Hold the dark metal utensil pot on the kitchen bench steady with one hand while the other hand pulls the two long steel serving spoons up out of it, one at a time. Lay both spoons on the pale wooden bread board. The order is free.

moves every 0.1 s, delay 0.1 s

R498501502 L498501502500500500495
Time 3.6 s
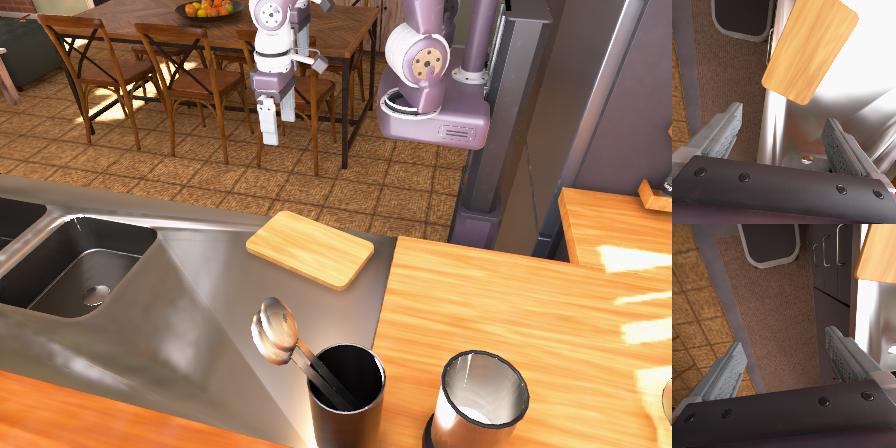C540 R477603531499600500475499403094e526511556 L472614460501600500475500403094e512506473

L503503488500502500500
R498501501 L509507468499505499494
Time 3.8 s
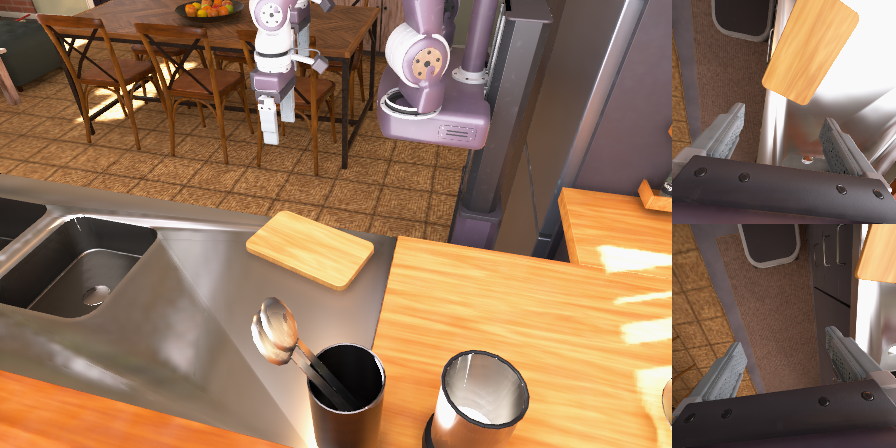C540 R477603531499600500475500403094e526511556 L473614458501600500474501404089e512506472

L513509455498507498500
L515510451498507498495
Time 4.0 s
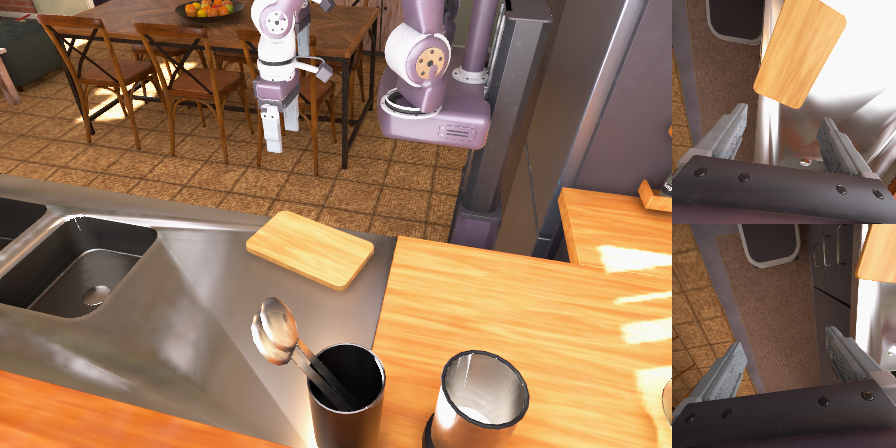C540 R477603532499600500475499403094e526511556 L476616448502600500468500405083e512507468

L515510451498507498500
L515510452498507498494
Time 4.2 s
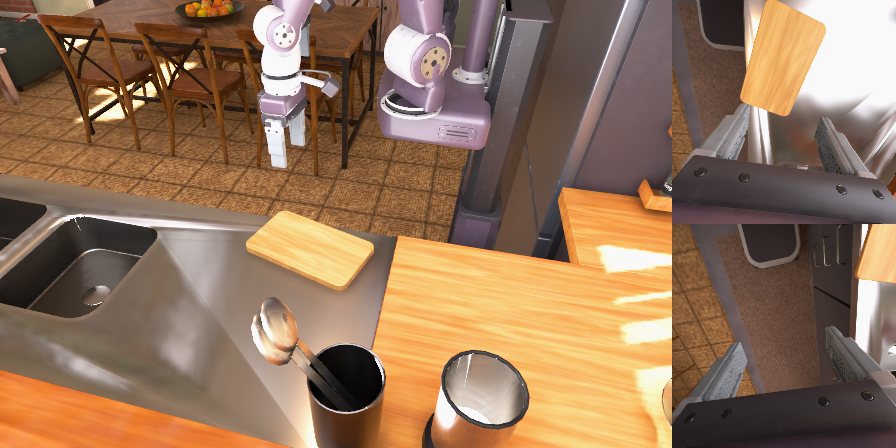C540 R477603531499600500475500403094e526511556 L480618437503600500463501407078e511508463

L515509452498507498500
L516509452497507498495
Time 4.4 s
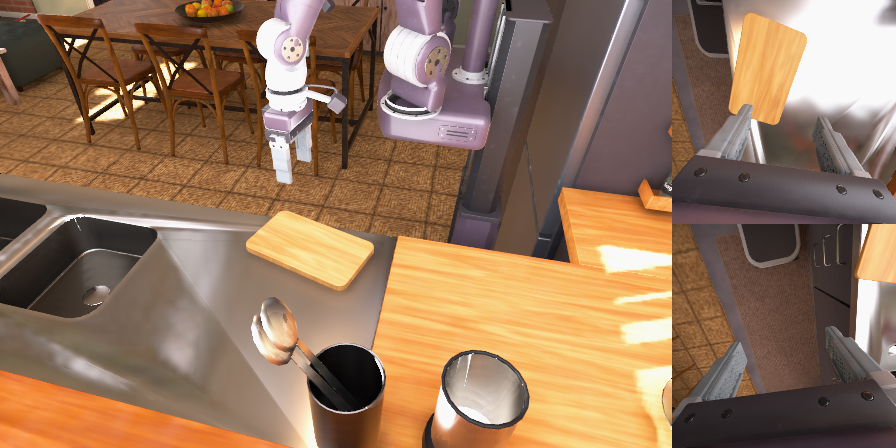C540 R477603531499600500475500403094e526511556 L483620426504600499458501409072e510510457

L516509452497507498500
L516510452497507498494
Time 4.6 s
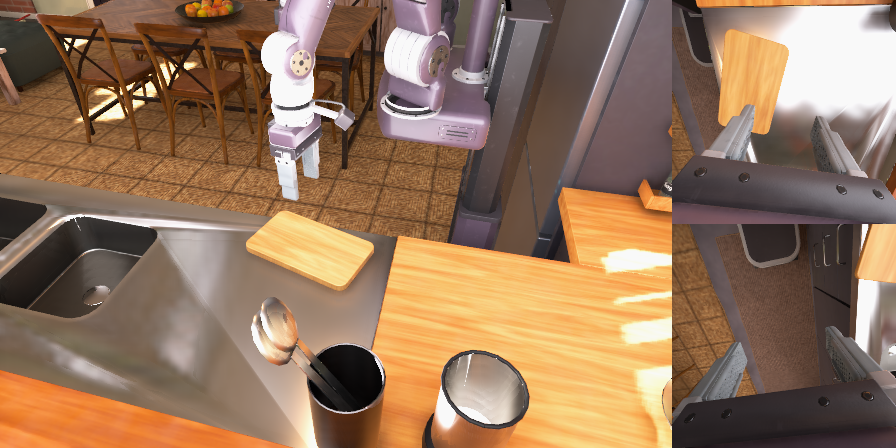C540 R477603531499600500475499403094e526511556 L487622416504600498454500411067e510512451

L516510451497507498500
L515509451498507498495
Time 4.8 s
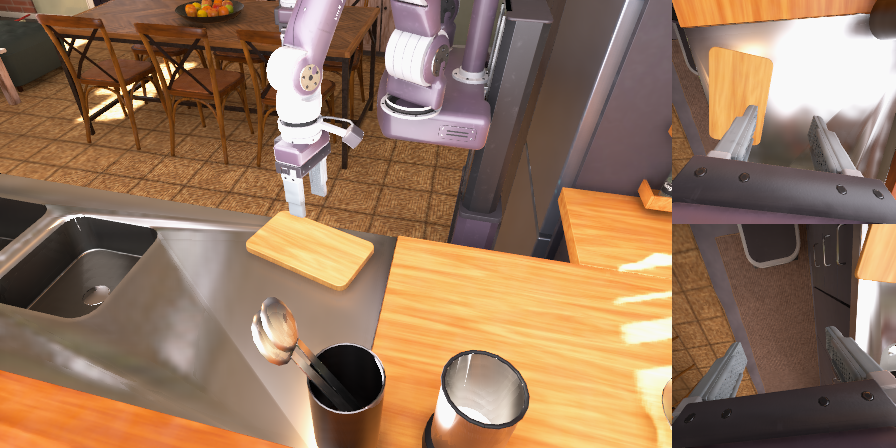C540 R477603531499600500475499403094e526511556 L491624405505600497449500414061e510515445

L515509451498507498500
L516509452497507498495
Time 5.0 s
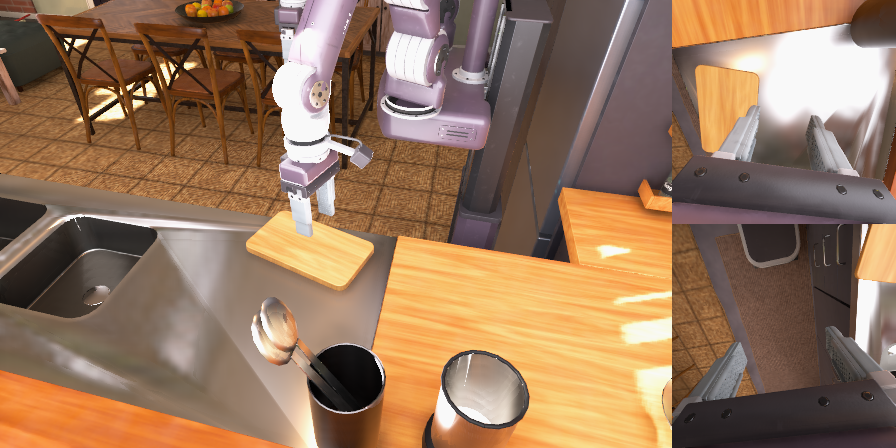C540 R477603531499600500475499403094e526511556 L493625397506600497445500416056e510517441

L516509452497507498500
L515509452498508498494
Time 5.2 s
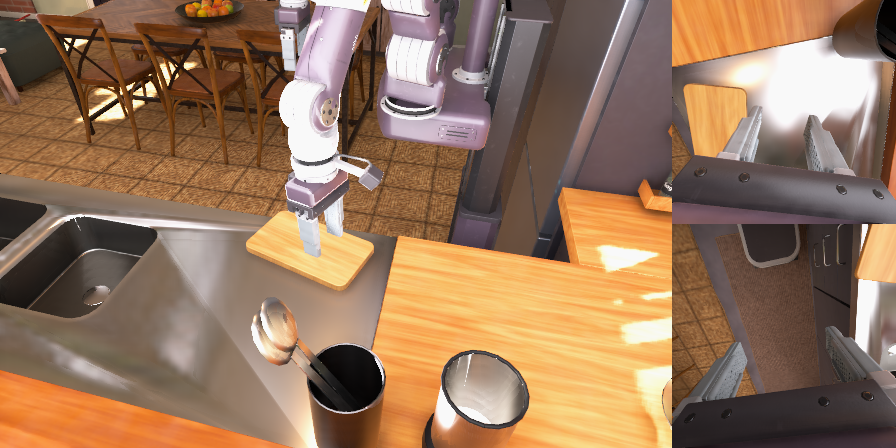C540 R477603531499600500475500403094e526511556 L497627386507600495441500419051e511520435

L515510452498508498500
L516510451498507498495
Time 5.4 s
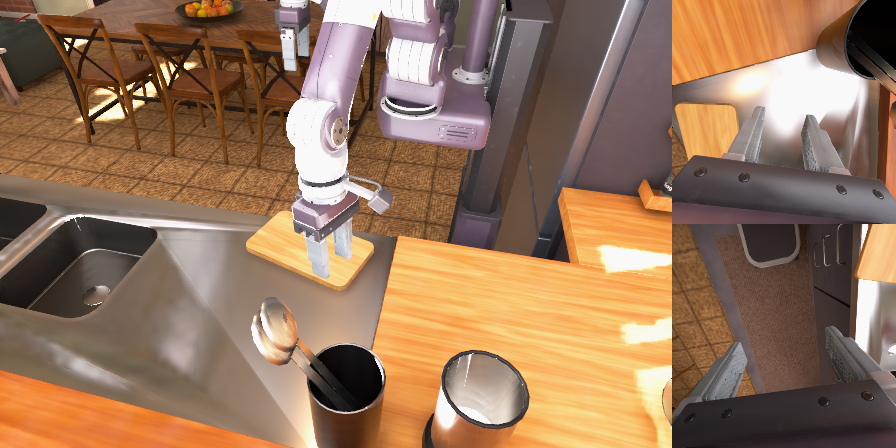C540 R477603531499600500475499403094e526511556 L501630372508600494435500424045e512527425

L516509451497507498500
L516509451497507499494
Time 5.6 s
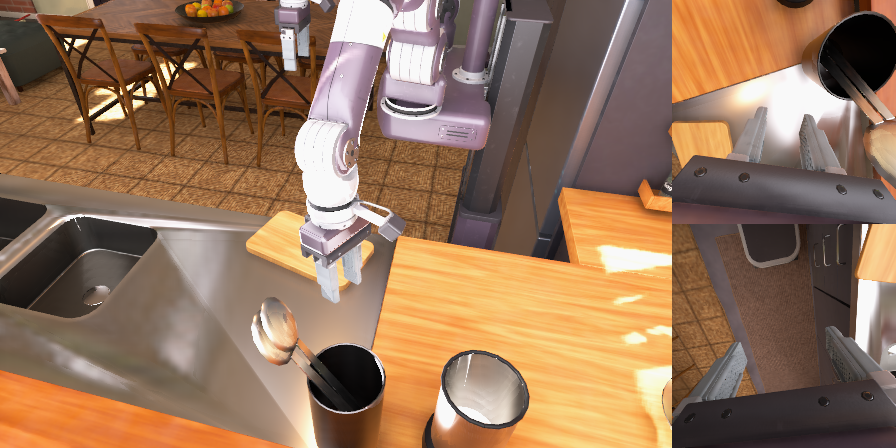C540 R477603531499600500475499403094e526511556 L504631364508599493432501427040e513530422

L515509452498507499500
L515509452498507498500
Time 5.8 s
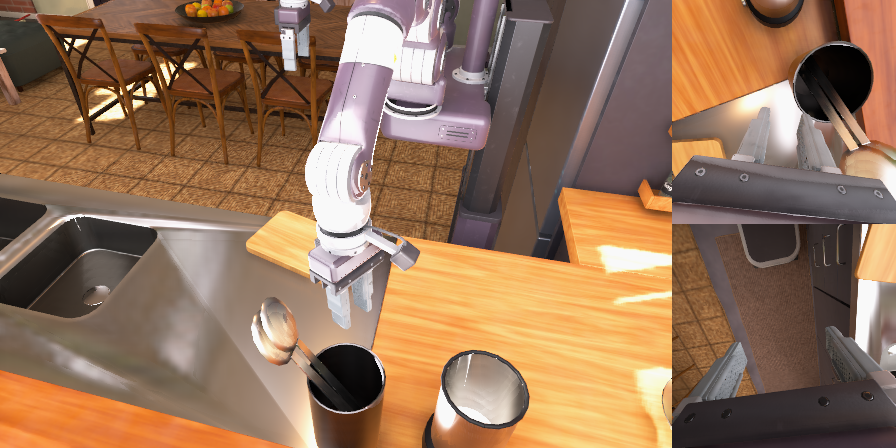C540 R477603531499600500475499403094e526511556 L507633353508599492428500430034e515536416

L511508465498505498500
L505504486
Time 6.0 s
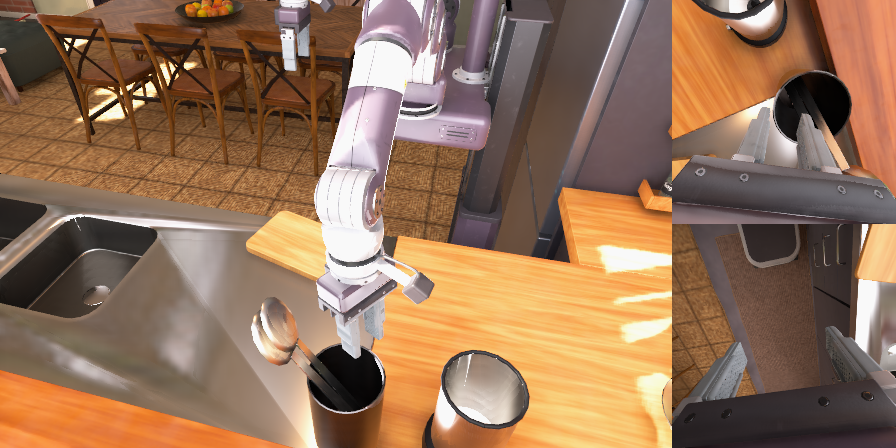C540 R477603531499600500475500403094e526511556 L510635343509599491425501434034e516544410

L500501498498501500500
L499499502
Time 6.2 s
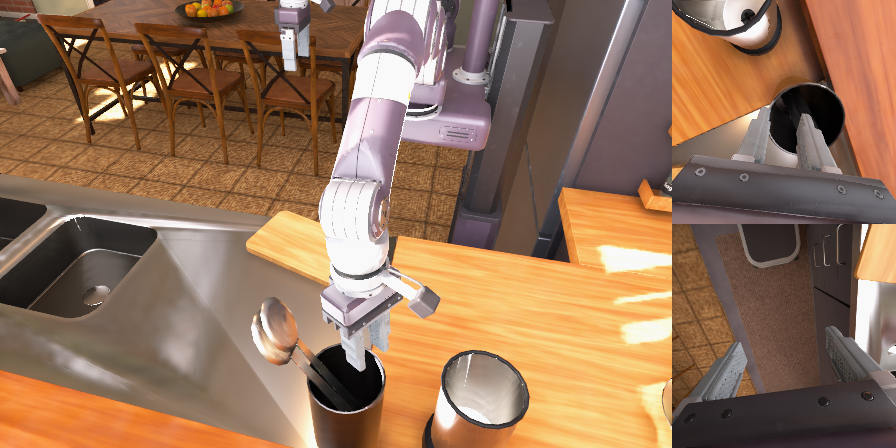C540 R477603531499600500475500403094e526511556 L511636341509599490424500435034e517547408

L499500502499500500497
L500506506500500500497
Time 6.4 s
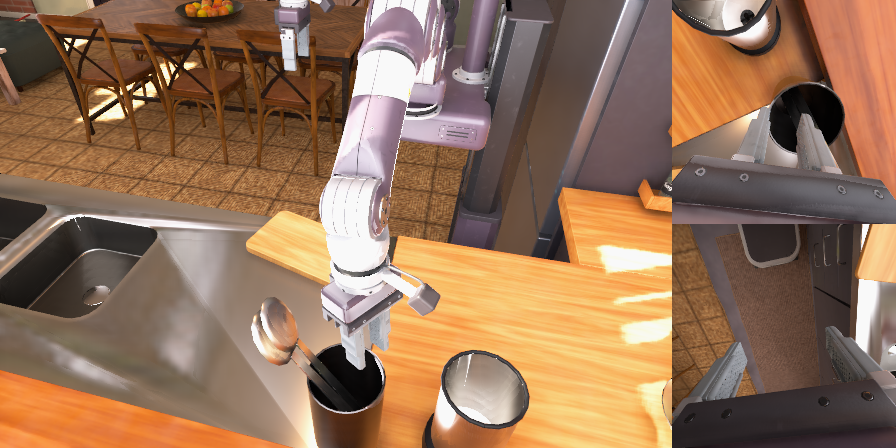C540 R477603532499600500475500403094e526511556 L511635341509599489424500435034e517547409

L502515513500501500495
L502521512500503500500
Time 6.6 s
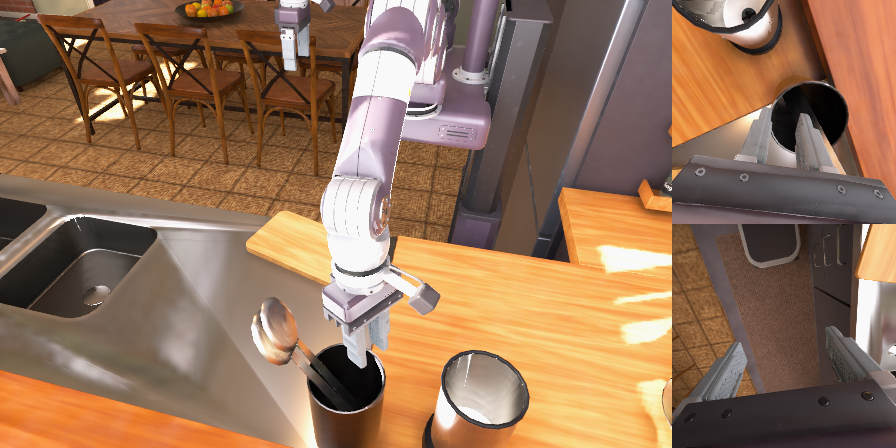C540 R477603531499600500475500403094e526511556 L512637343509599489424500435026e517547409

L500523506500504500500
L500527502500503500500
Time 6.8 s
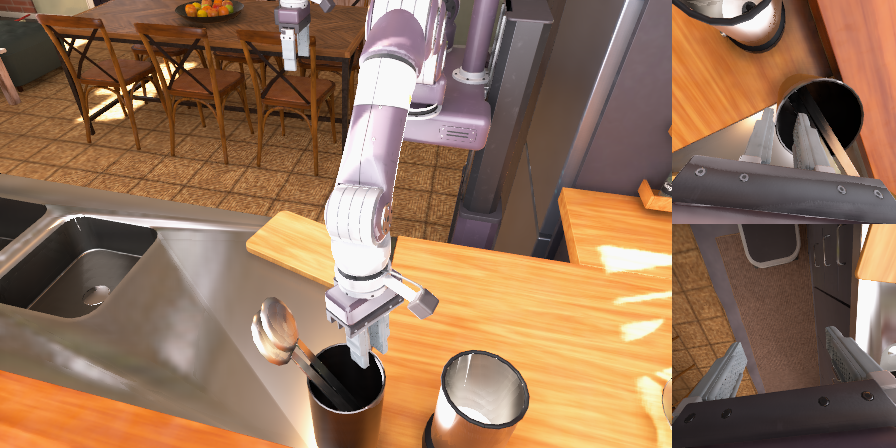C540 R477603531499600500475500403094e526511556 L512642345509599489422500437026e517546409

L501529499499503500500
L501531498
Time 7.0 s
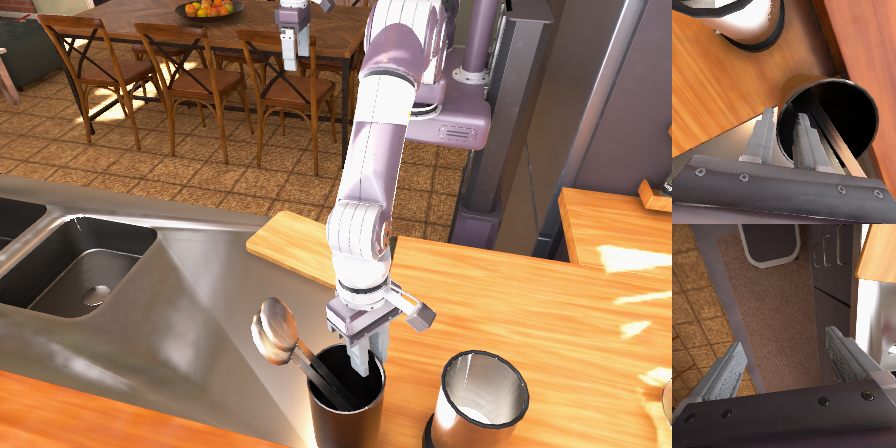C540 R477603531499600500475500403094e526511556 L513650344508599489420500440026e517552407

L501532498500502500500
L501524498
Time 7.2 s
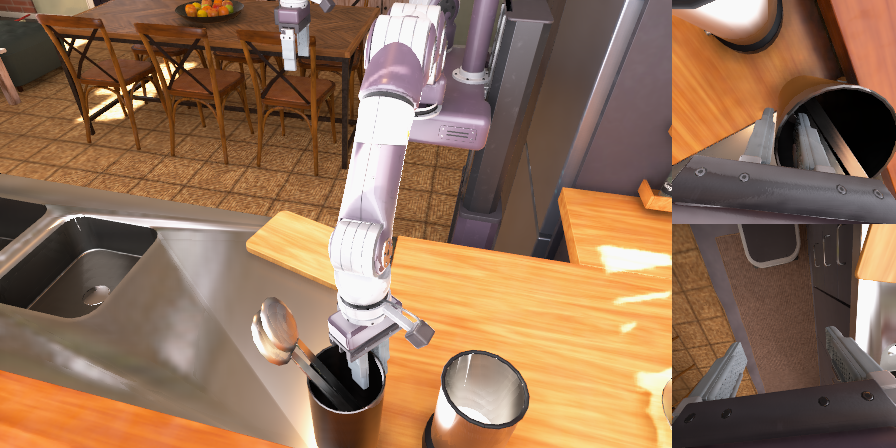C540 R477603531499600500475500403094e526511556 L513657343508599489419500441026e517557405

L500511500
hold
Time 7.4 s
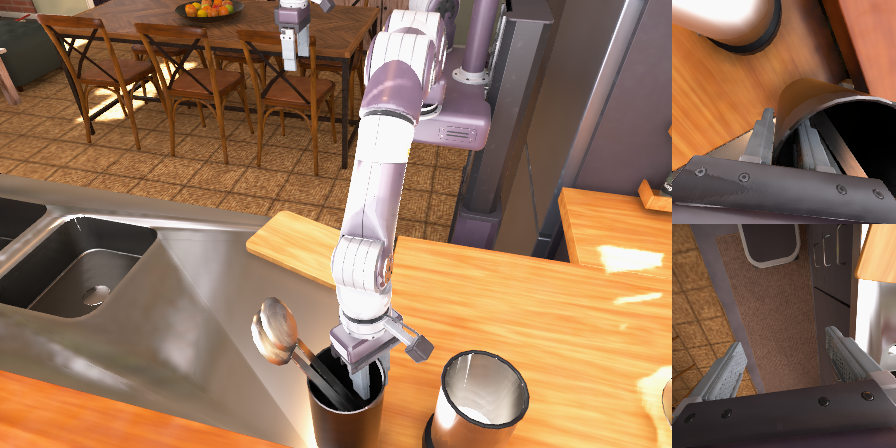C540 R477603531499600500475500403094e526511556 L513659343508599489419500441026e517559404

L499500502499500500474
L499500502
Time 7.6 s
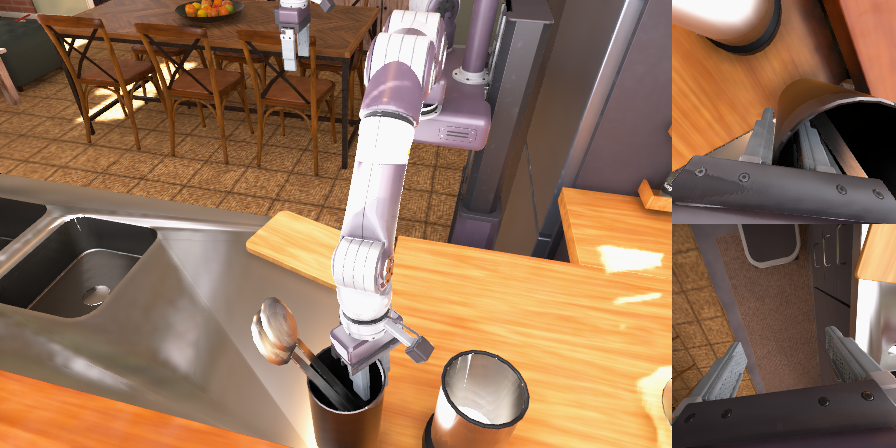C540 R477603531499600500475500403094e526511556 L513659343508599489419500441021e517559404

hold
hold
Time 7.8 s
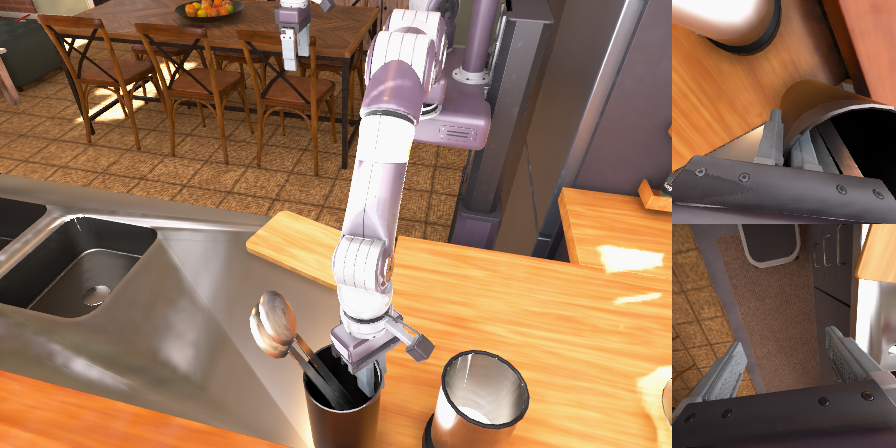C540 R477603531499600500475500403094e526511556 L514659343508599488419499441010e517559404

hold
hold
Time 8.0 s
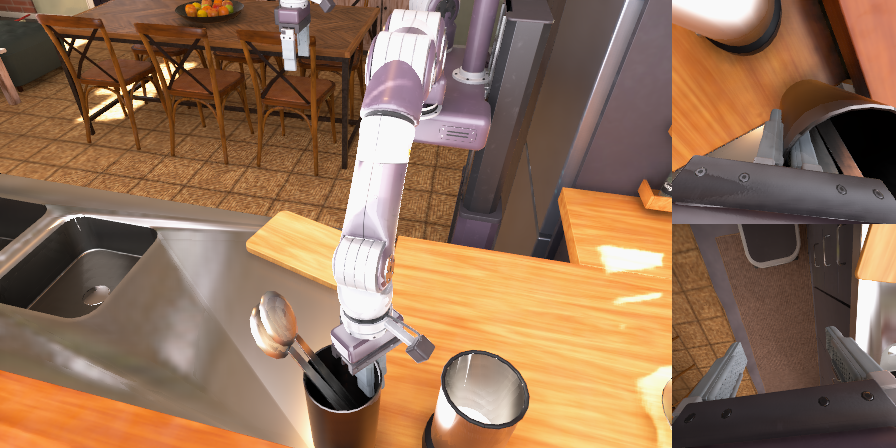C540 R477603531499600500475500403094e526511556 L514659343508599488419499441010e517559404

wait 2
L498501503
L497501503
L497501503
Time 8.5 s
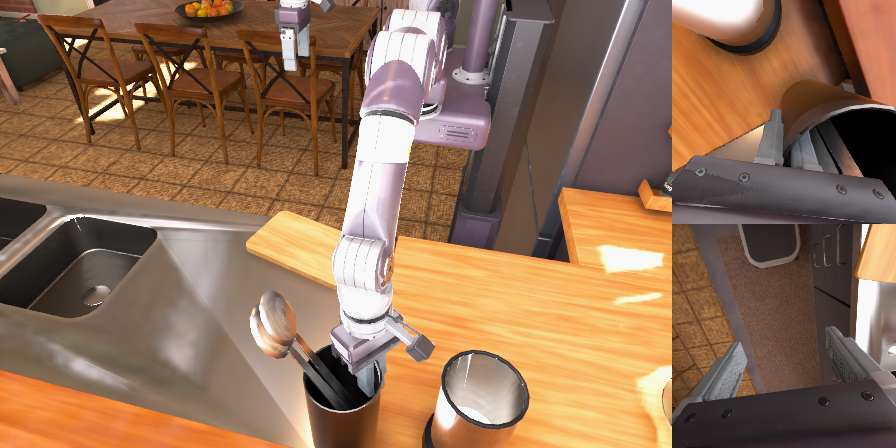C540 R477603531499600500475500403094e526511556 L514659343508599488419499441010e517559404

hold
hold
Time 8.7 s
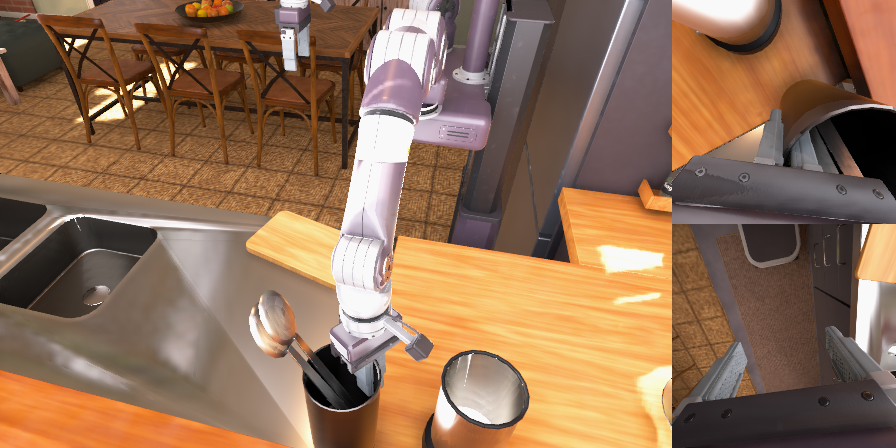C540 R477603531499600500475500403094e526511556 L513659343508599488419499441010e517559405

R482514502500494504500 L499487506
R466527504500487509500 L499474511501501500500
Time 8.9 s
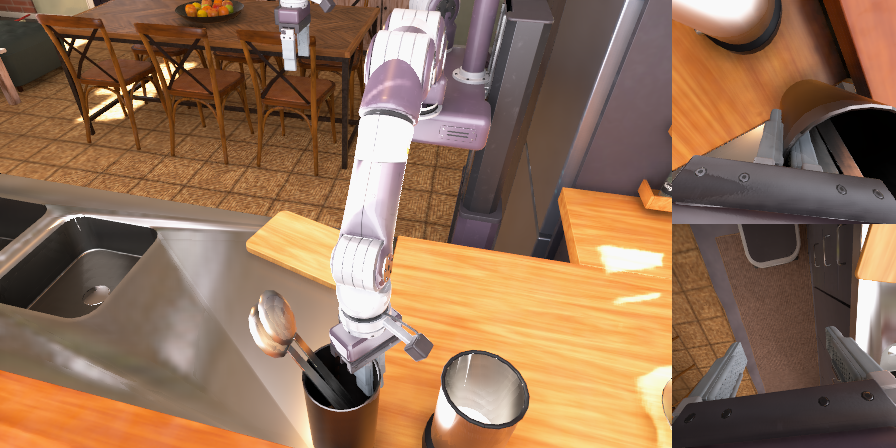C540 R477603531499600500475500403094e526511556 L513659343508599488419499441010e517559405

R461531505499485510500 L491472518
R461530506499485510500 L484479529
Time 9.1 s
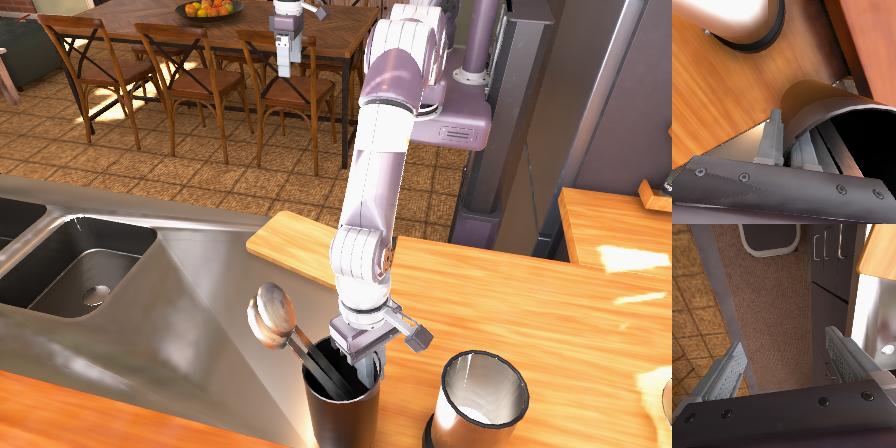C540 R470609532493600500484499401094e522514555 L513655345509599489419501442010e517554406

R461530506500485511500 L476487537
R461531505500484512500 L471493542
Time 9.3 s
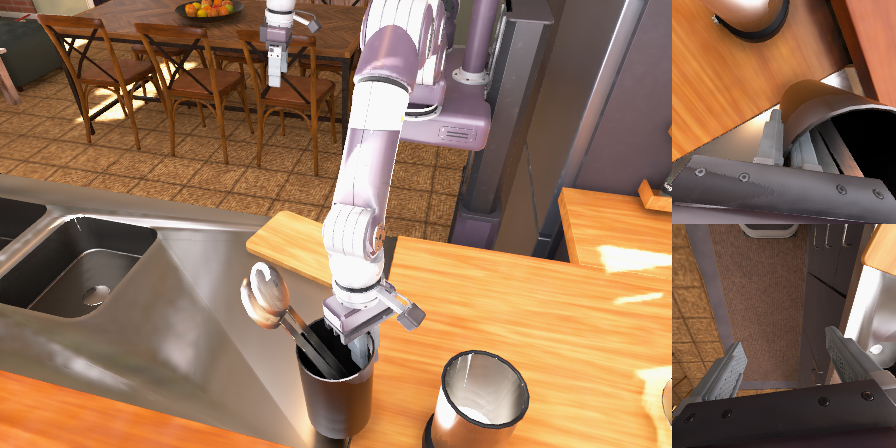C540 R460617533484599498499497400094e514521554 L509650353509599489419501442010e513545412

R461529504500485512500 L469498545
R461527503500487512500 L468498545
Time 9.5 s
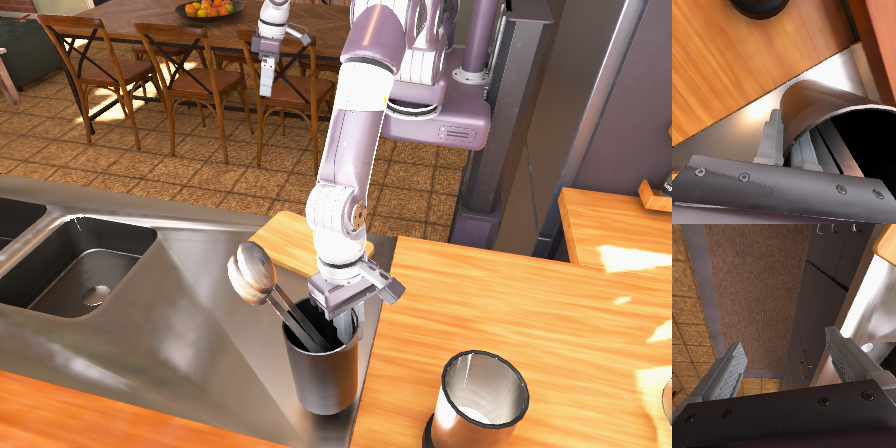C540 R453622534478598496508498400094e511523554 L505649361509599489419501442010e511543414

R460522504499490514500 L468498545
R458516505498493515500 L468498545
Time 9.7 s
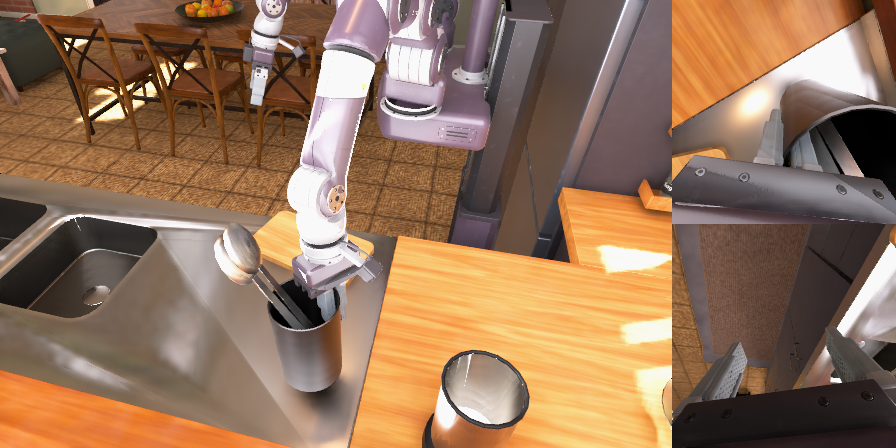C540 R445627534471595493518499402094e506528554 L498649370509599489419501442010e507539419

R457508508498498517500 L468498546
R454502510497501519500 L468498546
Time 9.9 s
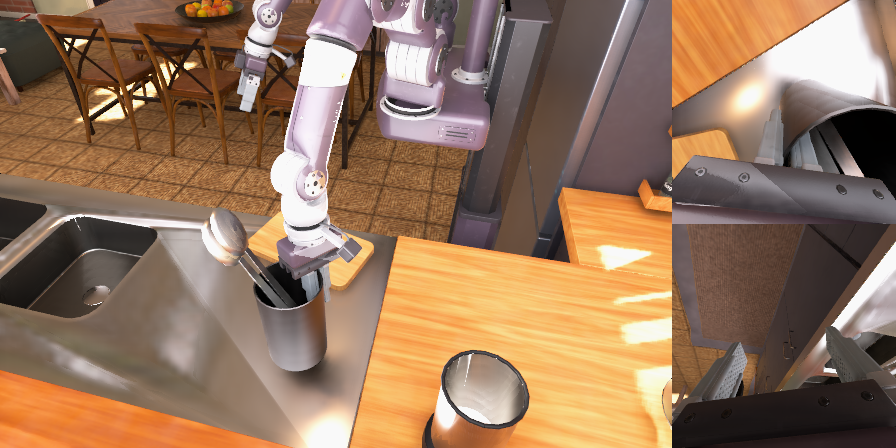C540 R437631534461592490524500403094e502532555 L492649380510599489419501442010e503537424

R454498507496502519500 L469499544
R455498506496502518500 L469499543
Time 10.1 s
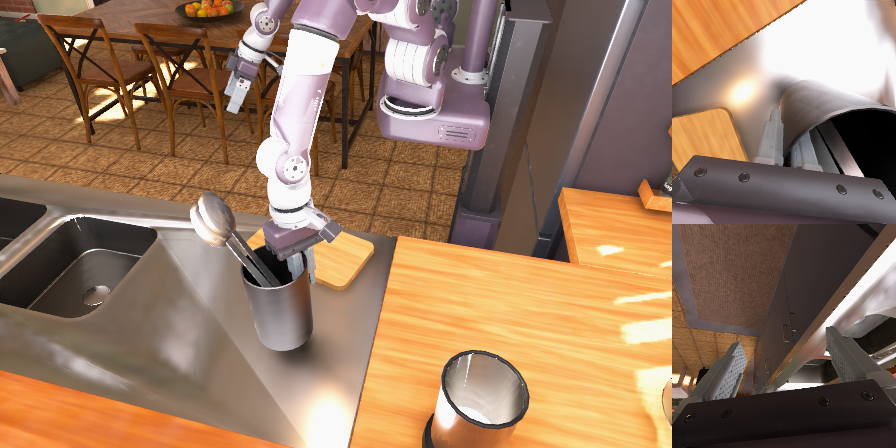C540 R427631535449585489523501403094e500535555 L485649390510599488419501442010e498535429

R455498507495502518500 L468499544
R457497508495502519500 L468498545
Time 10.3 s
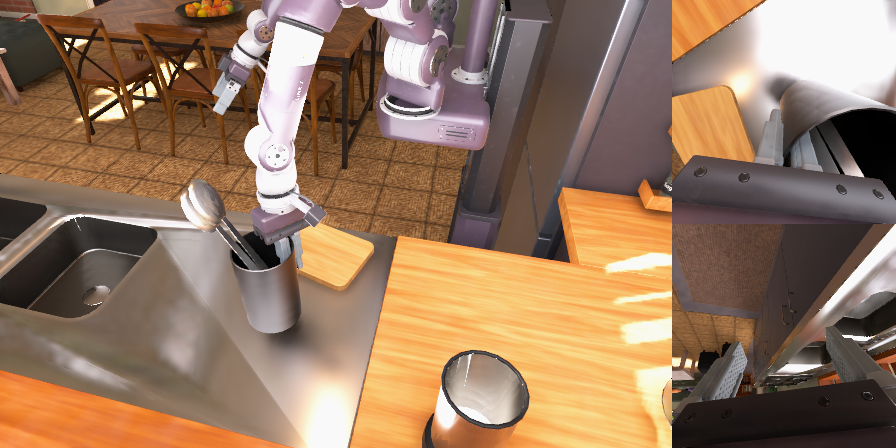C540 R417631535436576487521502402094e501548557 L478649402510599489419501441010e492534437

R460497506495500518500 L468499546
R462492504495499517496 L467499546
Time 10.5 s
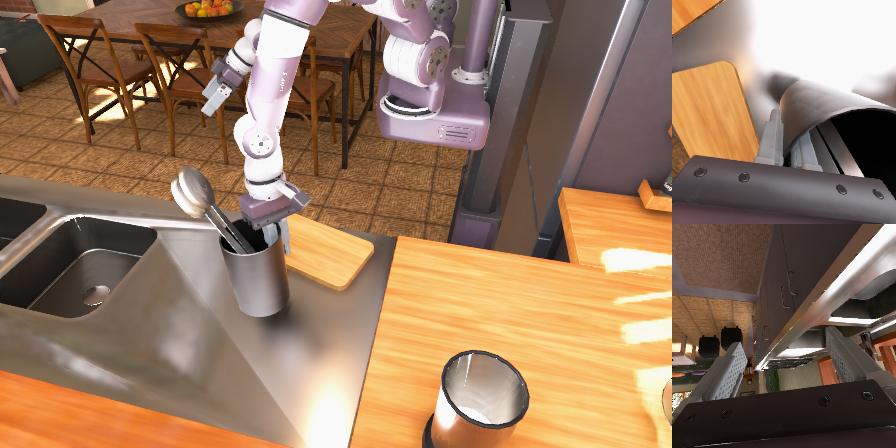C540 R409633536427566486520501402094e503560558 L471649412510599489419502441010e488533444

R470493499496496514500 L467499545
R480494493497492512493 L467499545501500502500
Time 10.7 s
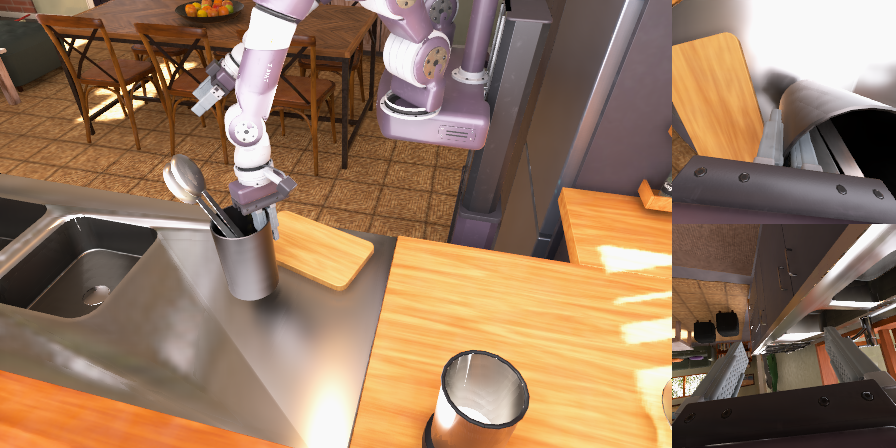C540 R405632536421560484520500402090e503564559 L467649419510599488419501442010e486533447

R494499488498488507500 L467498544
R505502484498484504493 L467498544
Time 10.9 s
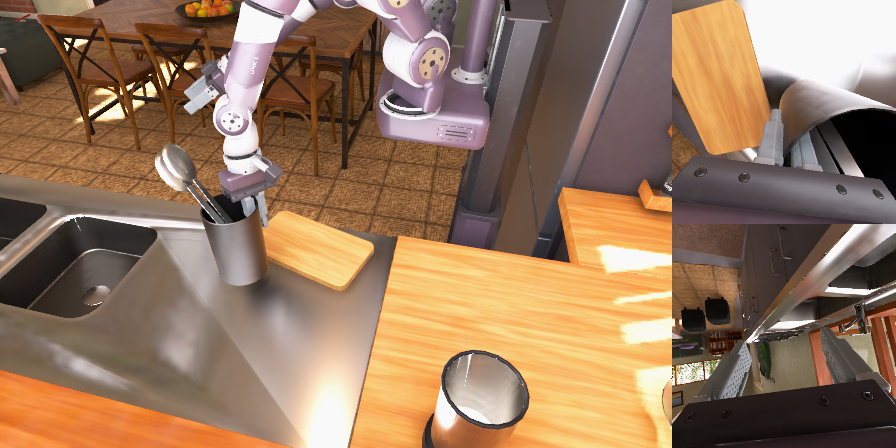C540 R401631533418552478526500403083e503567559 L460649429510599489419502442010e482534453

R512502482498482502500 L467498545
R515503480498481501493 L467498545
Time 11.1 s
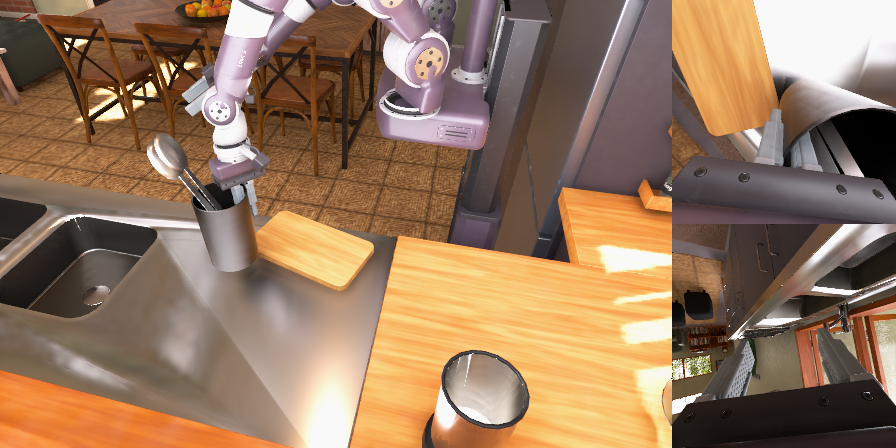C540 R403631530419549468537500407076e501565560 L454649439510599489419502442010e478535459

R516504479498481500500 L466498545
R517505479499481500493 L466499545
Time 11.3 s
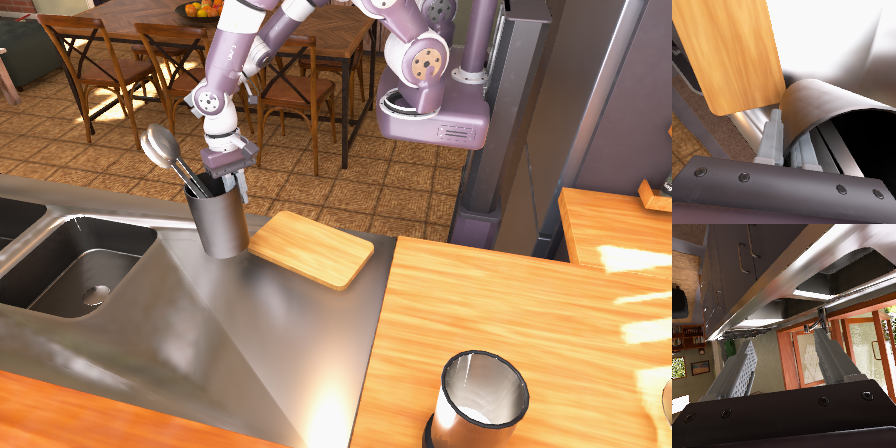C540 R407631525424548457549500413069e500562561 L448649449511599489419502442010e475536465

R517504479499481500500e507490501 L467499545
R518504479499481500493e506492500 L466498544
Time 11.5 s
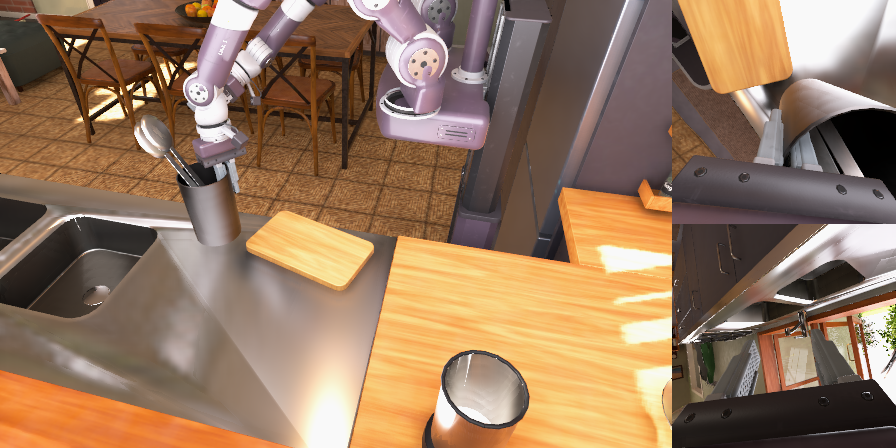C540 R411632520430548447561500421062e499562561 L441649458511599489419502442010e472539471

R518504480499481500500e505492499 L470501538
R518503480499480500493e503493499 L475505530
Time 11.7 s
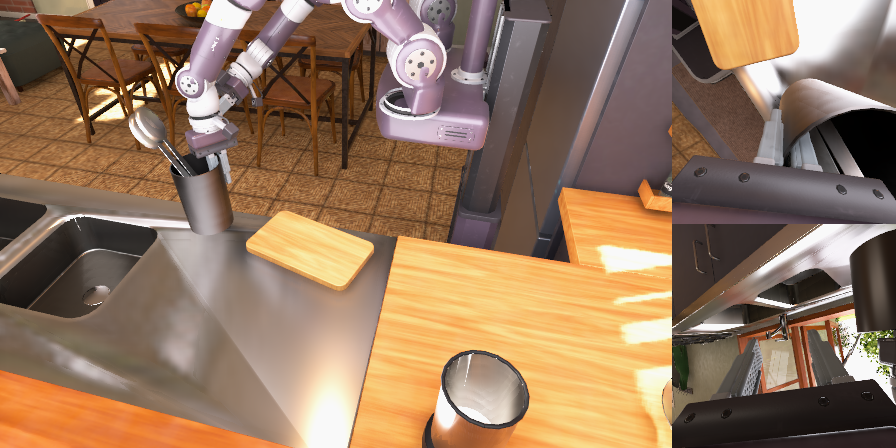C540 R415633515438548437571500430055e498562561 L435649468511599489419502442010e470542477

R518504480499480500500 L484511517
R518504480498481501493 L490515506
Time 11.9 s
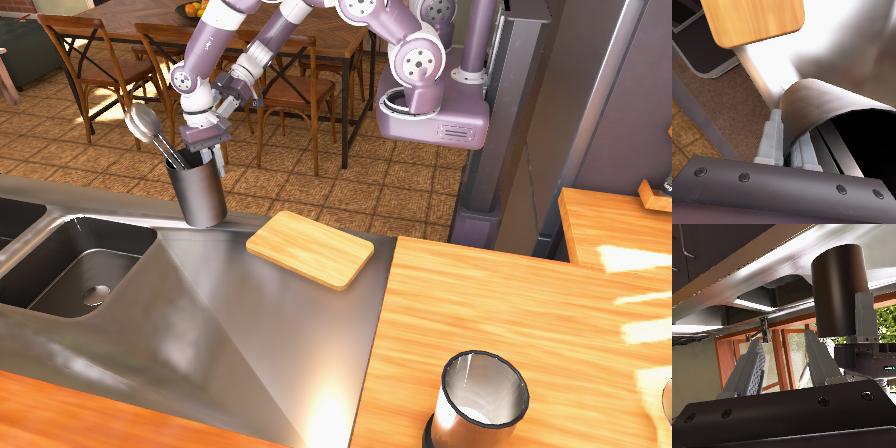C540 R421633510451547427583500444048e496563561 L430651475510599489419502442010e467547482

R519504479498481501500 L494518501
R518504480499481500493 L494519501500500502517
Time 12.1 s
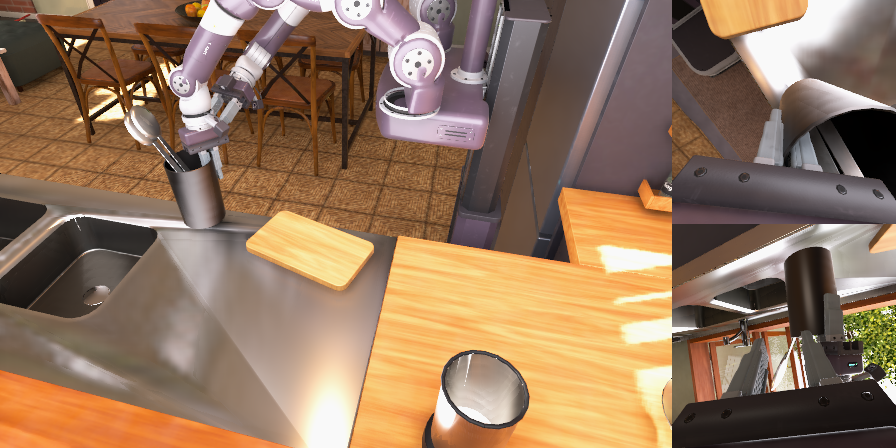C540 R424634506458546422588500453041e496564561 L429654476510599489419502442010e466548482

R518503482499481500500 L495512501
R517503483499482500500
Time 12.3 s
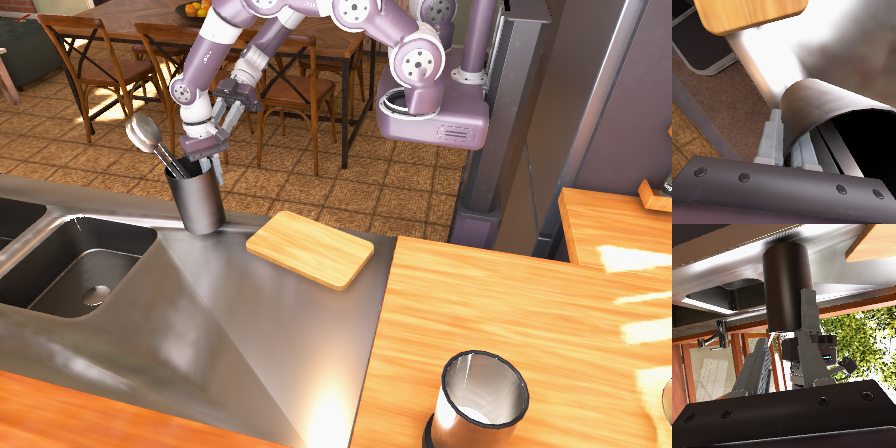C540 R429634501470546417594500466034e494566560 L428658476510599490419502442018e465552482

R510503489499488500500
hold
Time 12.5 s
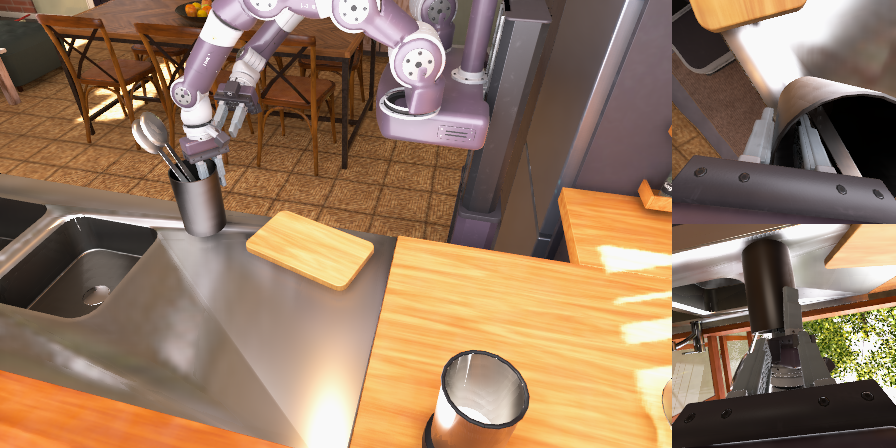C540 R433635498481546413598500479034e493568559 L428659476509599490419501442027e465552482

L497502501
hold
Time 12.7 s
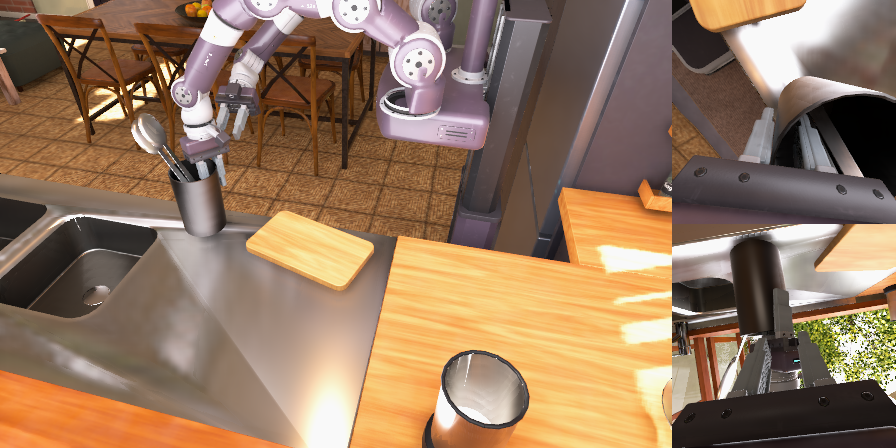C540 R434635496485545412598500483034e492569559 L428659476509599489419501442027e465552482

hold
hold
L496479503
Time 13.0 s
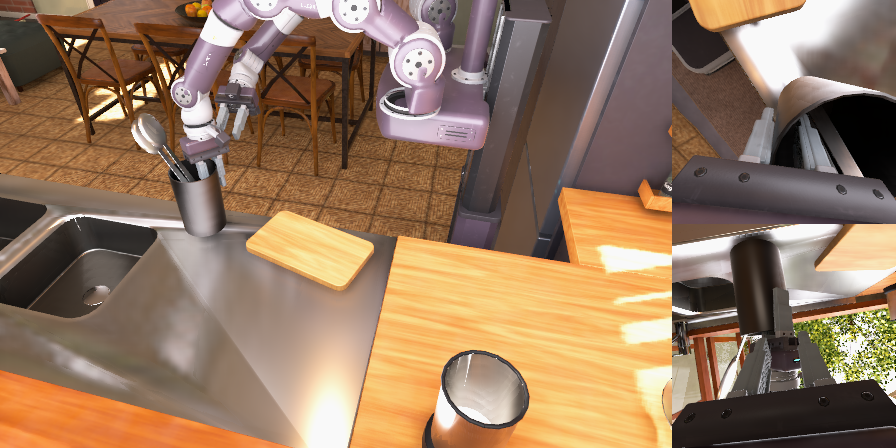C540 R434635497485545412598500483034e492569559 L428659476508599489419501442027e465552482

L494457506500499500500
L493452506500498500500
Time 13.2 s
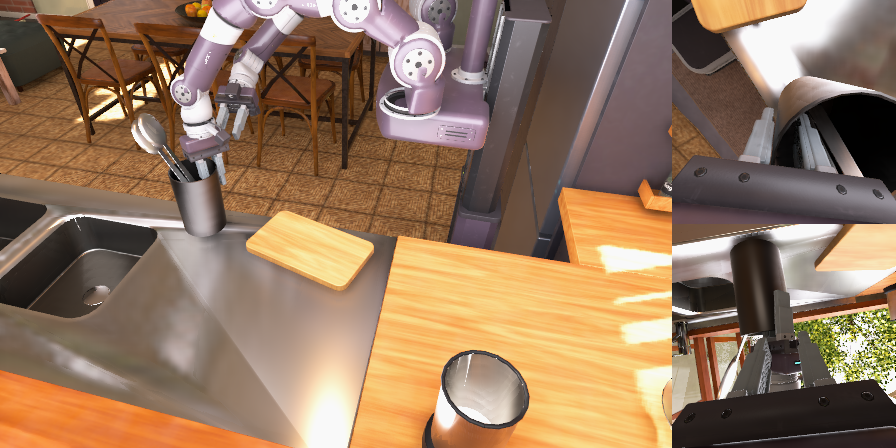C540 R434635496485545412598500483034e492569559 L427652476508599489419500442027e467545482

R497501498500500500497 L490456505501497501500
R494501480 L483469500504492501500
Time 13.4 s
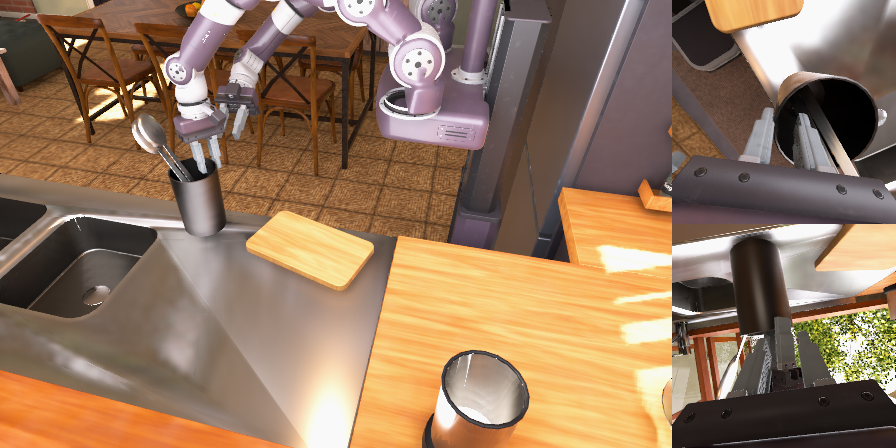C540 R434635496485545412598500483032e492569559 L426642477507599490420500440027e470540482

R491500461 L476481494507488502503
R490501452 L474488491509486503500
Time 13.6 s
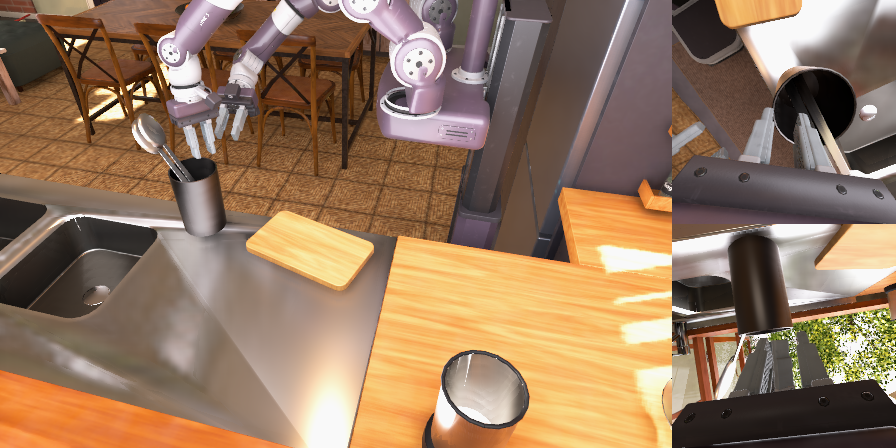C540 R434635491485545412599500483031e492570554 L423635477507600494425501434027e469540479

R490500451500500500497 L474490492509485505500
R491501455 L479492495508486507500
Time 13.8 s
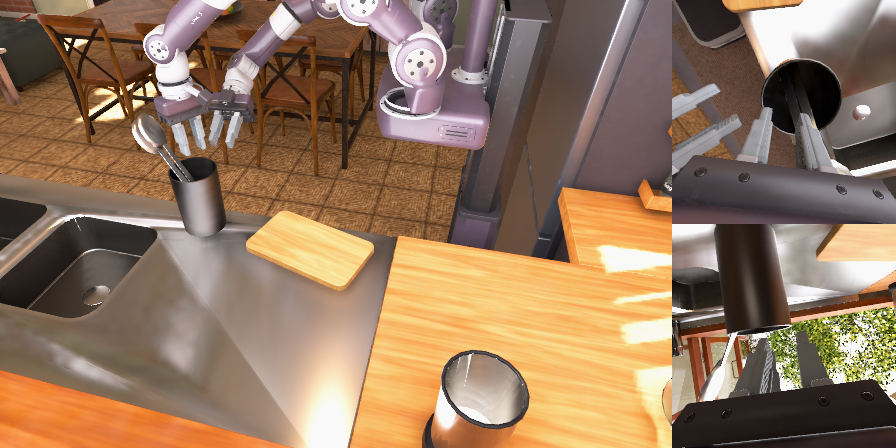C540 R432635482485546412599500483031e491572551 L418633475505600500430503428030e469540478

R491503461 L483492498508488509500
R493508473 L488494502508489511500
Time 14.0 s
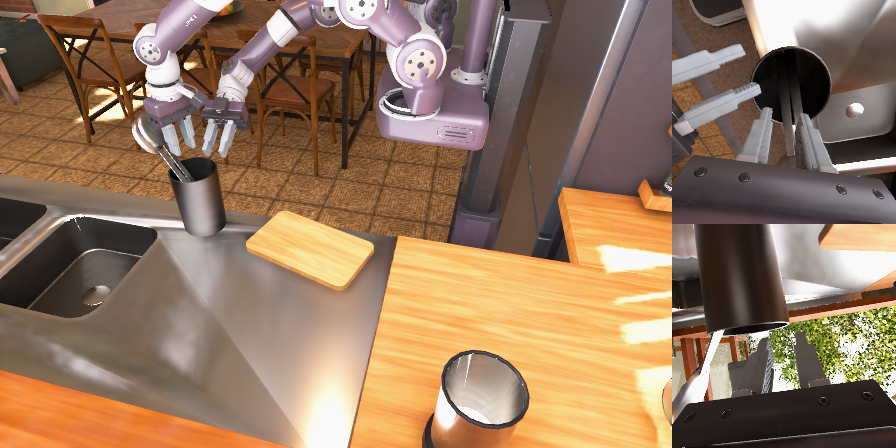C540 R431635472485546412599500483028e491575545 L414631474500600506438505421030e469540475

R493514484 L491497504507490512500
R493518488 L494499505507491513500
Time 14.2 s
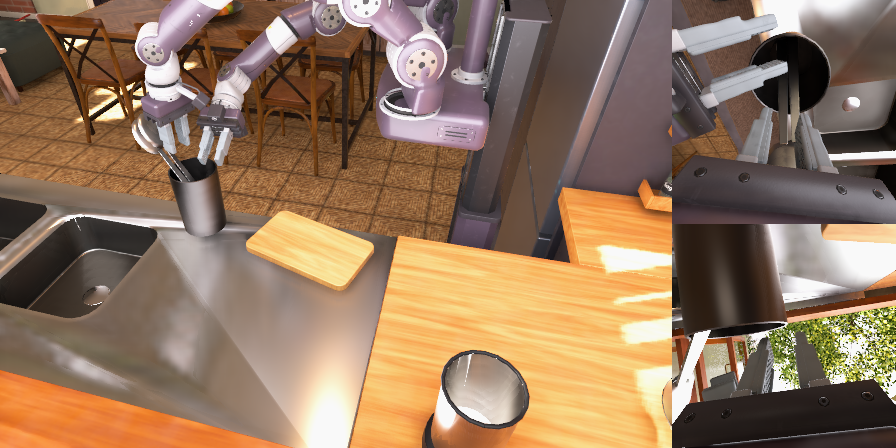C540 R430637465485546412599500483028e490581541 L411630474488598513447505416030e472536473

R493517489499500500497 L496500506506492514500
R494511493 L496499506506492515500
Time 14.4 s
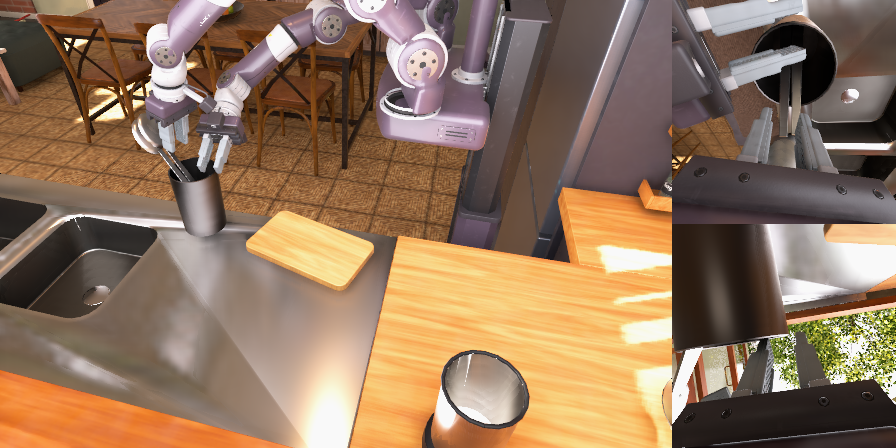C540 R430639463485546412599500483028e490583540 L411629475480597516451504413030e474535472

L497498505506493515500
L498499503503495509500
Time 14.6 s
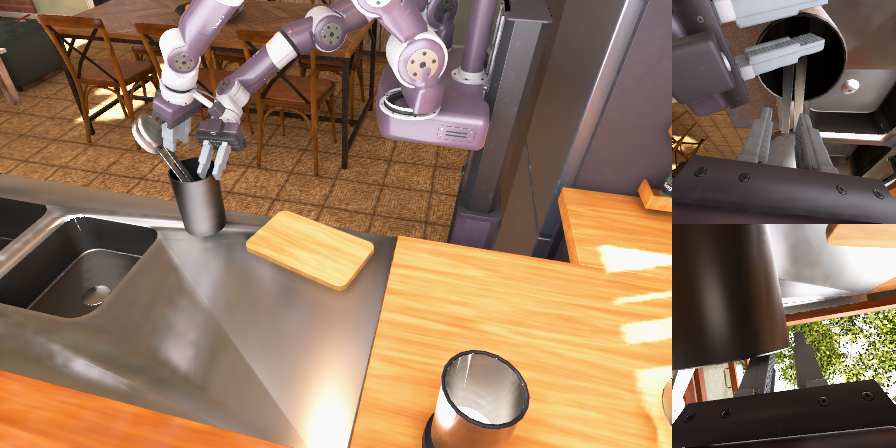C540 R430642461485545412599500483025e490587540 L410629476468593519456503410030e477532472

hold
hold
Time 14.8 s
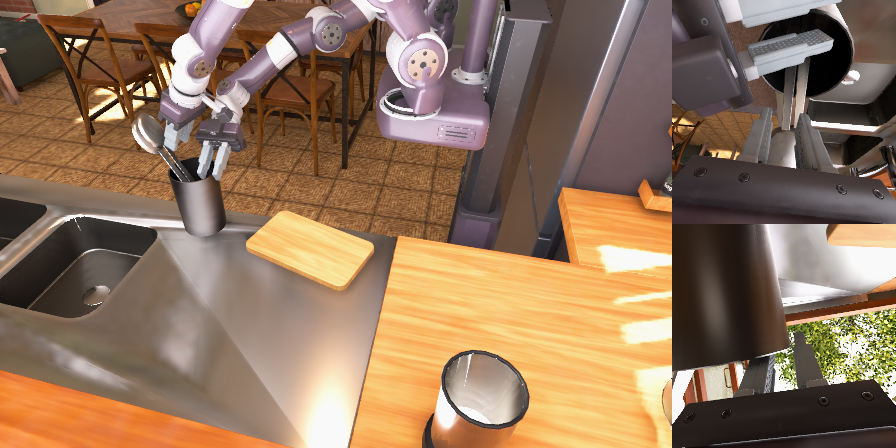C540 R430642461485545412599500483025e490587540 L411629476459589520460502408030e479531472

R494503499500500500475
hold
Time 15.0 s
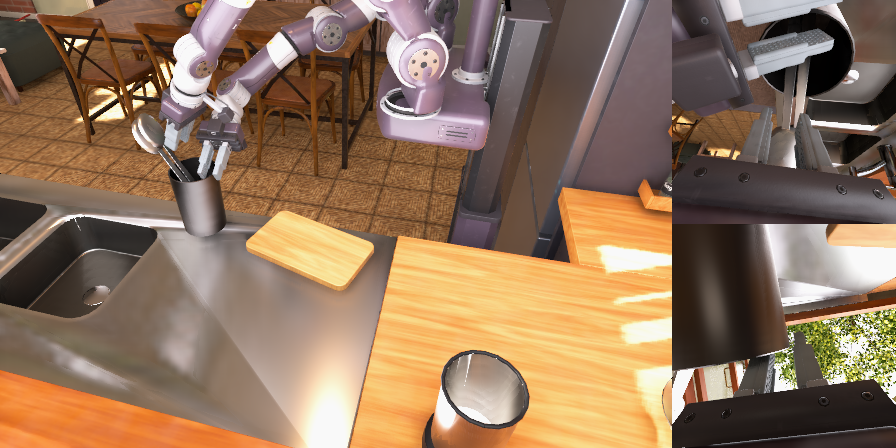C540 R430642462485545412599500483025e490587540 L411629476459589520460502408030e479531472

hold
hold
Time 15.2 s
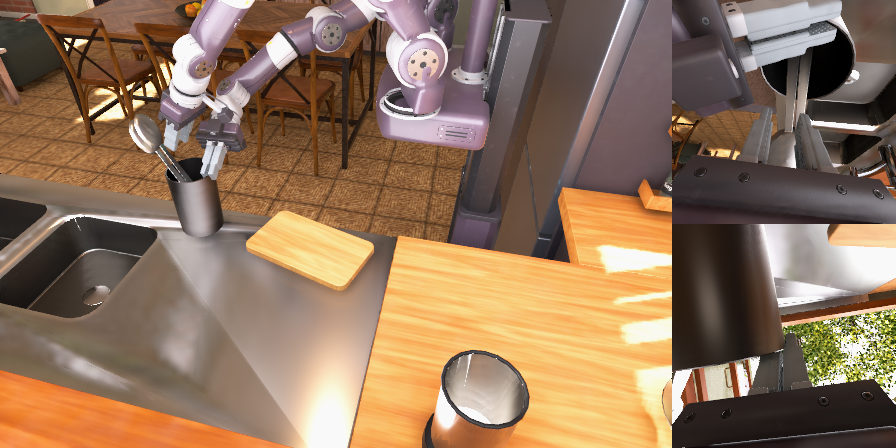C540 R429641462485545412599500483002e490586540 L411629476459589520460502408030e479531472

hold
hold
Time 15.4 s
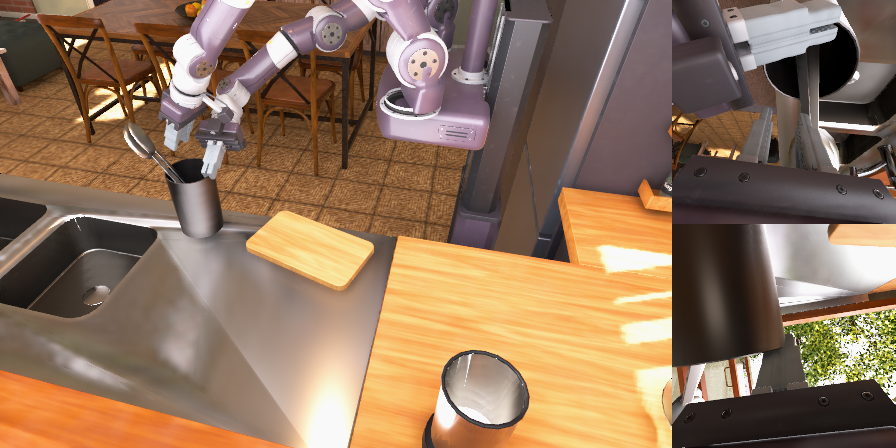C540 R429641462485545412599500483003e490586540 L411629476459589520460502408030e479531472

L493501499499493499500
L489503496498485498496
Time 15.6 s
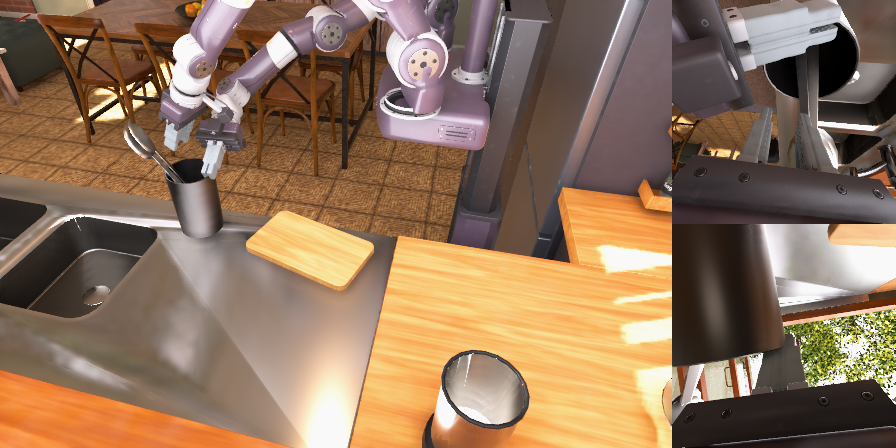C540 R429641462485545412599501483003e490586540 L411629476459589520460502408030e479531472

L487504496498482498500
L488504497498482498500
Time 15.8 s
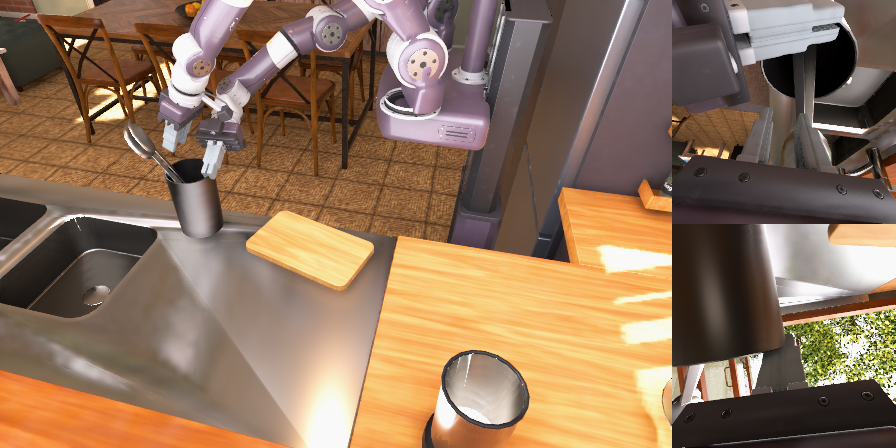C540 R429641462484545412599501483003e490586540 L409630475459590514470501405026e478531473

L490504496498482497500
L490504496498483498497
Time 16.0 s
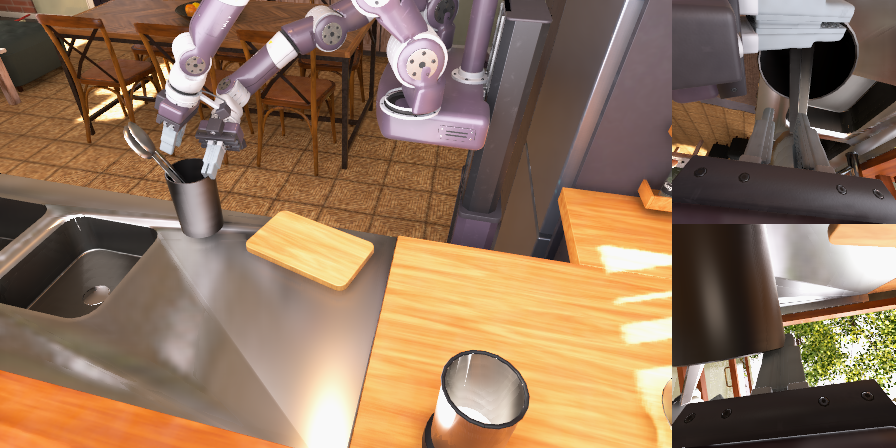C540 R429641462484545412599501483003e490586539 L407631473459591507484500401026e476531474

L490506497498486499500
L491507498498489499500
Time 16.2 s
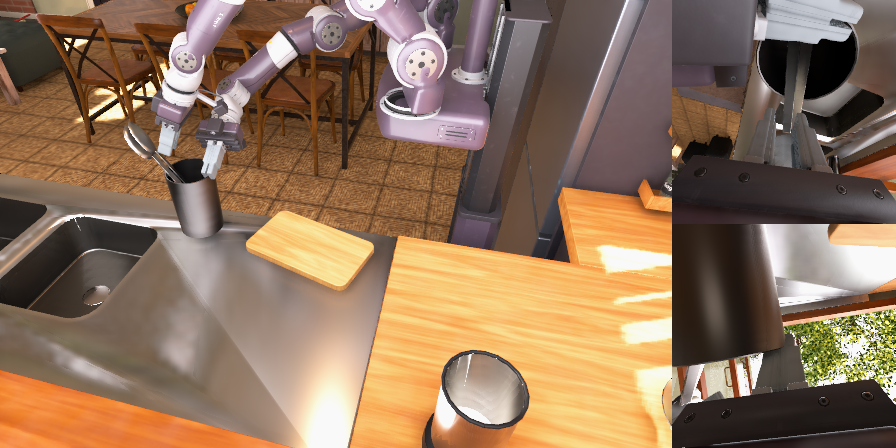C540 R429641462484545412599501483003e490586539 L406631472460592500497499400023e474532476

L492509500499494499500
L494510501
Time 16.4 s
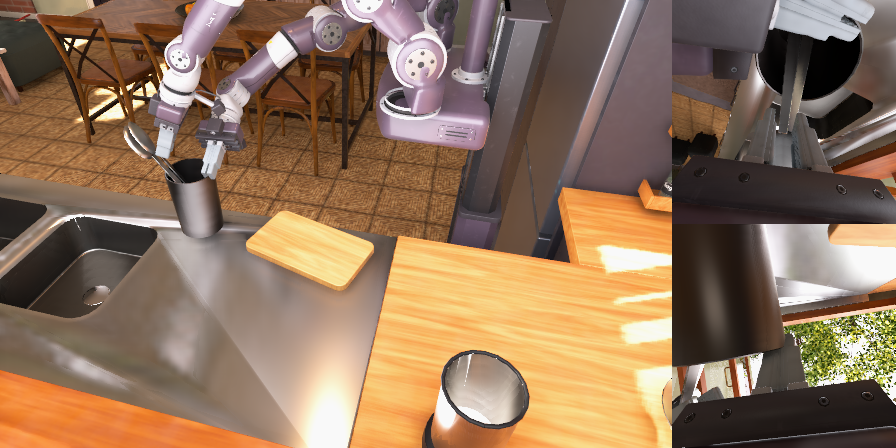C540 R429641462484545412599501483003e490586539 L404633471462592495506497400023e472535477

L496507501
hold
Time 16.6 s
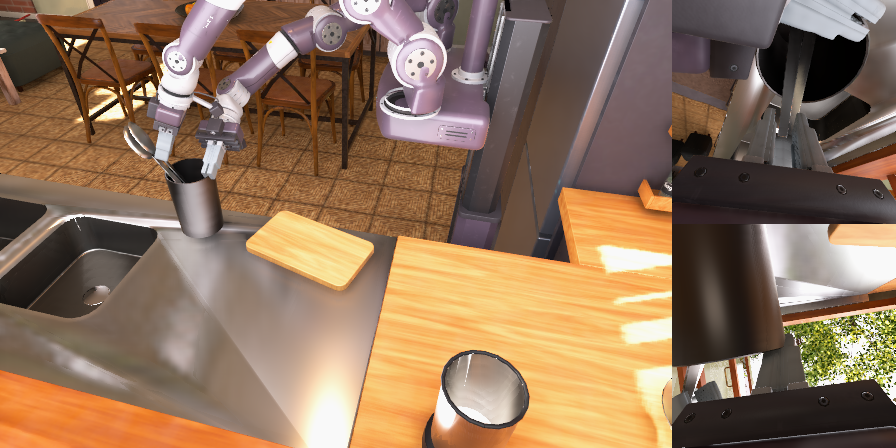C540 R429641462485545412599500483003e490586539 L403635471462592495507497400023e471536477

hold
L497502501500500500478
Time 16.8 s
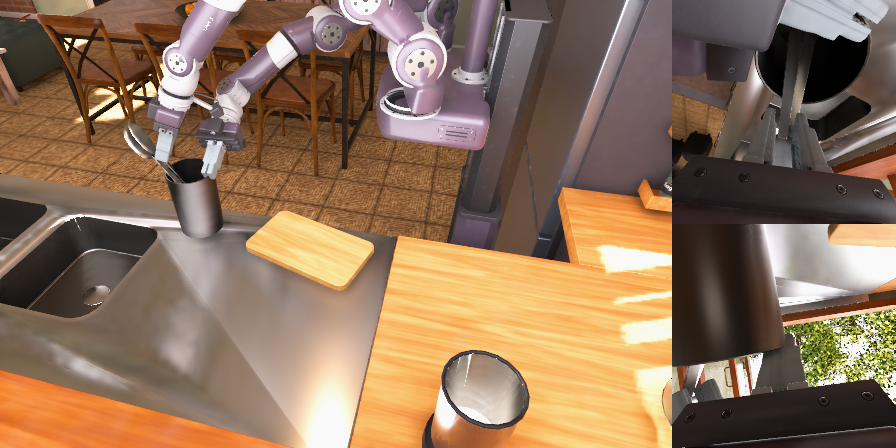C540 R429641462485545412599501483003e490586539 L403635471462592495507497400023e471536477

hold
hold
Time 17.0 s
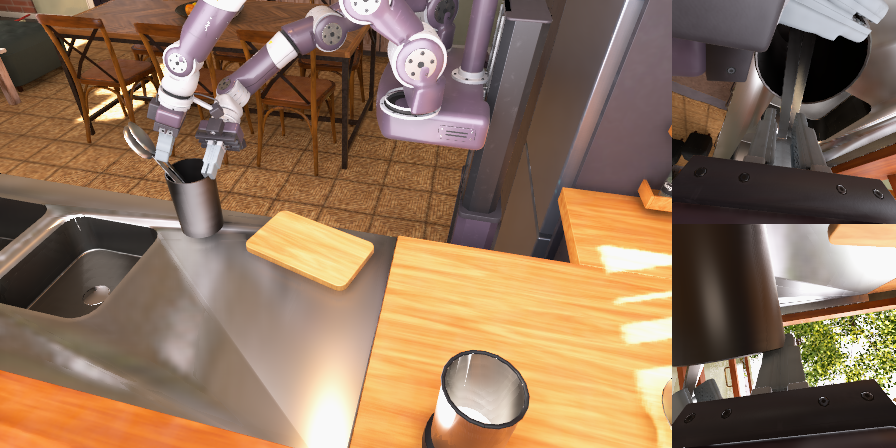C540 R429641462484545412599501483003e490586540 L403635471462592495507497400012e471536477

hold
hold
hold
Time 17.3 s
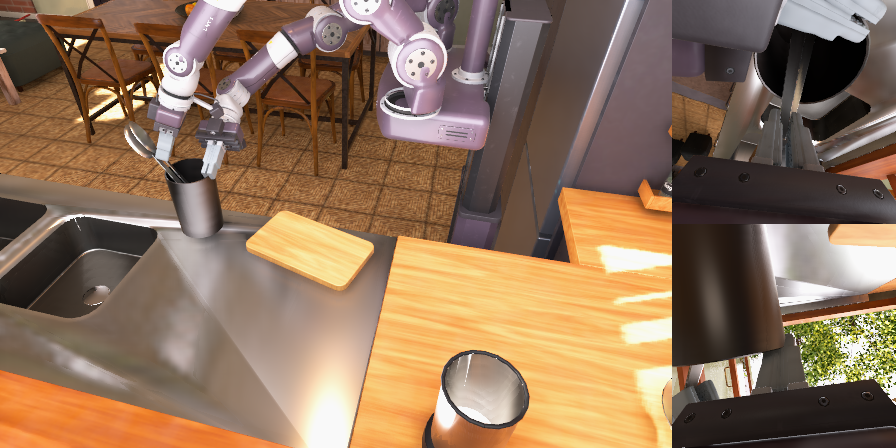C540 R429641462484545412599501483003e490587540 L403635471462592495507497400012e471536477

L493490502
L489477501500499501500
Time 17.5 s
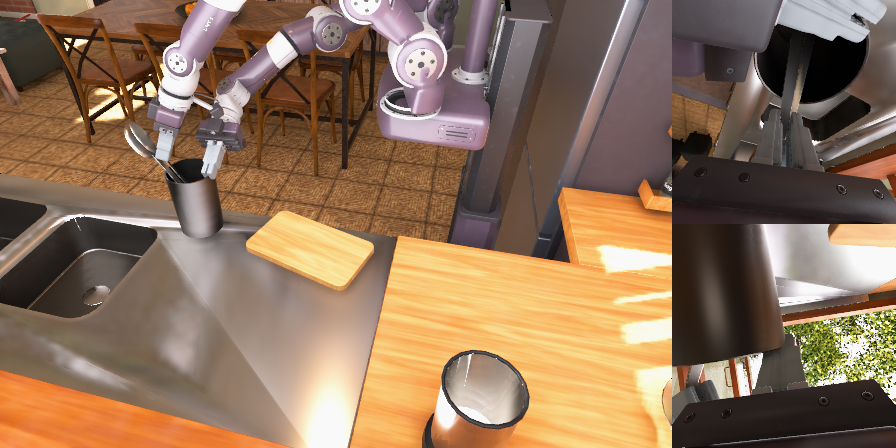C540 R429641462484545412599501483003e490587540 L403635471462592495507497400012e471536477

L489463501500499503500
L491453500500500504500
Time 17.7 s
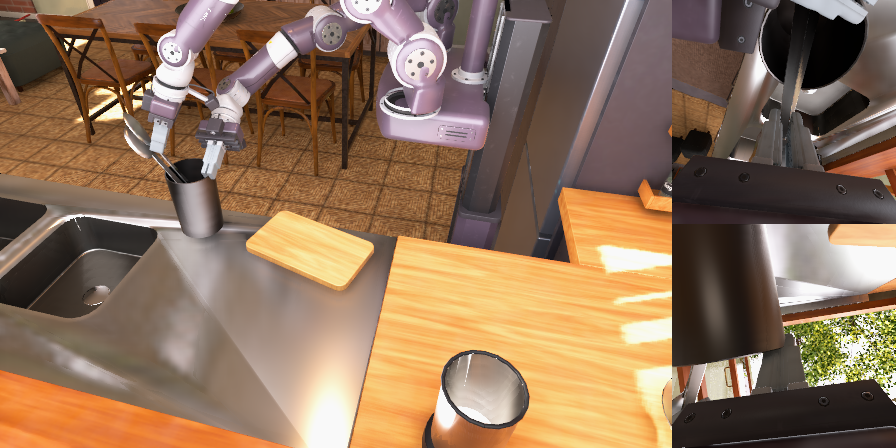C540 R429641462485545412599500483003e490586539 L401625471460591495508498400012e474532477

L491448500500501503500
L490446500500500503500
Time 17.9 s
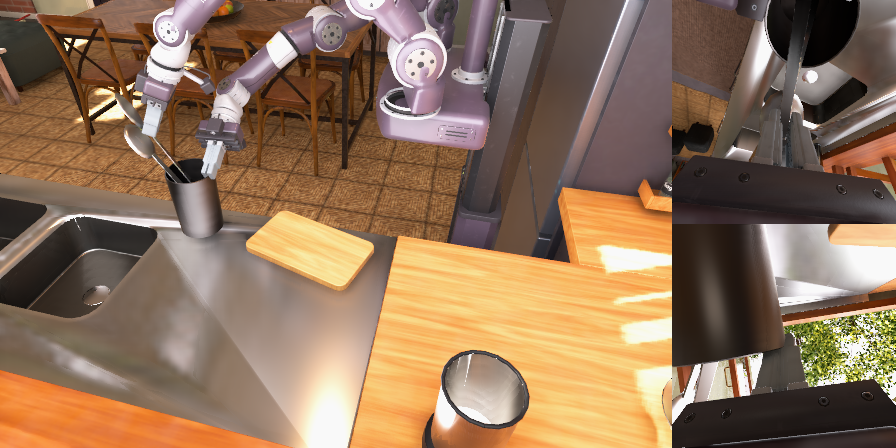C540 R429641462485545412599501483003e490586539 L400616471458590495507498400012e476529477

L489446500500500504500
L490448499500500503500
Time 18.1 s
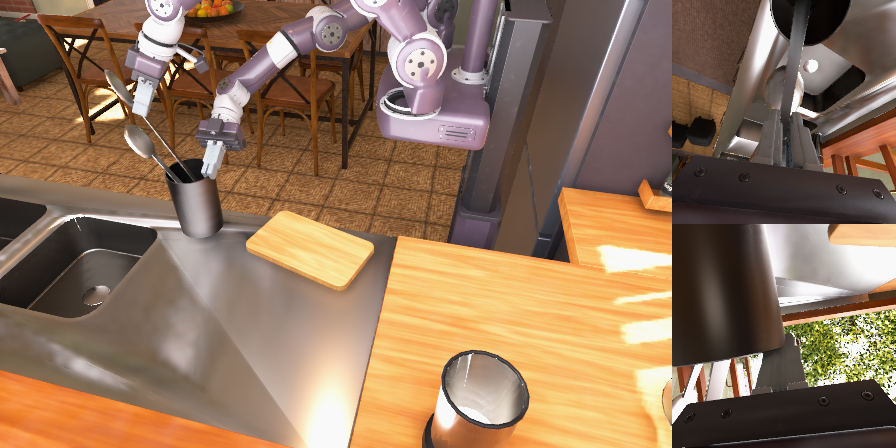C540 R429641462485545412599501483003e490586540 L398604470455589495507498400012e480525477

L495454493498502501500
L503463485497504498500
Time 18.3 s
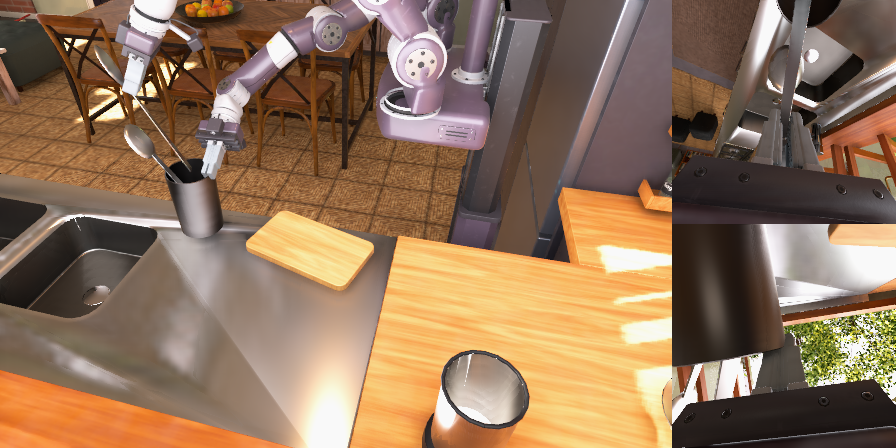C540 R429641462485545412599501483003e490586539 L397591469454588495506497400012e484520476

L515477473495507494500
L525488463493509491500
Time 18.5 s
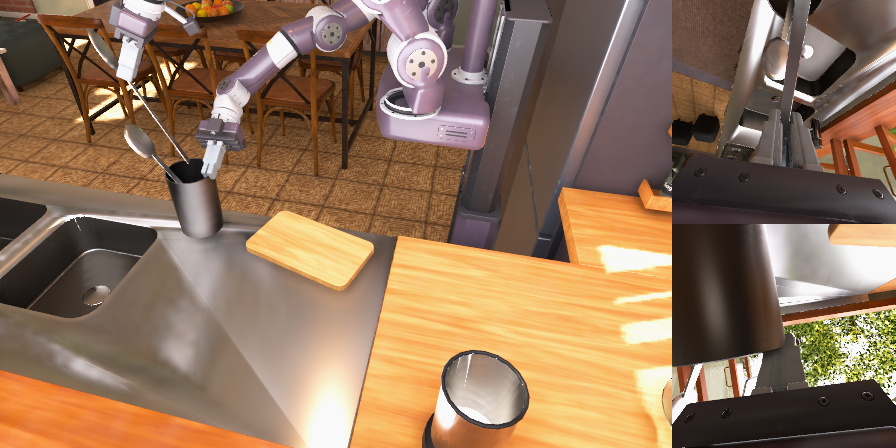C540 R429641462485545412599501483003e490586539 L399586465455589494503495400012e486519476

L530494459492510489500
L531496459491510488500
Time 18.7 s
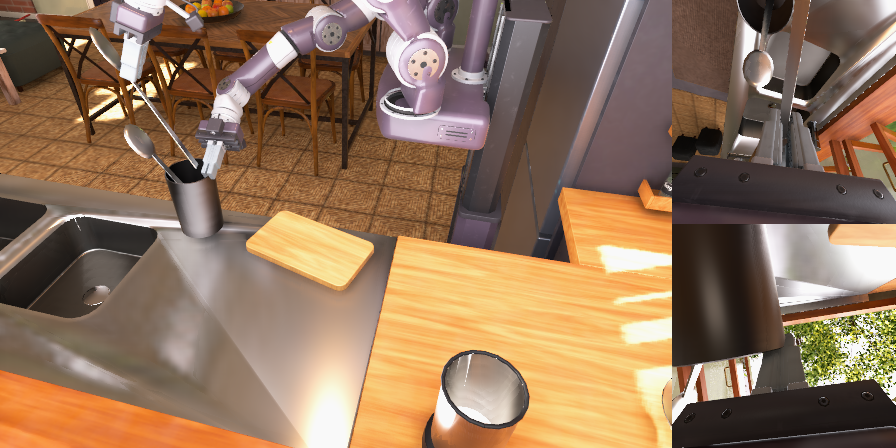C540 R429641462485545412599501483003e490586539 L406584456461592493494490401012e488517473

L531501464492510488500
L532506471493509488500
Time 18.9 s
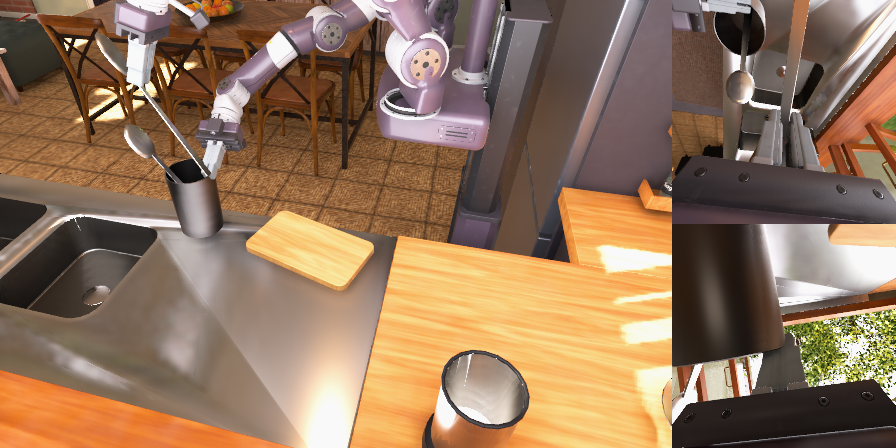C540 R429641462485545412599501483003e490586540 L413583447468594490485484402012e491515470

L532513480494508489500
L532519488495507490500
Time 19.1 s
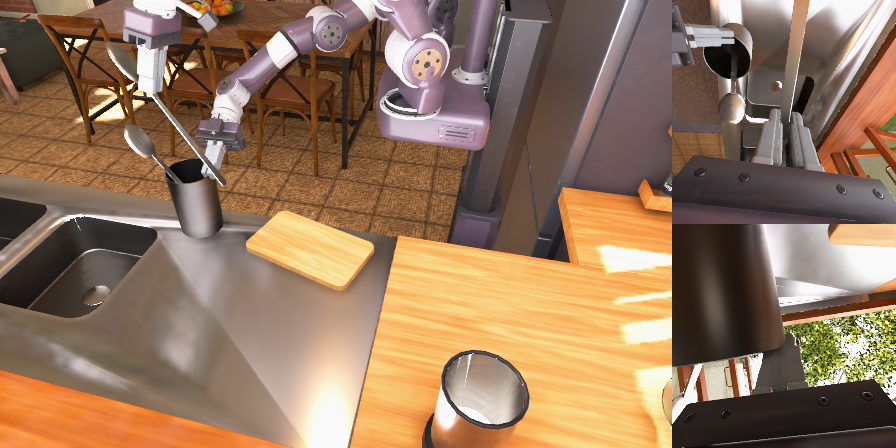C540 R429641462485545412599501483003e490586540 L422585440477596487476481405012e495513467

L533526496496505490500
L533531503496504490500
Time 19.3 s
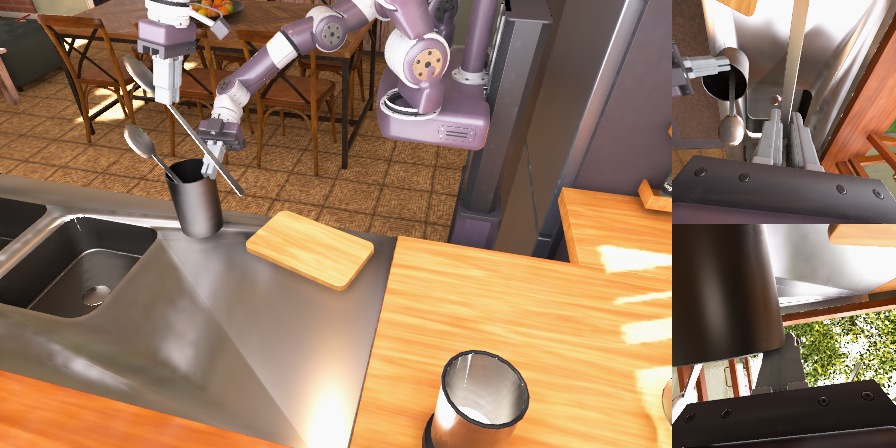C540 R429641462485545412599501483003e490586540 L428589439481597485471480406012e496513467

L533537510497504490500
L532540515498503490500
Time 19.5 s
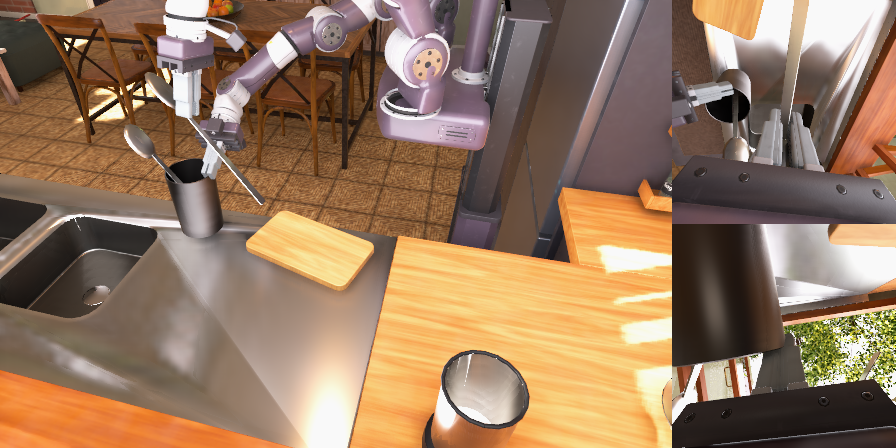C540 R429641462485545412599501483003e490587540 L436596440487598483467479408012e498512468

L532541517499503490500e512492504
L532540517499503491500e509494503
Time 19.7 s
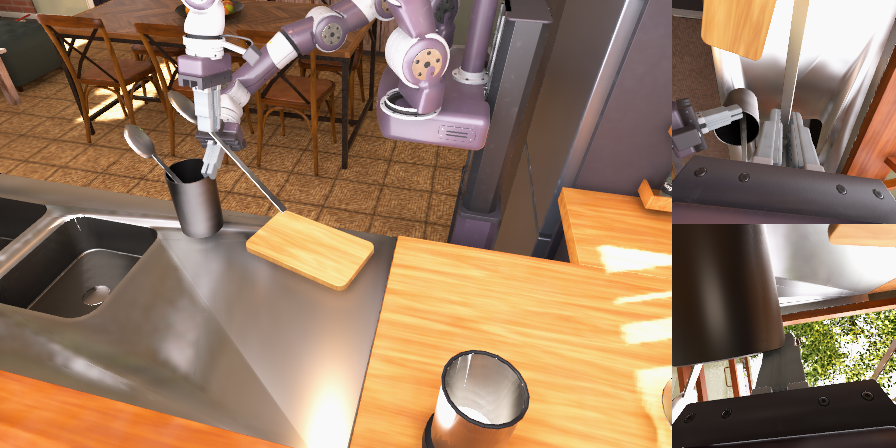C540 R429641462485545412599501483003e490587540 L445607444495598482463481409012e497512469

L533541517499503491500e507497503
L533541517498503491500e504500503
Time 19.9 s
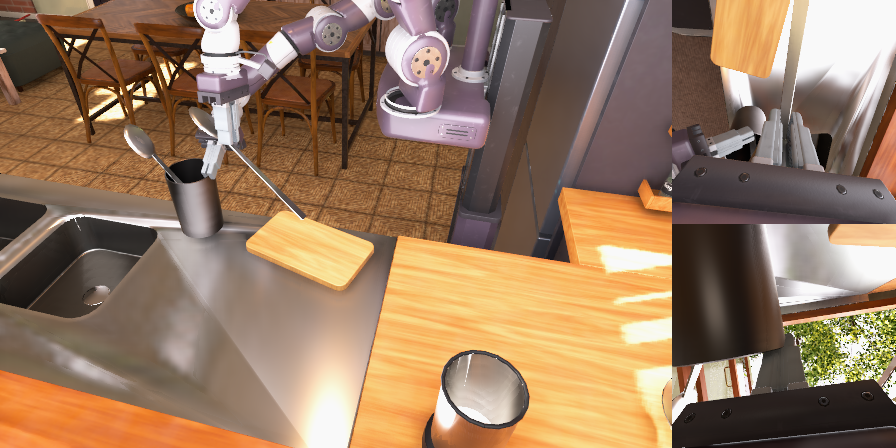C540 R429641462485545412599501483003e490587540 L453616448501598481459483410012e496513470

L532540516498503491500e501502503
L532540516499503491500e497505502
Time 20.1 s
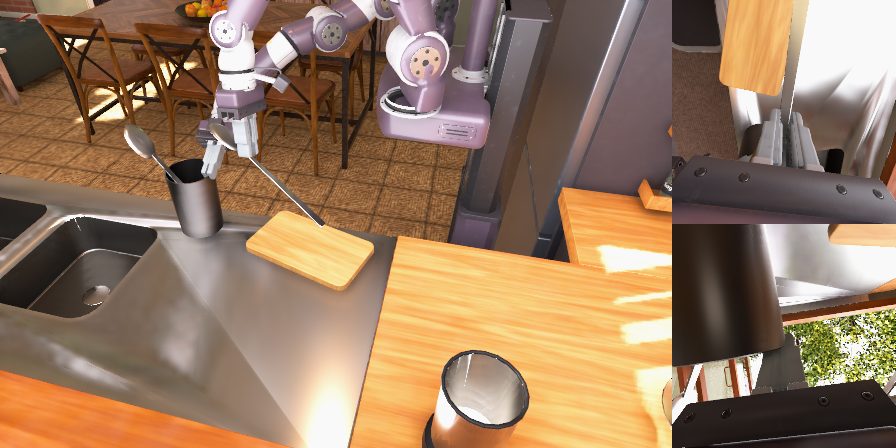C540 R429641462485545412599501483003e490587540 L459623450506598479457483411012e494514471

L533540517499503491500e494508503
L532539517499503492500e491512504
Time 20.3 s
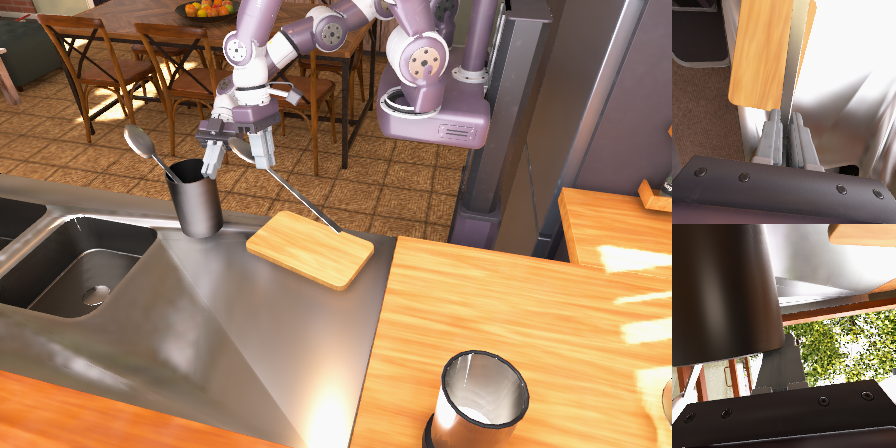C540 R429641462485545412599501483003e490586540 L466632453512597478454486413012e491517472

L532539516499503492500e489515505
L529536515499502492500
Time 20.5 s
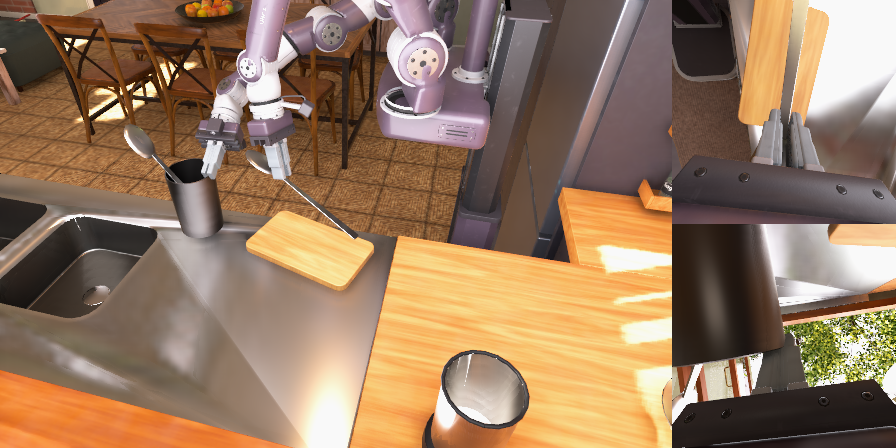C540 R429641462485545412599501483003e490586540 L476643457519595476450488414012e484524475

L517522510499501495500
hold
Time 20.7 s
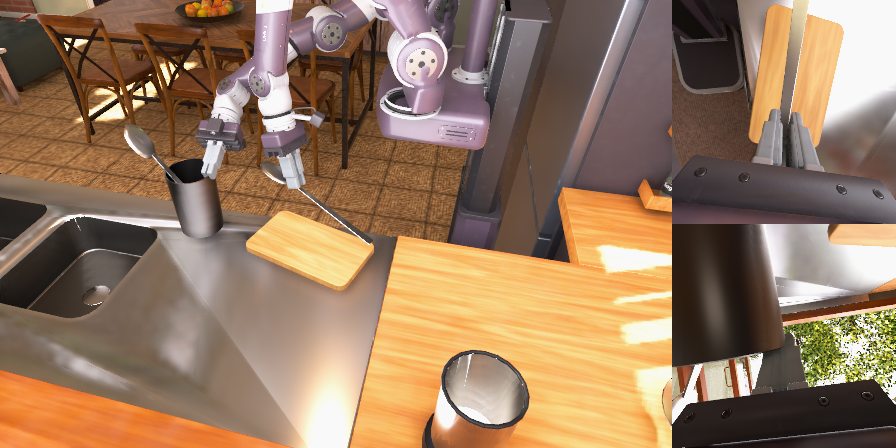C540 R429641462485545412599500483003e490586540 L481648459522594475449489415012e481527476

hold
hold
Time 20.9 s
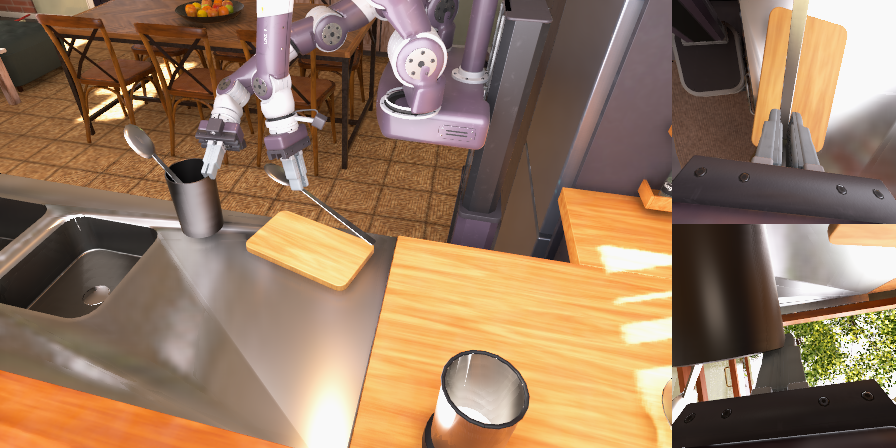C540 R429641462485545412599501483003e490587540 L481648460522594475449490415012e480528477

hold
hold
L497500501
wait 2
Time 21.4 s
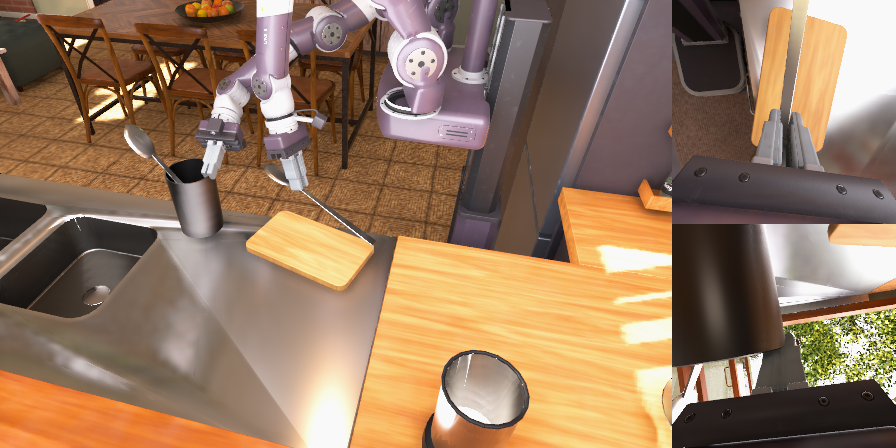C540 R429641462485545412599501483003e490587540 L481648460522594475449490415012e480528477

L497517499
L498533497
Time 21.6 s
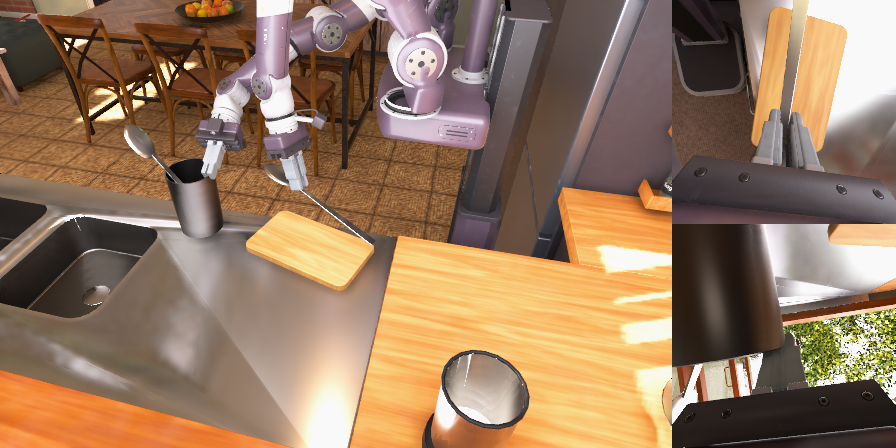C540 R430641462485545412599501483003e490587540 L481649460522594475449490415012e480528477

L498537497
L498536498
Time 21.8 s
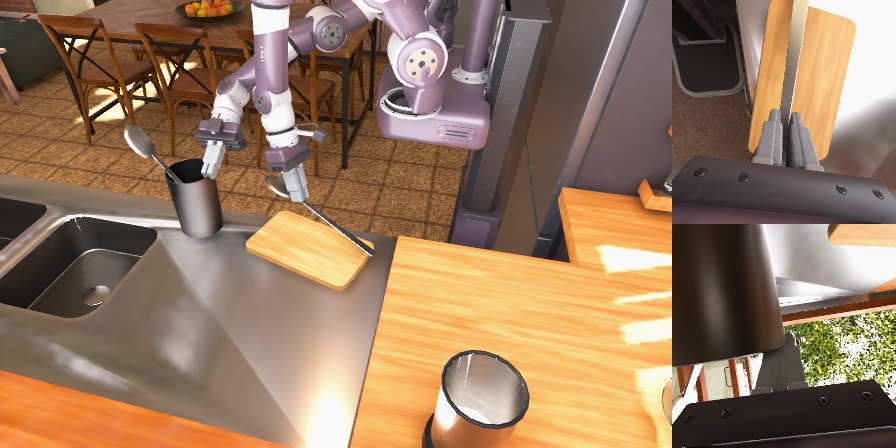C540 R429641462485545412599500483003e490587540 L481658458523594475449490415012e476535476

L498536498499500500500
L498534498
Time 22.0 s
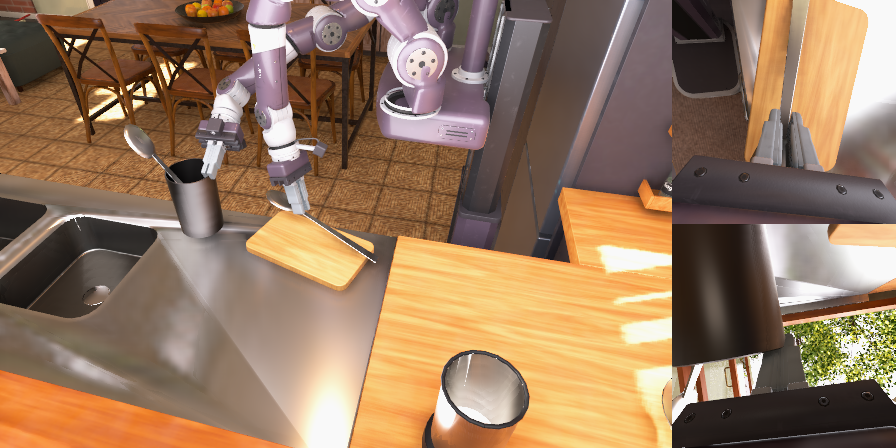C540 R429641462485545412599500483003e490586540 L482666458523594475449490415012e473542475

R496504499 L497525499
L496515501
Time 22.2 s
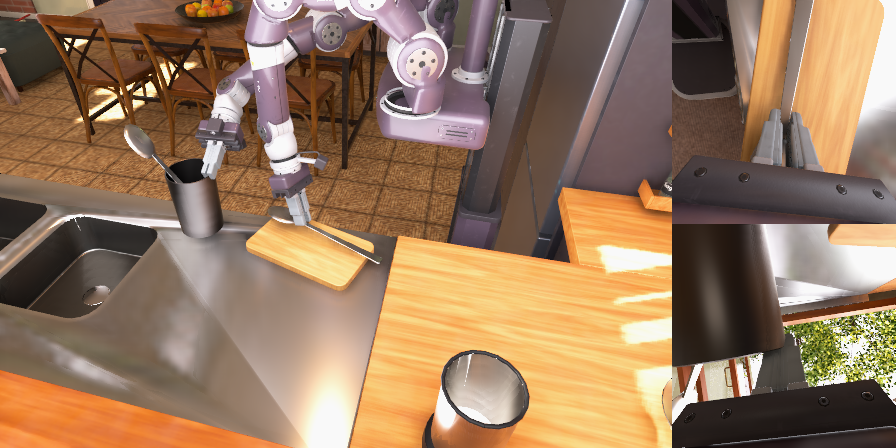C540 R429641462485545412599500483003e490586540 L482674457523594474449490415012e470552474

L496507502
hold
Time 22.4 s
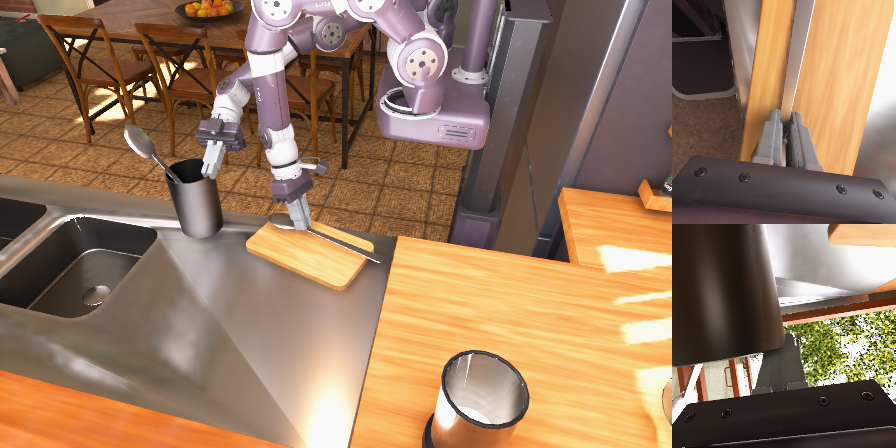C540 R429641462485545412599500483003e490586540 L482676457523594474449489415012e470554474

hold
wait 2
L496501501500500500515
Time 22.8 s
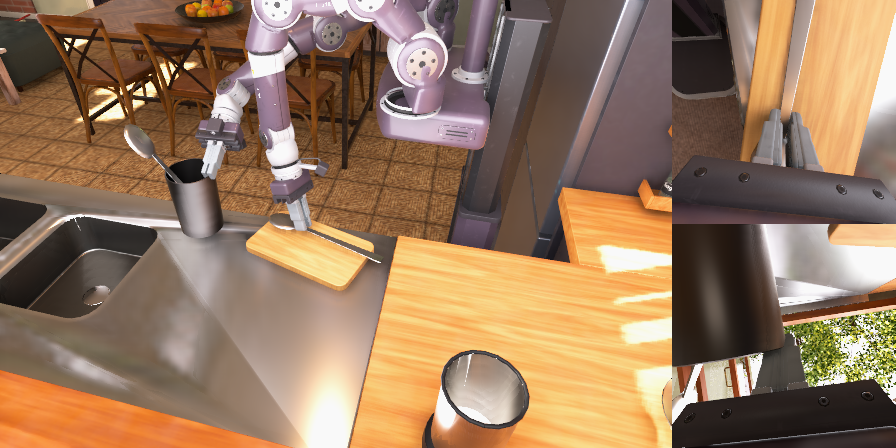C540 R429641462485545412599501483003e490586540 L482676457523594474449489415012e470554474

hold
hold
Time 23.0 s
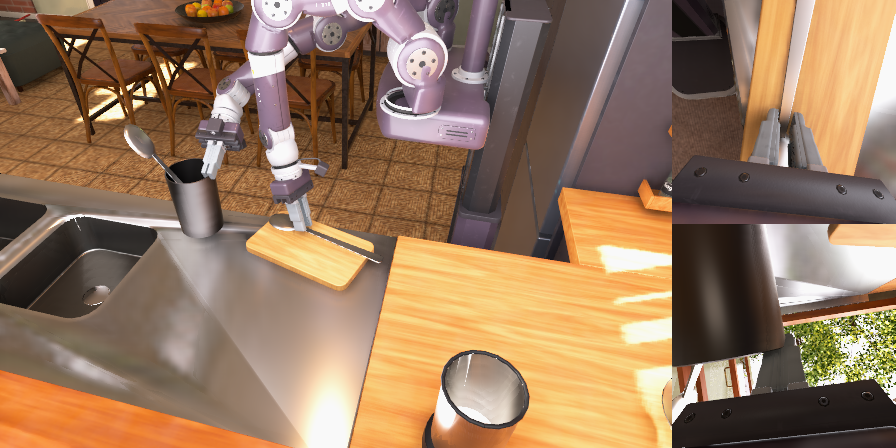C540 R429641462485545412599501483003e490586540 L482676457523594475449489415027e470554474

hold
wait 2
L496493500
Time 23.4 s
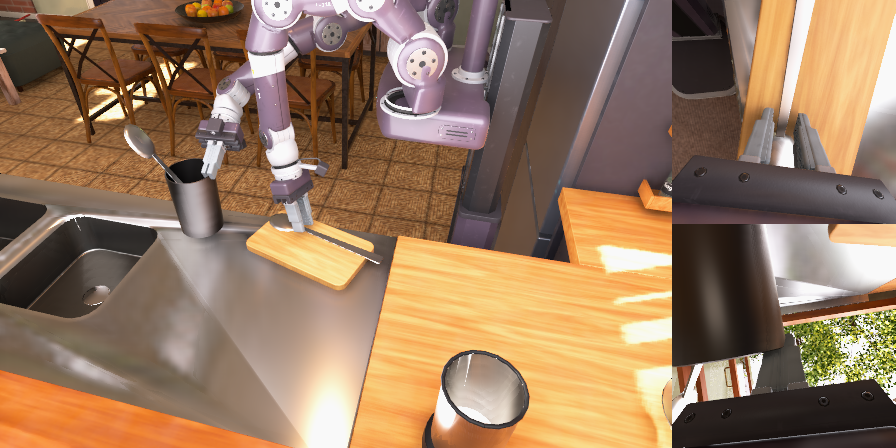C540 R429641462485545412599501483003e490586540 L482676457523594475449490415027e470554474

L496479500
L491469500500499502500
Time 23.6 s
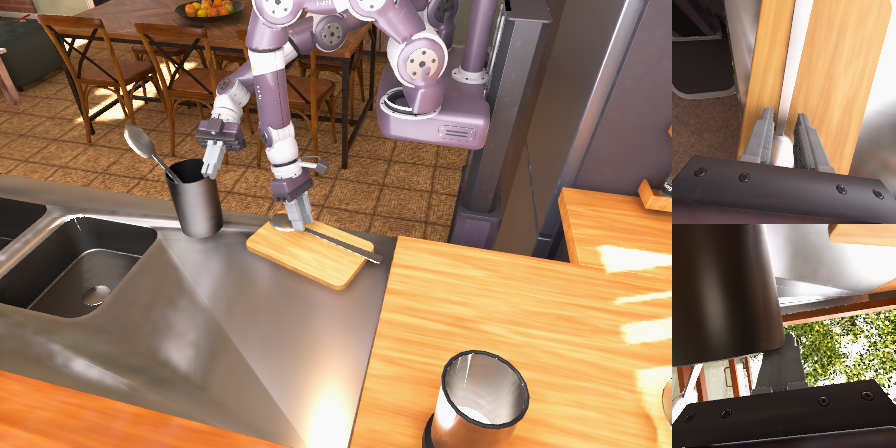C540 R429641462485545412599501483003e490586540 L482673457523594475449489415027e470553474

L482465499501496504500
L473464497502493506500
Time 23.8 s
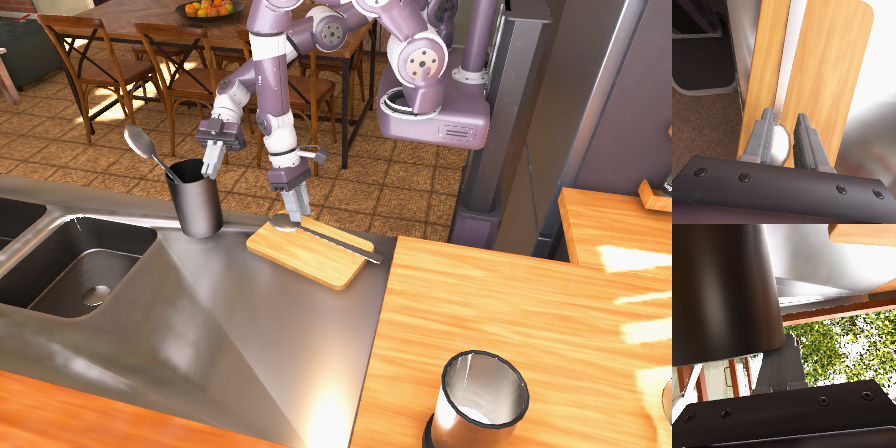C540 R430641462485545412599501483003e490586540 L480666457520595476450489414027e472546474

L465464495502491508500
L461463494502491510503
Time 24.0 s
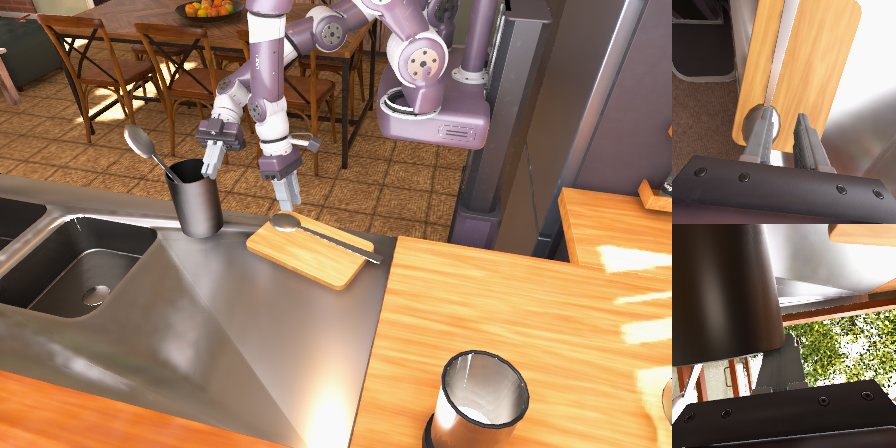C540 R430641462485545412599501483003e490586540 L472655456515597479458487410027e476534472

L460462494503491511500
L459463496503491511500
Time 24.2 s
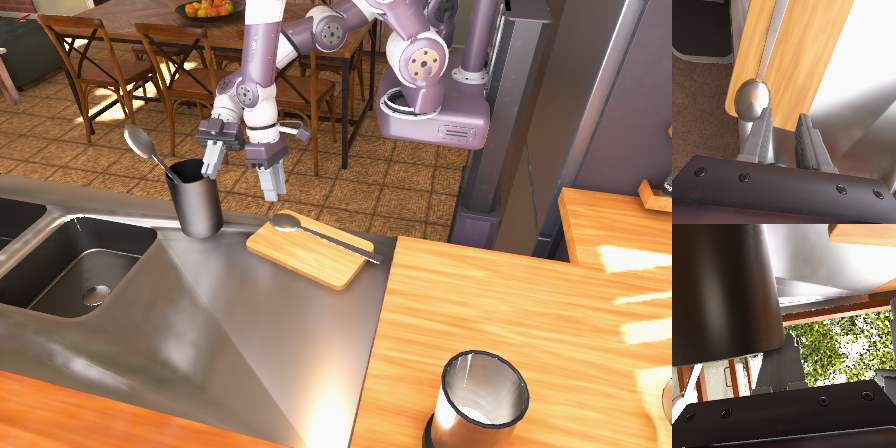C540 R430641462485545412599501483003e490586540 L466649455510598481464486408030e478531471

L457464498504491511500
L456467500505492511500
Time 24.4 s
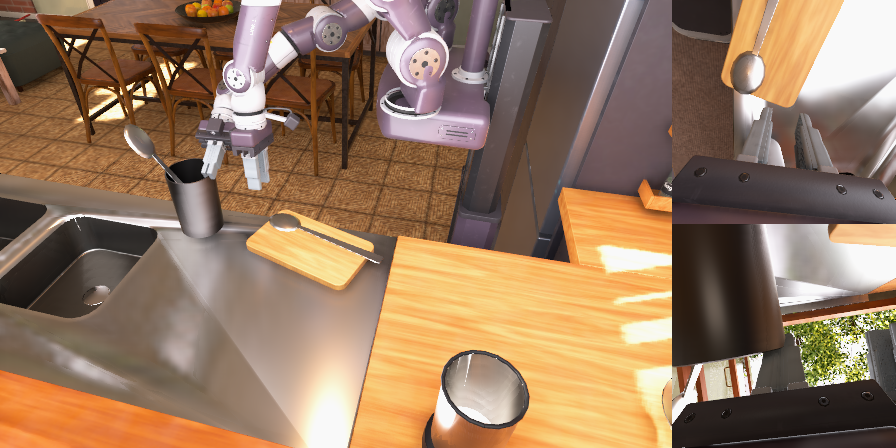C540 R430641462485545412599501483003e490586540 L455639454501599486473486405030e483523470

L453471504506494512500
L452474509507496513500
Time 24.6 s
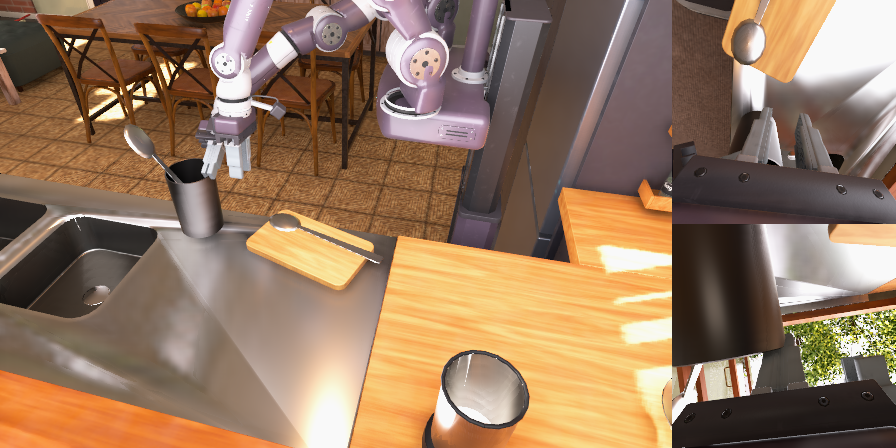C540 R430641462485545412599501483003e490586540 L445632455493599490479488403030e485521470

L450477513508498514500
L448479516510499515500
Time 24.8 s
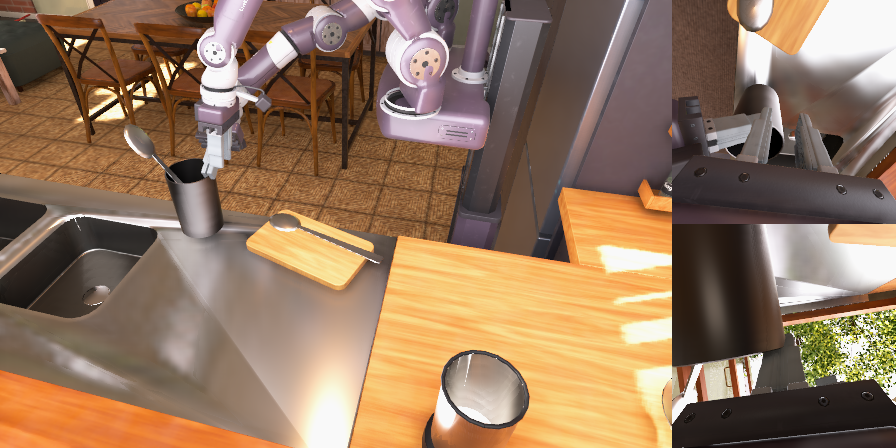C540 R430641462485545412599501483003e490586540 L437628456485599494482491402030e486520470

L446480519511499515500
L448486519510500514500
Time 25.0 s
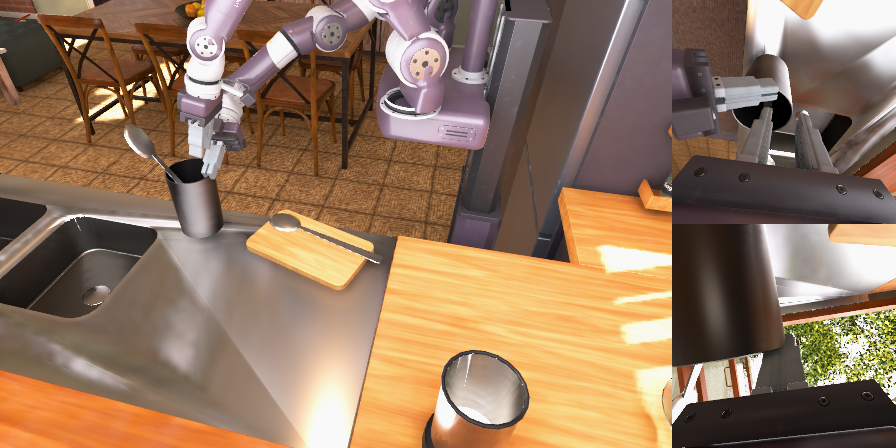C540 R430641462485545412599501483003e490586540 L426623460474597501483497401030e485520470

L455498517508500511500
L462512513506500508500
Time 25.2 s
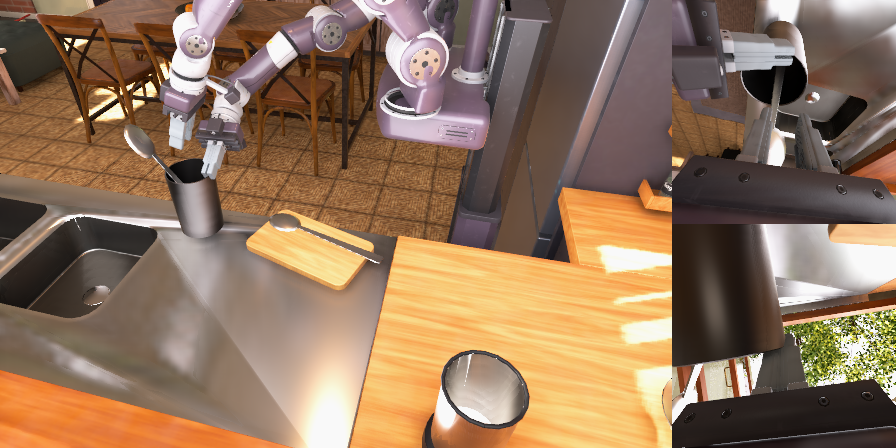C540 R430641462485545412599501483003e490586540 L416621464466594507484502401030e483522470

L471527510
L481527507501501502500
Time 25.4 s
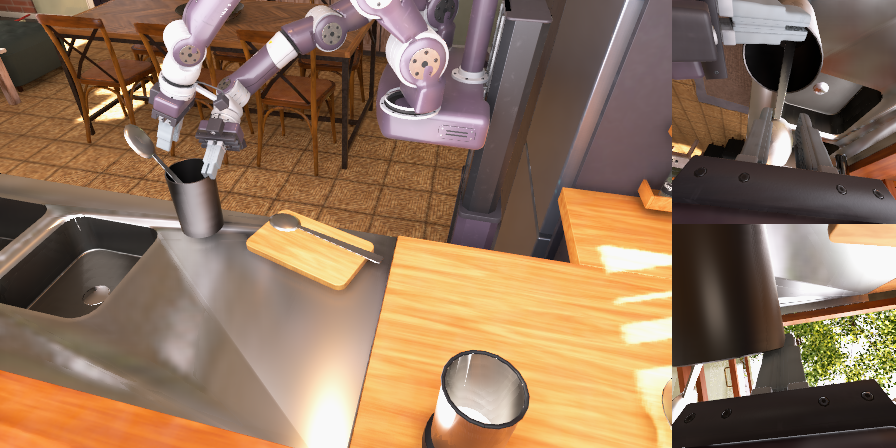C540 R430641462485545412599501483003e490586540 L408627466462592511484505401030e476529469

L490514504
L496504502500500501500
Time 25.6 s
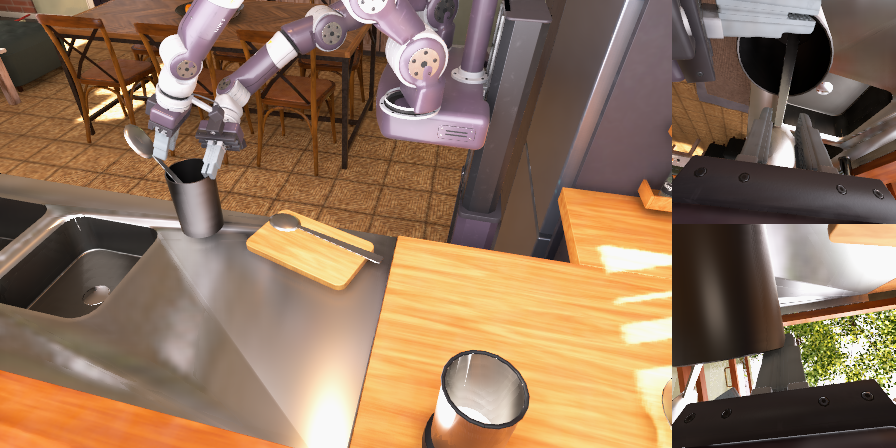C540 R429641462485545412599500483003e490586540 L406630467461591511483505402030e475531469

hold
hold
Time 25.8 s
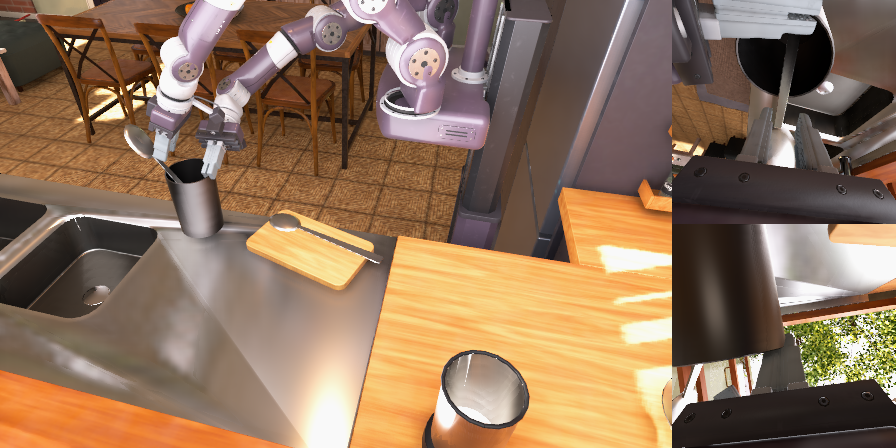C540 R430641462485545412599501483003e490586540 L406630467460591511483505402030e474532469

L496500502
L495502503500500500493
L490509505500501500500
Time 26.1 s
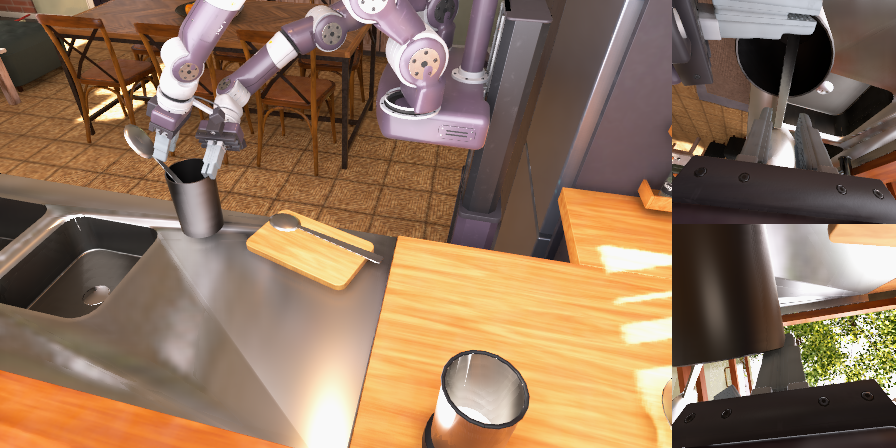C540 R430641462485545412599501483003e490586540 L406630467460591511483505402030e474532469

L486515507499502499500
L487515506
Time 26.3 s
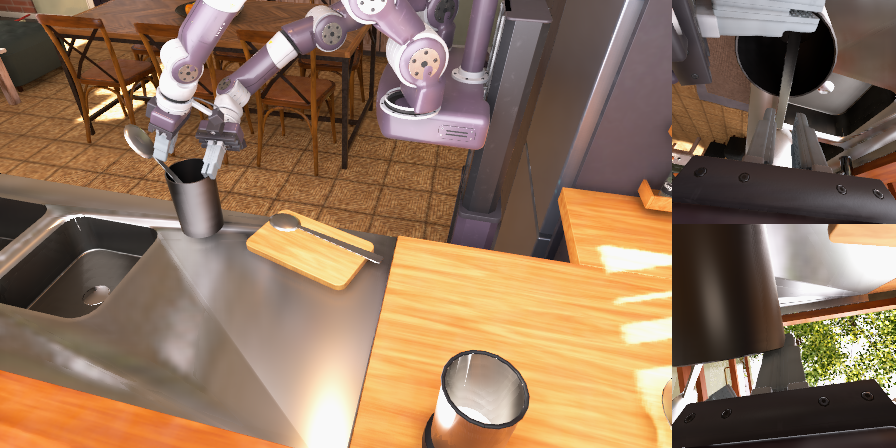C540 R430641462485545412599501483003e490586540 L404633468461591511482505402023e472535470

L490511505
L494506503
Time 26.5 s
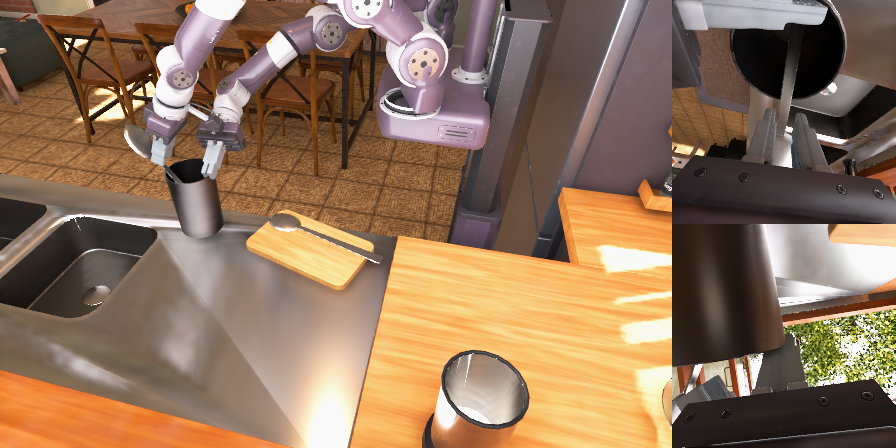C540 R430641462485545412599500483003e490586539 L402636468461592511482504402023e470538470

hold
hold
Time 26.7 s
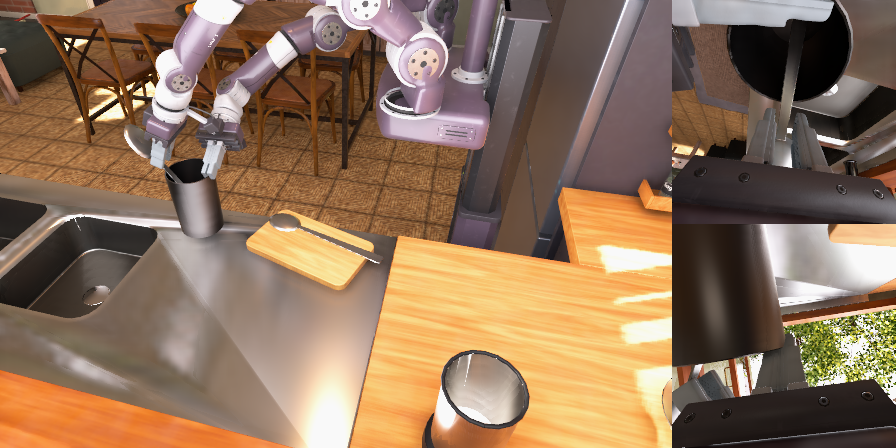C540 R430641462485545412599500483003e490586539 L402637469461591511482504402023e470538470

L496500502500500500478
hold
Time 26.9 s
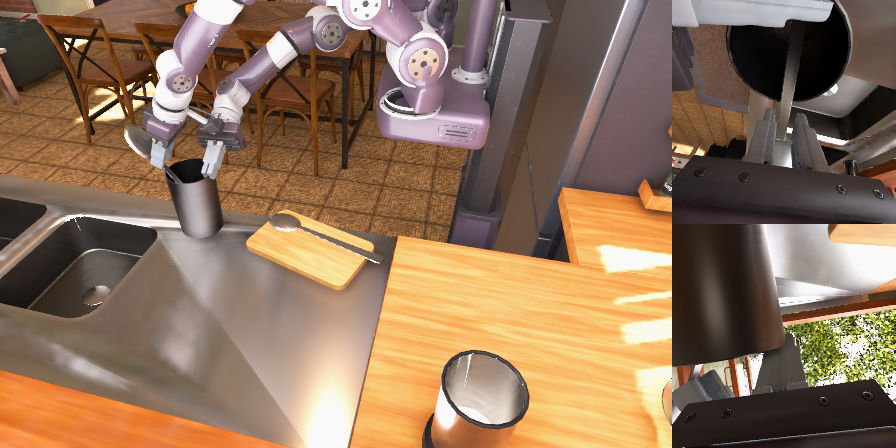C540 R430641462485545412599501483003e490586539 L402637469461591511482504402023e470538470

hold
hold
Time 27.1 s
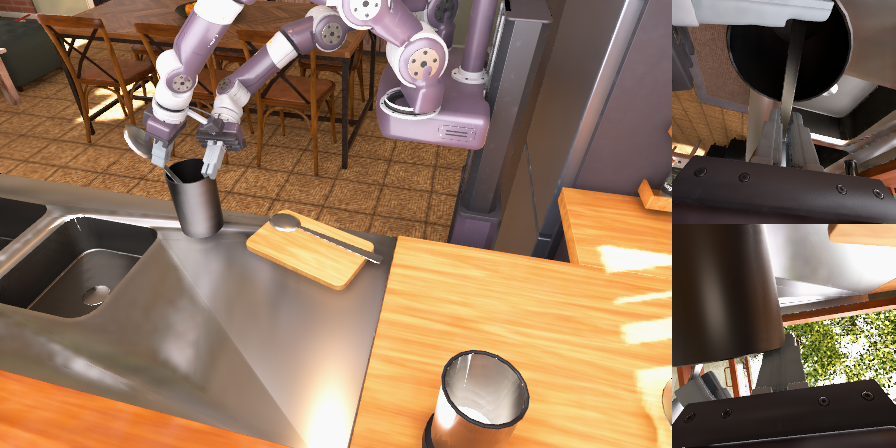C540 R430641462485545412599501483003e490586539 L402637469461591511482504402012e470538470

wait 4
L497501502
hold
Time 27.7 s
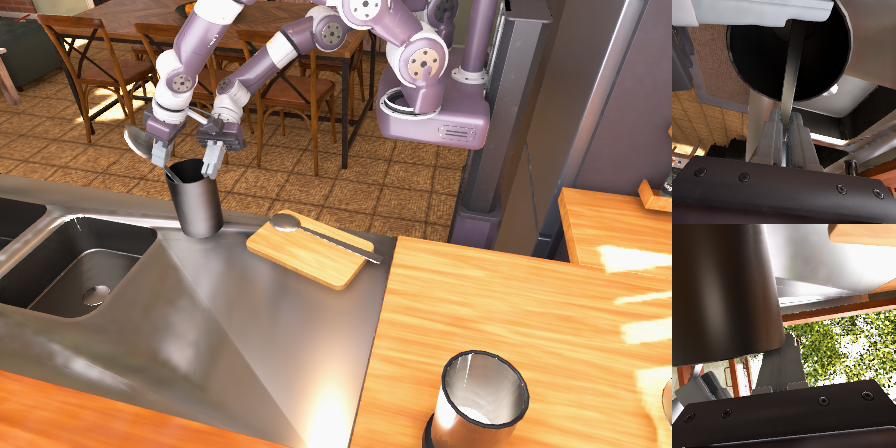C540 R430641462485545412599501483003e490586539 L402637469461591511482504402012e470538470

hold
L494490502
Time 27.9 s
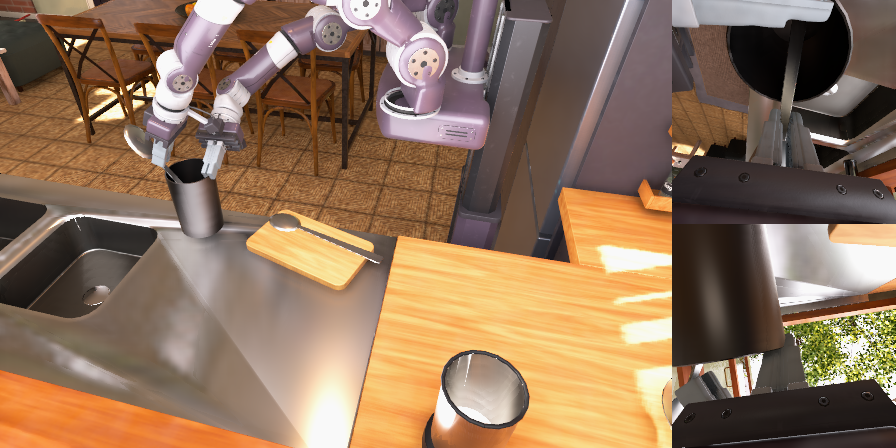C540 R430641462485545412599501483003e490586539 L402637469461591511482504402012e470538470

L490478503500501500500
L489463503500501502500
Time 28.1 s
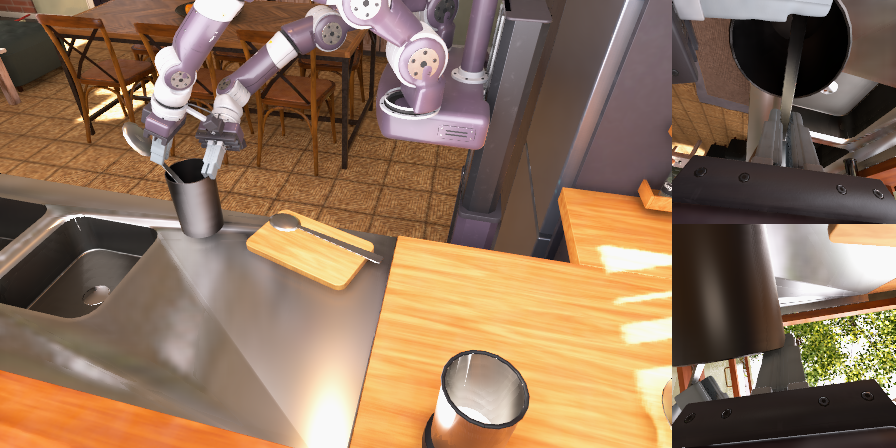C540 R430641462485545412599501483003e490586539 L401633469461591511482504402012e470537470

L492454503500500504500
L494449503500500505500
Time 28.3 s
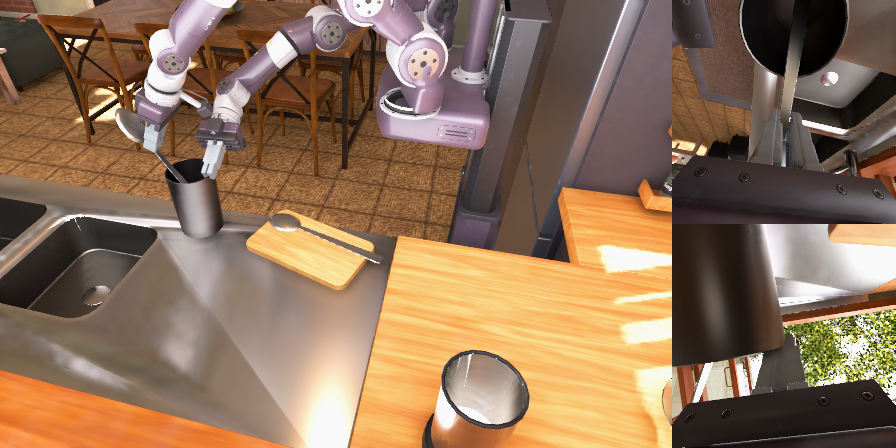C540 R430641462485545412599501483003e490586539 L400622469458590511481503402012e475530471

L493448503501500505500
L491448503501500504500
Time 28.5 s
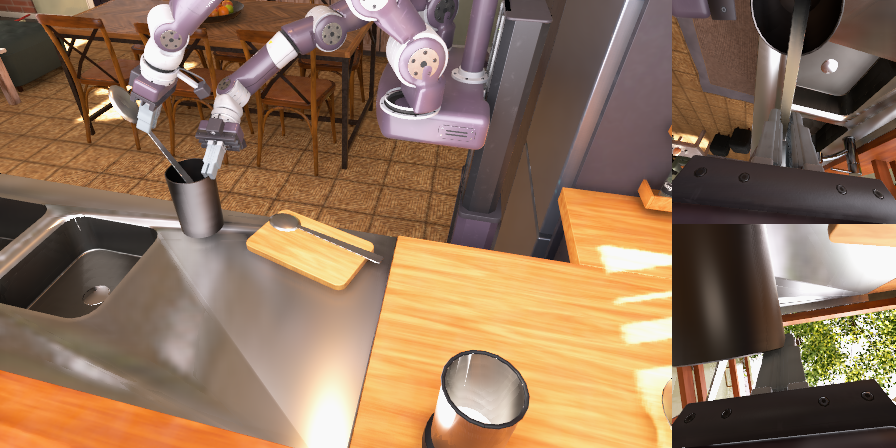C540 R430641462485545412599501483003e490586539 L399610470454588512481503402012e479525472

L490449502500500503500
L493451500500501503500
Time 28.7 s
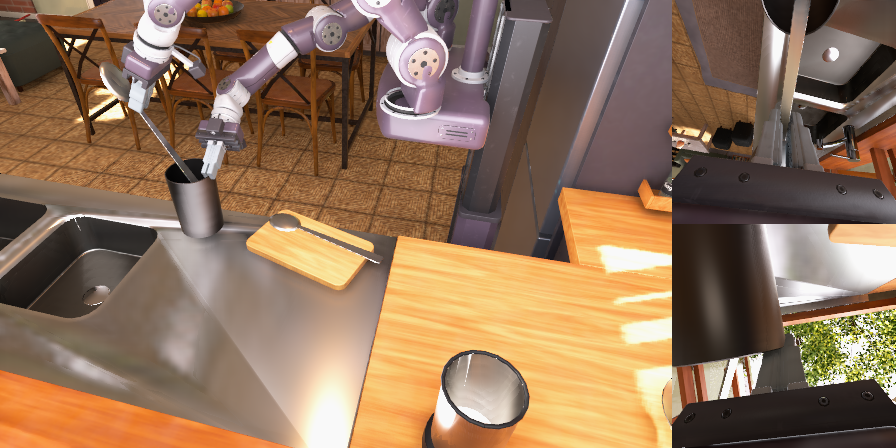C540 R430641462485545412599501483003e490586540 L397598470452587512481503402012e483521472

L498455496500503502500
L511465486498508498500
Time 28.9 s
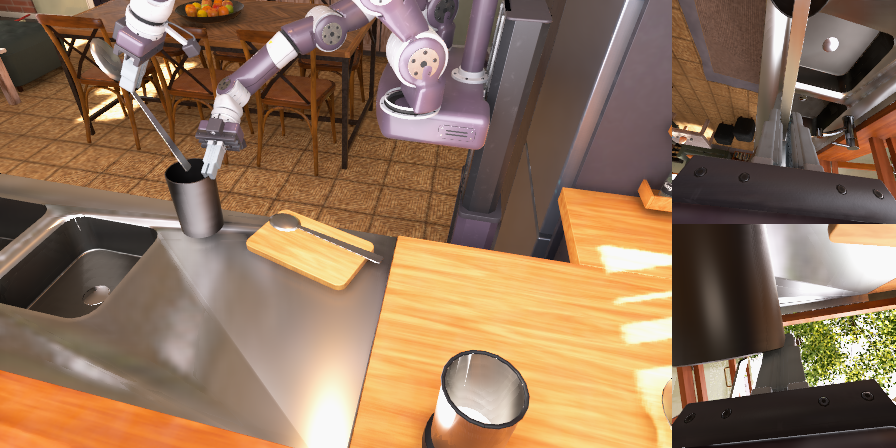C540 R430641462485545412599501483003e490586539 L397591469451586513480503402012e484520472

L524477477496512493500
L531488474496512491500
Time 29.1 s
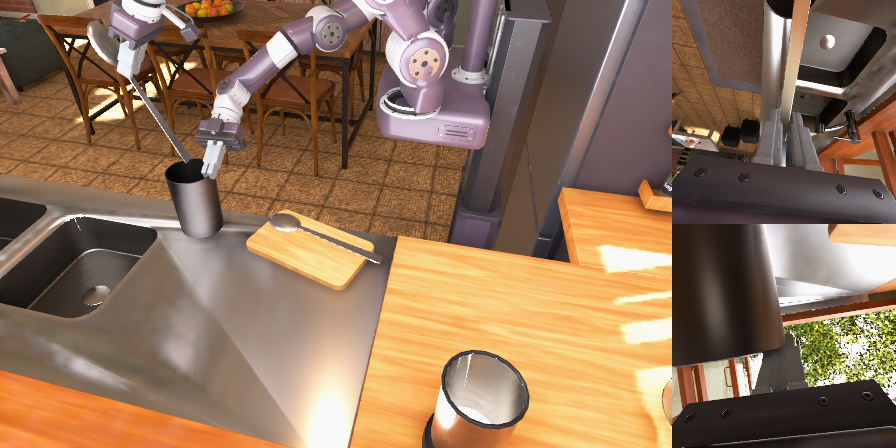C540 R430641462485545412599501483003e490586539 L401583465454588514473501404012e488517471

L533499476495511490500
L533513482494508490500
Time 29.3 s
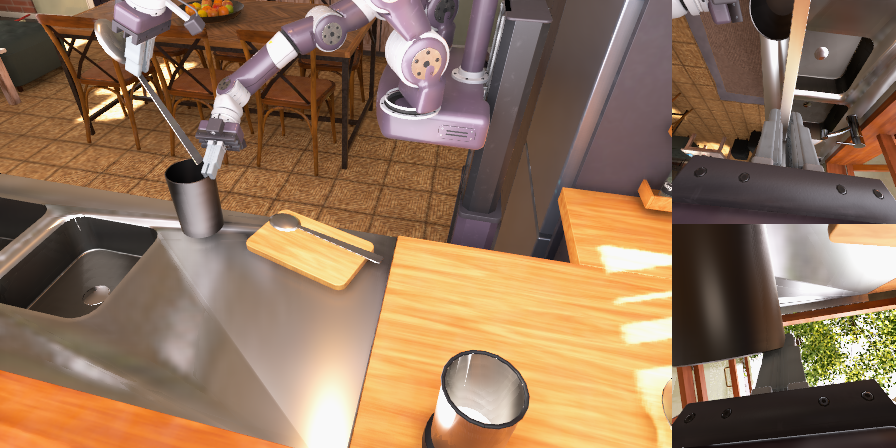C540 R430641462485545412599501483003e490586540 L409581459461591515464500407012e491515468

L534527487493505489500
L534536490493503489500
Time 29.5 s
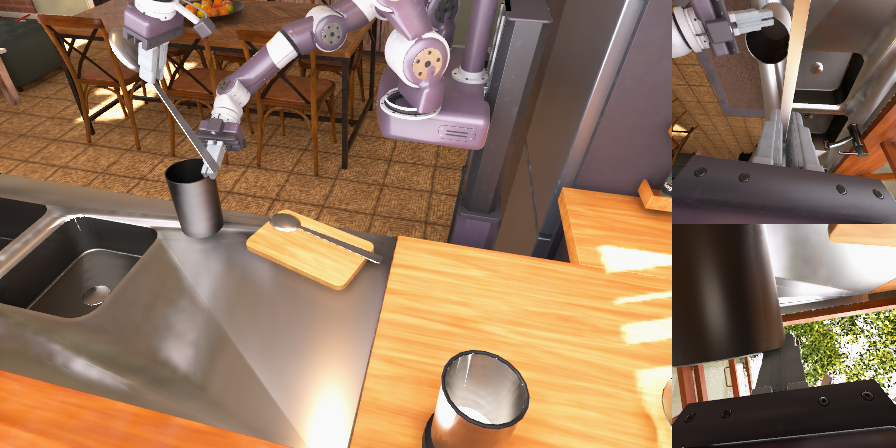C540 R430641462485545412599501483003e490586540 L419587455470595512458498409012e494513467

L534540492493502489500
L535542493492501488500
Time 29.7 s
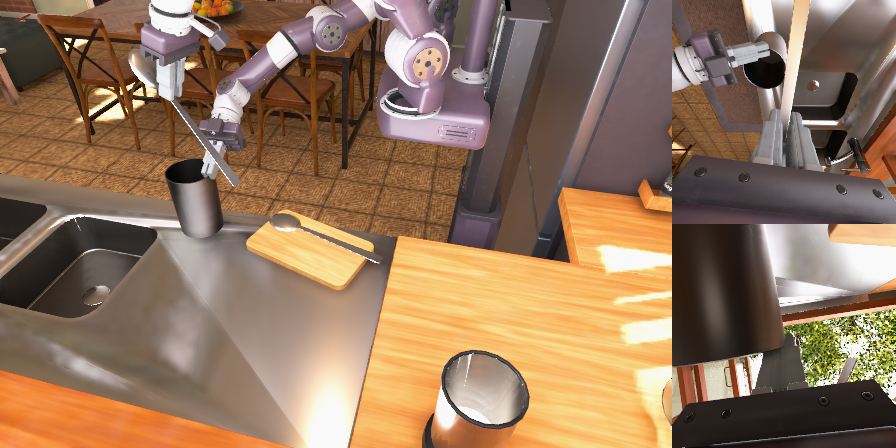C540 R430641462485545412599501483003e490586540 L425593453476597509457497410012e495513467

L535542493492501489500
L535542493492501489500
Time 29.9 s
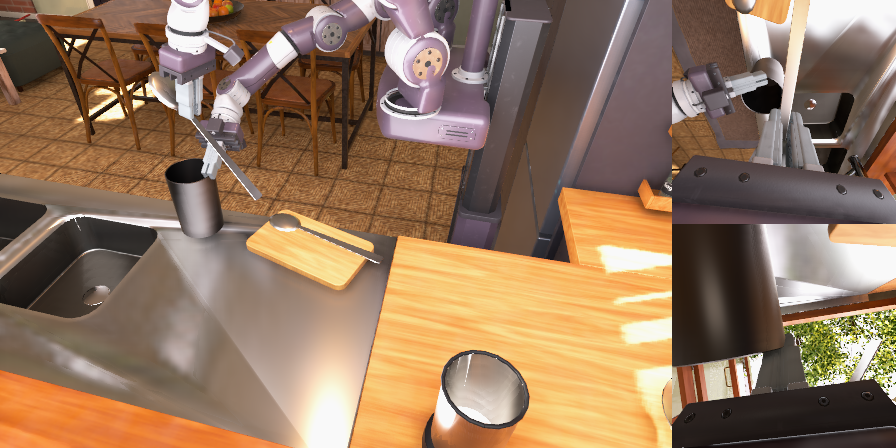C540 R430641462485545412599501483003e490586540 L435604451486599502456495411012e495513467

L535542493492501489500
L535541493492501489500
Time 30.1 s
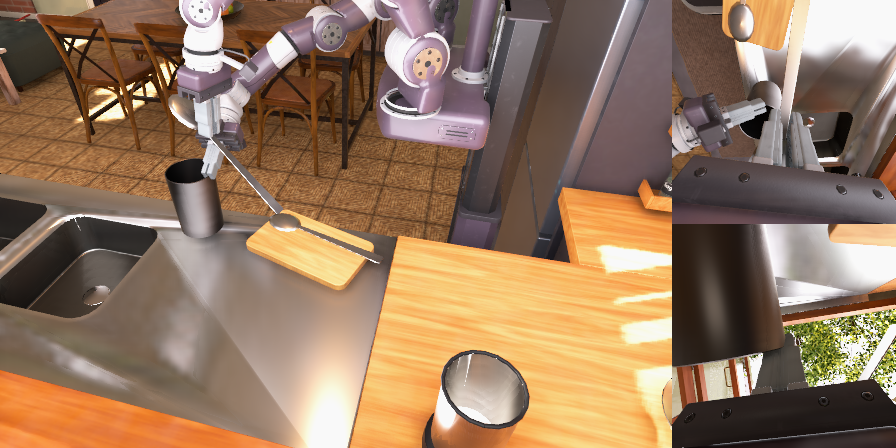C540 R430641462485545412599501483003e490586540 L443613449494600496454493411012e494514467

L534541494493501489500
L534541494493502489500
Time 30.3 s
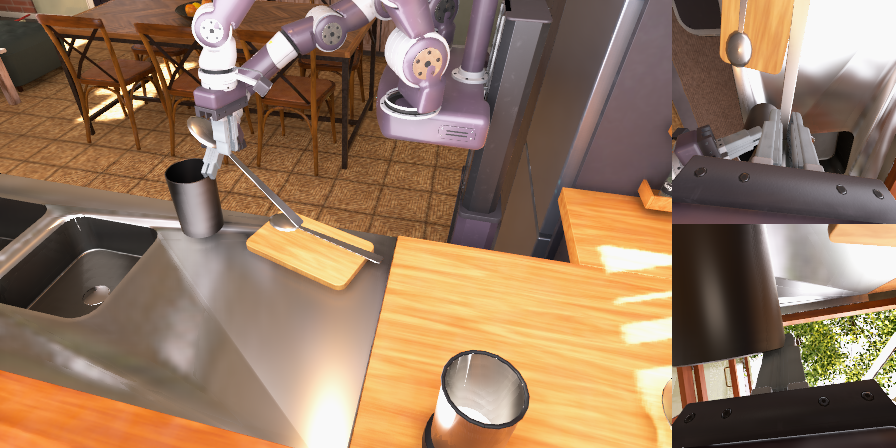C540 R430641462485545412599501483003e490586540 L449620447499600492453492412012e493515467

L535541493492502489500
L535540494492501489500
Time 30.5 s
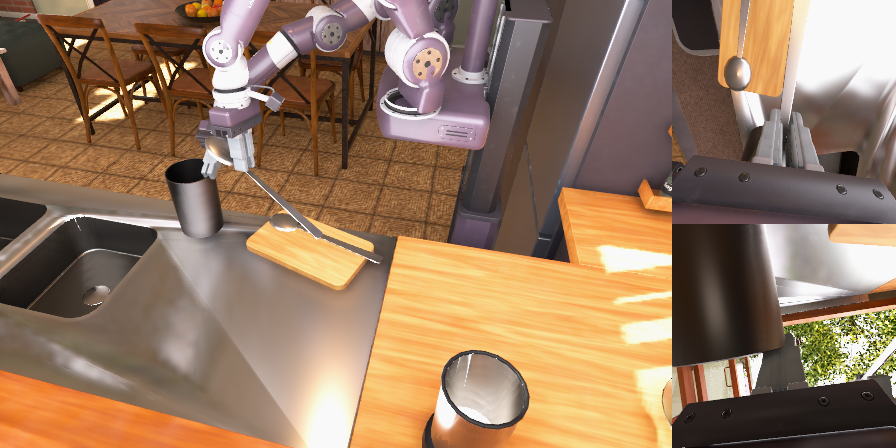C540 R430641462485545412599501483003e490586540 L457629446507599487451492413012e490518466

L534540495492501490500
L528540495493501491500
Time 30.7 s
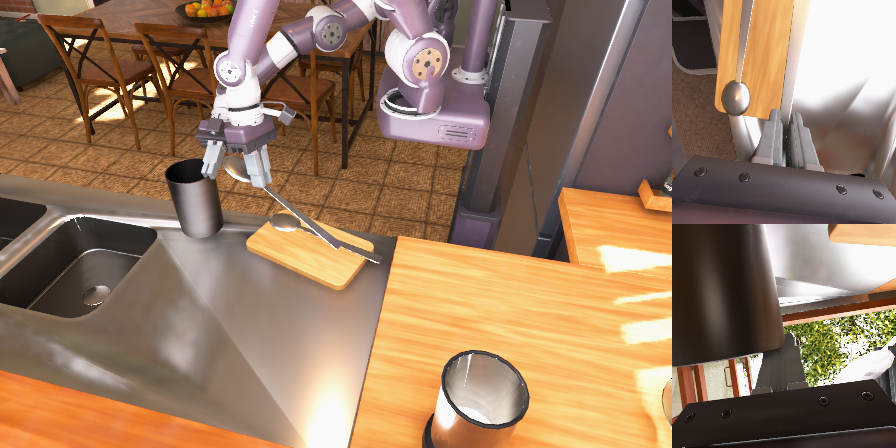C540 R430641462485545412599501483003e490586540 L465637444515597481450490414012e486522466

L523539496495501493500
L513539498497501496500
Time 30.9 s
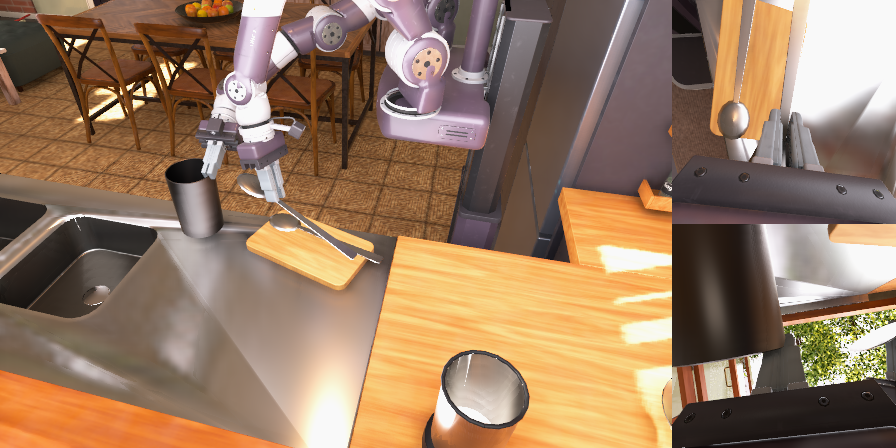C540 R430641462485545412599500483003e490586540 L472648442522594475448490415012e480531465

L504538500
L499537501
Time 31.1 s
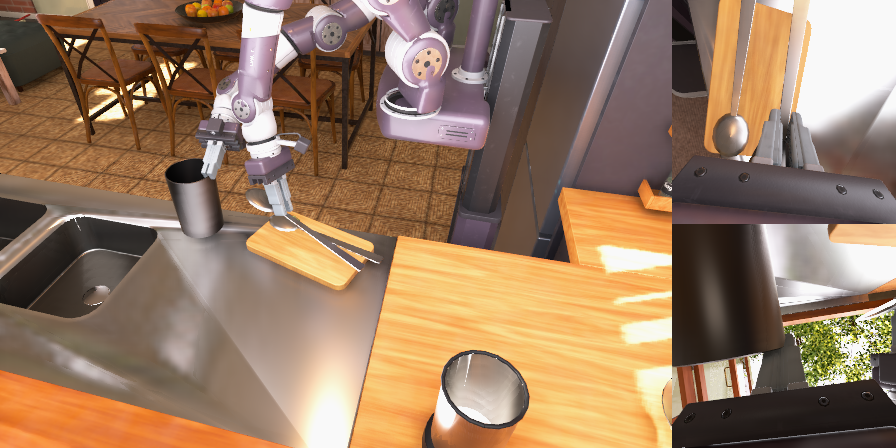C540 R430641462485545412599500483003e490586540 L473654442523594474448490415012e478534464

L497536501
L497535501
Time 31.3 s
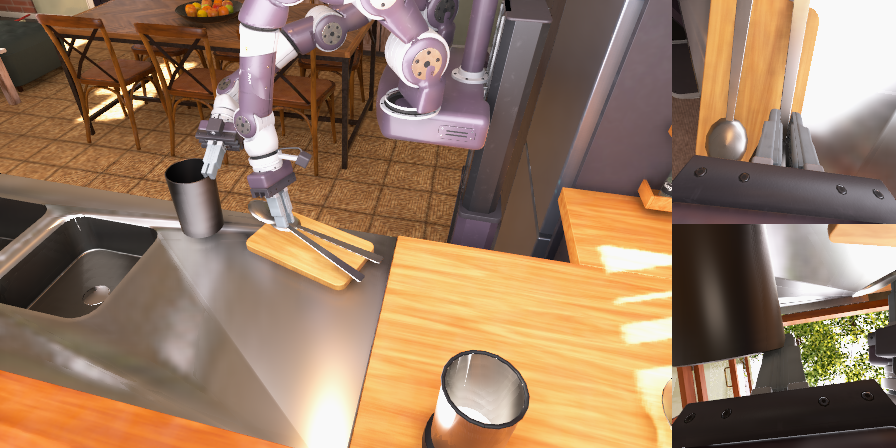C540 R430641462485545412599500483003e490586540 L474662442523594474448490415012e474541463

L497533501
L497525501
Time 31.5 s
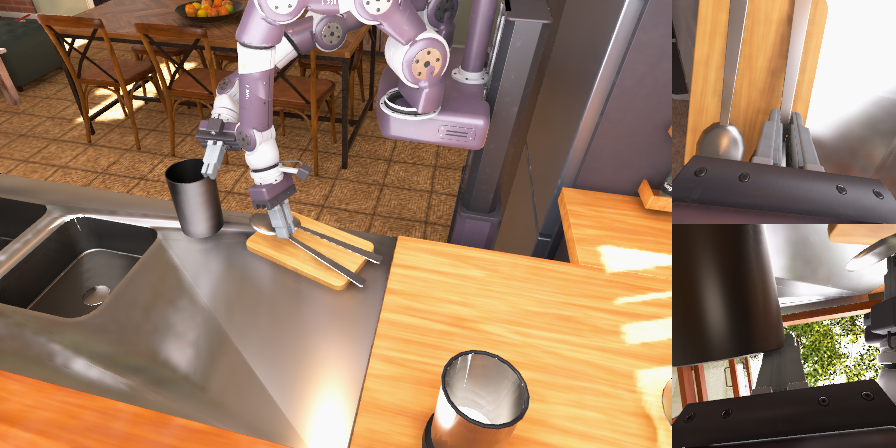C540 R430641462485546412599500483003e490586540 L474670442523594474448490415012e471548463

L497516501
L497508501
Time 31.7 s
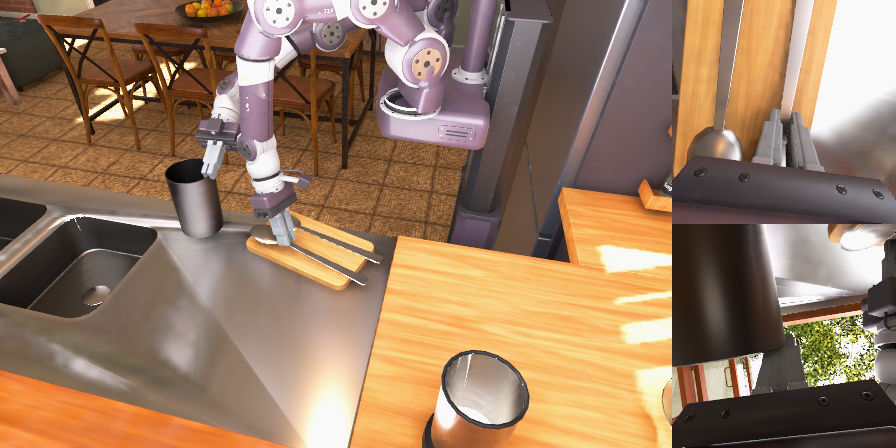C540 R430641462485546412599500483003e490586540 L473674442523594474448489415012e470553462

hold
hold
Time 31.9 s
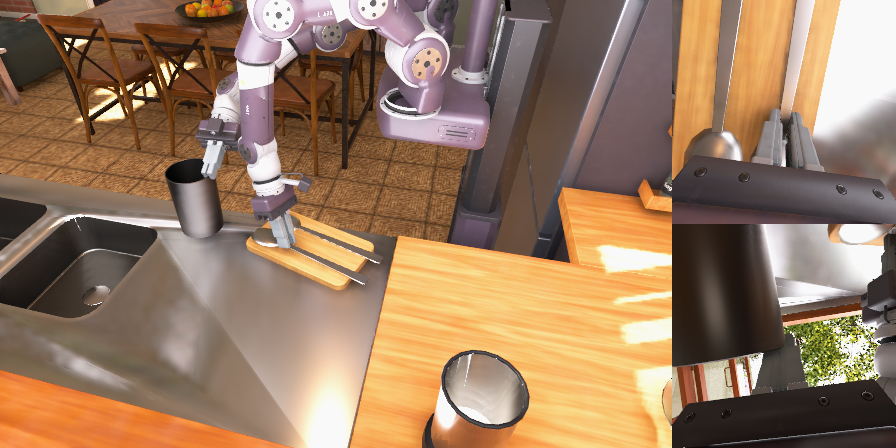C540 R430641462485546412599500483003e490586540 L474676442523594474448489415012e470555462

R496504499499500500525 L497501500500500500515
hold
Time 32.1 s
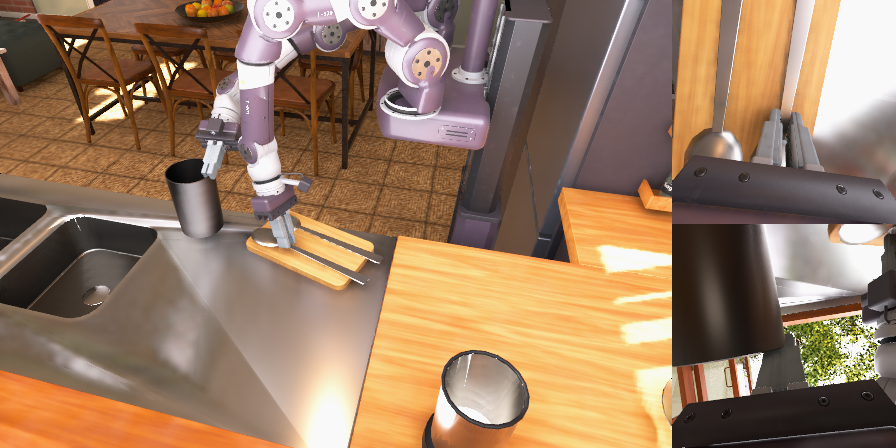C540 R430642462484545412599501483014e490586540 L474676442523594474448489415016e470555462

hold
L497500501
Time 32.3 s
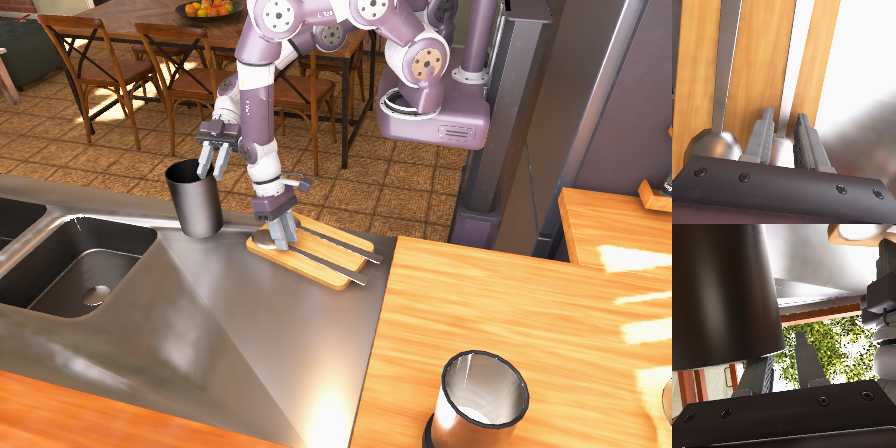C540 R430642461484545412599501483028e490587540 L474676442523594474448489415027e470555462

hold
hold
R495500501 L497498500
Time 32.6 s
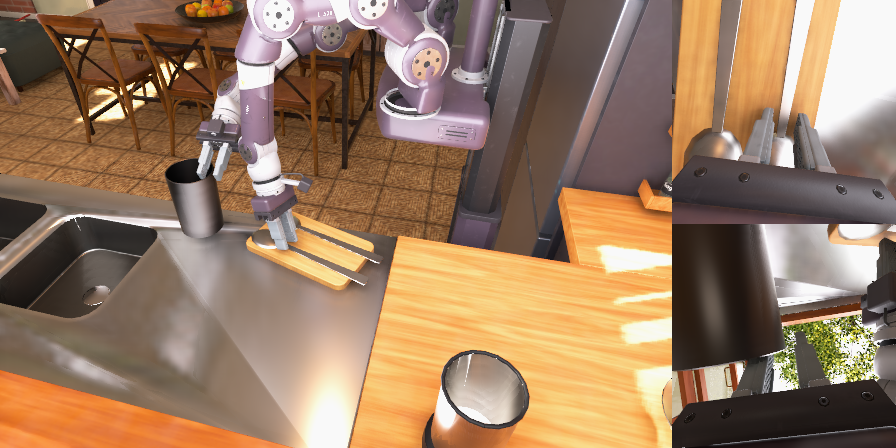C540 R430642461484545412599500483028e490587540 L474676442523594474448489415027e470555462

R496491506 L497487500
R498482514500500499507 L497475501
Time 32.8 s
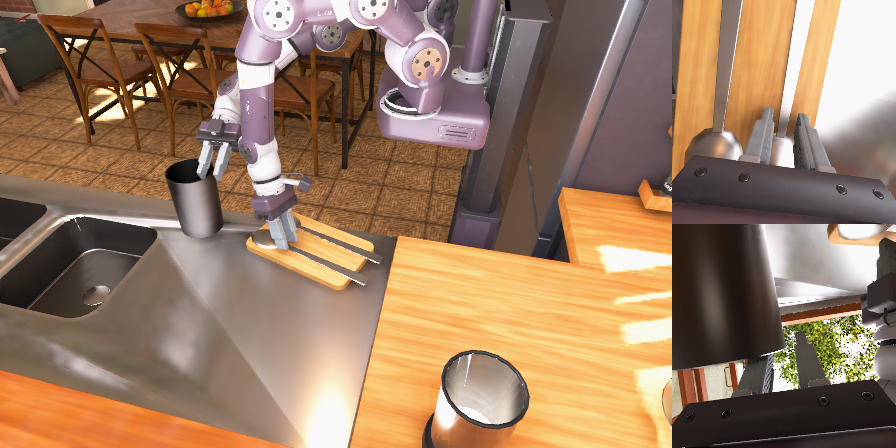C540 R430642462484545412599501483028e490586540 L474675442523594474448489415027e470554462

R500482524 L493467506500501500500
R500486533500499500511 L486463512501503501504
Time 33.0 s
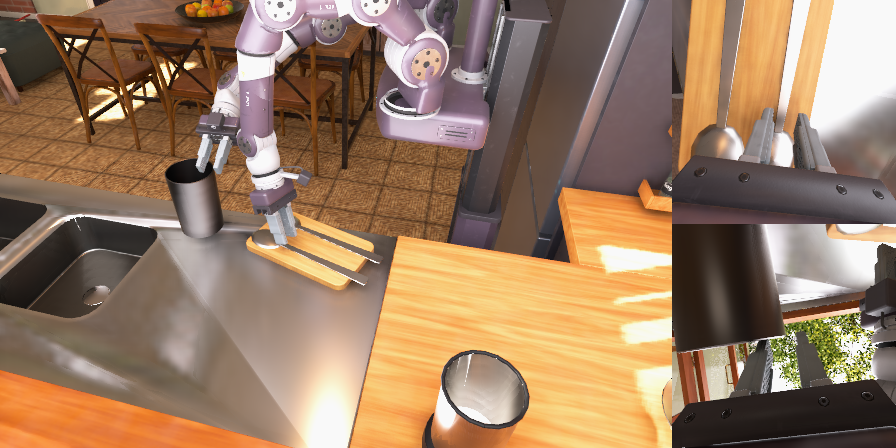C540 R430637464484545412598500482035e490580541 L473670442522594474448489415027e471549463

R499490541 L480461517502506501500
R498494546500499499512 L476460519502507501500
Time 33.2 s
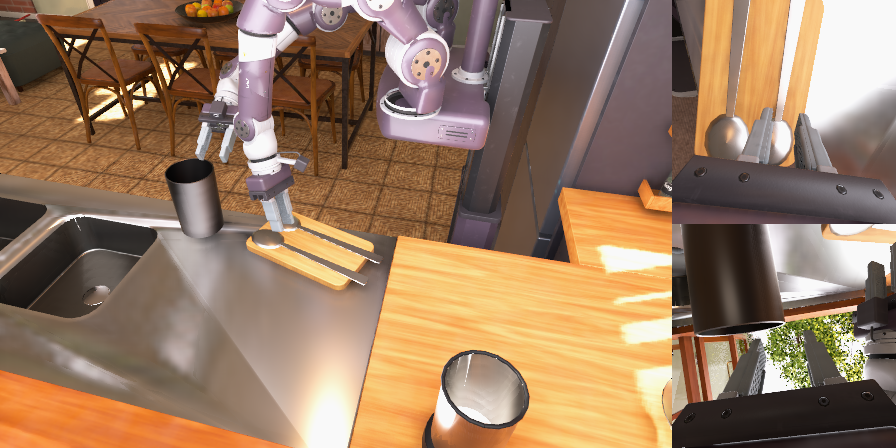C540 R431633474484545412598501483046e491572548 L470659445520595475445489417031e475538467

R499497548e512475524 L472462521502507502500
R499497549501500500512 L470466522503506502504
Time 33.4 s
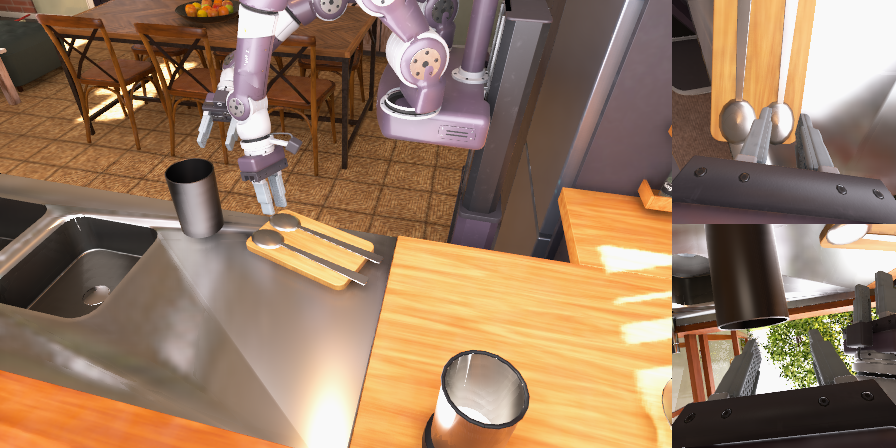C540 R431632482484545412598500483058e491570551 L466652448518595475441490420031e476534469

R499496548500500500500 L468472523504505501500
R499498545500499499500 L465479525504505501500
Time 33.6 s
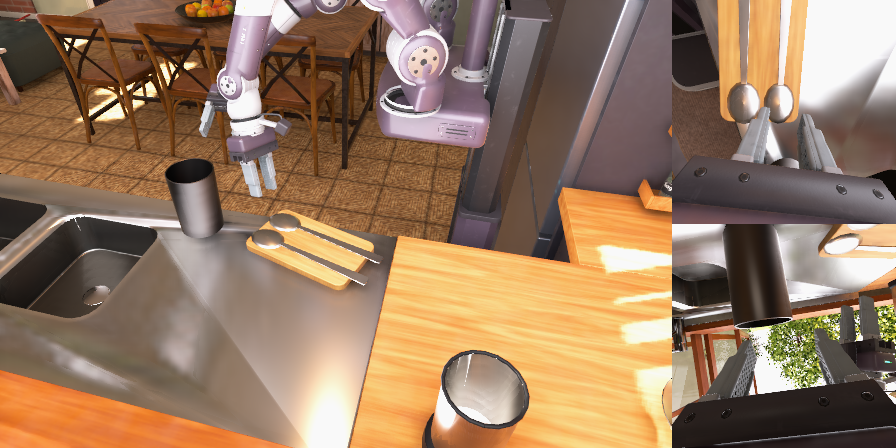C540 R431630492484545412598501482070e492568557 L460644453515596476438490422035e478529472

R498499528 L461486527504504501500
R497501510 L458492528505502501500
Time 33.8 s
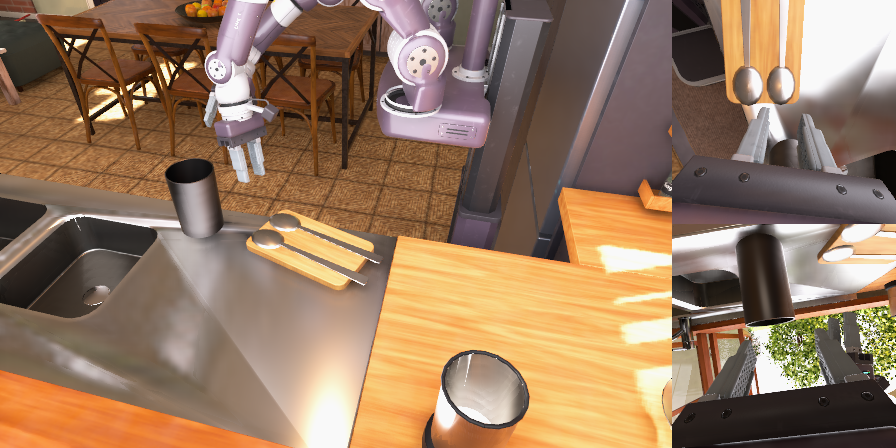C540 R432629502484545412598500482070e492566562 L453639458513597478435492424035e479527475

L455498529506501501500
L453501530506501501500
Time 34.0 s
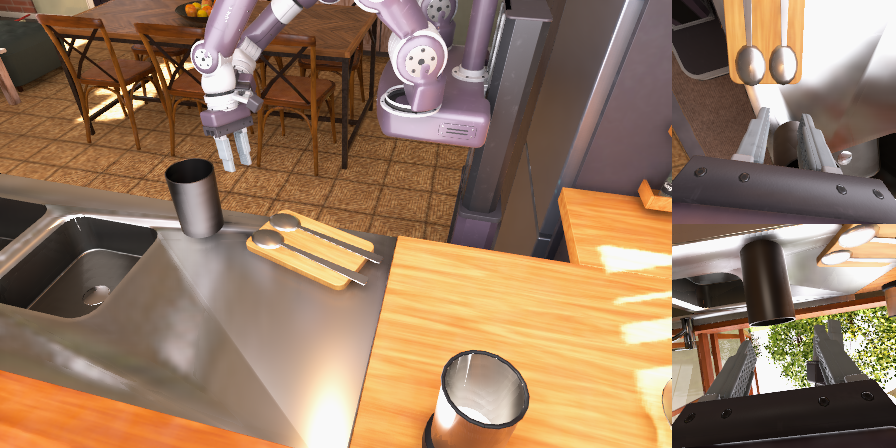C540 R432629505485545412599500483070e492565563 L445637464512597481434494425035e477529478

R497502500 L452503530506501501500
L456503529506500501500
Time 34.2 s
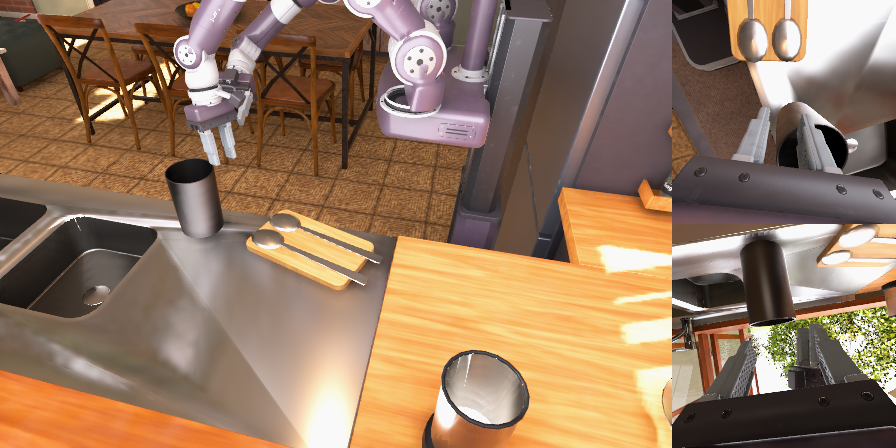C540 R432629505485545412599500483070e492565563 L433636472512598486433498426035e470536481

L471502519
hold
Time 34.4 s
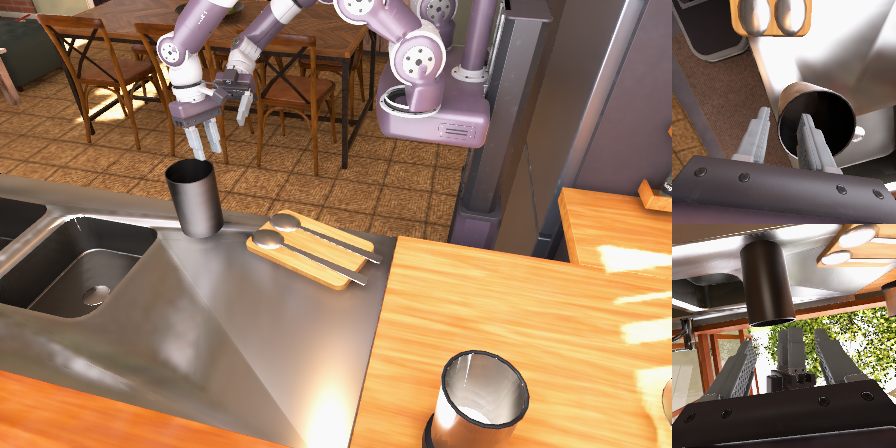C540 R432629504485546412599500483070e492565563 L426637477512599489433500426035e468539482

hold
hold
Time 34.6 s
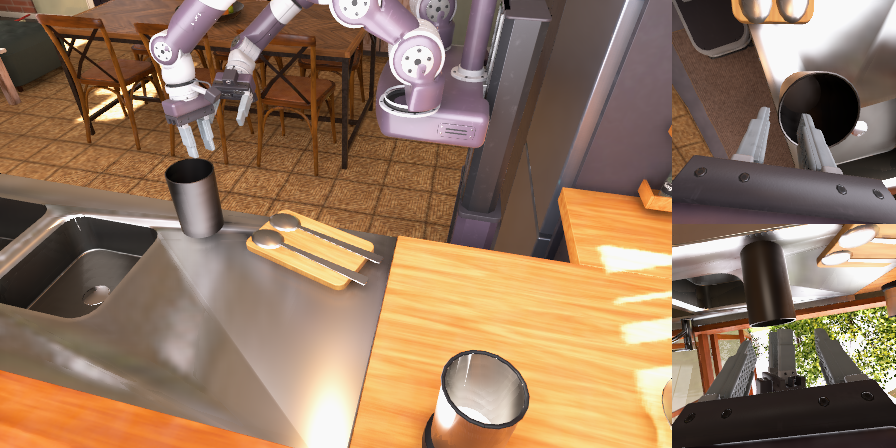C540 R432629505485545412599500483070e492565563 L424637478512599490433500426035e468540483

hold
L496502502
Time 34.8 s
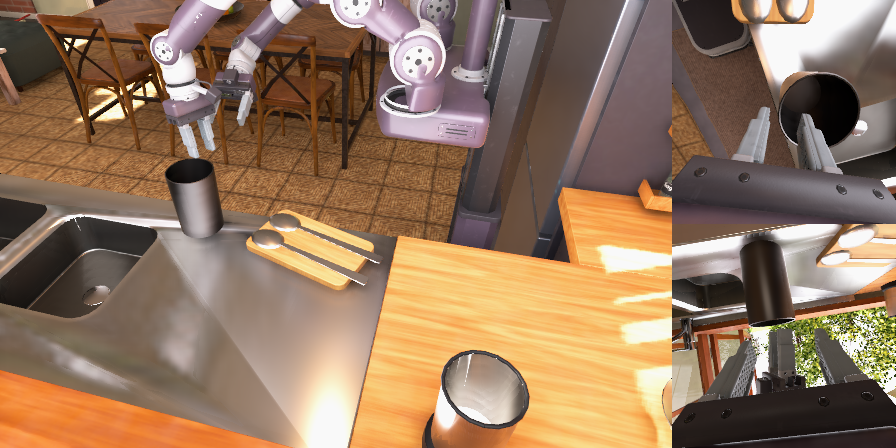C540 R432629504485545412599500483070e492565563 L424637478511599490433500426035e468540483

R495502502
R494503503
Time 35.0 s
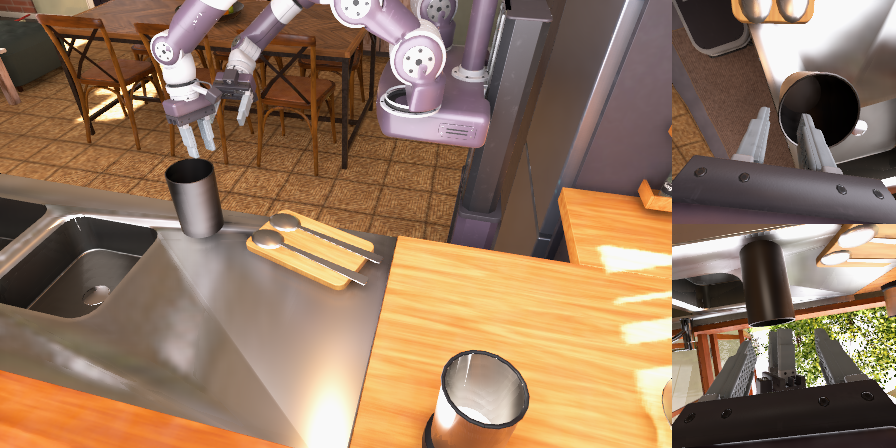C540 R432629504485545412599500483070e492565563 L424637478511599490433500426035e468540483

R495503502
hold
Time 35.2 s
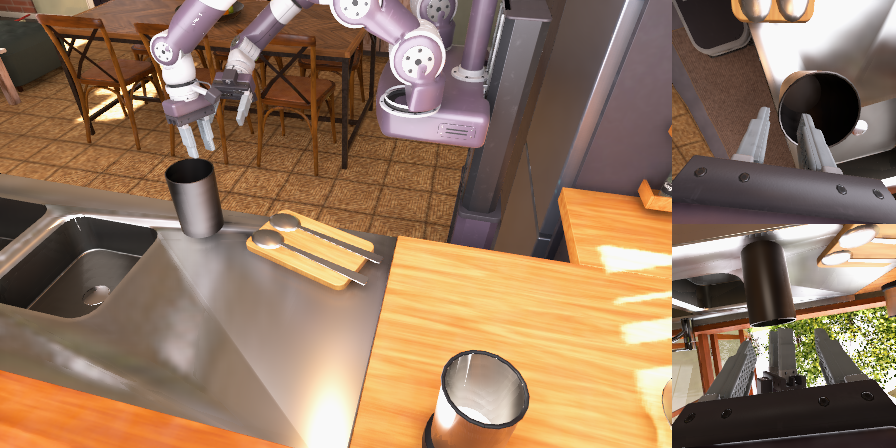C540 R432630505485545412599500483070e492566564 L424637478511599490433500426035e467540483

hold
R496502501 L498515500500500501496
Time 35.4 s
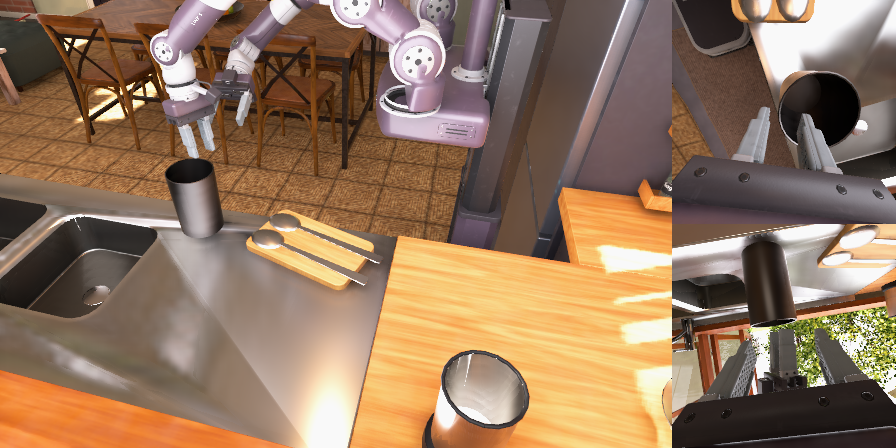C540 R432630505485545412599500483070e492566564 L424637478511599490433500426035e468540483

L499529498
L500535498
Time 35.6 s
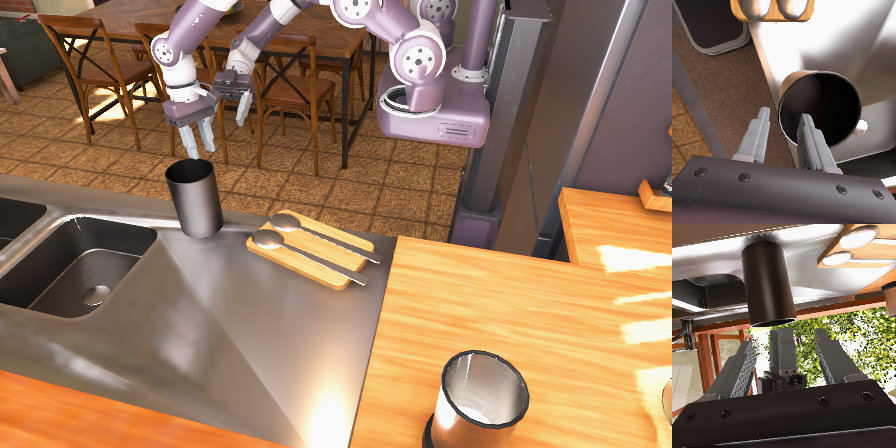C540 R432630505485545412599500483070e491566564 L424641478510599490433500426031e466543482

L500536498
L501536498
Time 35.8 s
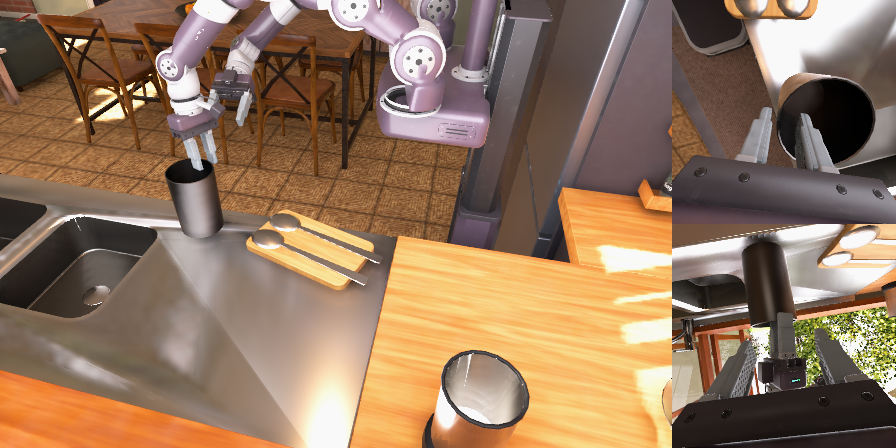C540 R431630505485545412599500483070e491566564 L425647478510599490433500426031e465545482

L501532498
L499520499
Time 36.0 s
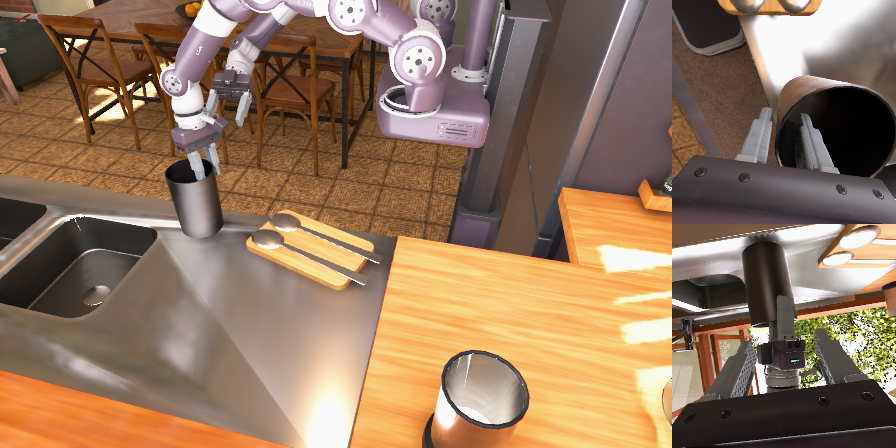C540 R431630505485545412599500483070e491566564 L425655477511599490433500426031e463550482

R497501501 L497507500501500501500
L498502501
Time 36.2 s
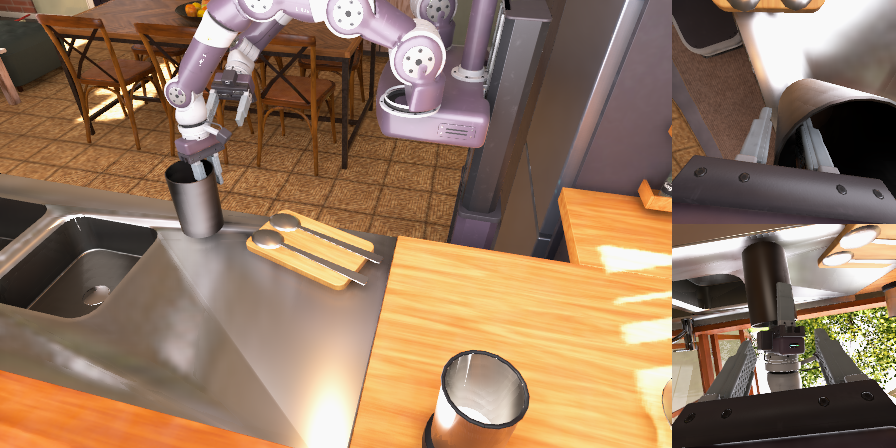C540 R431630505485545412599500483070e492566564 L426659476510599491433500426031e462553481

L498502501500500500470
hold
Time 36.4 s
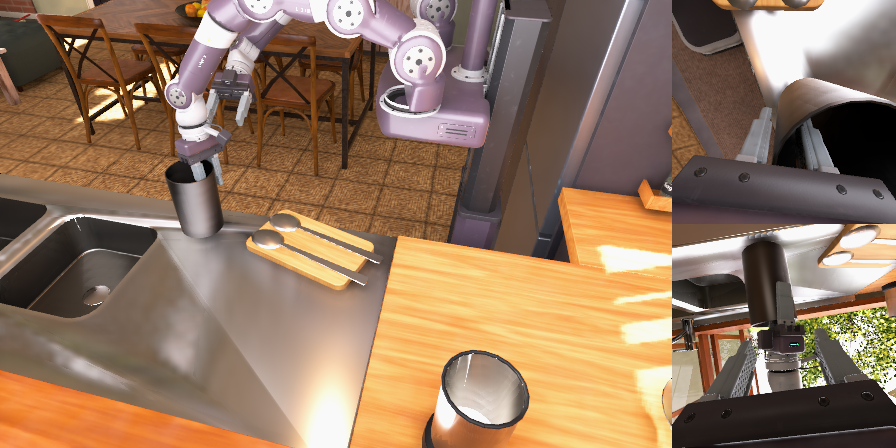C540 R431630505485545412599500483070e492566564 L426659476510599491433500425031e462553481

hold
L498502502
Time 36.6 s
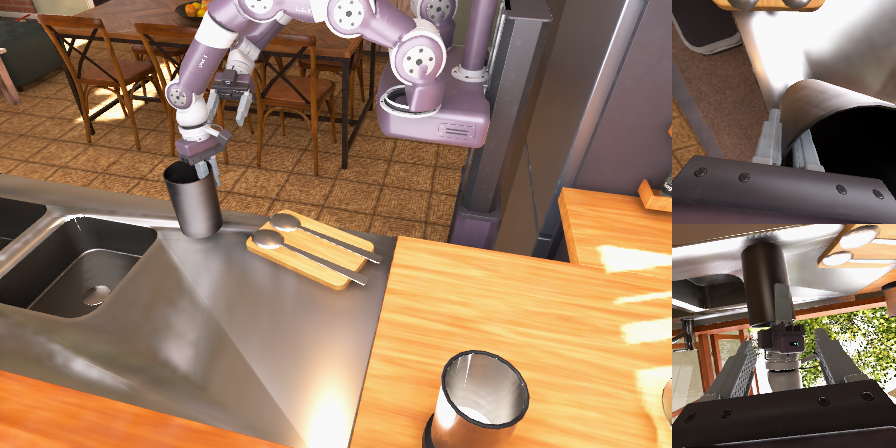C540 R432630505485545412599500483070e492566564 L426659476509599491433499425010e462553481

hold
hold
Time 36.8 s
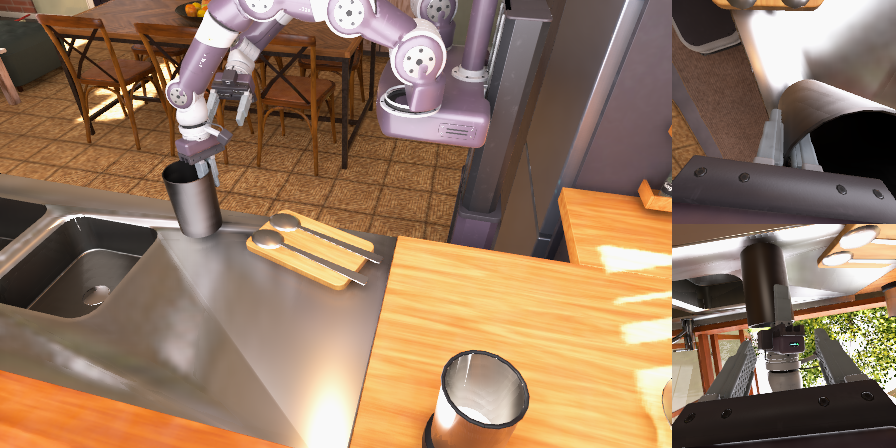C540 R432630505485545412599500483070e491566564 L426659476509599491434499425010e462553482

L502488502
L506475500501501498500
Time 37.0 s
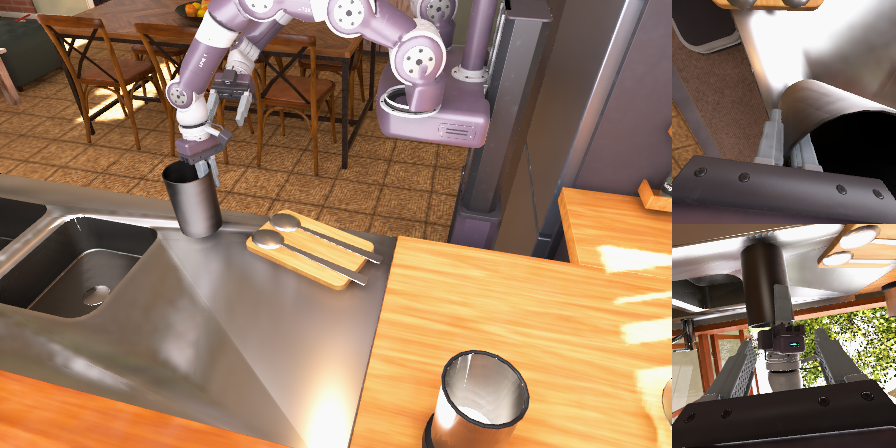C540 R431630505485545412599500483070e491566564 L426659476509599490434499425010e462553482

L510474489
L517481477499501499500
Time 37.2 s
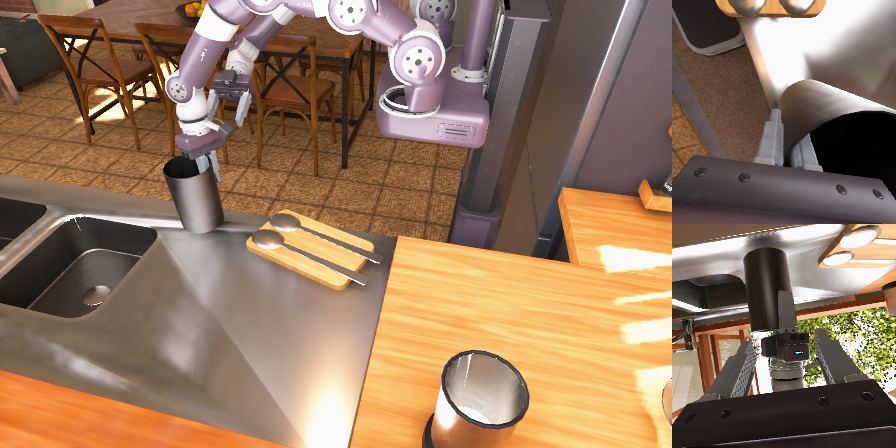C540 R431630505485545412599500483070e492566564 L427654476511599492433501426010e464548481

L522489466499502499500
L525496458499502500500
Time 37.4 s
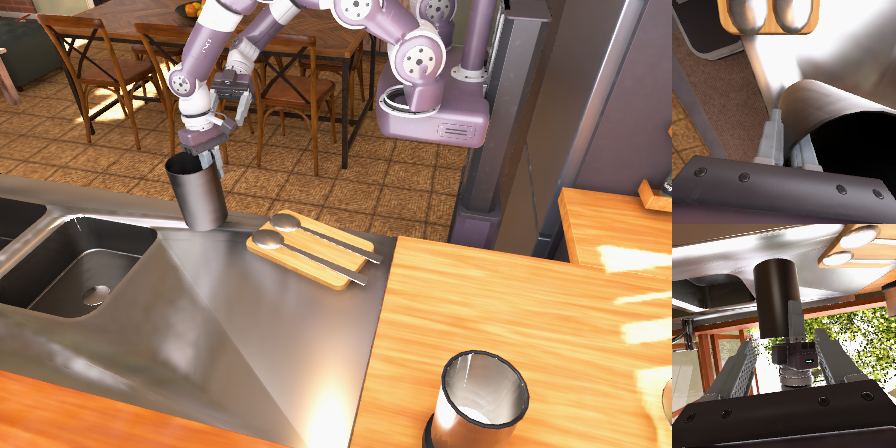C540 R431630505485545412599500483070e492566564 L432650471511599492432502426010e467543478

L526500456499502500500
L526499455498502500500
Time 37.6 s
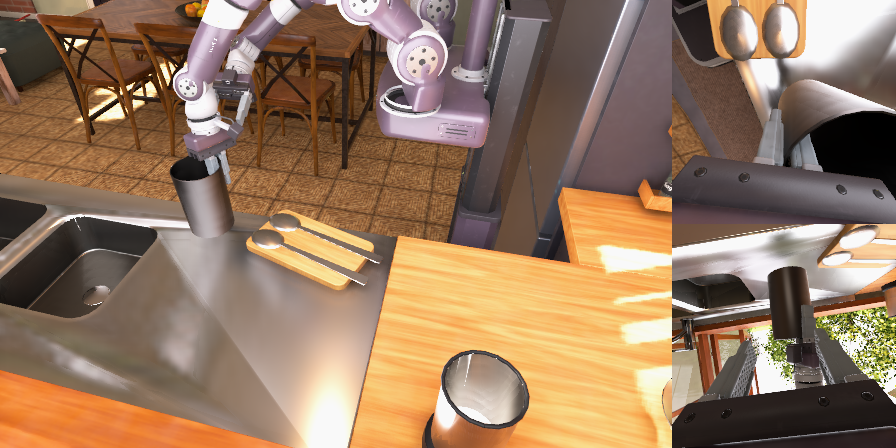C540 R432630505485545412599500483070e492566564 L438649462511599492431502427010e469539472

L527499455498502500500
L527499456499502500500
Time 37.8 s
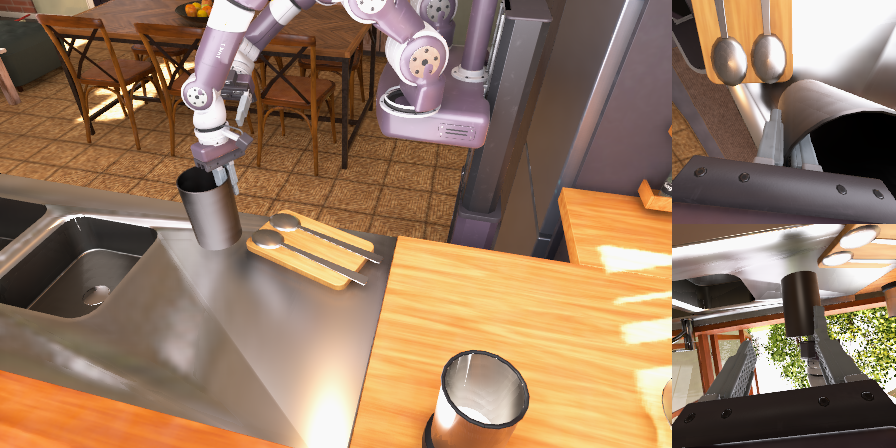C540 R431630505485546412599500483070e491566564 L446649449511599491430501429010e474536463

L527499456499502500500
L527499455498502500500
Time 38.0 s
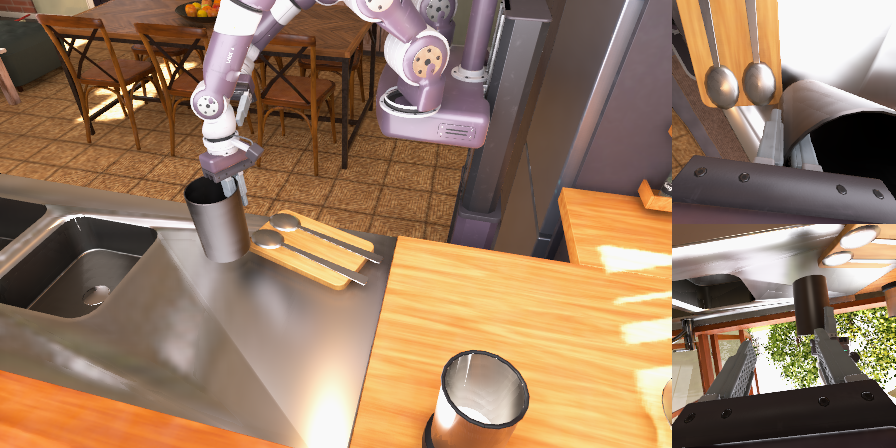C540 R431630505485545412599500483070e492566564 L452649439511599492429502430010e477534456

L527499455498502500500
L527498455498502500500
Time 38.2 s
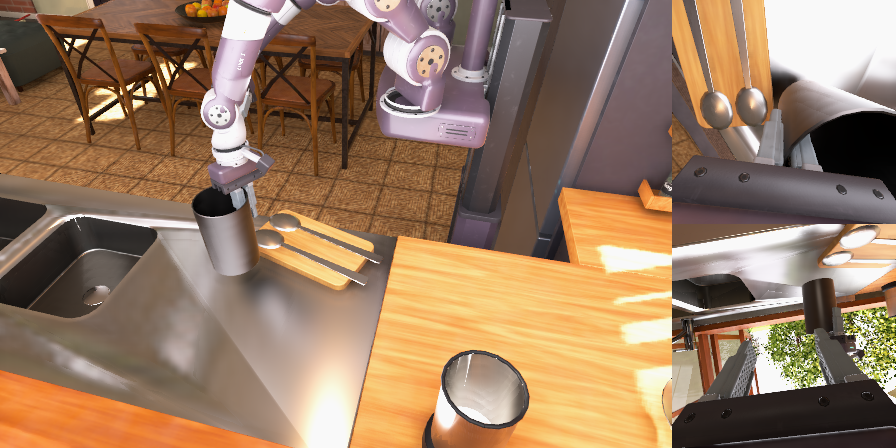C540 R432630505485545412599500483070e491566564 L457649432511599491428502431010e479534453

L526498455498502500500
L527498455499502500500
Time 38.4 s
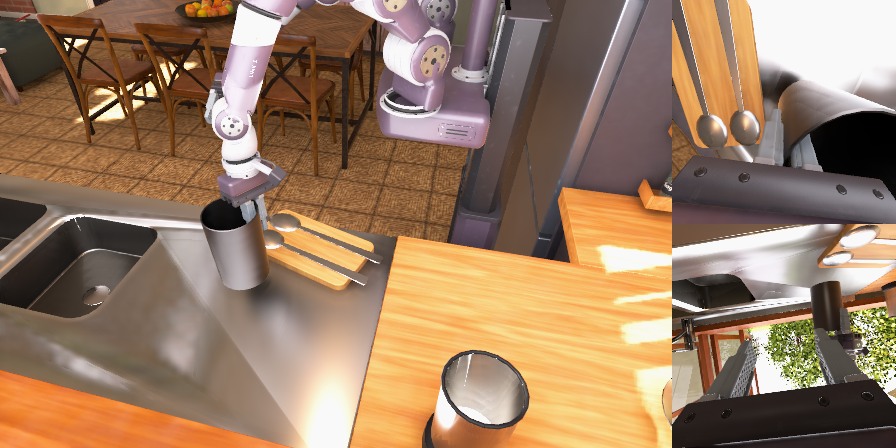C540 R431630505485545412599500483070e491566564 L465649419510599491427502432010e485533444

L527498455499502500500
L527499455498502500500
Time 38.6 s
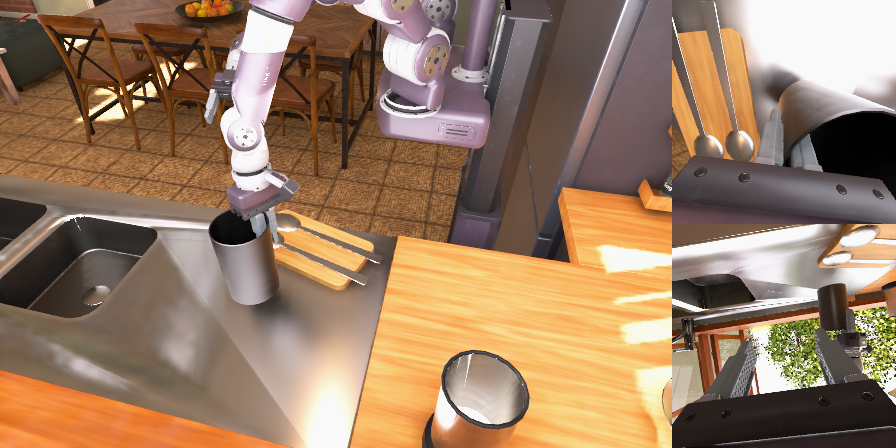C540 R431630505485545412599500483070e491566564 L471649409510599492426502433010e489533437

L527499455498502500500
L527498455498502500500
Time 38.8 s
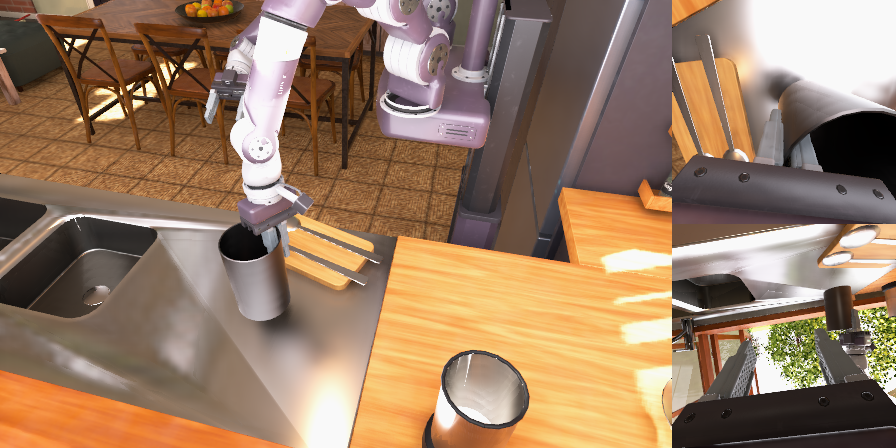C540 R431630505485545412599500483070e491566564 L476649402510599491425502434010e491534434

L528498454498502500500
L528498454498502500500
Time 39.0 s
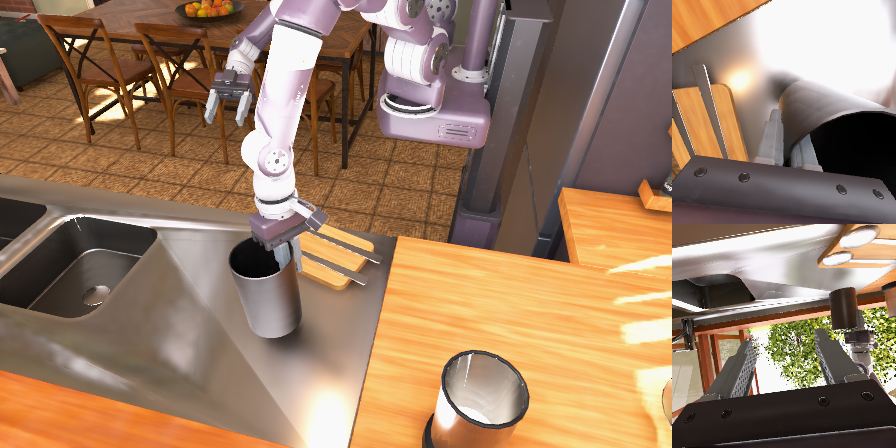C540 R431630505485546412599500483070e491566564 L484649390510599491424502436010e498536426

L528498454498502501500
L528498455498503501500
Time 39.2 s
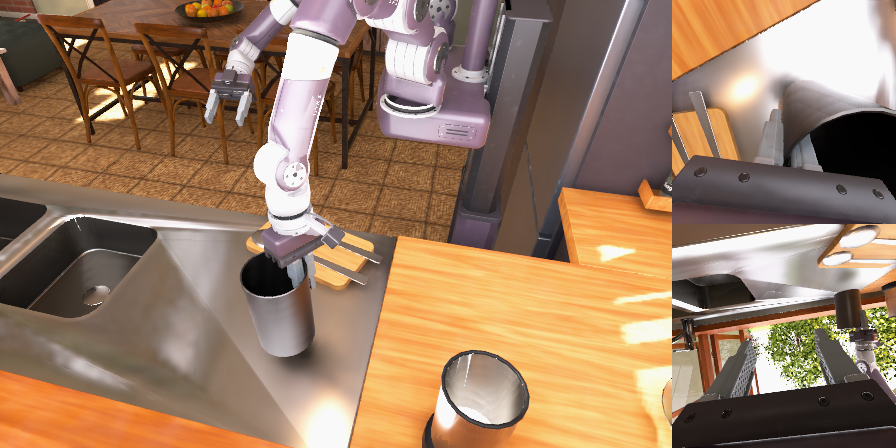C540 R431630505485546412599500483070e491566564 L489649382510599491423502437010e500536424

L528498455
L528498455498502500500
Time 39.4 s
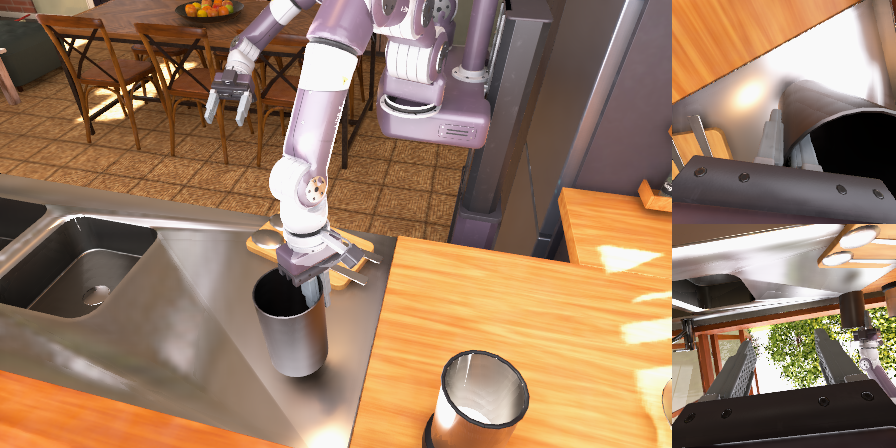C540 R432630505485546412599500483070e491566564 L497649370510599491421502439010e507540416

L527498455498502500500
L526498455498502500500
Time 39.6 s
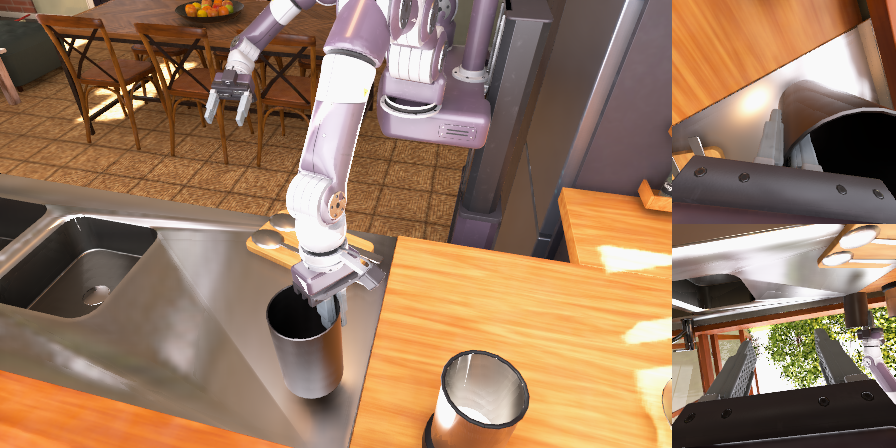C540 R432630505485546412599500483070e491566564 L501649362510599491421502439010e509542414

L523501462
L518505471498501501500
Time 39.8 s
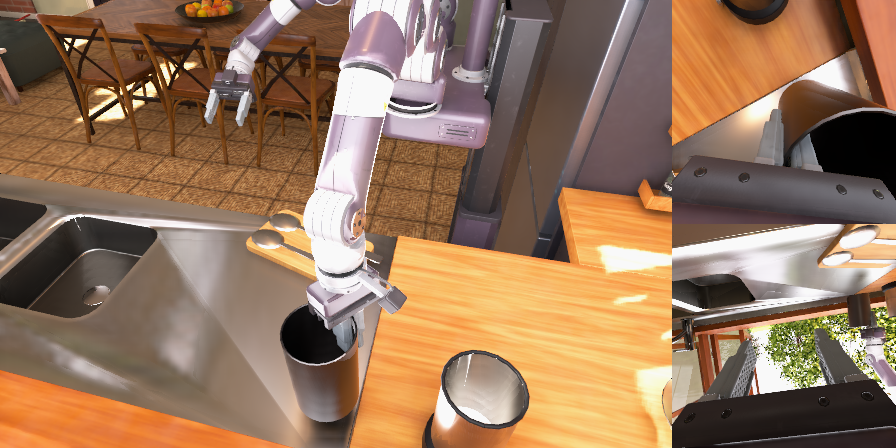C540 R432630505485546412599500483070e491566564 L507649352510599491420502441010e513547410

L508510483
L501515493
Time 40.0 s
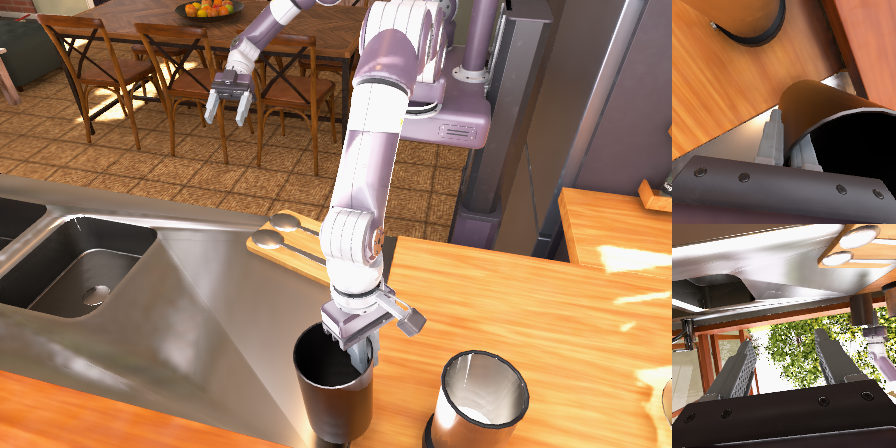C540 R432630505485546412599500483070e491566564 L512651346509599490419502441010e516552406

L498518498
L498518499499500500516
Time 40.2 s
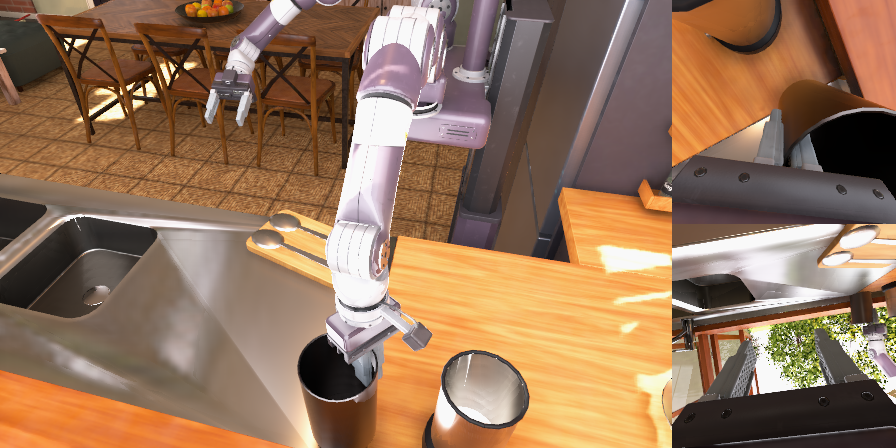C540 R432630505485546412599500483070e491566564 L513654344509599490419501441010e516555405

L499510500
L499504502
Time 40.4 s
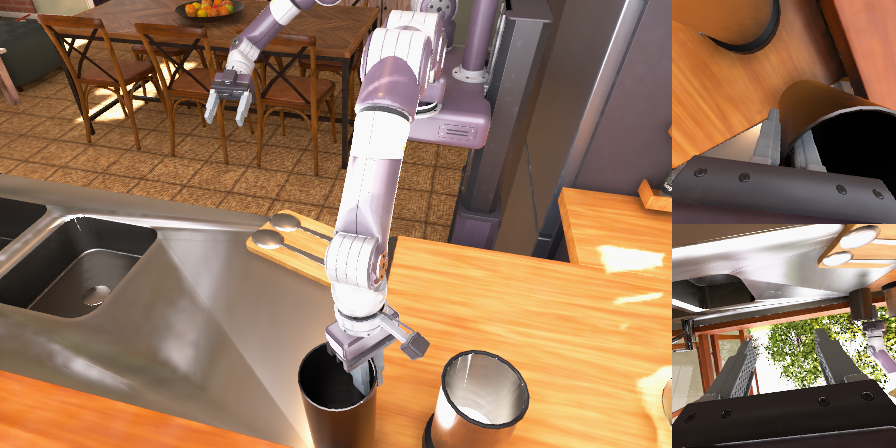C540 R431630505485545412599500483070e491566564 L512659343510599489419502441026e516559404

hold
hold
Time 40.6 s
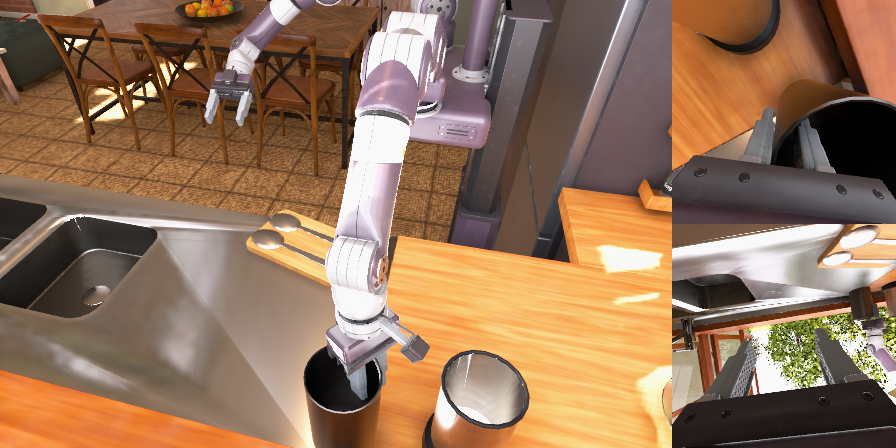C540 R432630505485545412599500483070e491566564 L512659343509599489419501441026e516559404

hold
L498481504500500500503
L498461506500500501504
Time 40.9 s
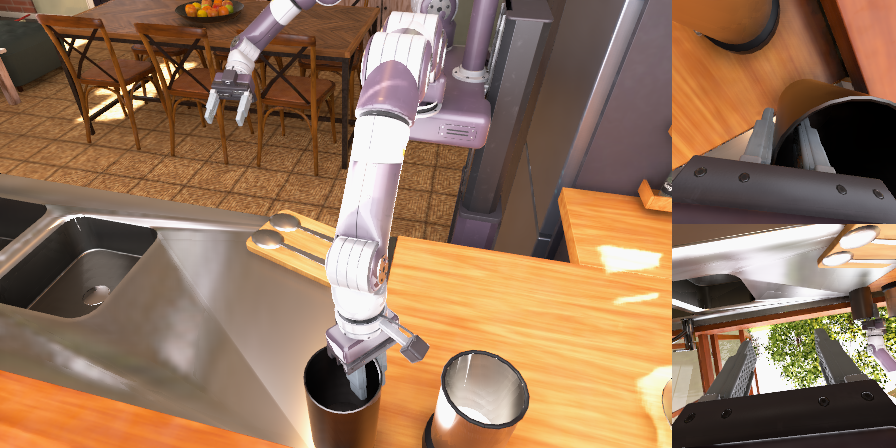C540 R432630505485546412599500483070e491566564 L512659343509599489419501441026e516559404

L498453509
L499455512500500500520
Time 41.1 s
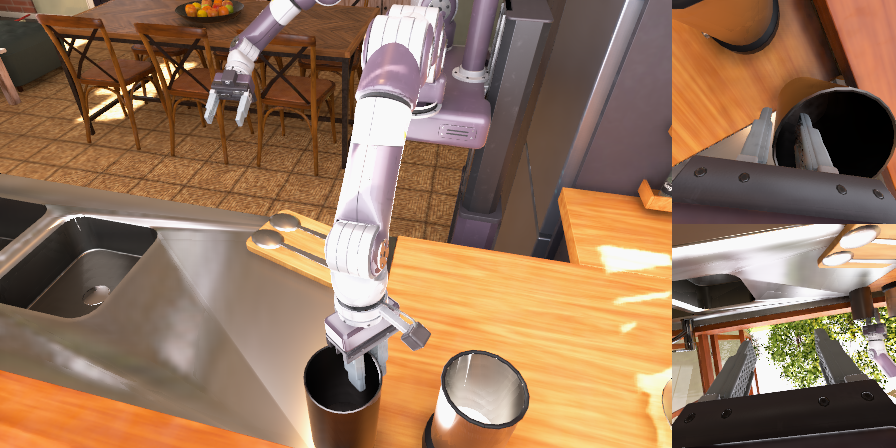C540 R431630505485546412599500483070e491566564 L512651344508599489419500441030e517552406

L501464523
L505473536501500500522
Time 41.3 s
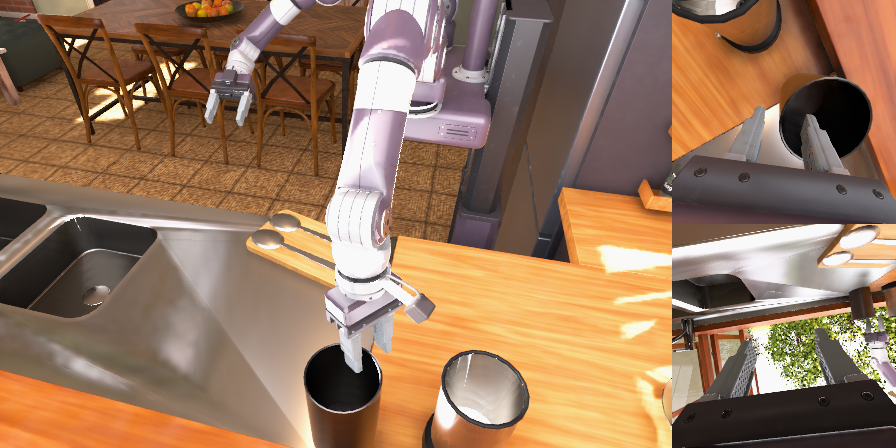C540 R432630505485545412599500483070e491566564 L512641346508599488419499441050e517544410

L507478544
L508480548501500500522
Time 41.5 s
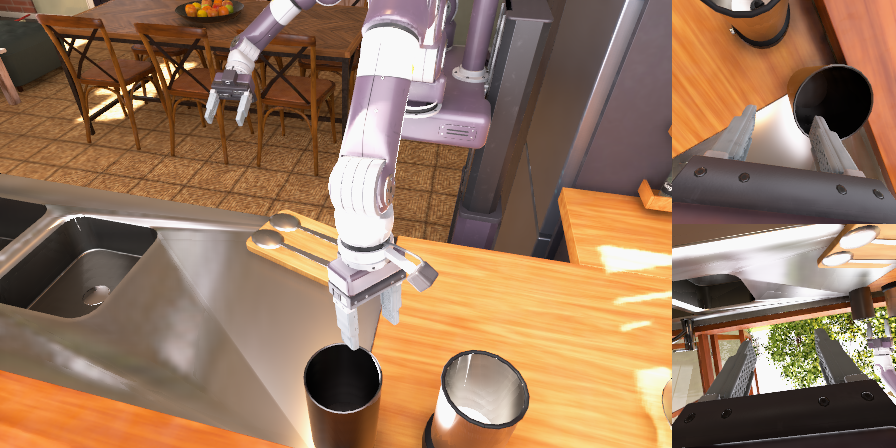C540 R432630505485546412599500483070e491566564 L513634353508599488419499442072e518535415

L508481549
L508483546
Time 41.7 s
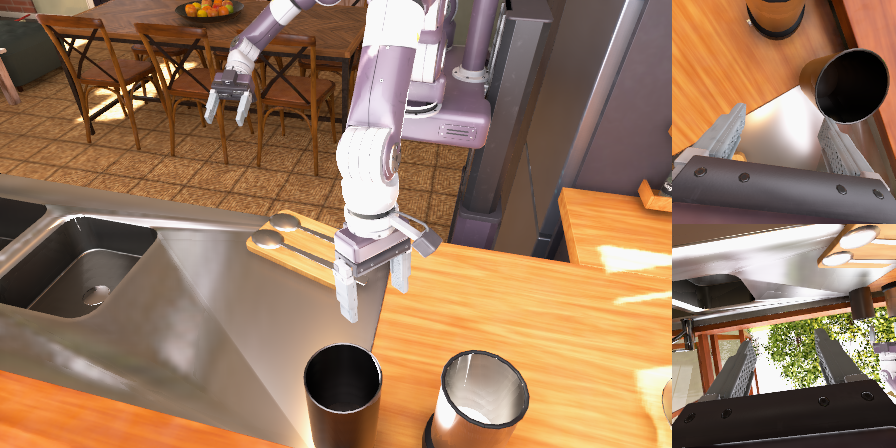C540 R432630505485545412599500483070e491566564 L516630363507599488419499442094e520526422

L504490529
hold
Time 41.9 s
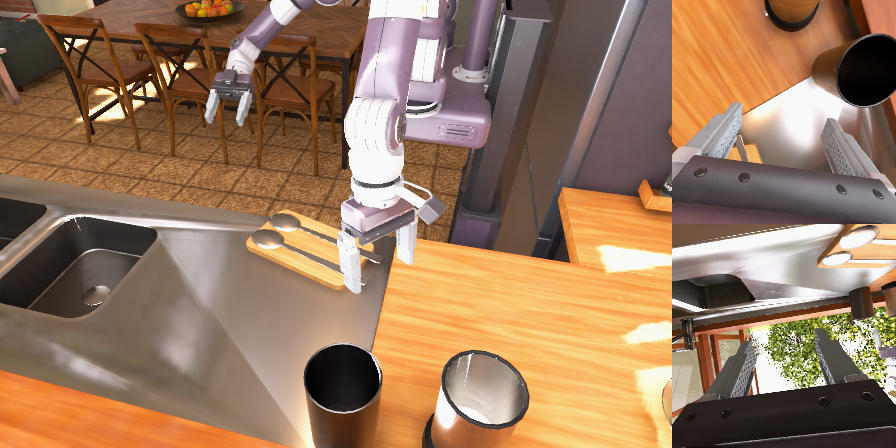C540 R432630505485545412599500483070e491566564 L518625373507599488419499442094e522520429

hold
hold
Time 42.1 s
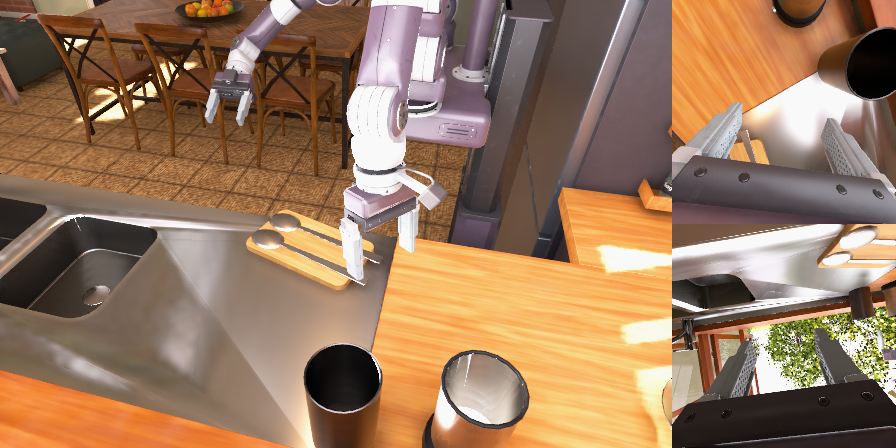C540 R432630505485545412599500483070e491566564 L518624375508599488419499442094e522519430

hold
hold
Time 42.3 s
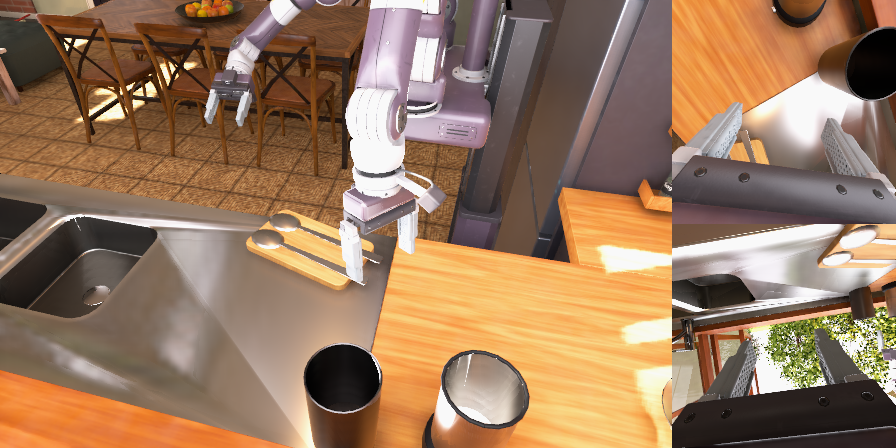C540 R431630505485546412599500483070e491566564 L518625375508599489419500442094e522519430

L499499504
hold
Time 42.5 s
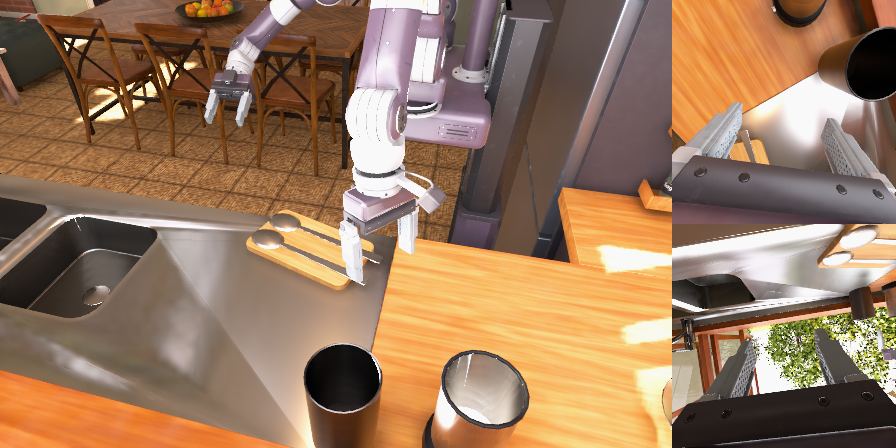C540 R432630505485546412599500483070e491566564 L518625375508599489419500442094e522519430

L498500502
hold
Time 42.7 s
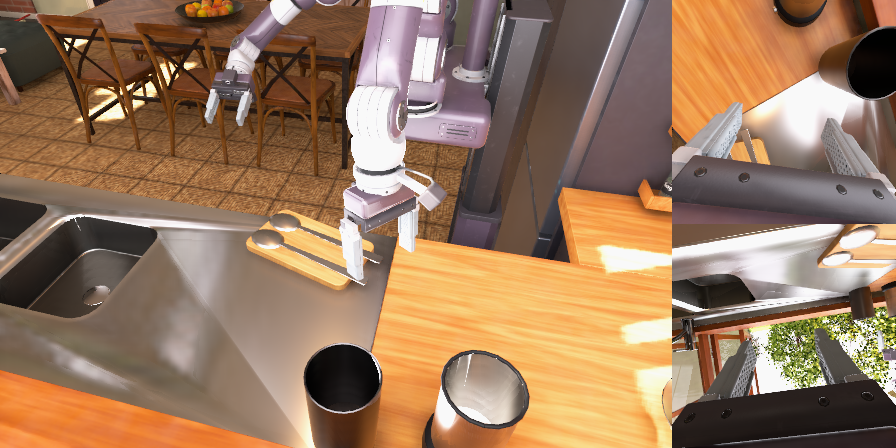C540 R432630505485545412599500483070e491566564 L518624375508599489419500442094e522518431

hold
hold
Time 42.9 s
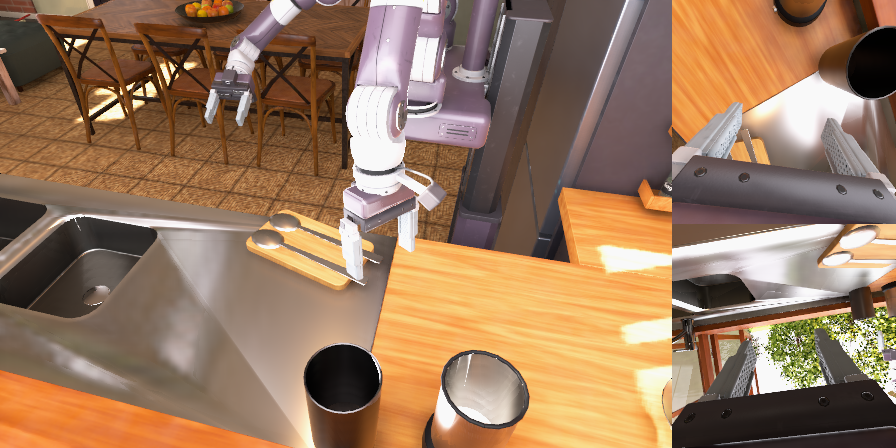C540 R432630505485546412599500483070e491566564 L518624375508599489419500442094e522518431

hold
hold
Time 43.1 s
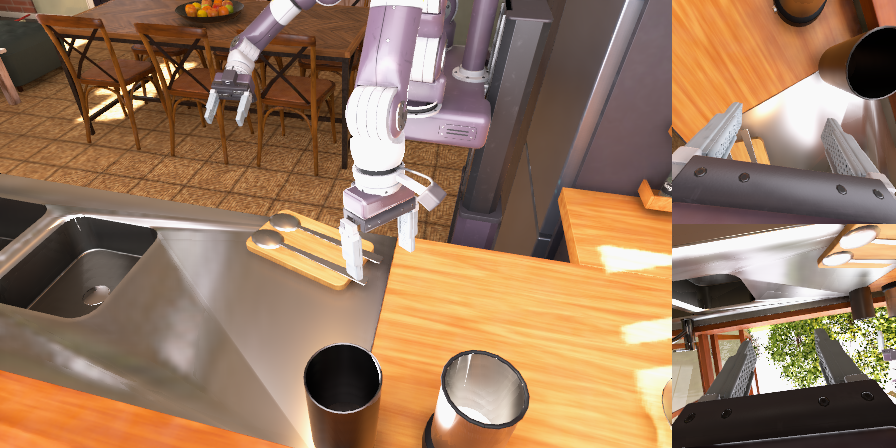C540 R432630505485546412599500483070e491566564 L518624375508599489419500442094e522518431

hold
hold
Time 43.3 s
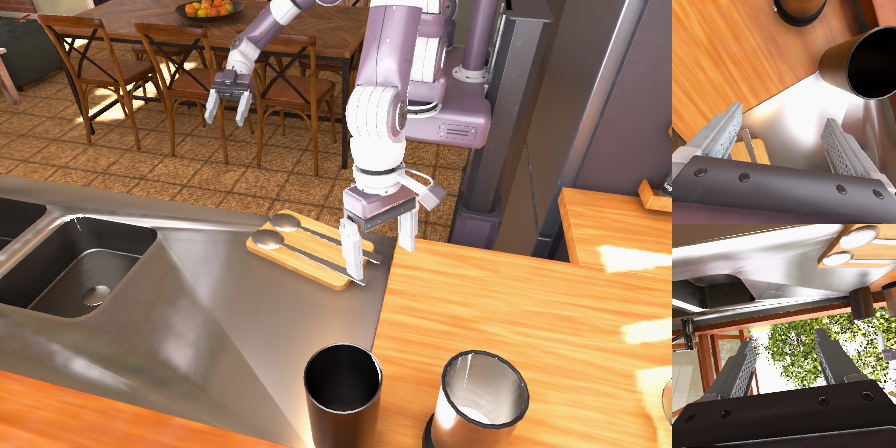C540 R432630505485545412599500483070e491566564 L518624375508599489419500442094e522518431

hold
hold
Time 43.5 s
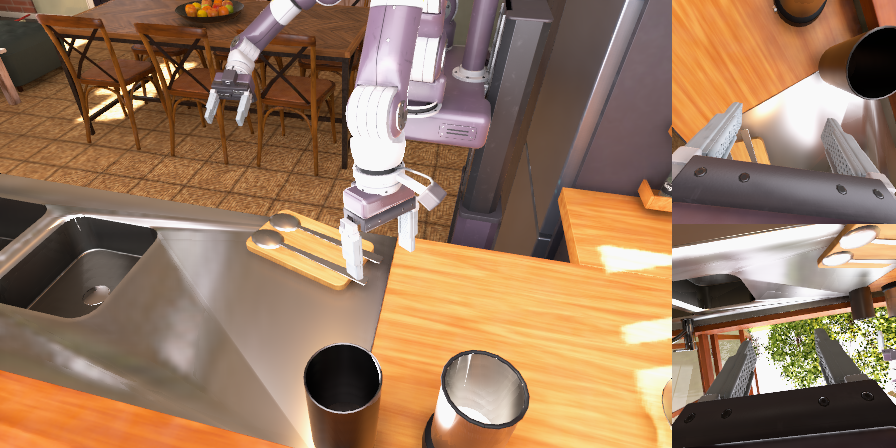C540 R432630505485546412599500483070e491566564 L518624375508599489419500442094e522518431

hold
hold
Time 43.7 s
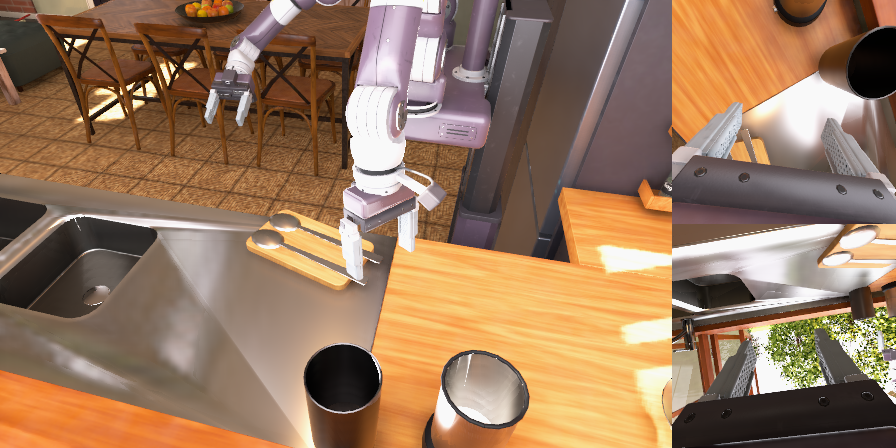C540 R432630505485546412599500483070e491566564 L518624375508599489419500442094e522518431

done
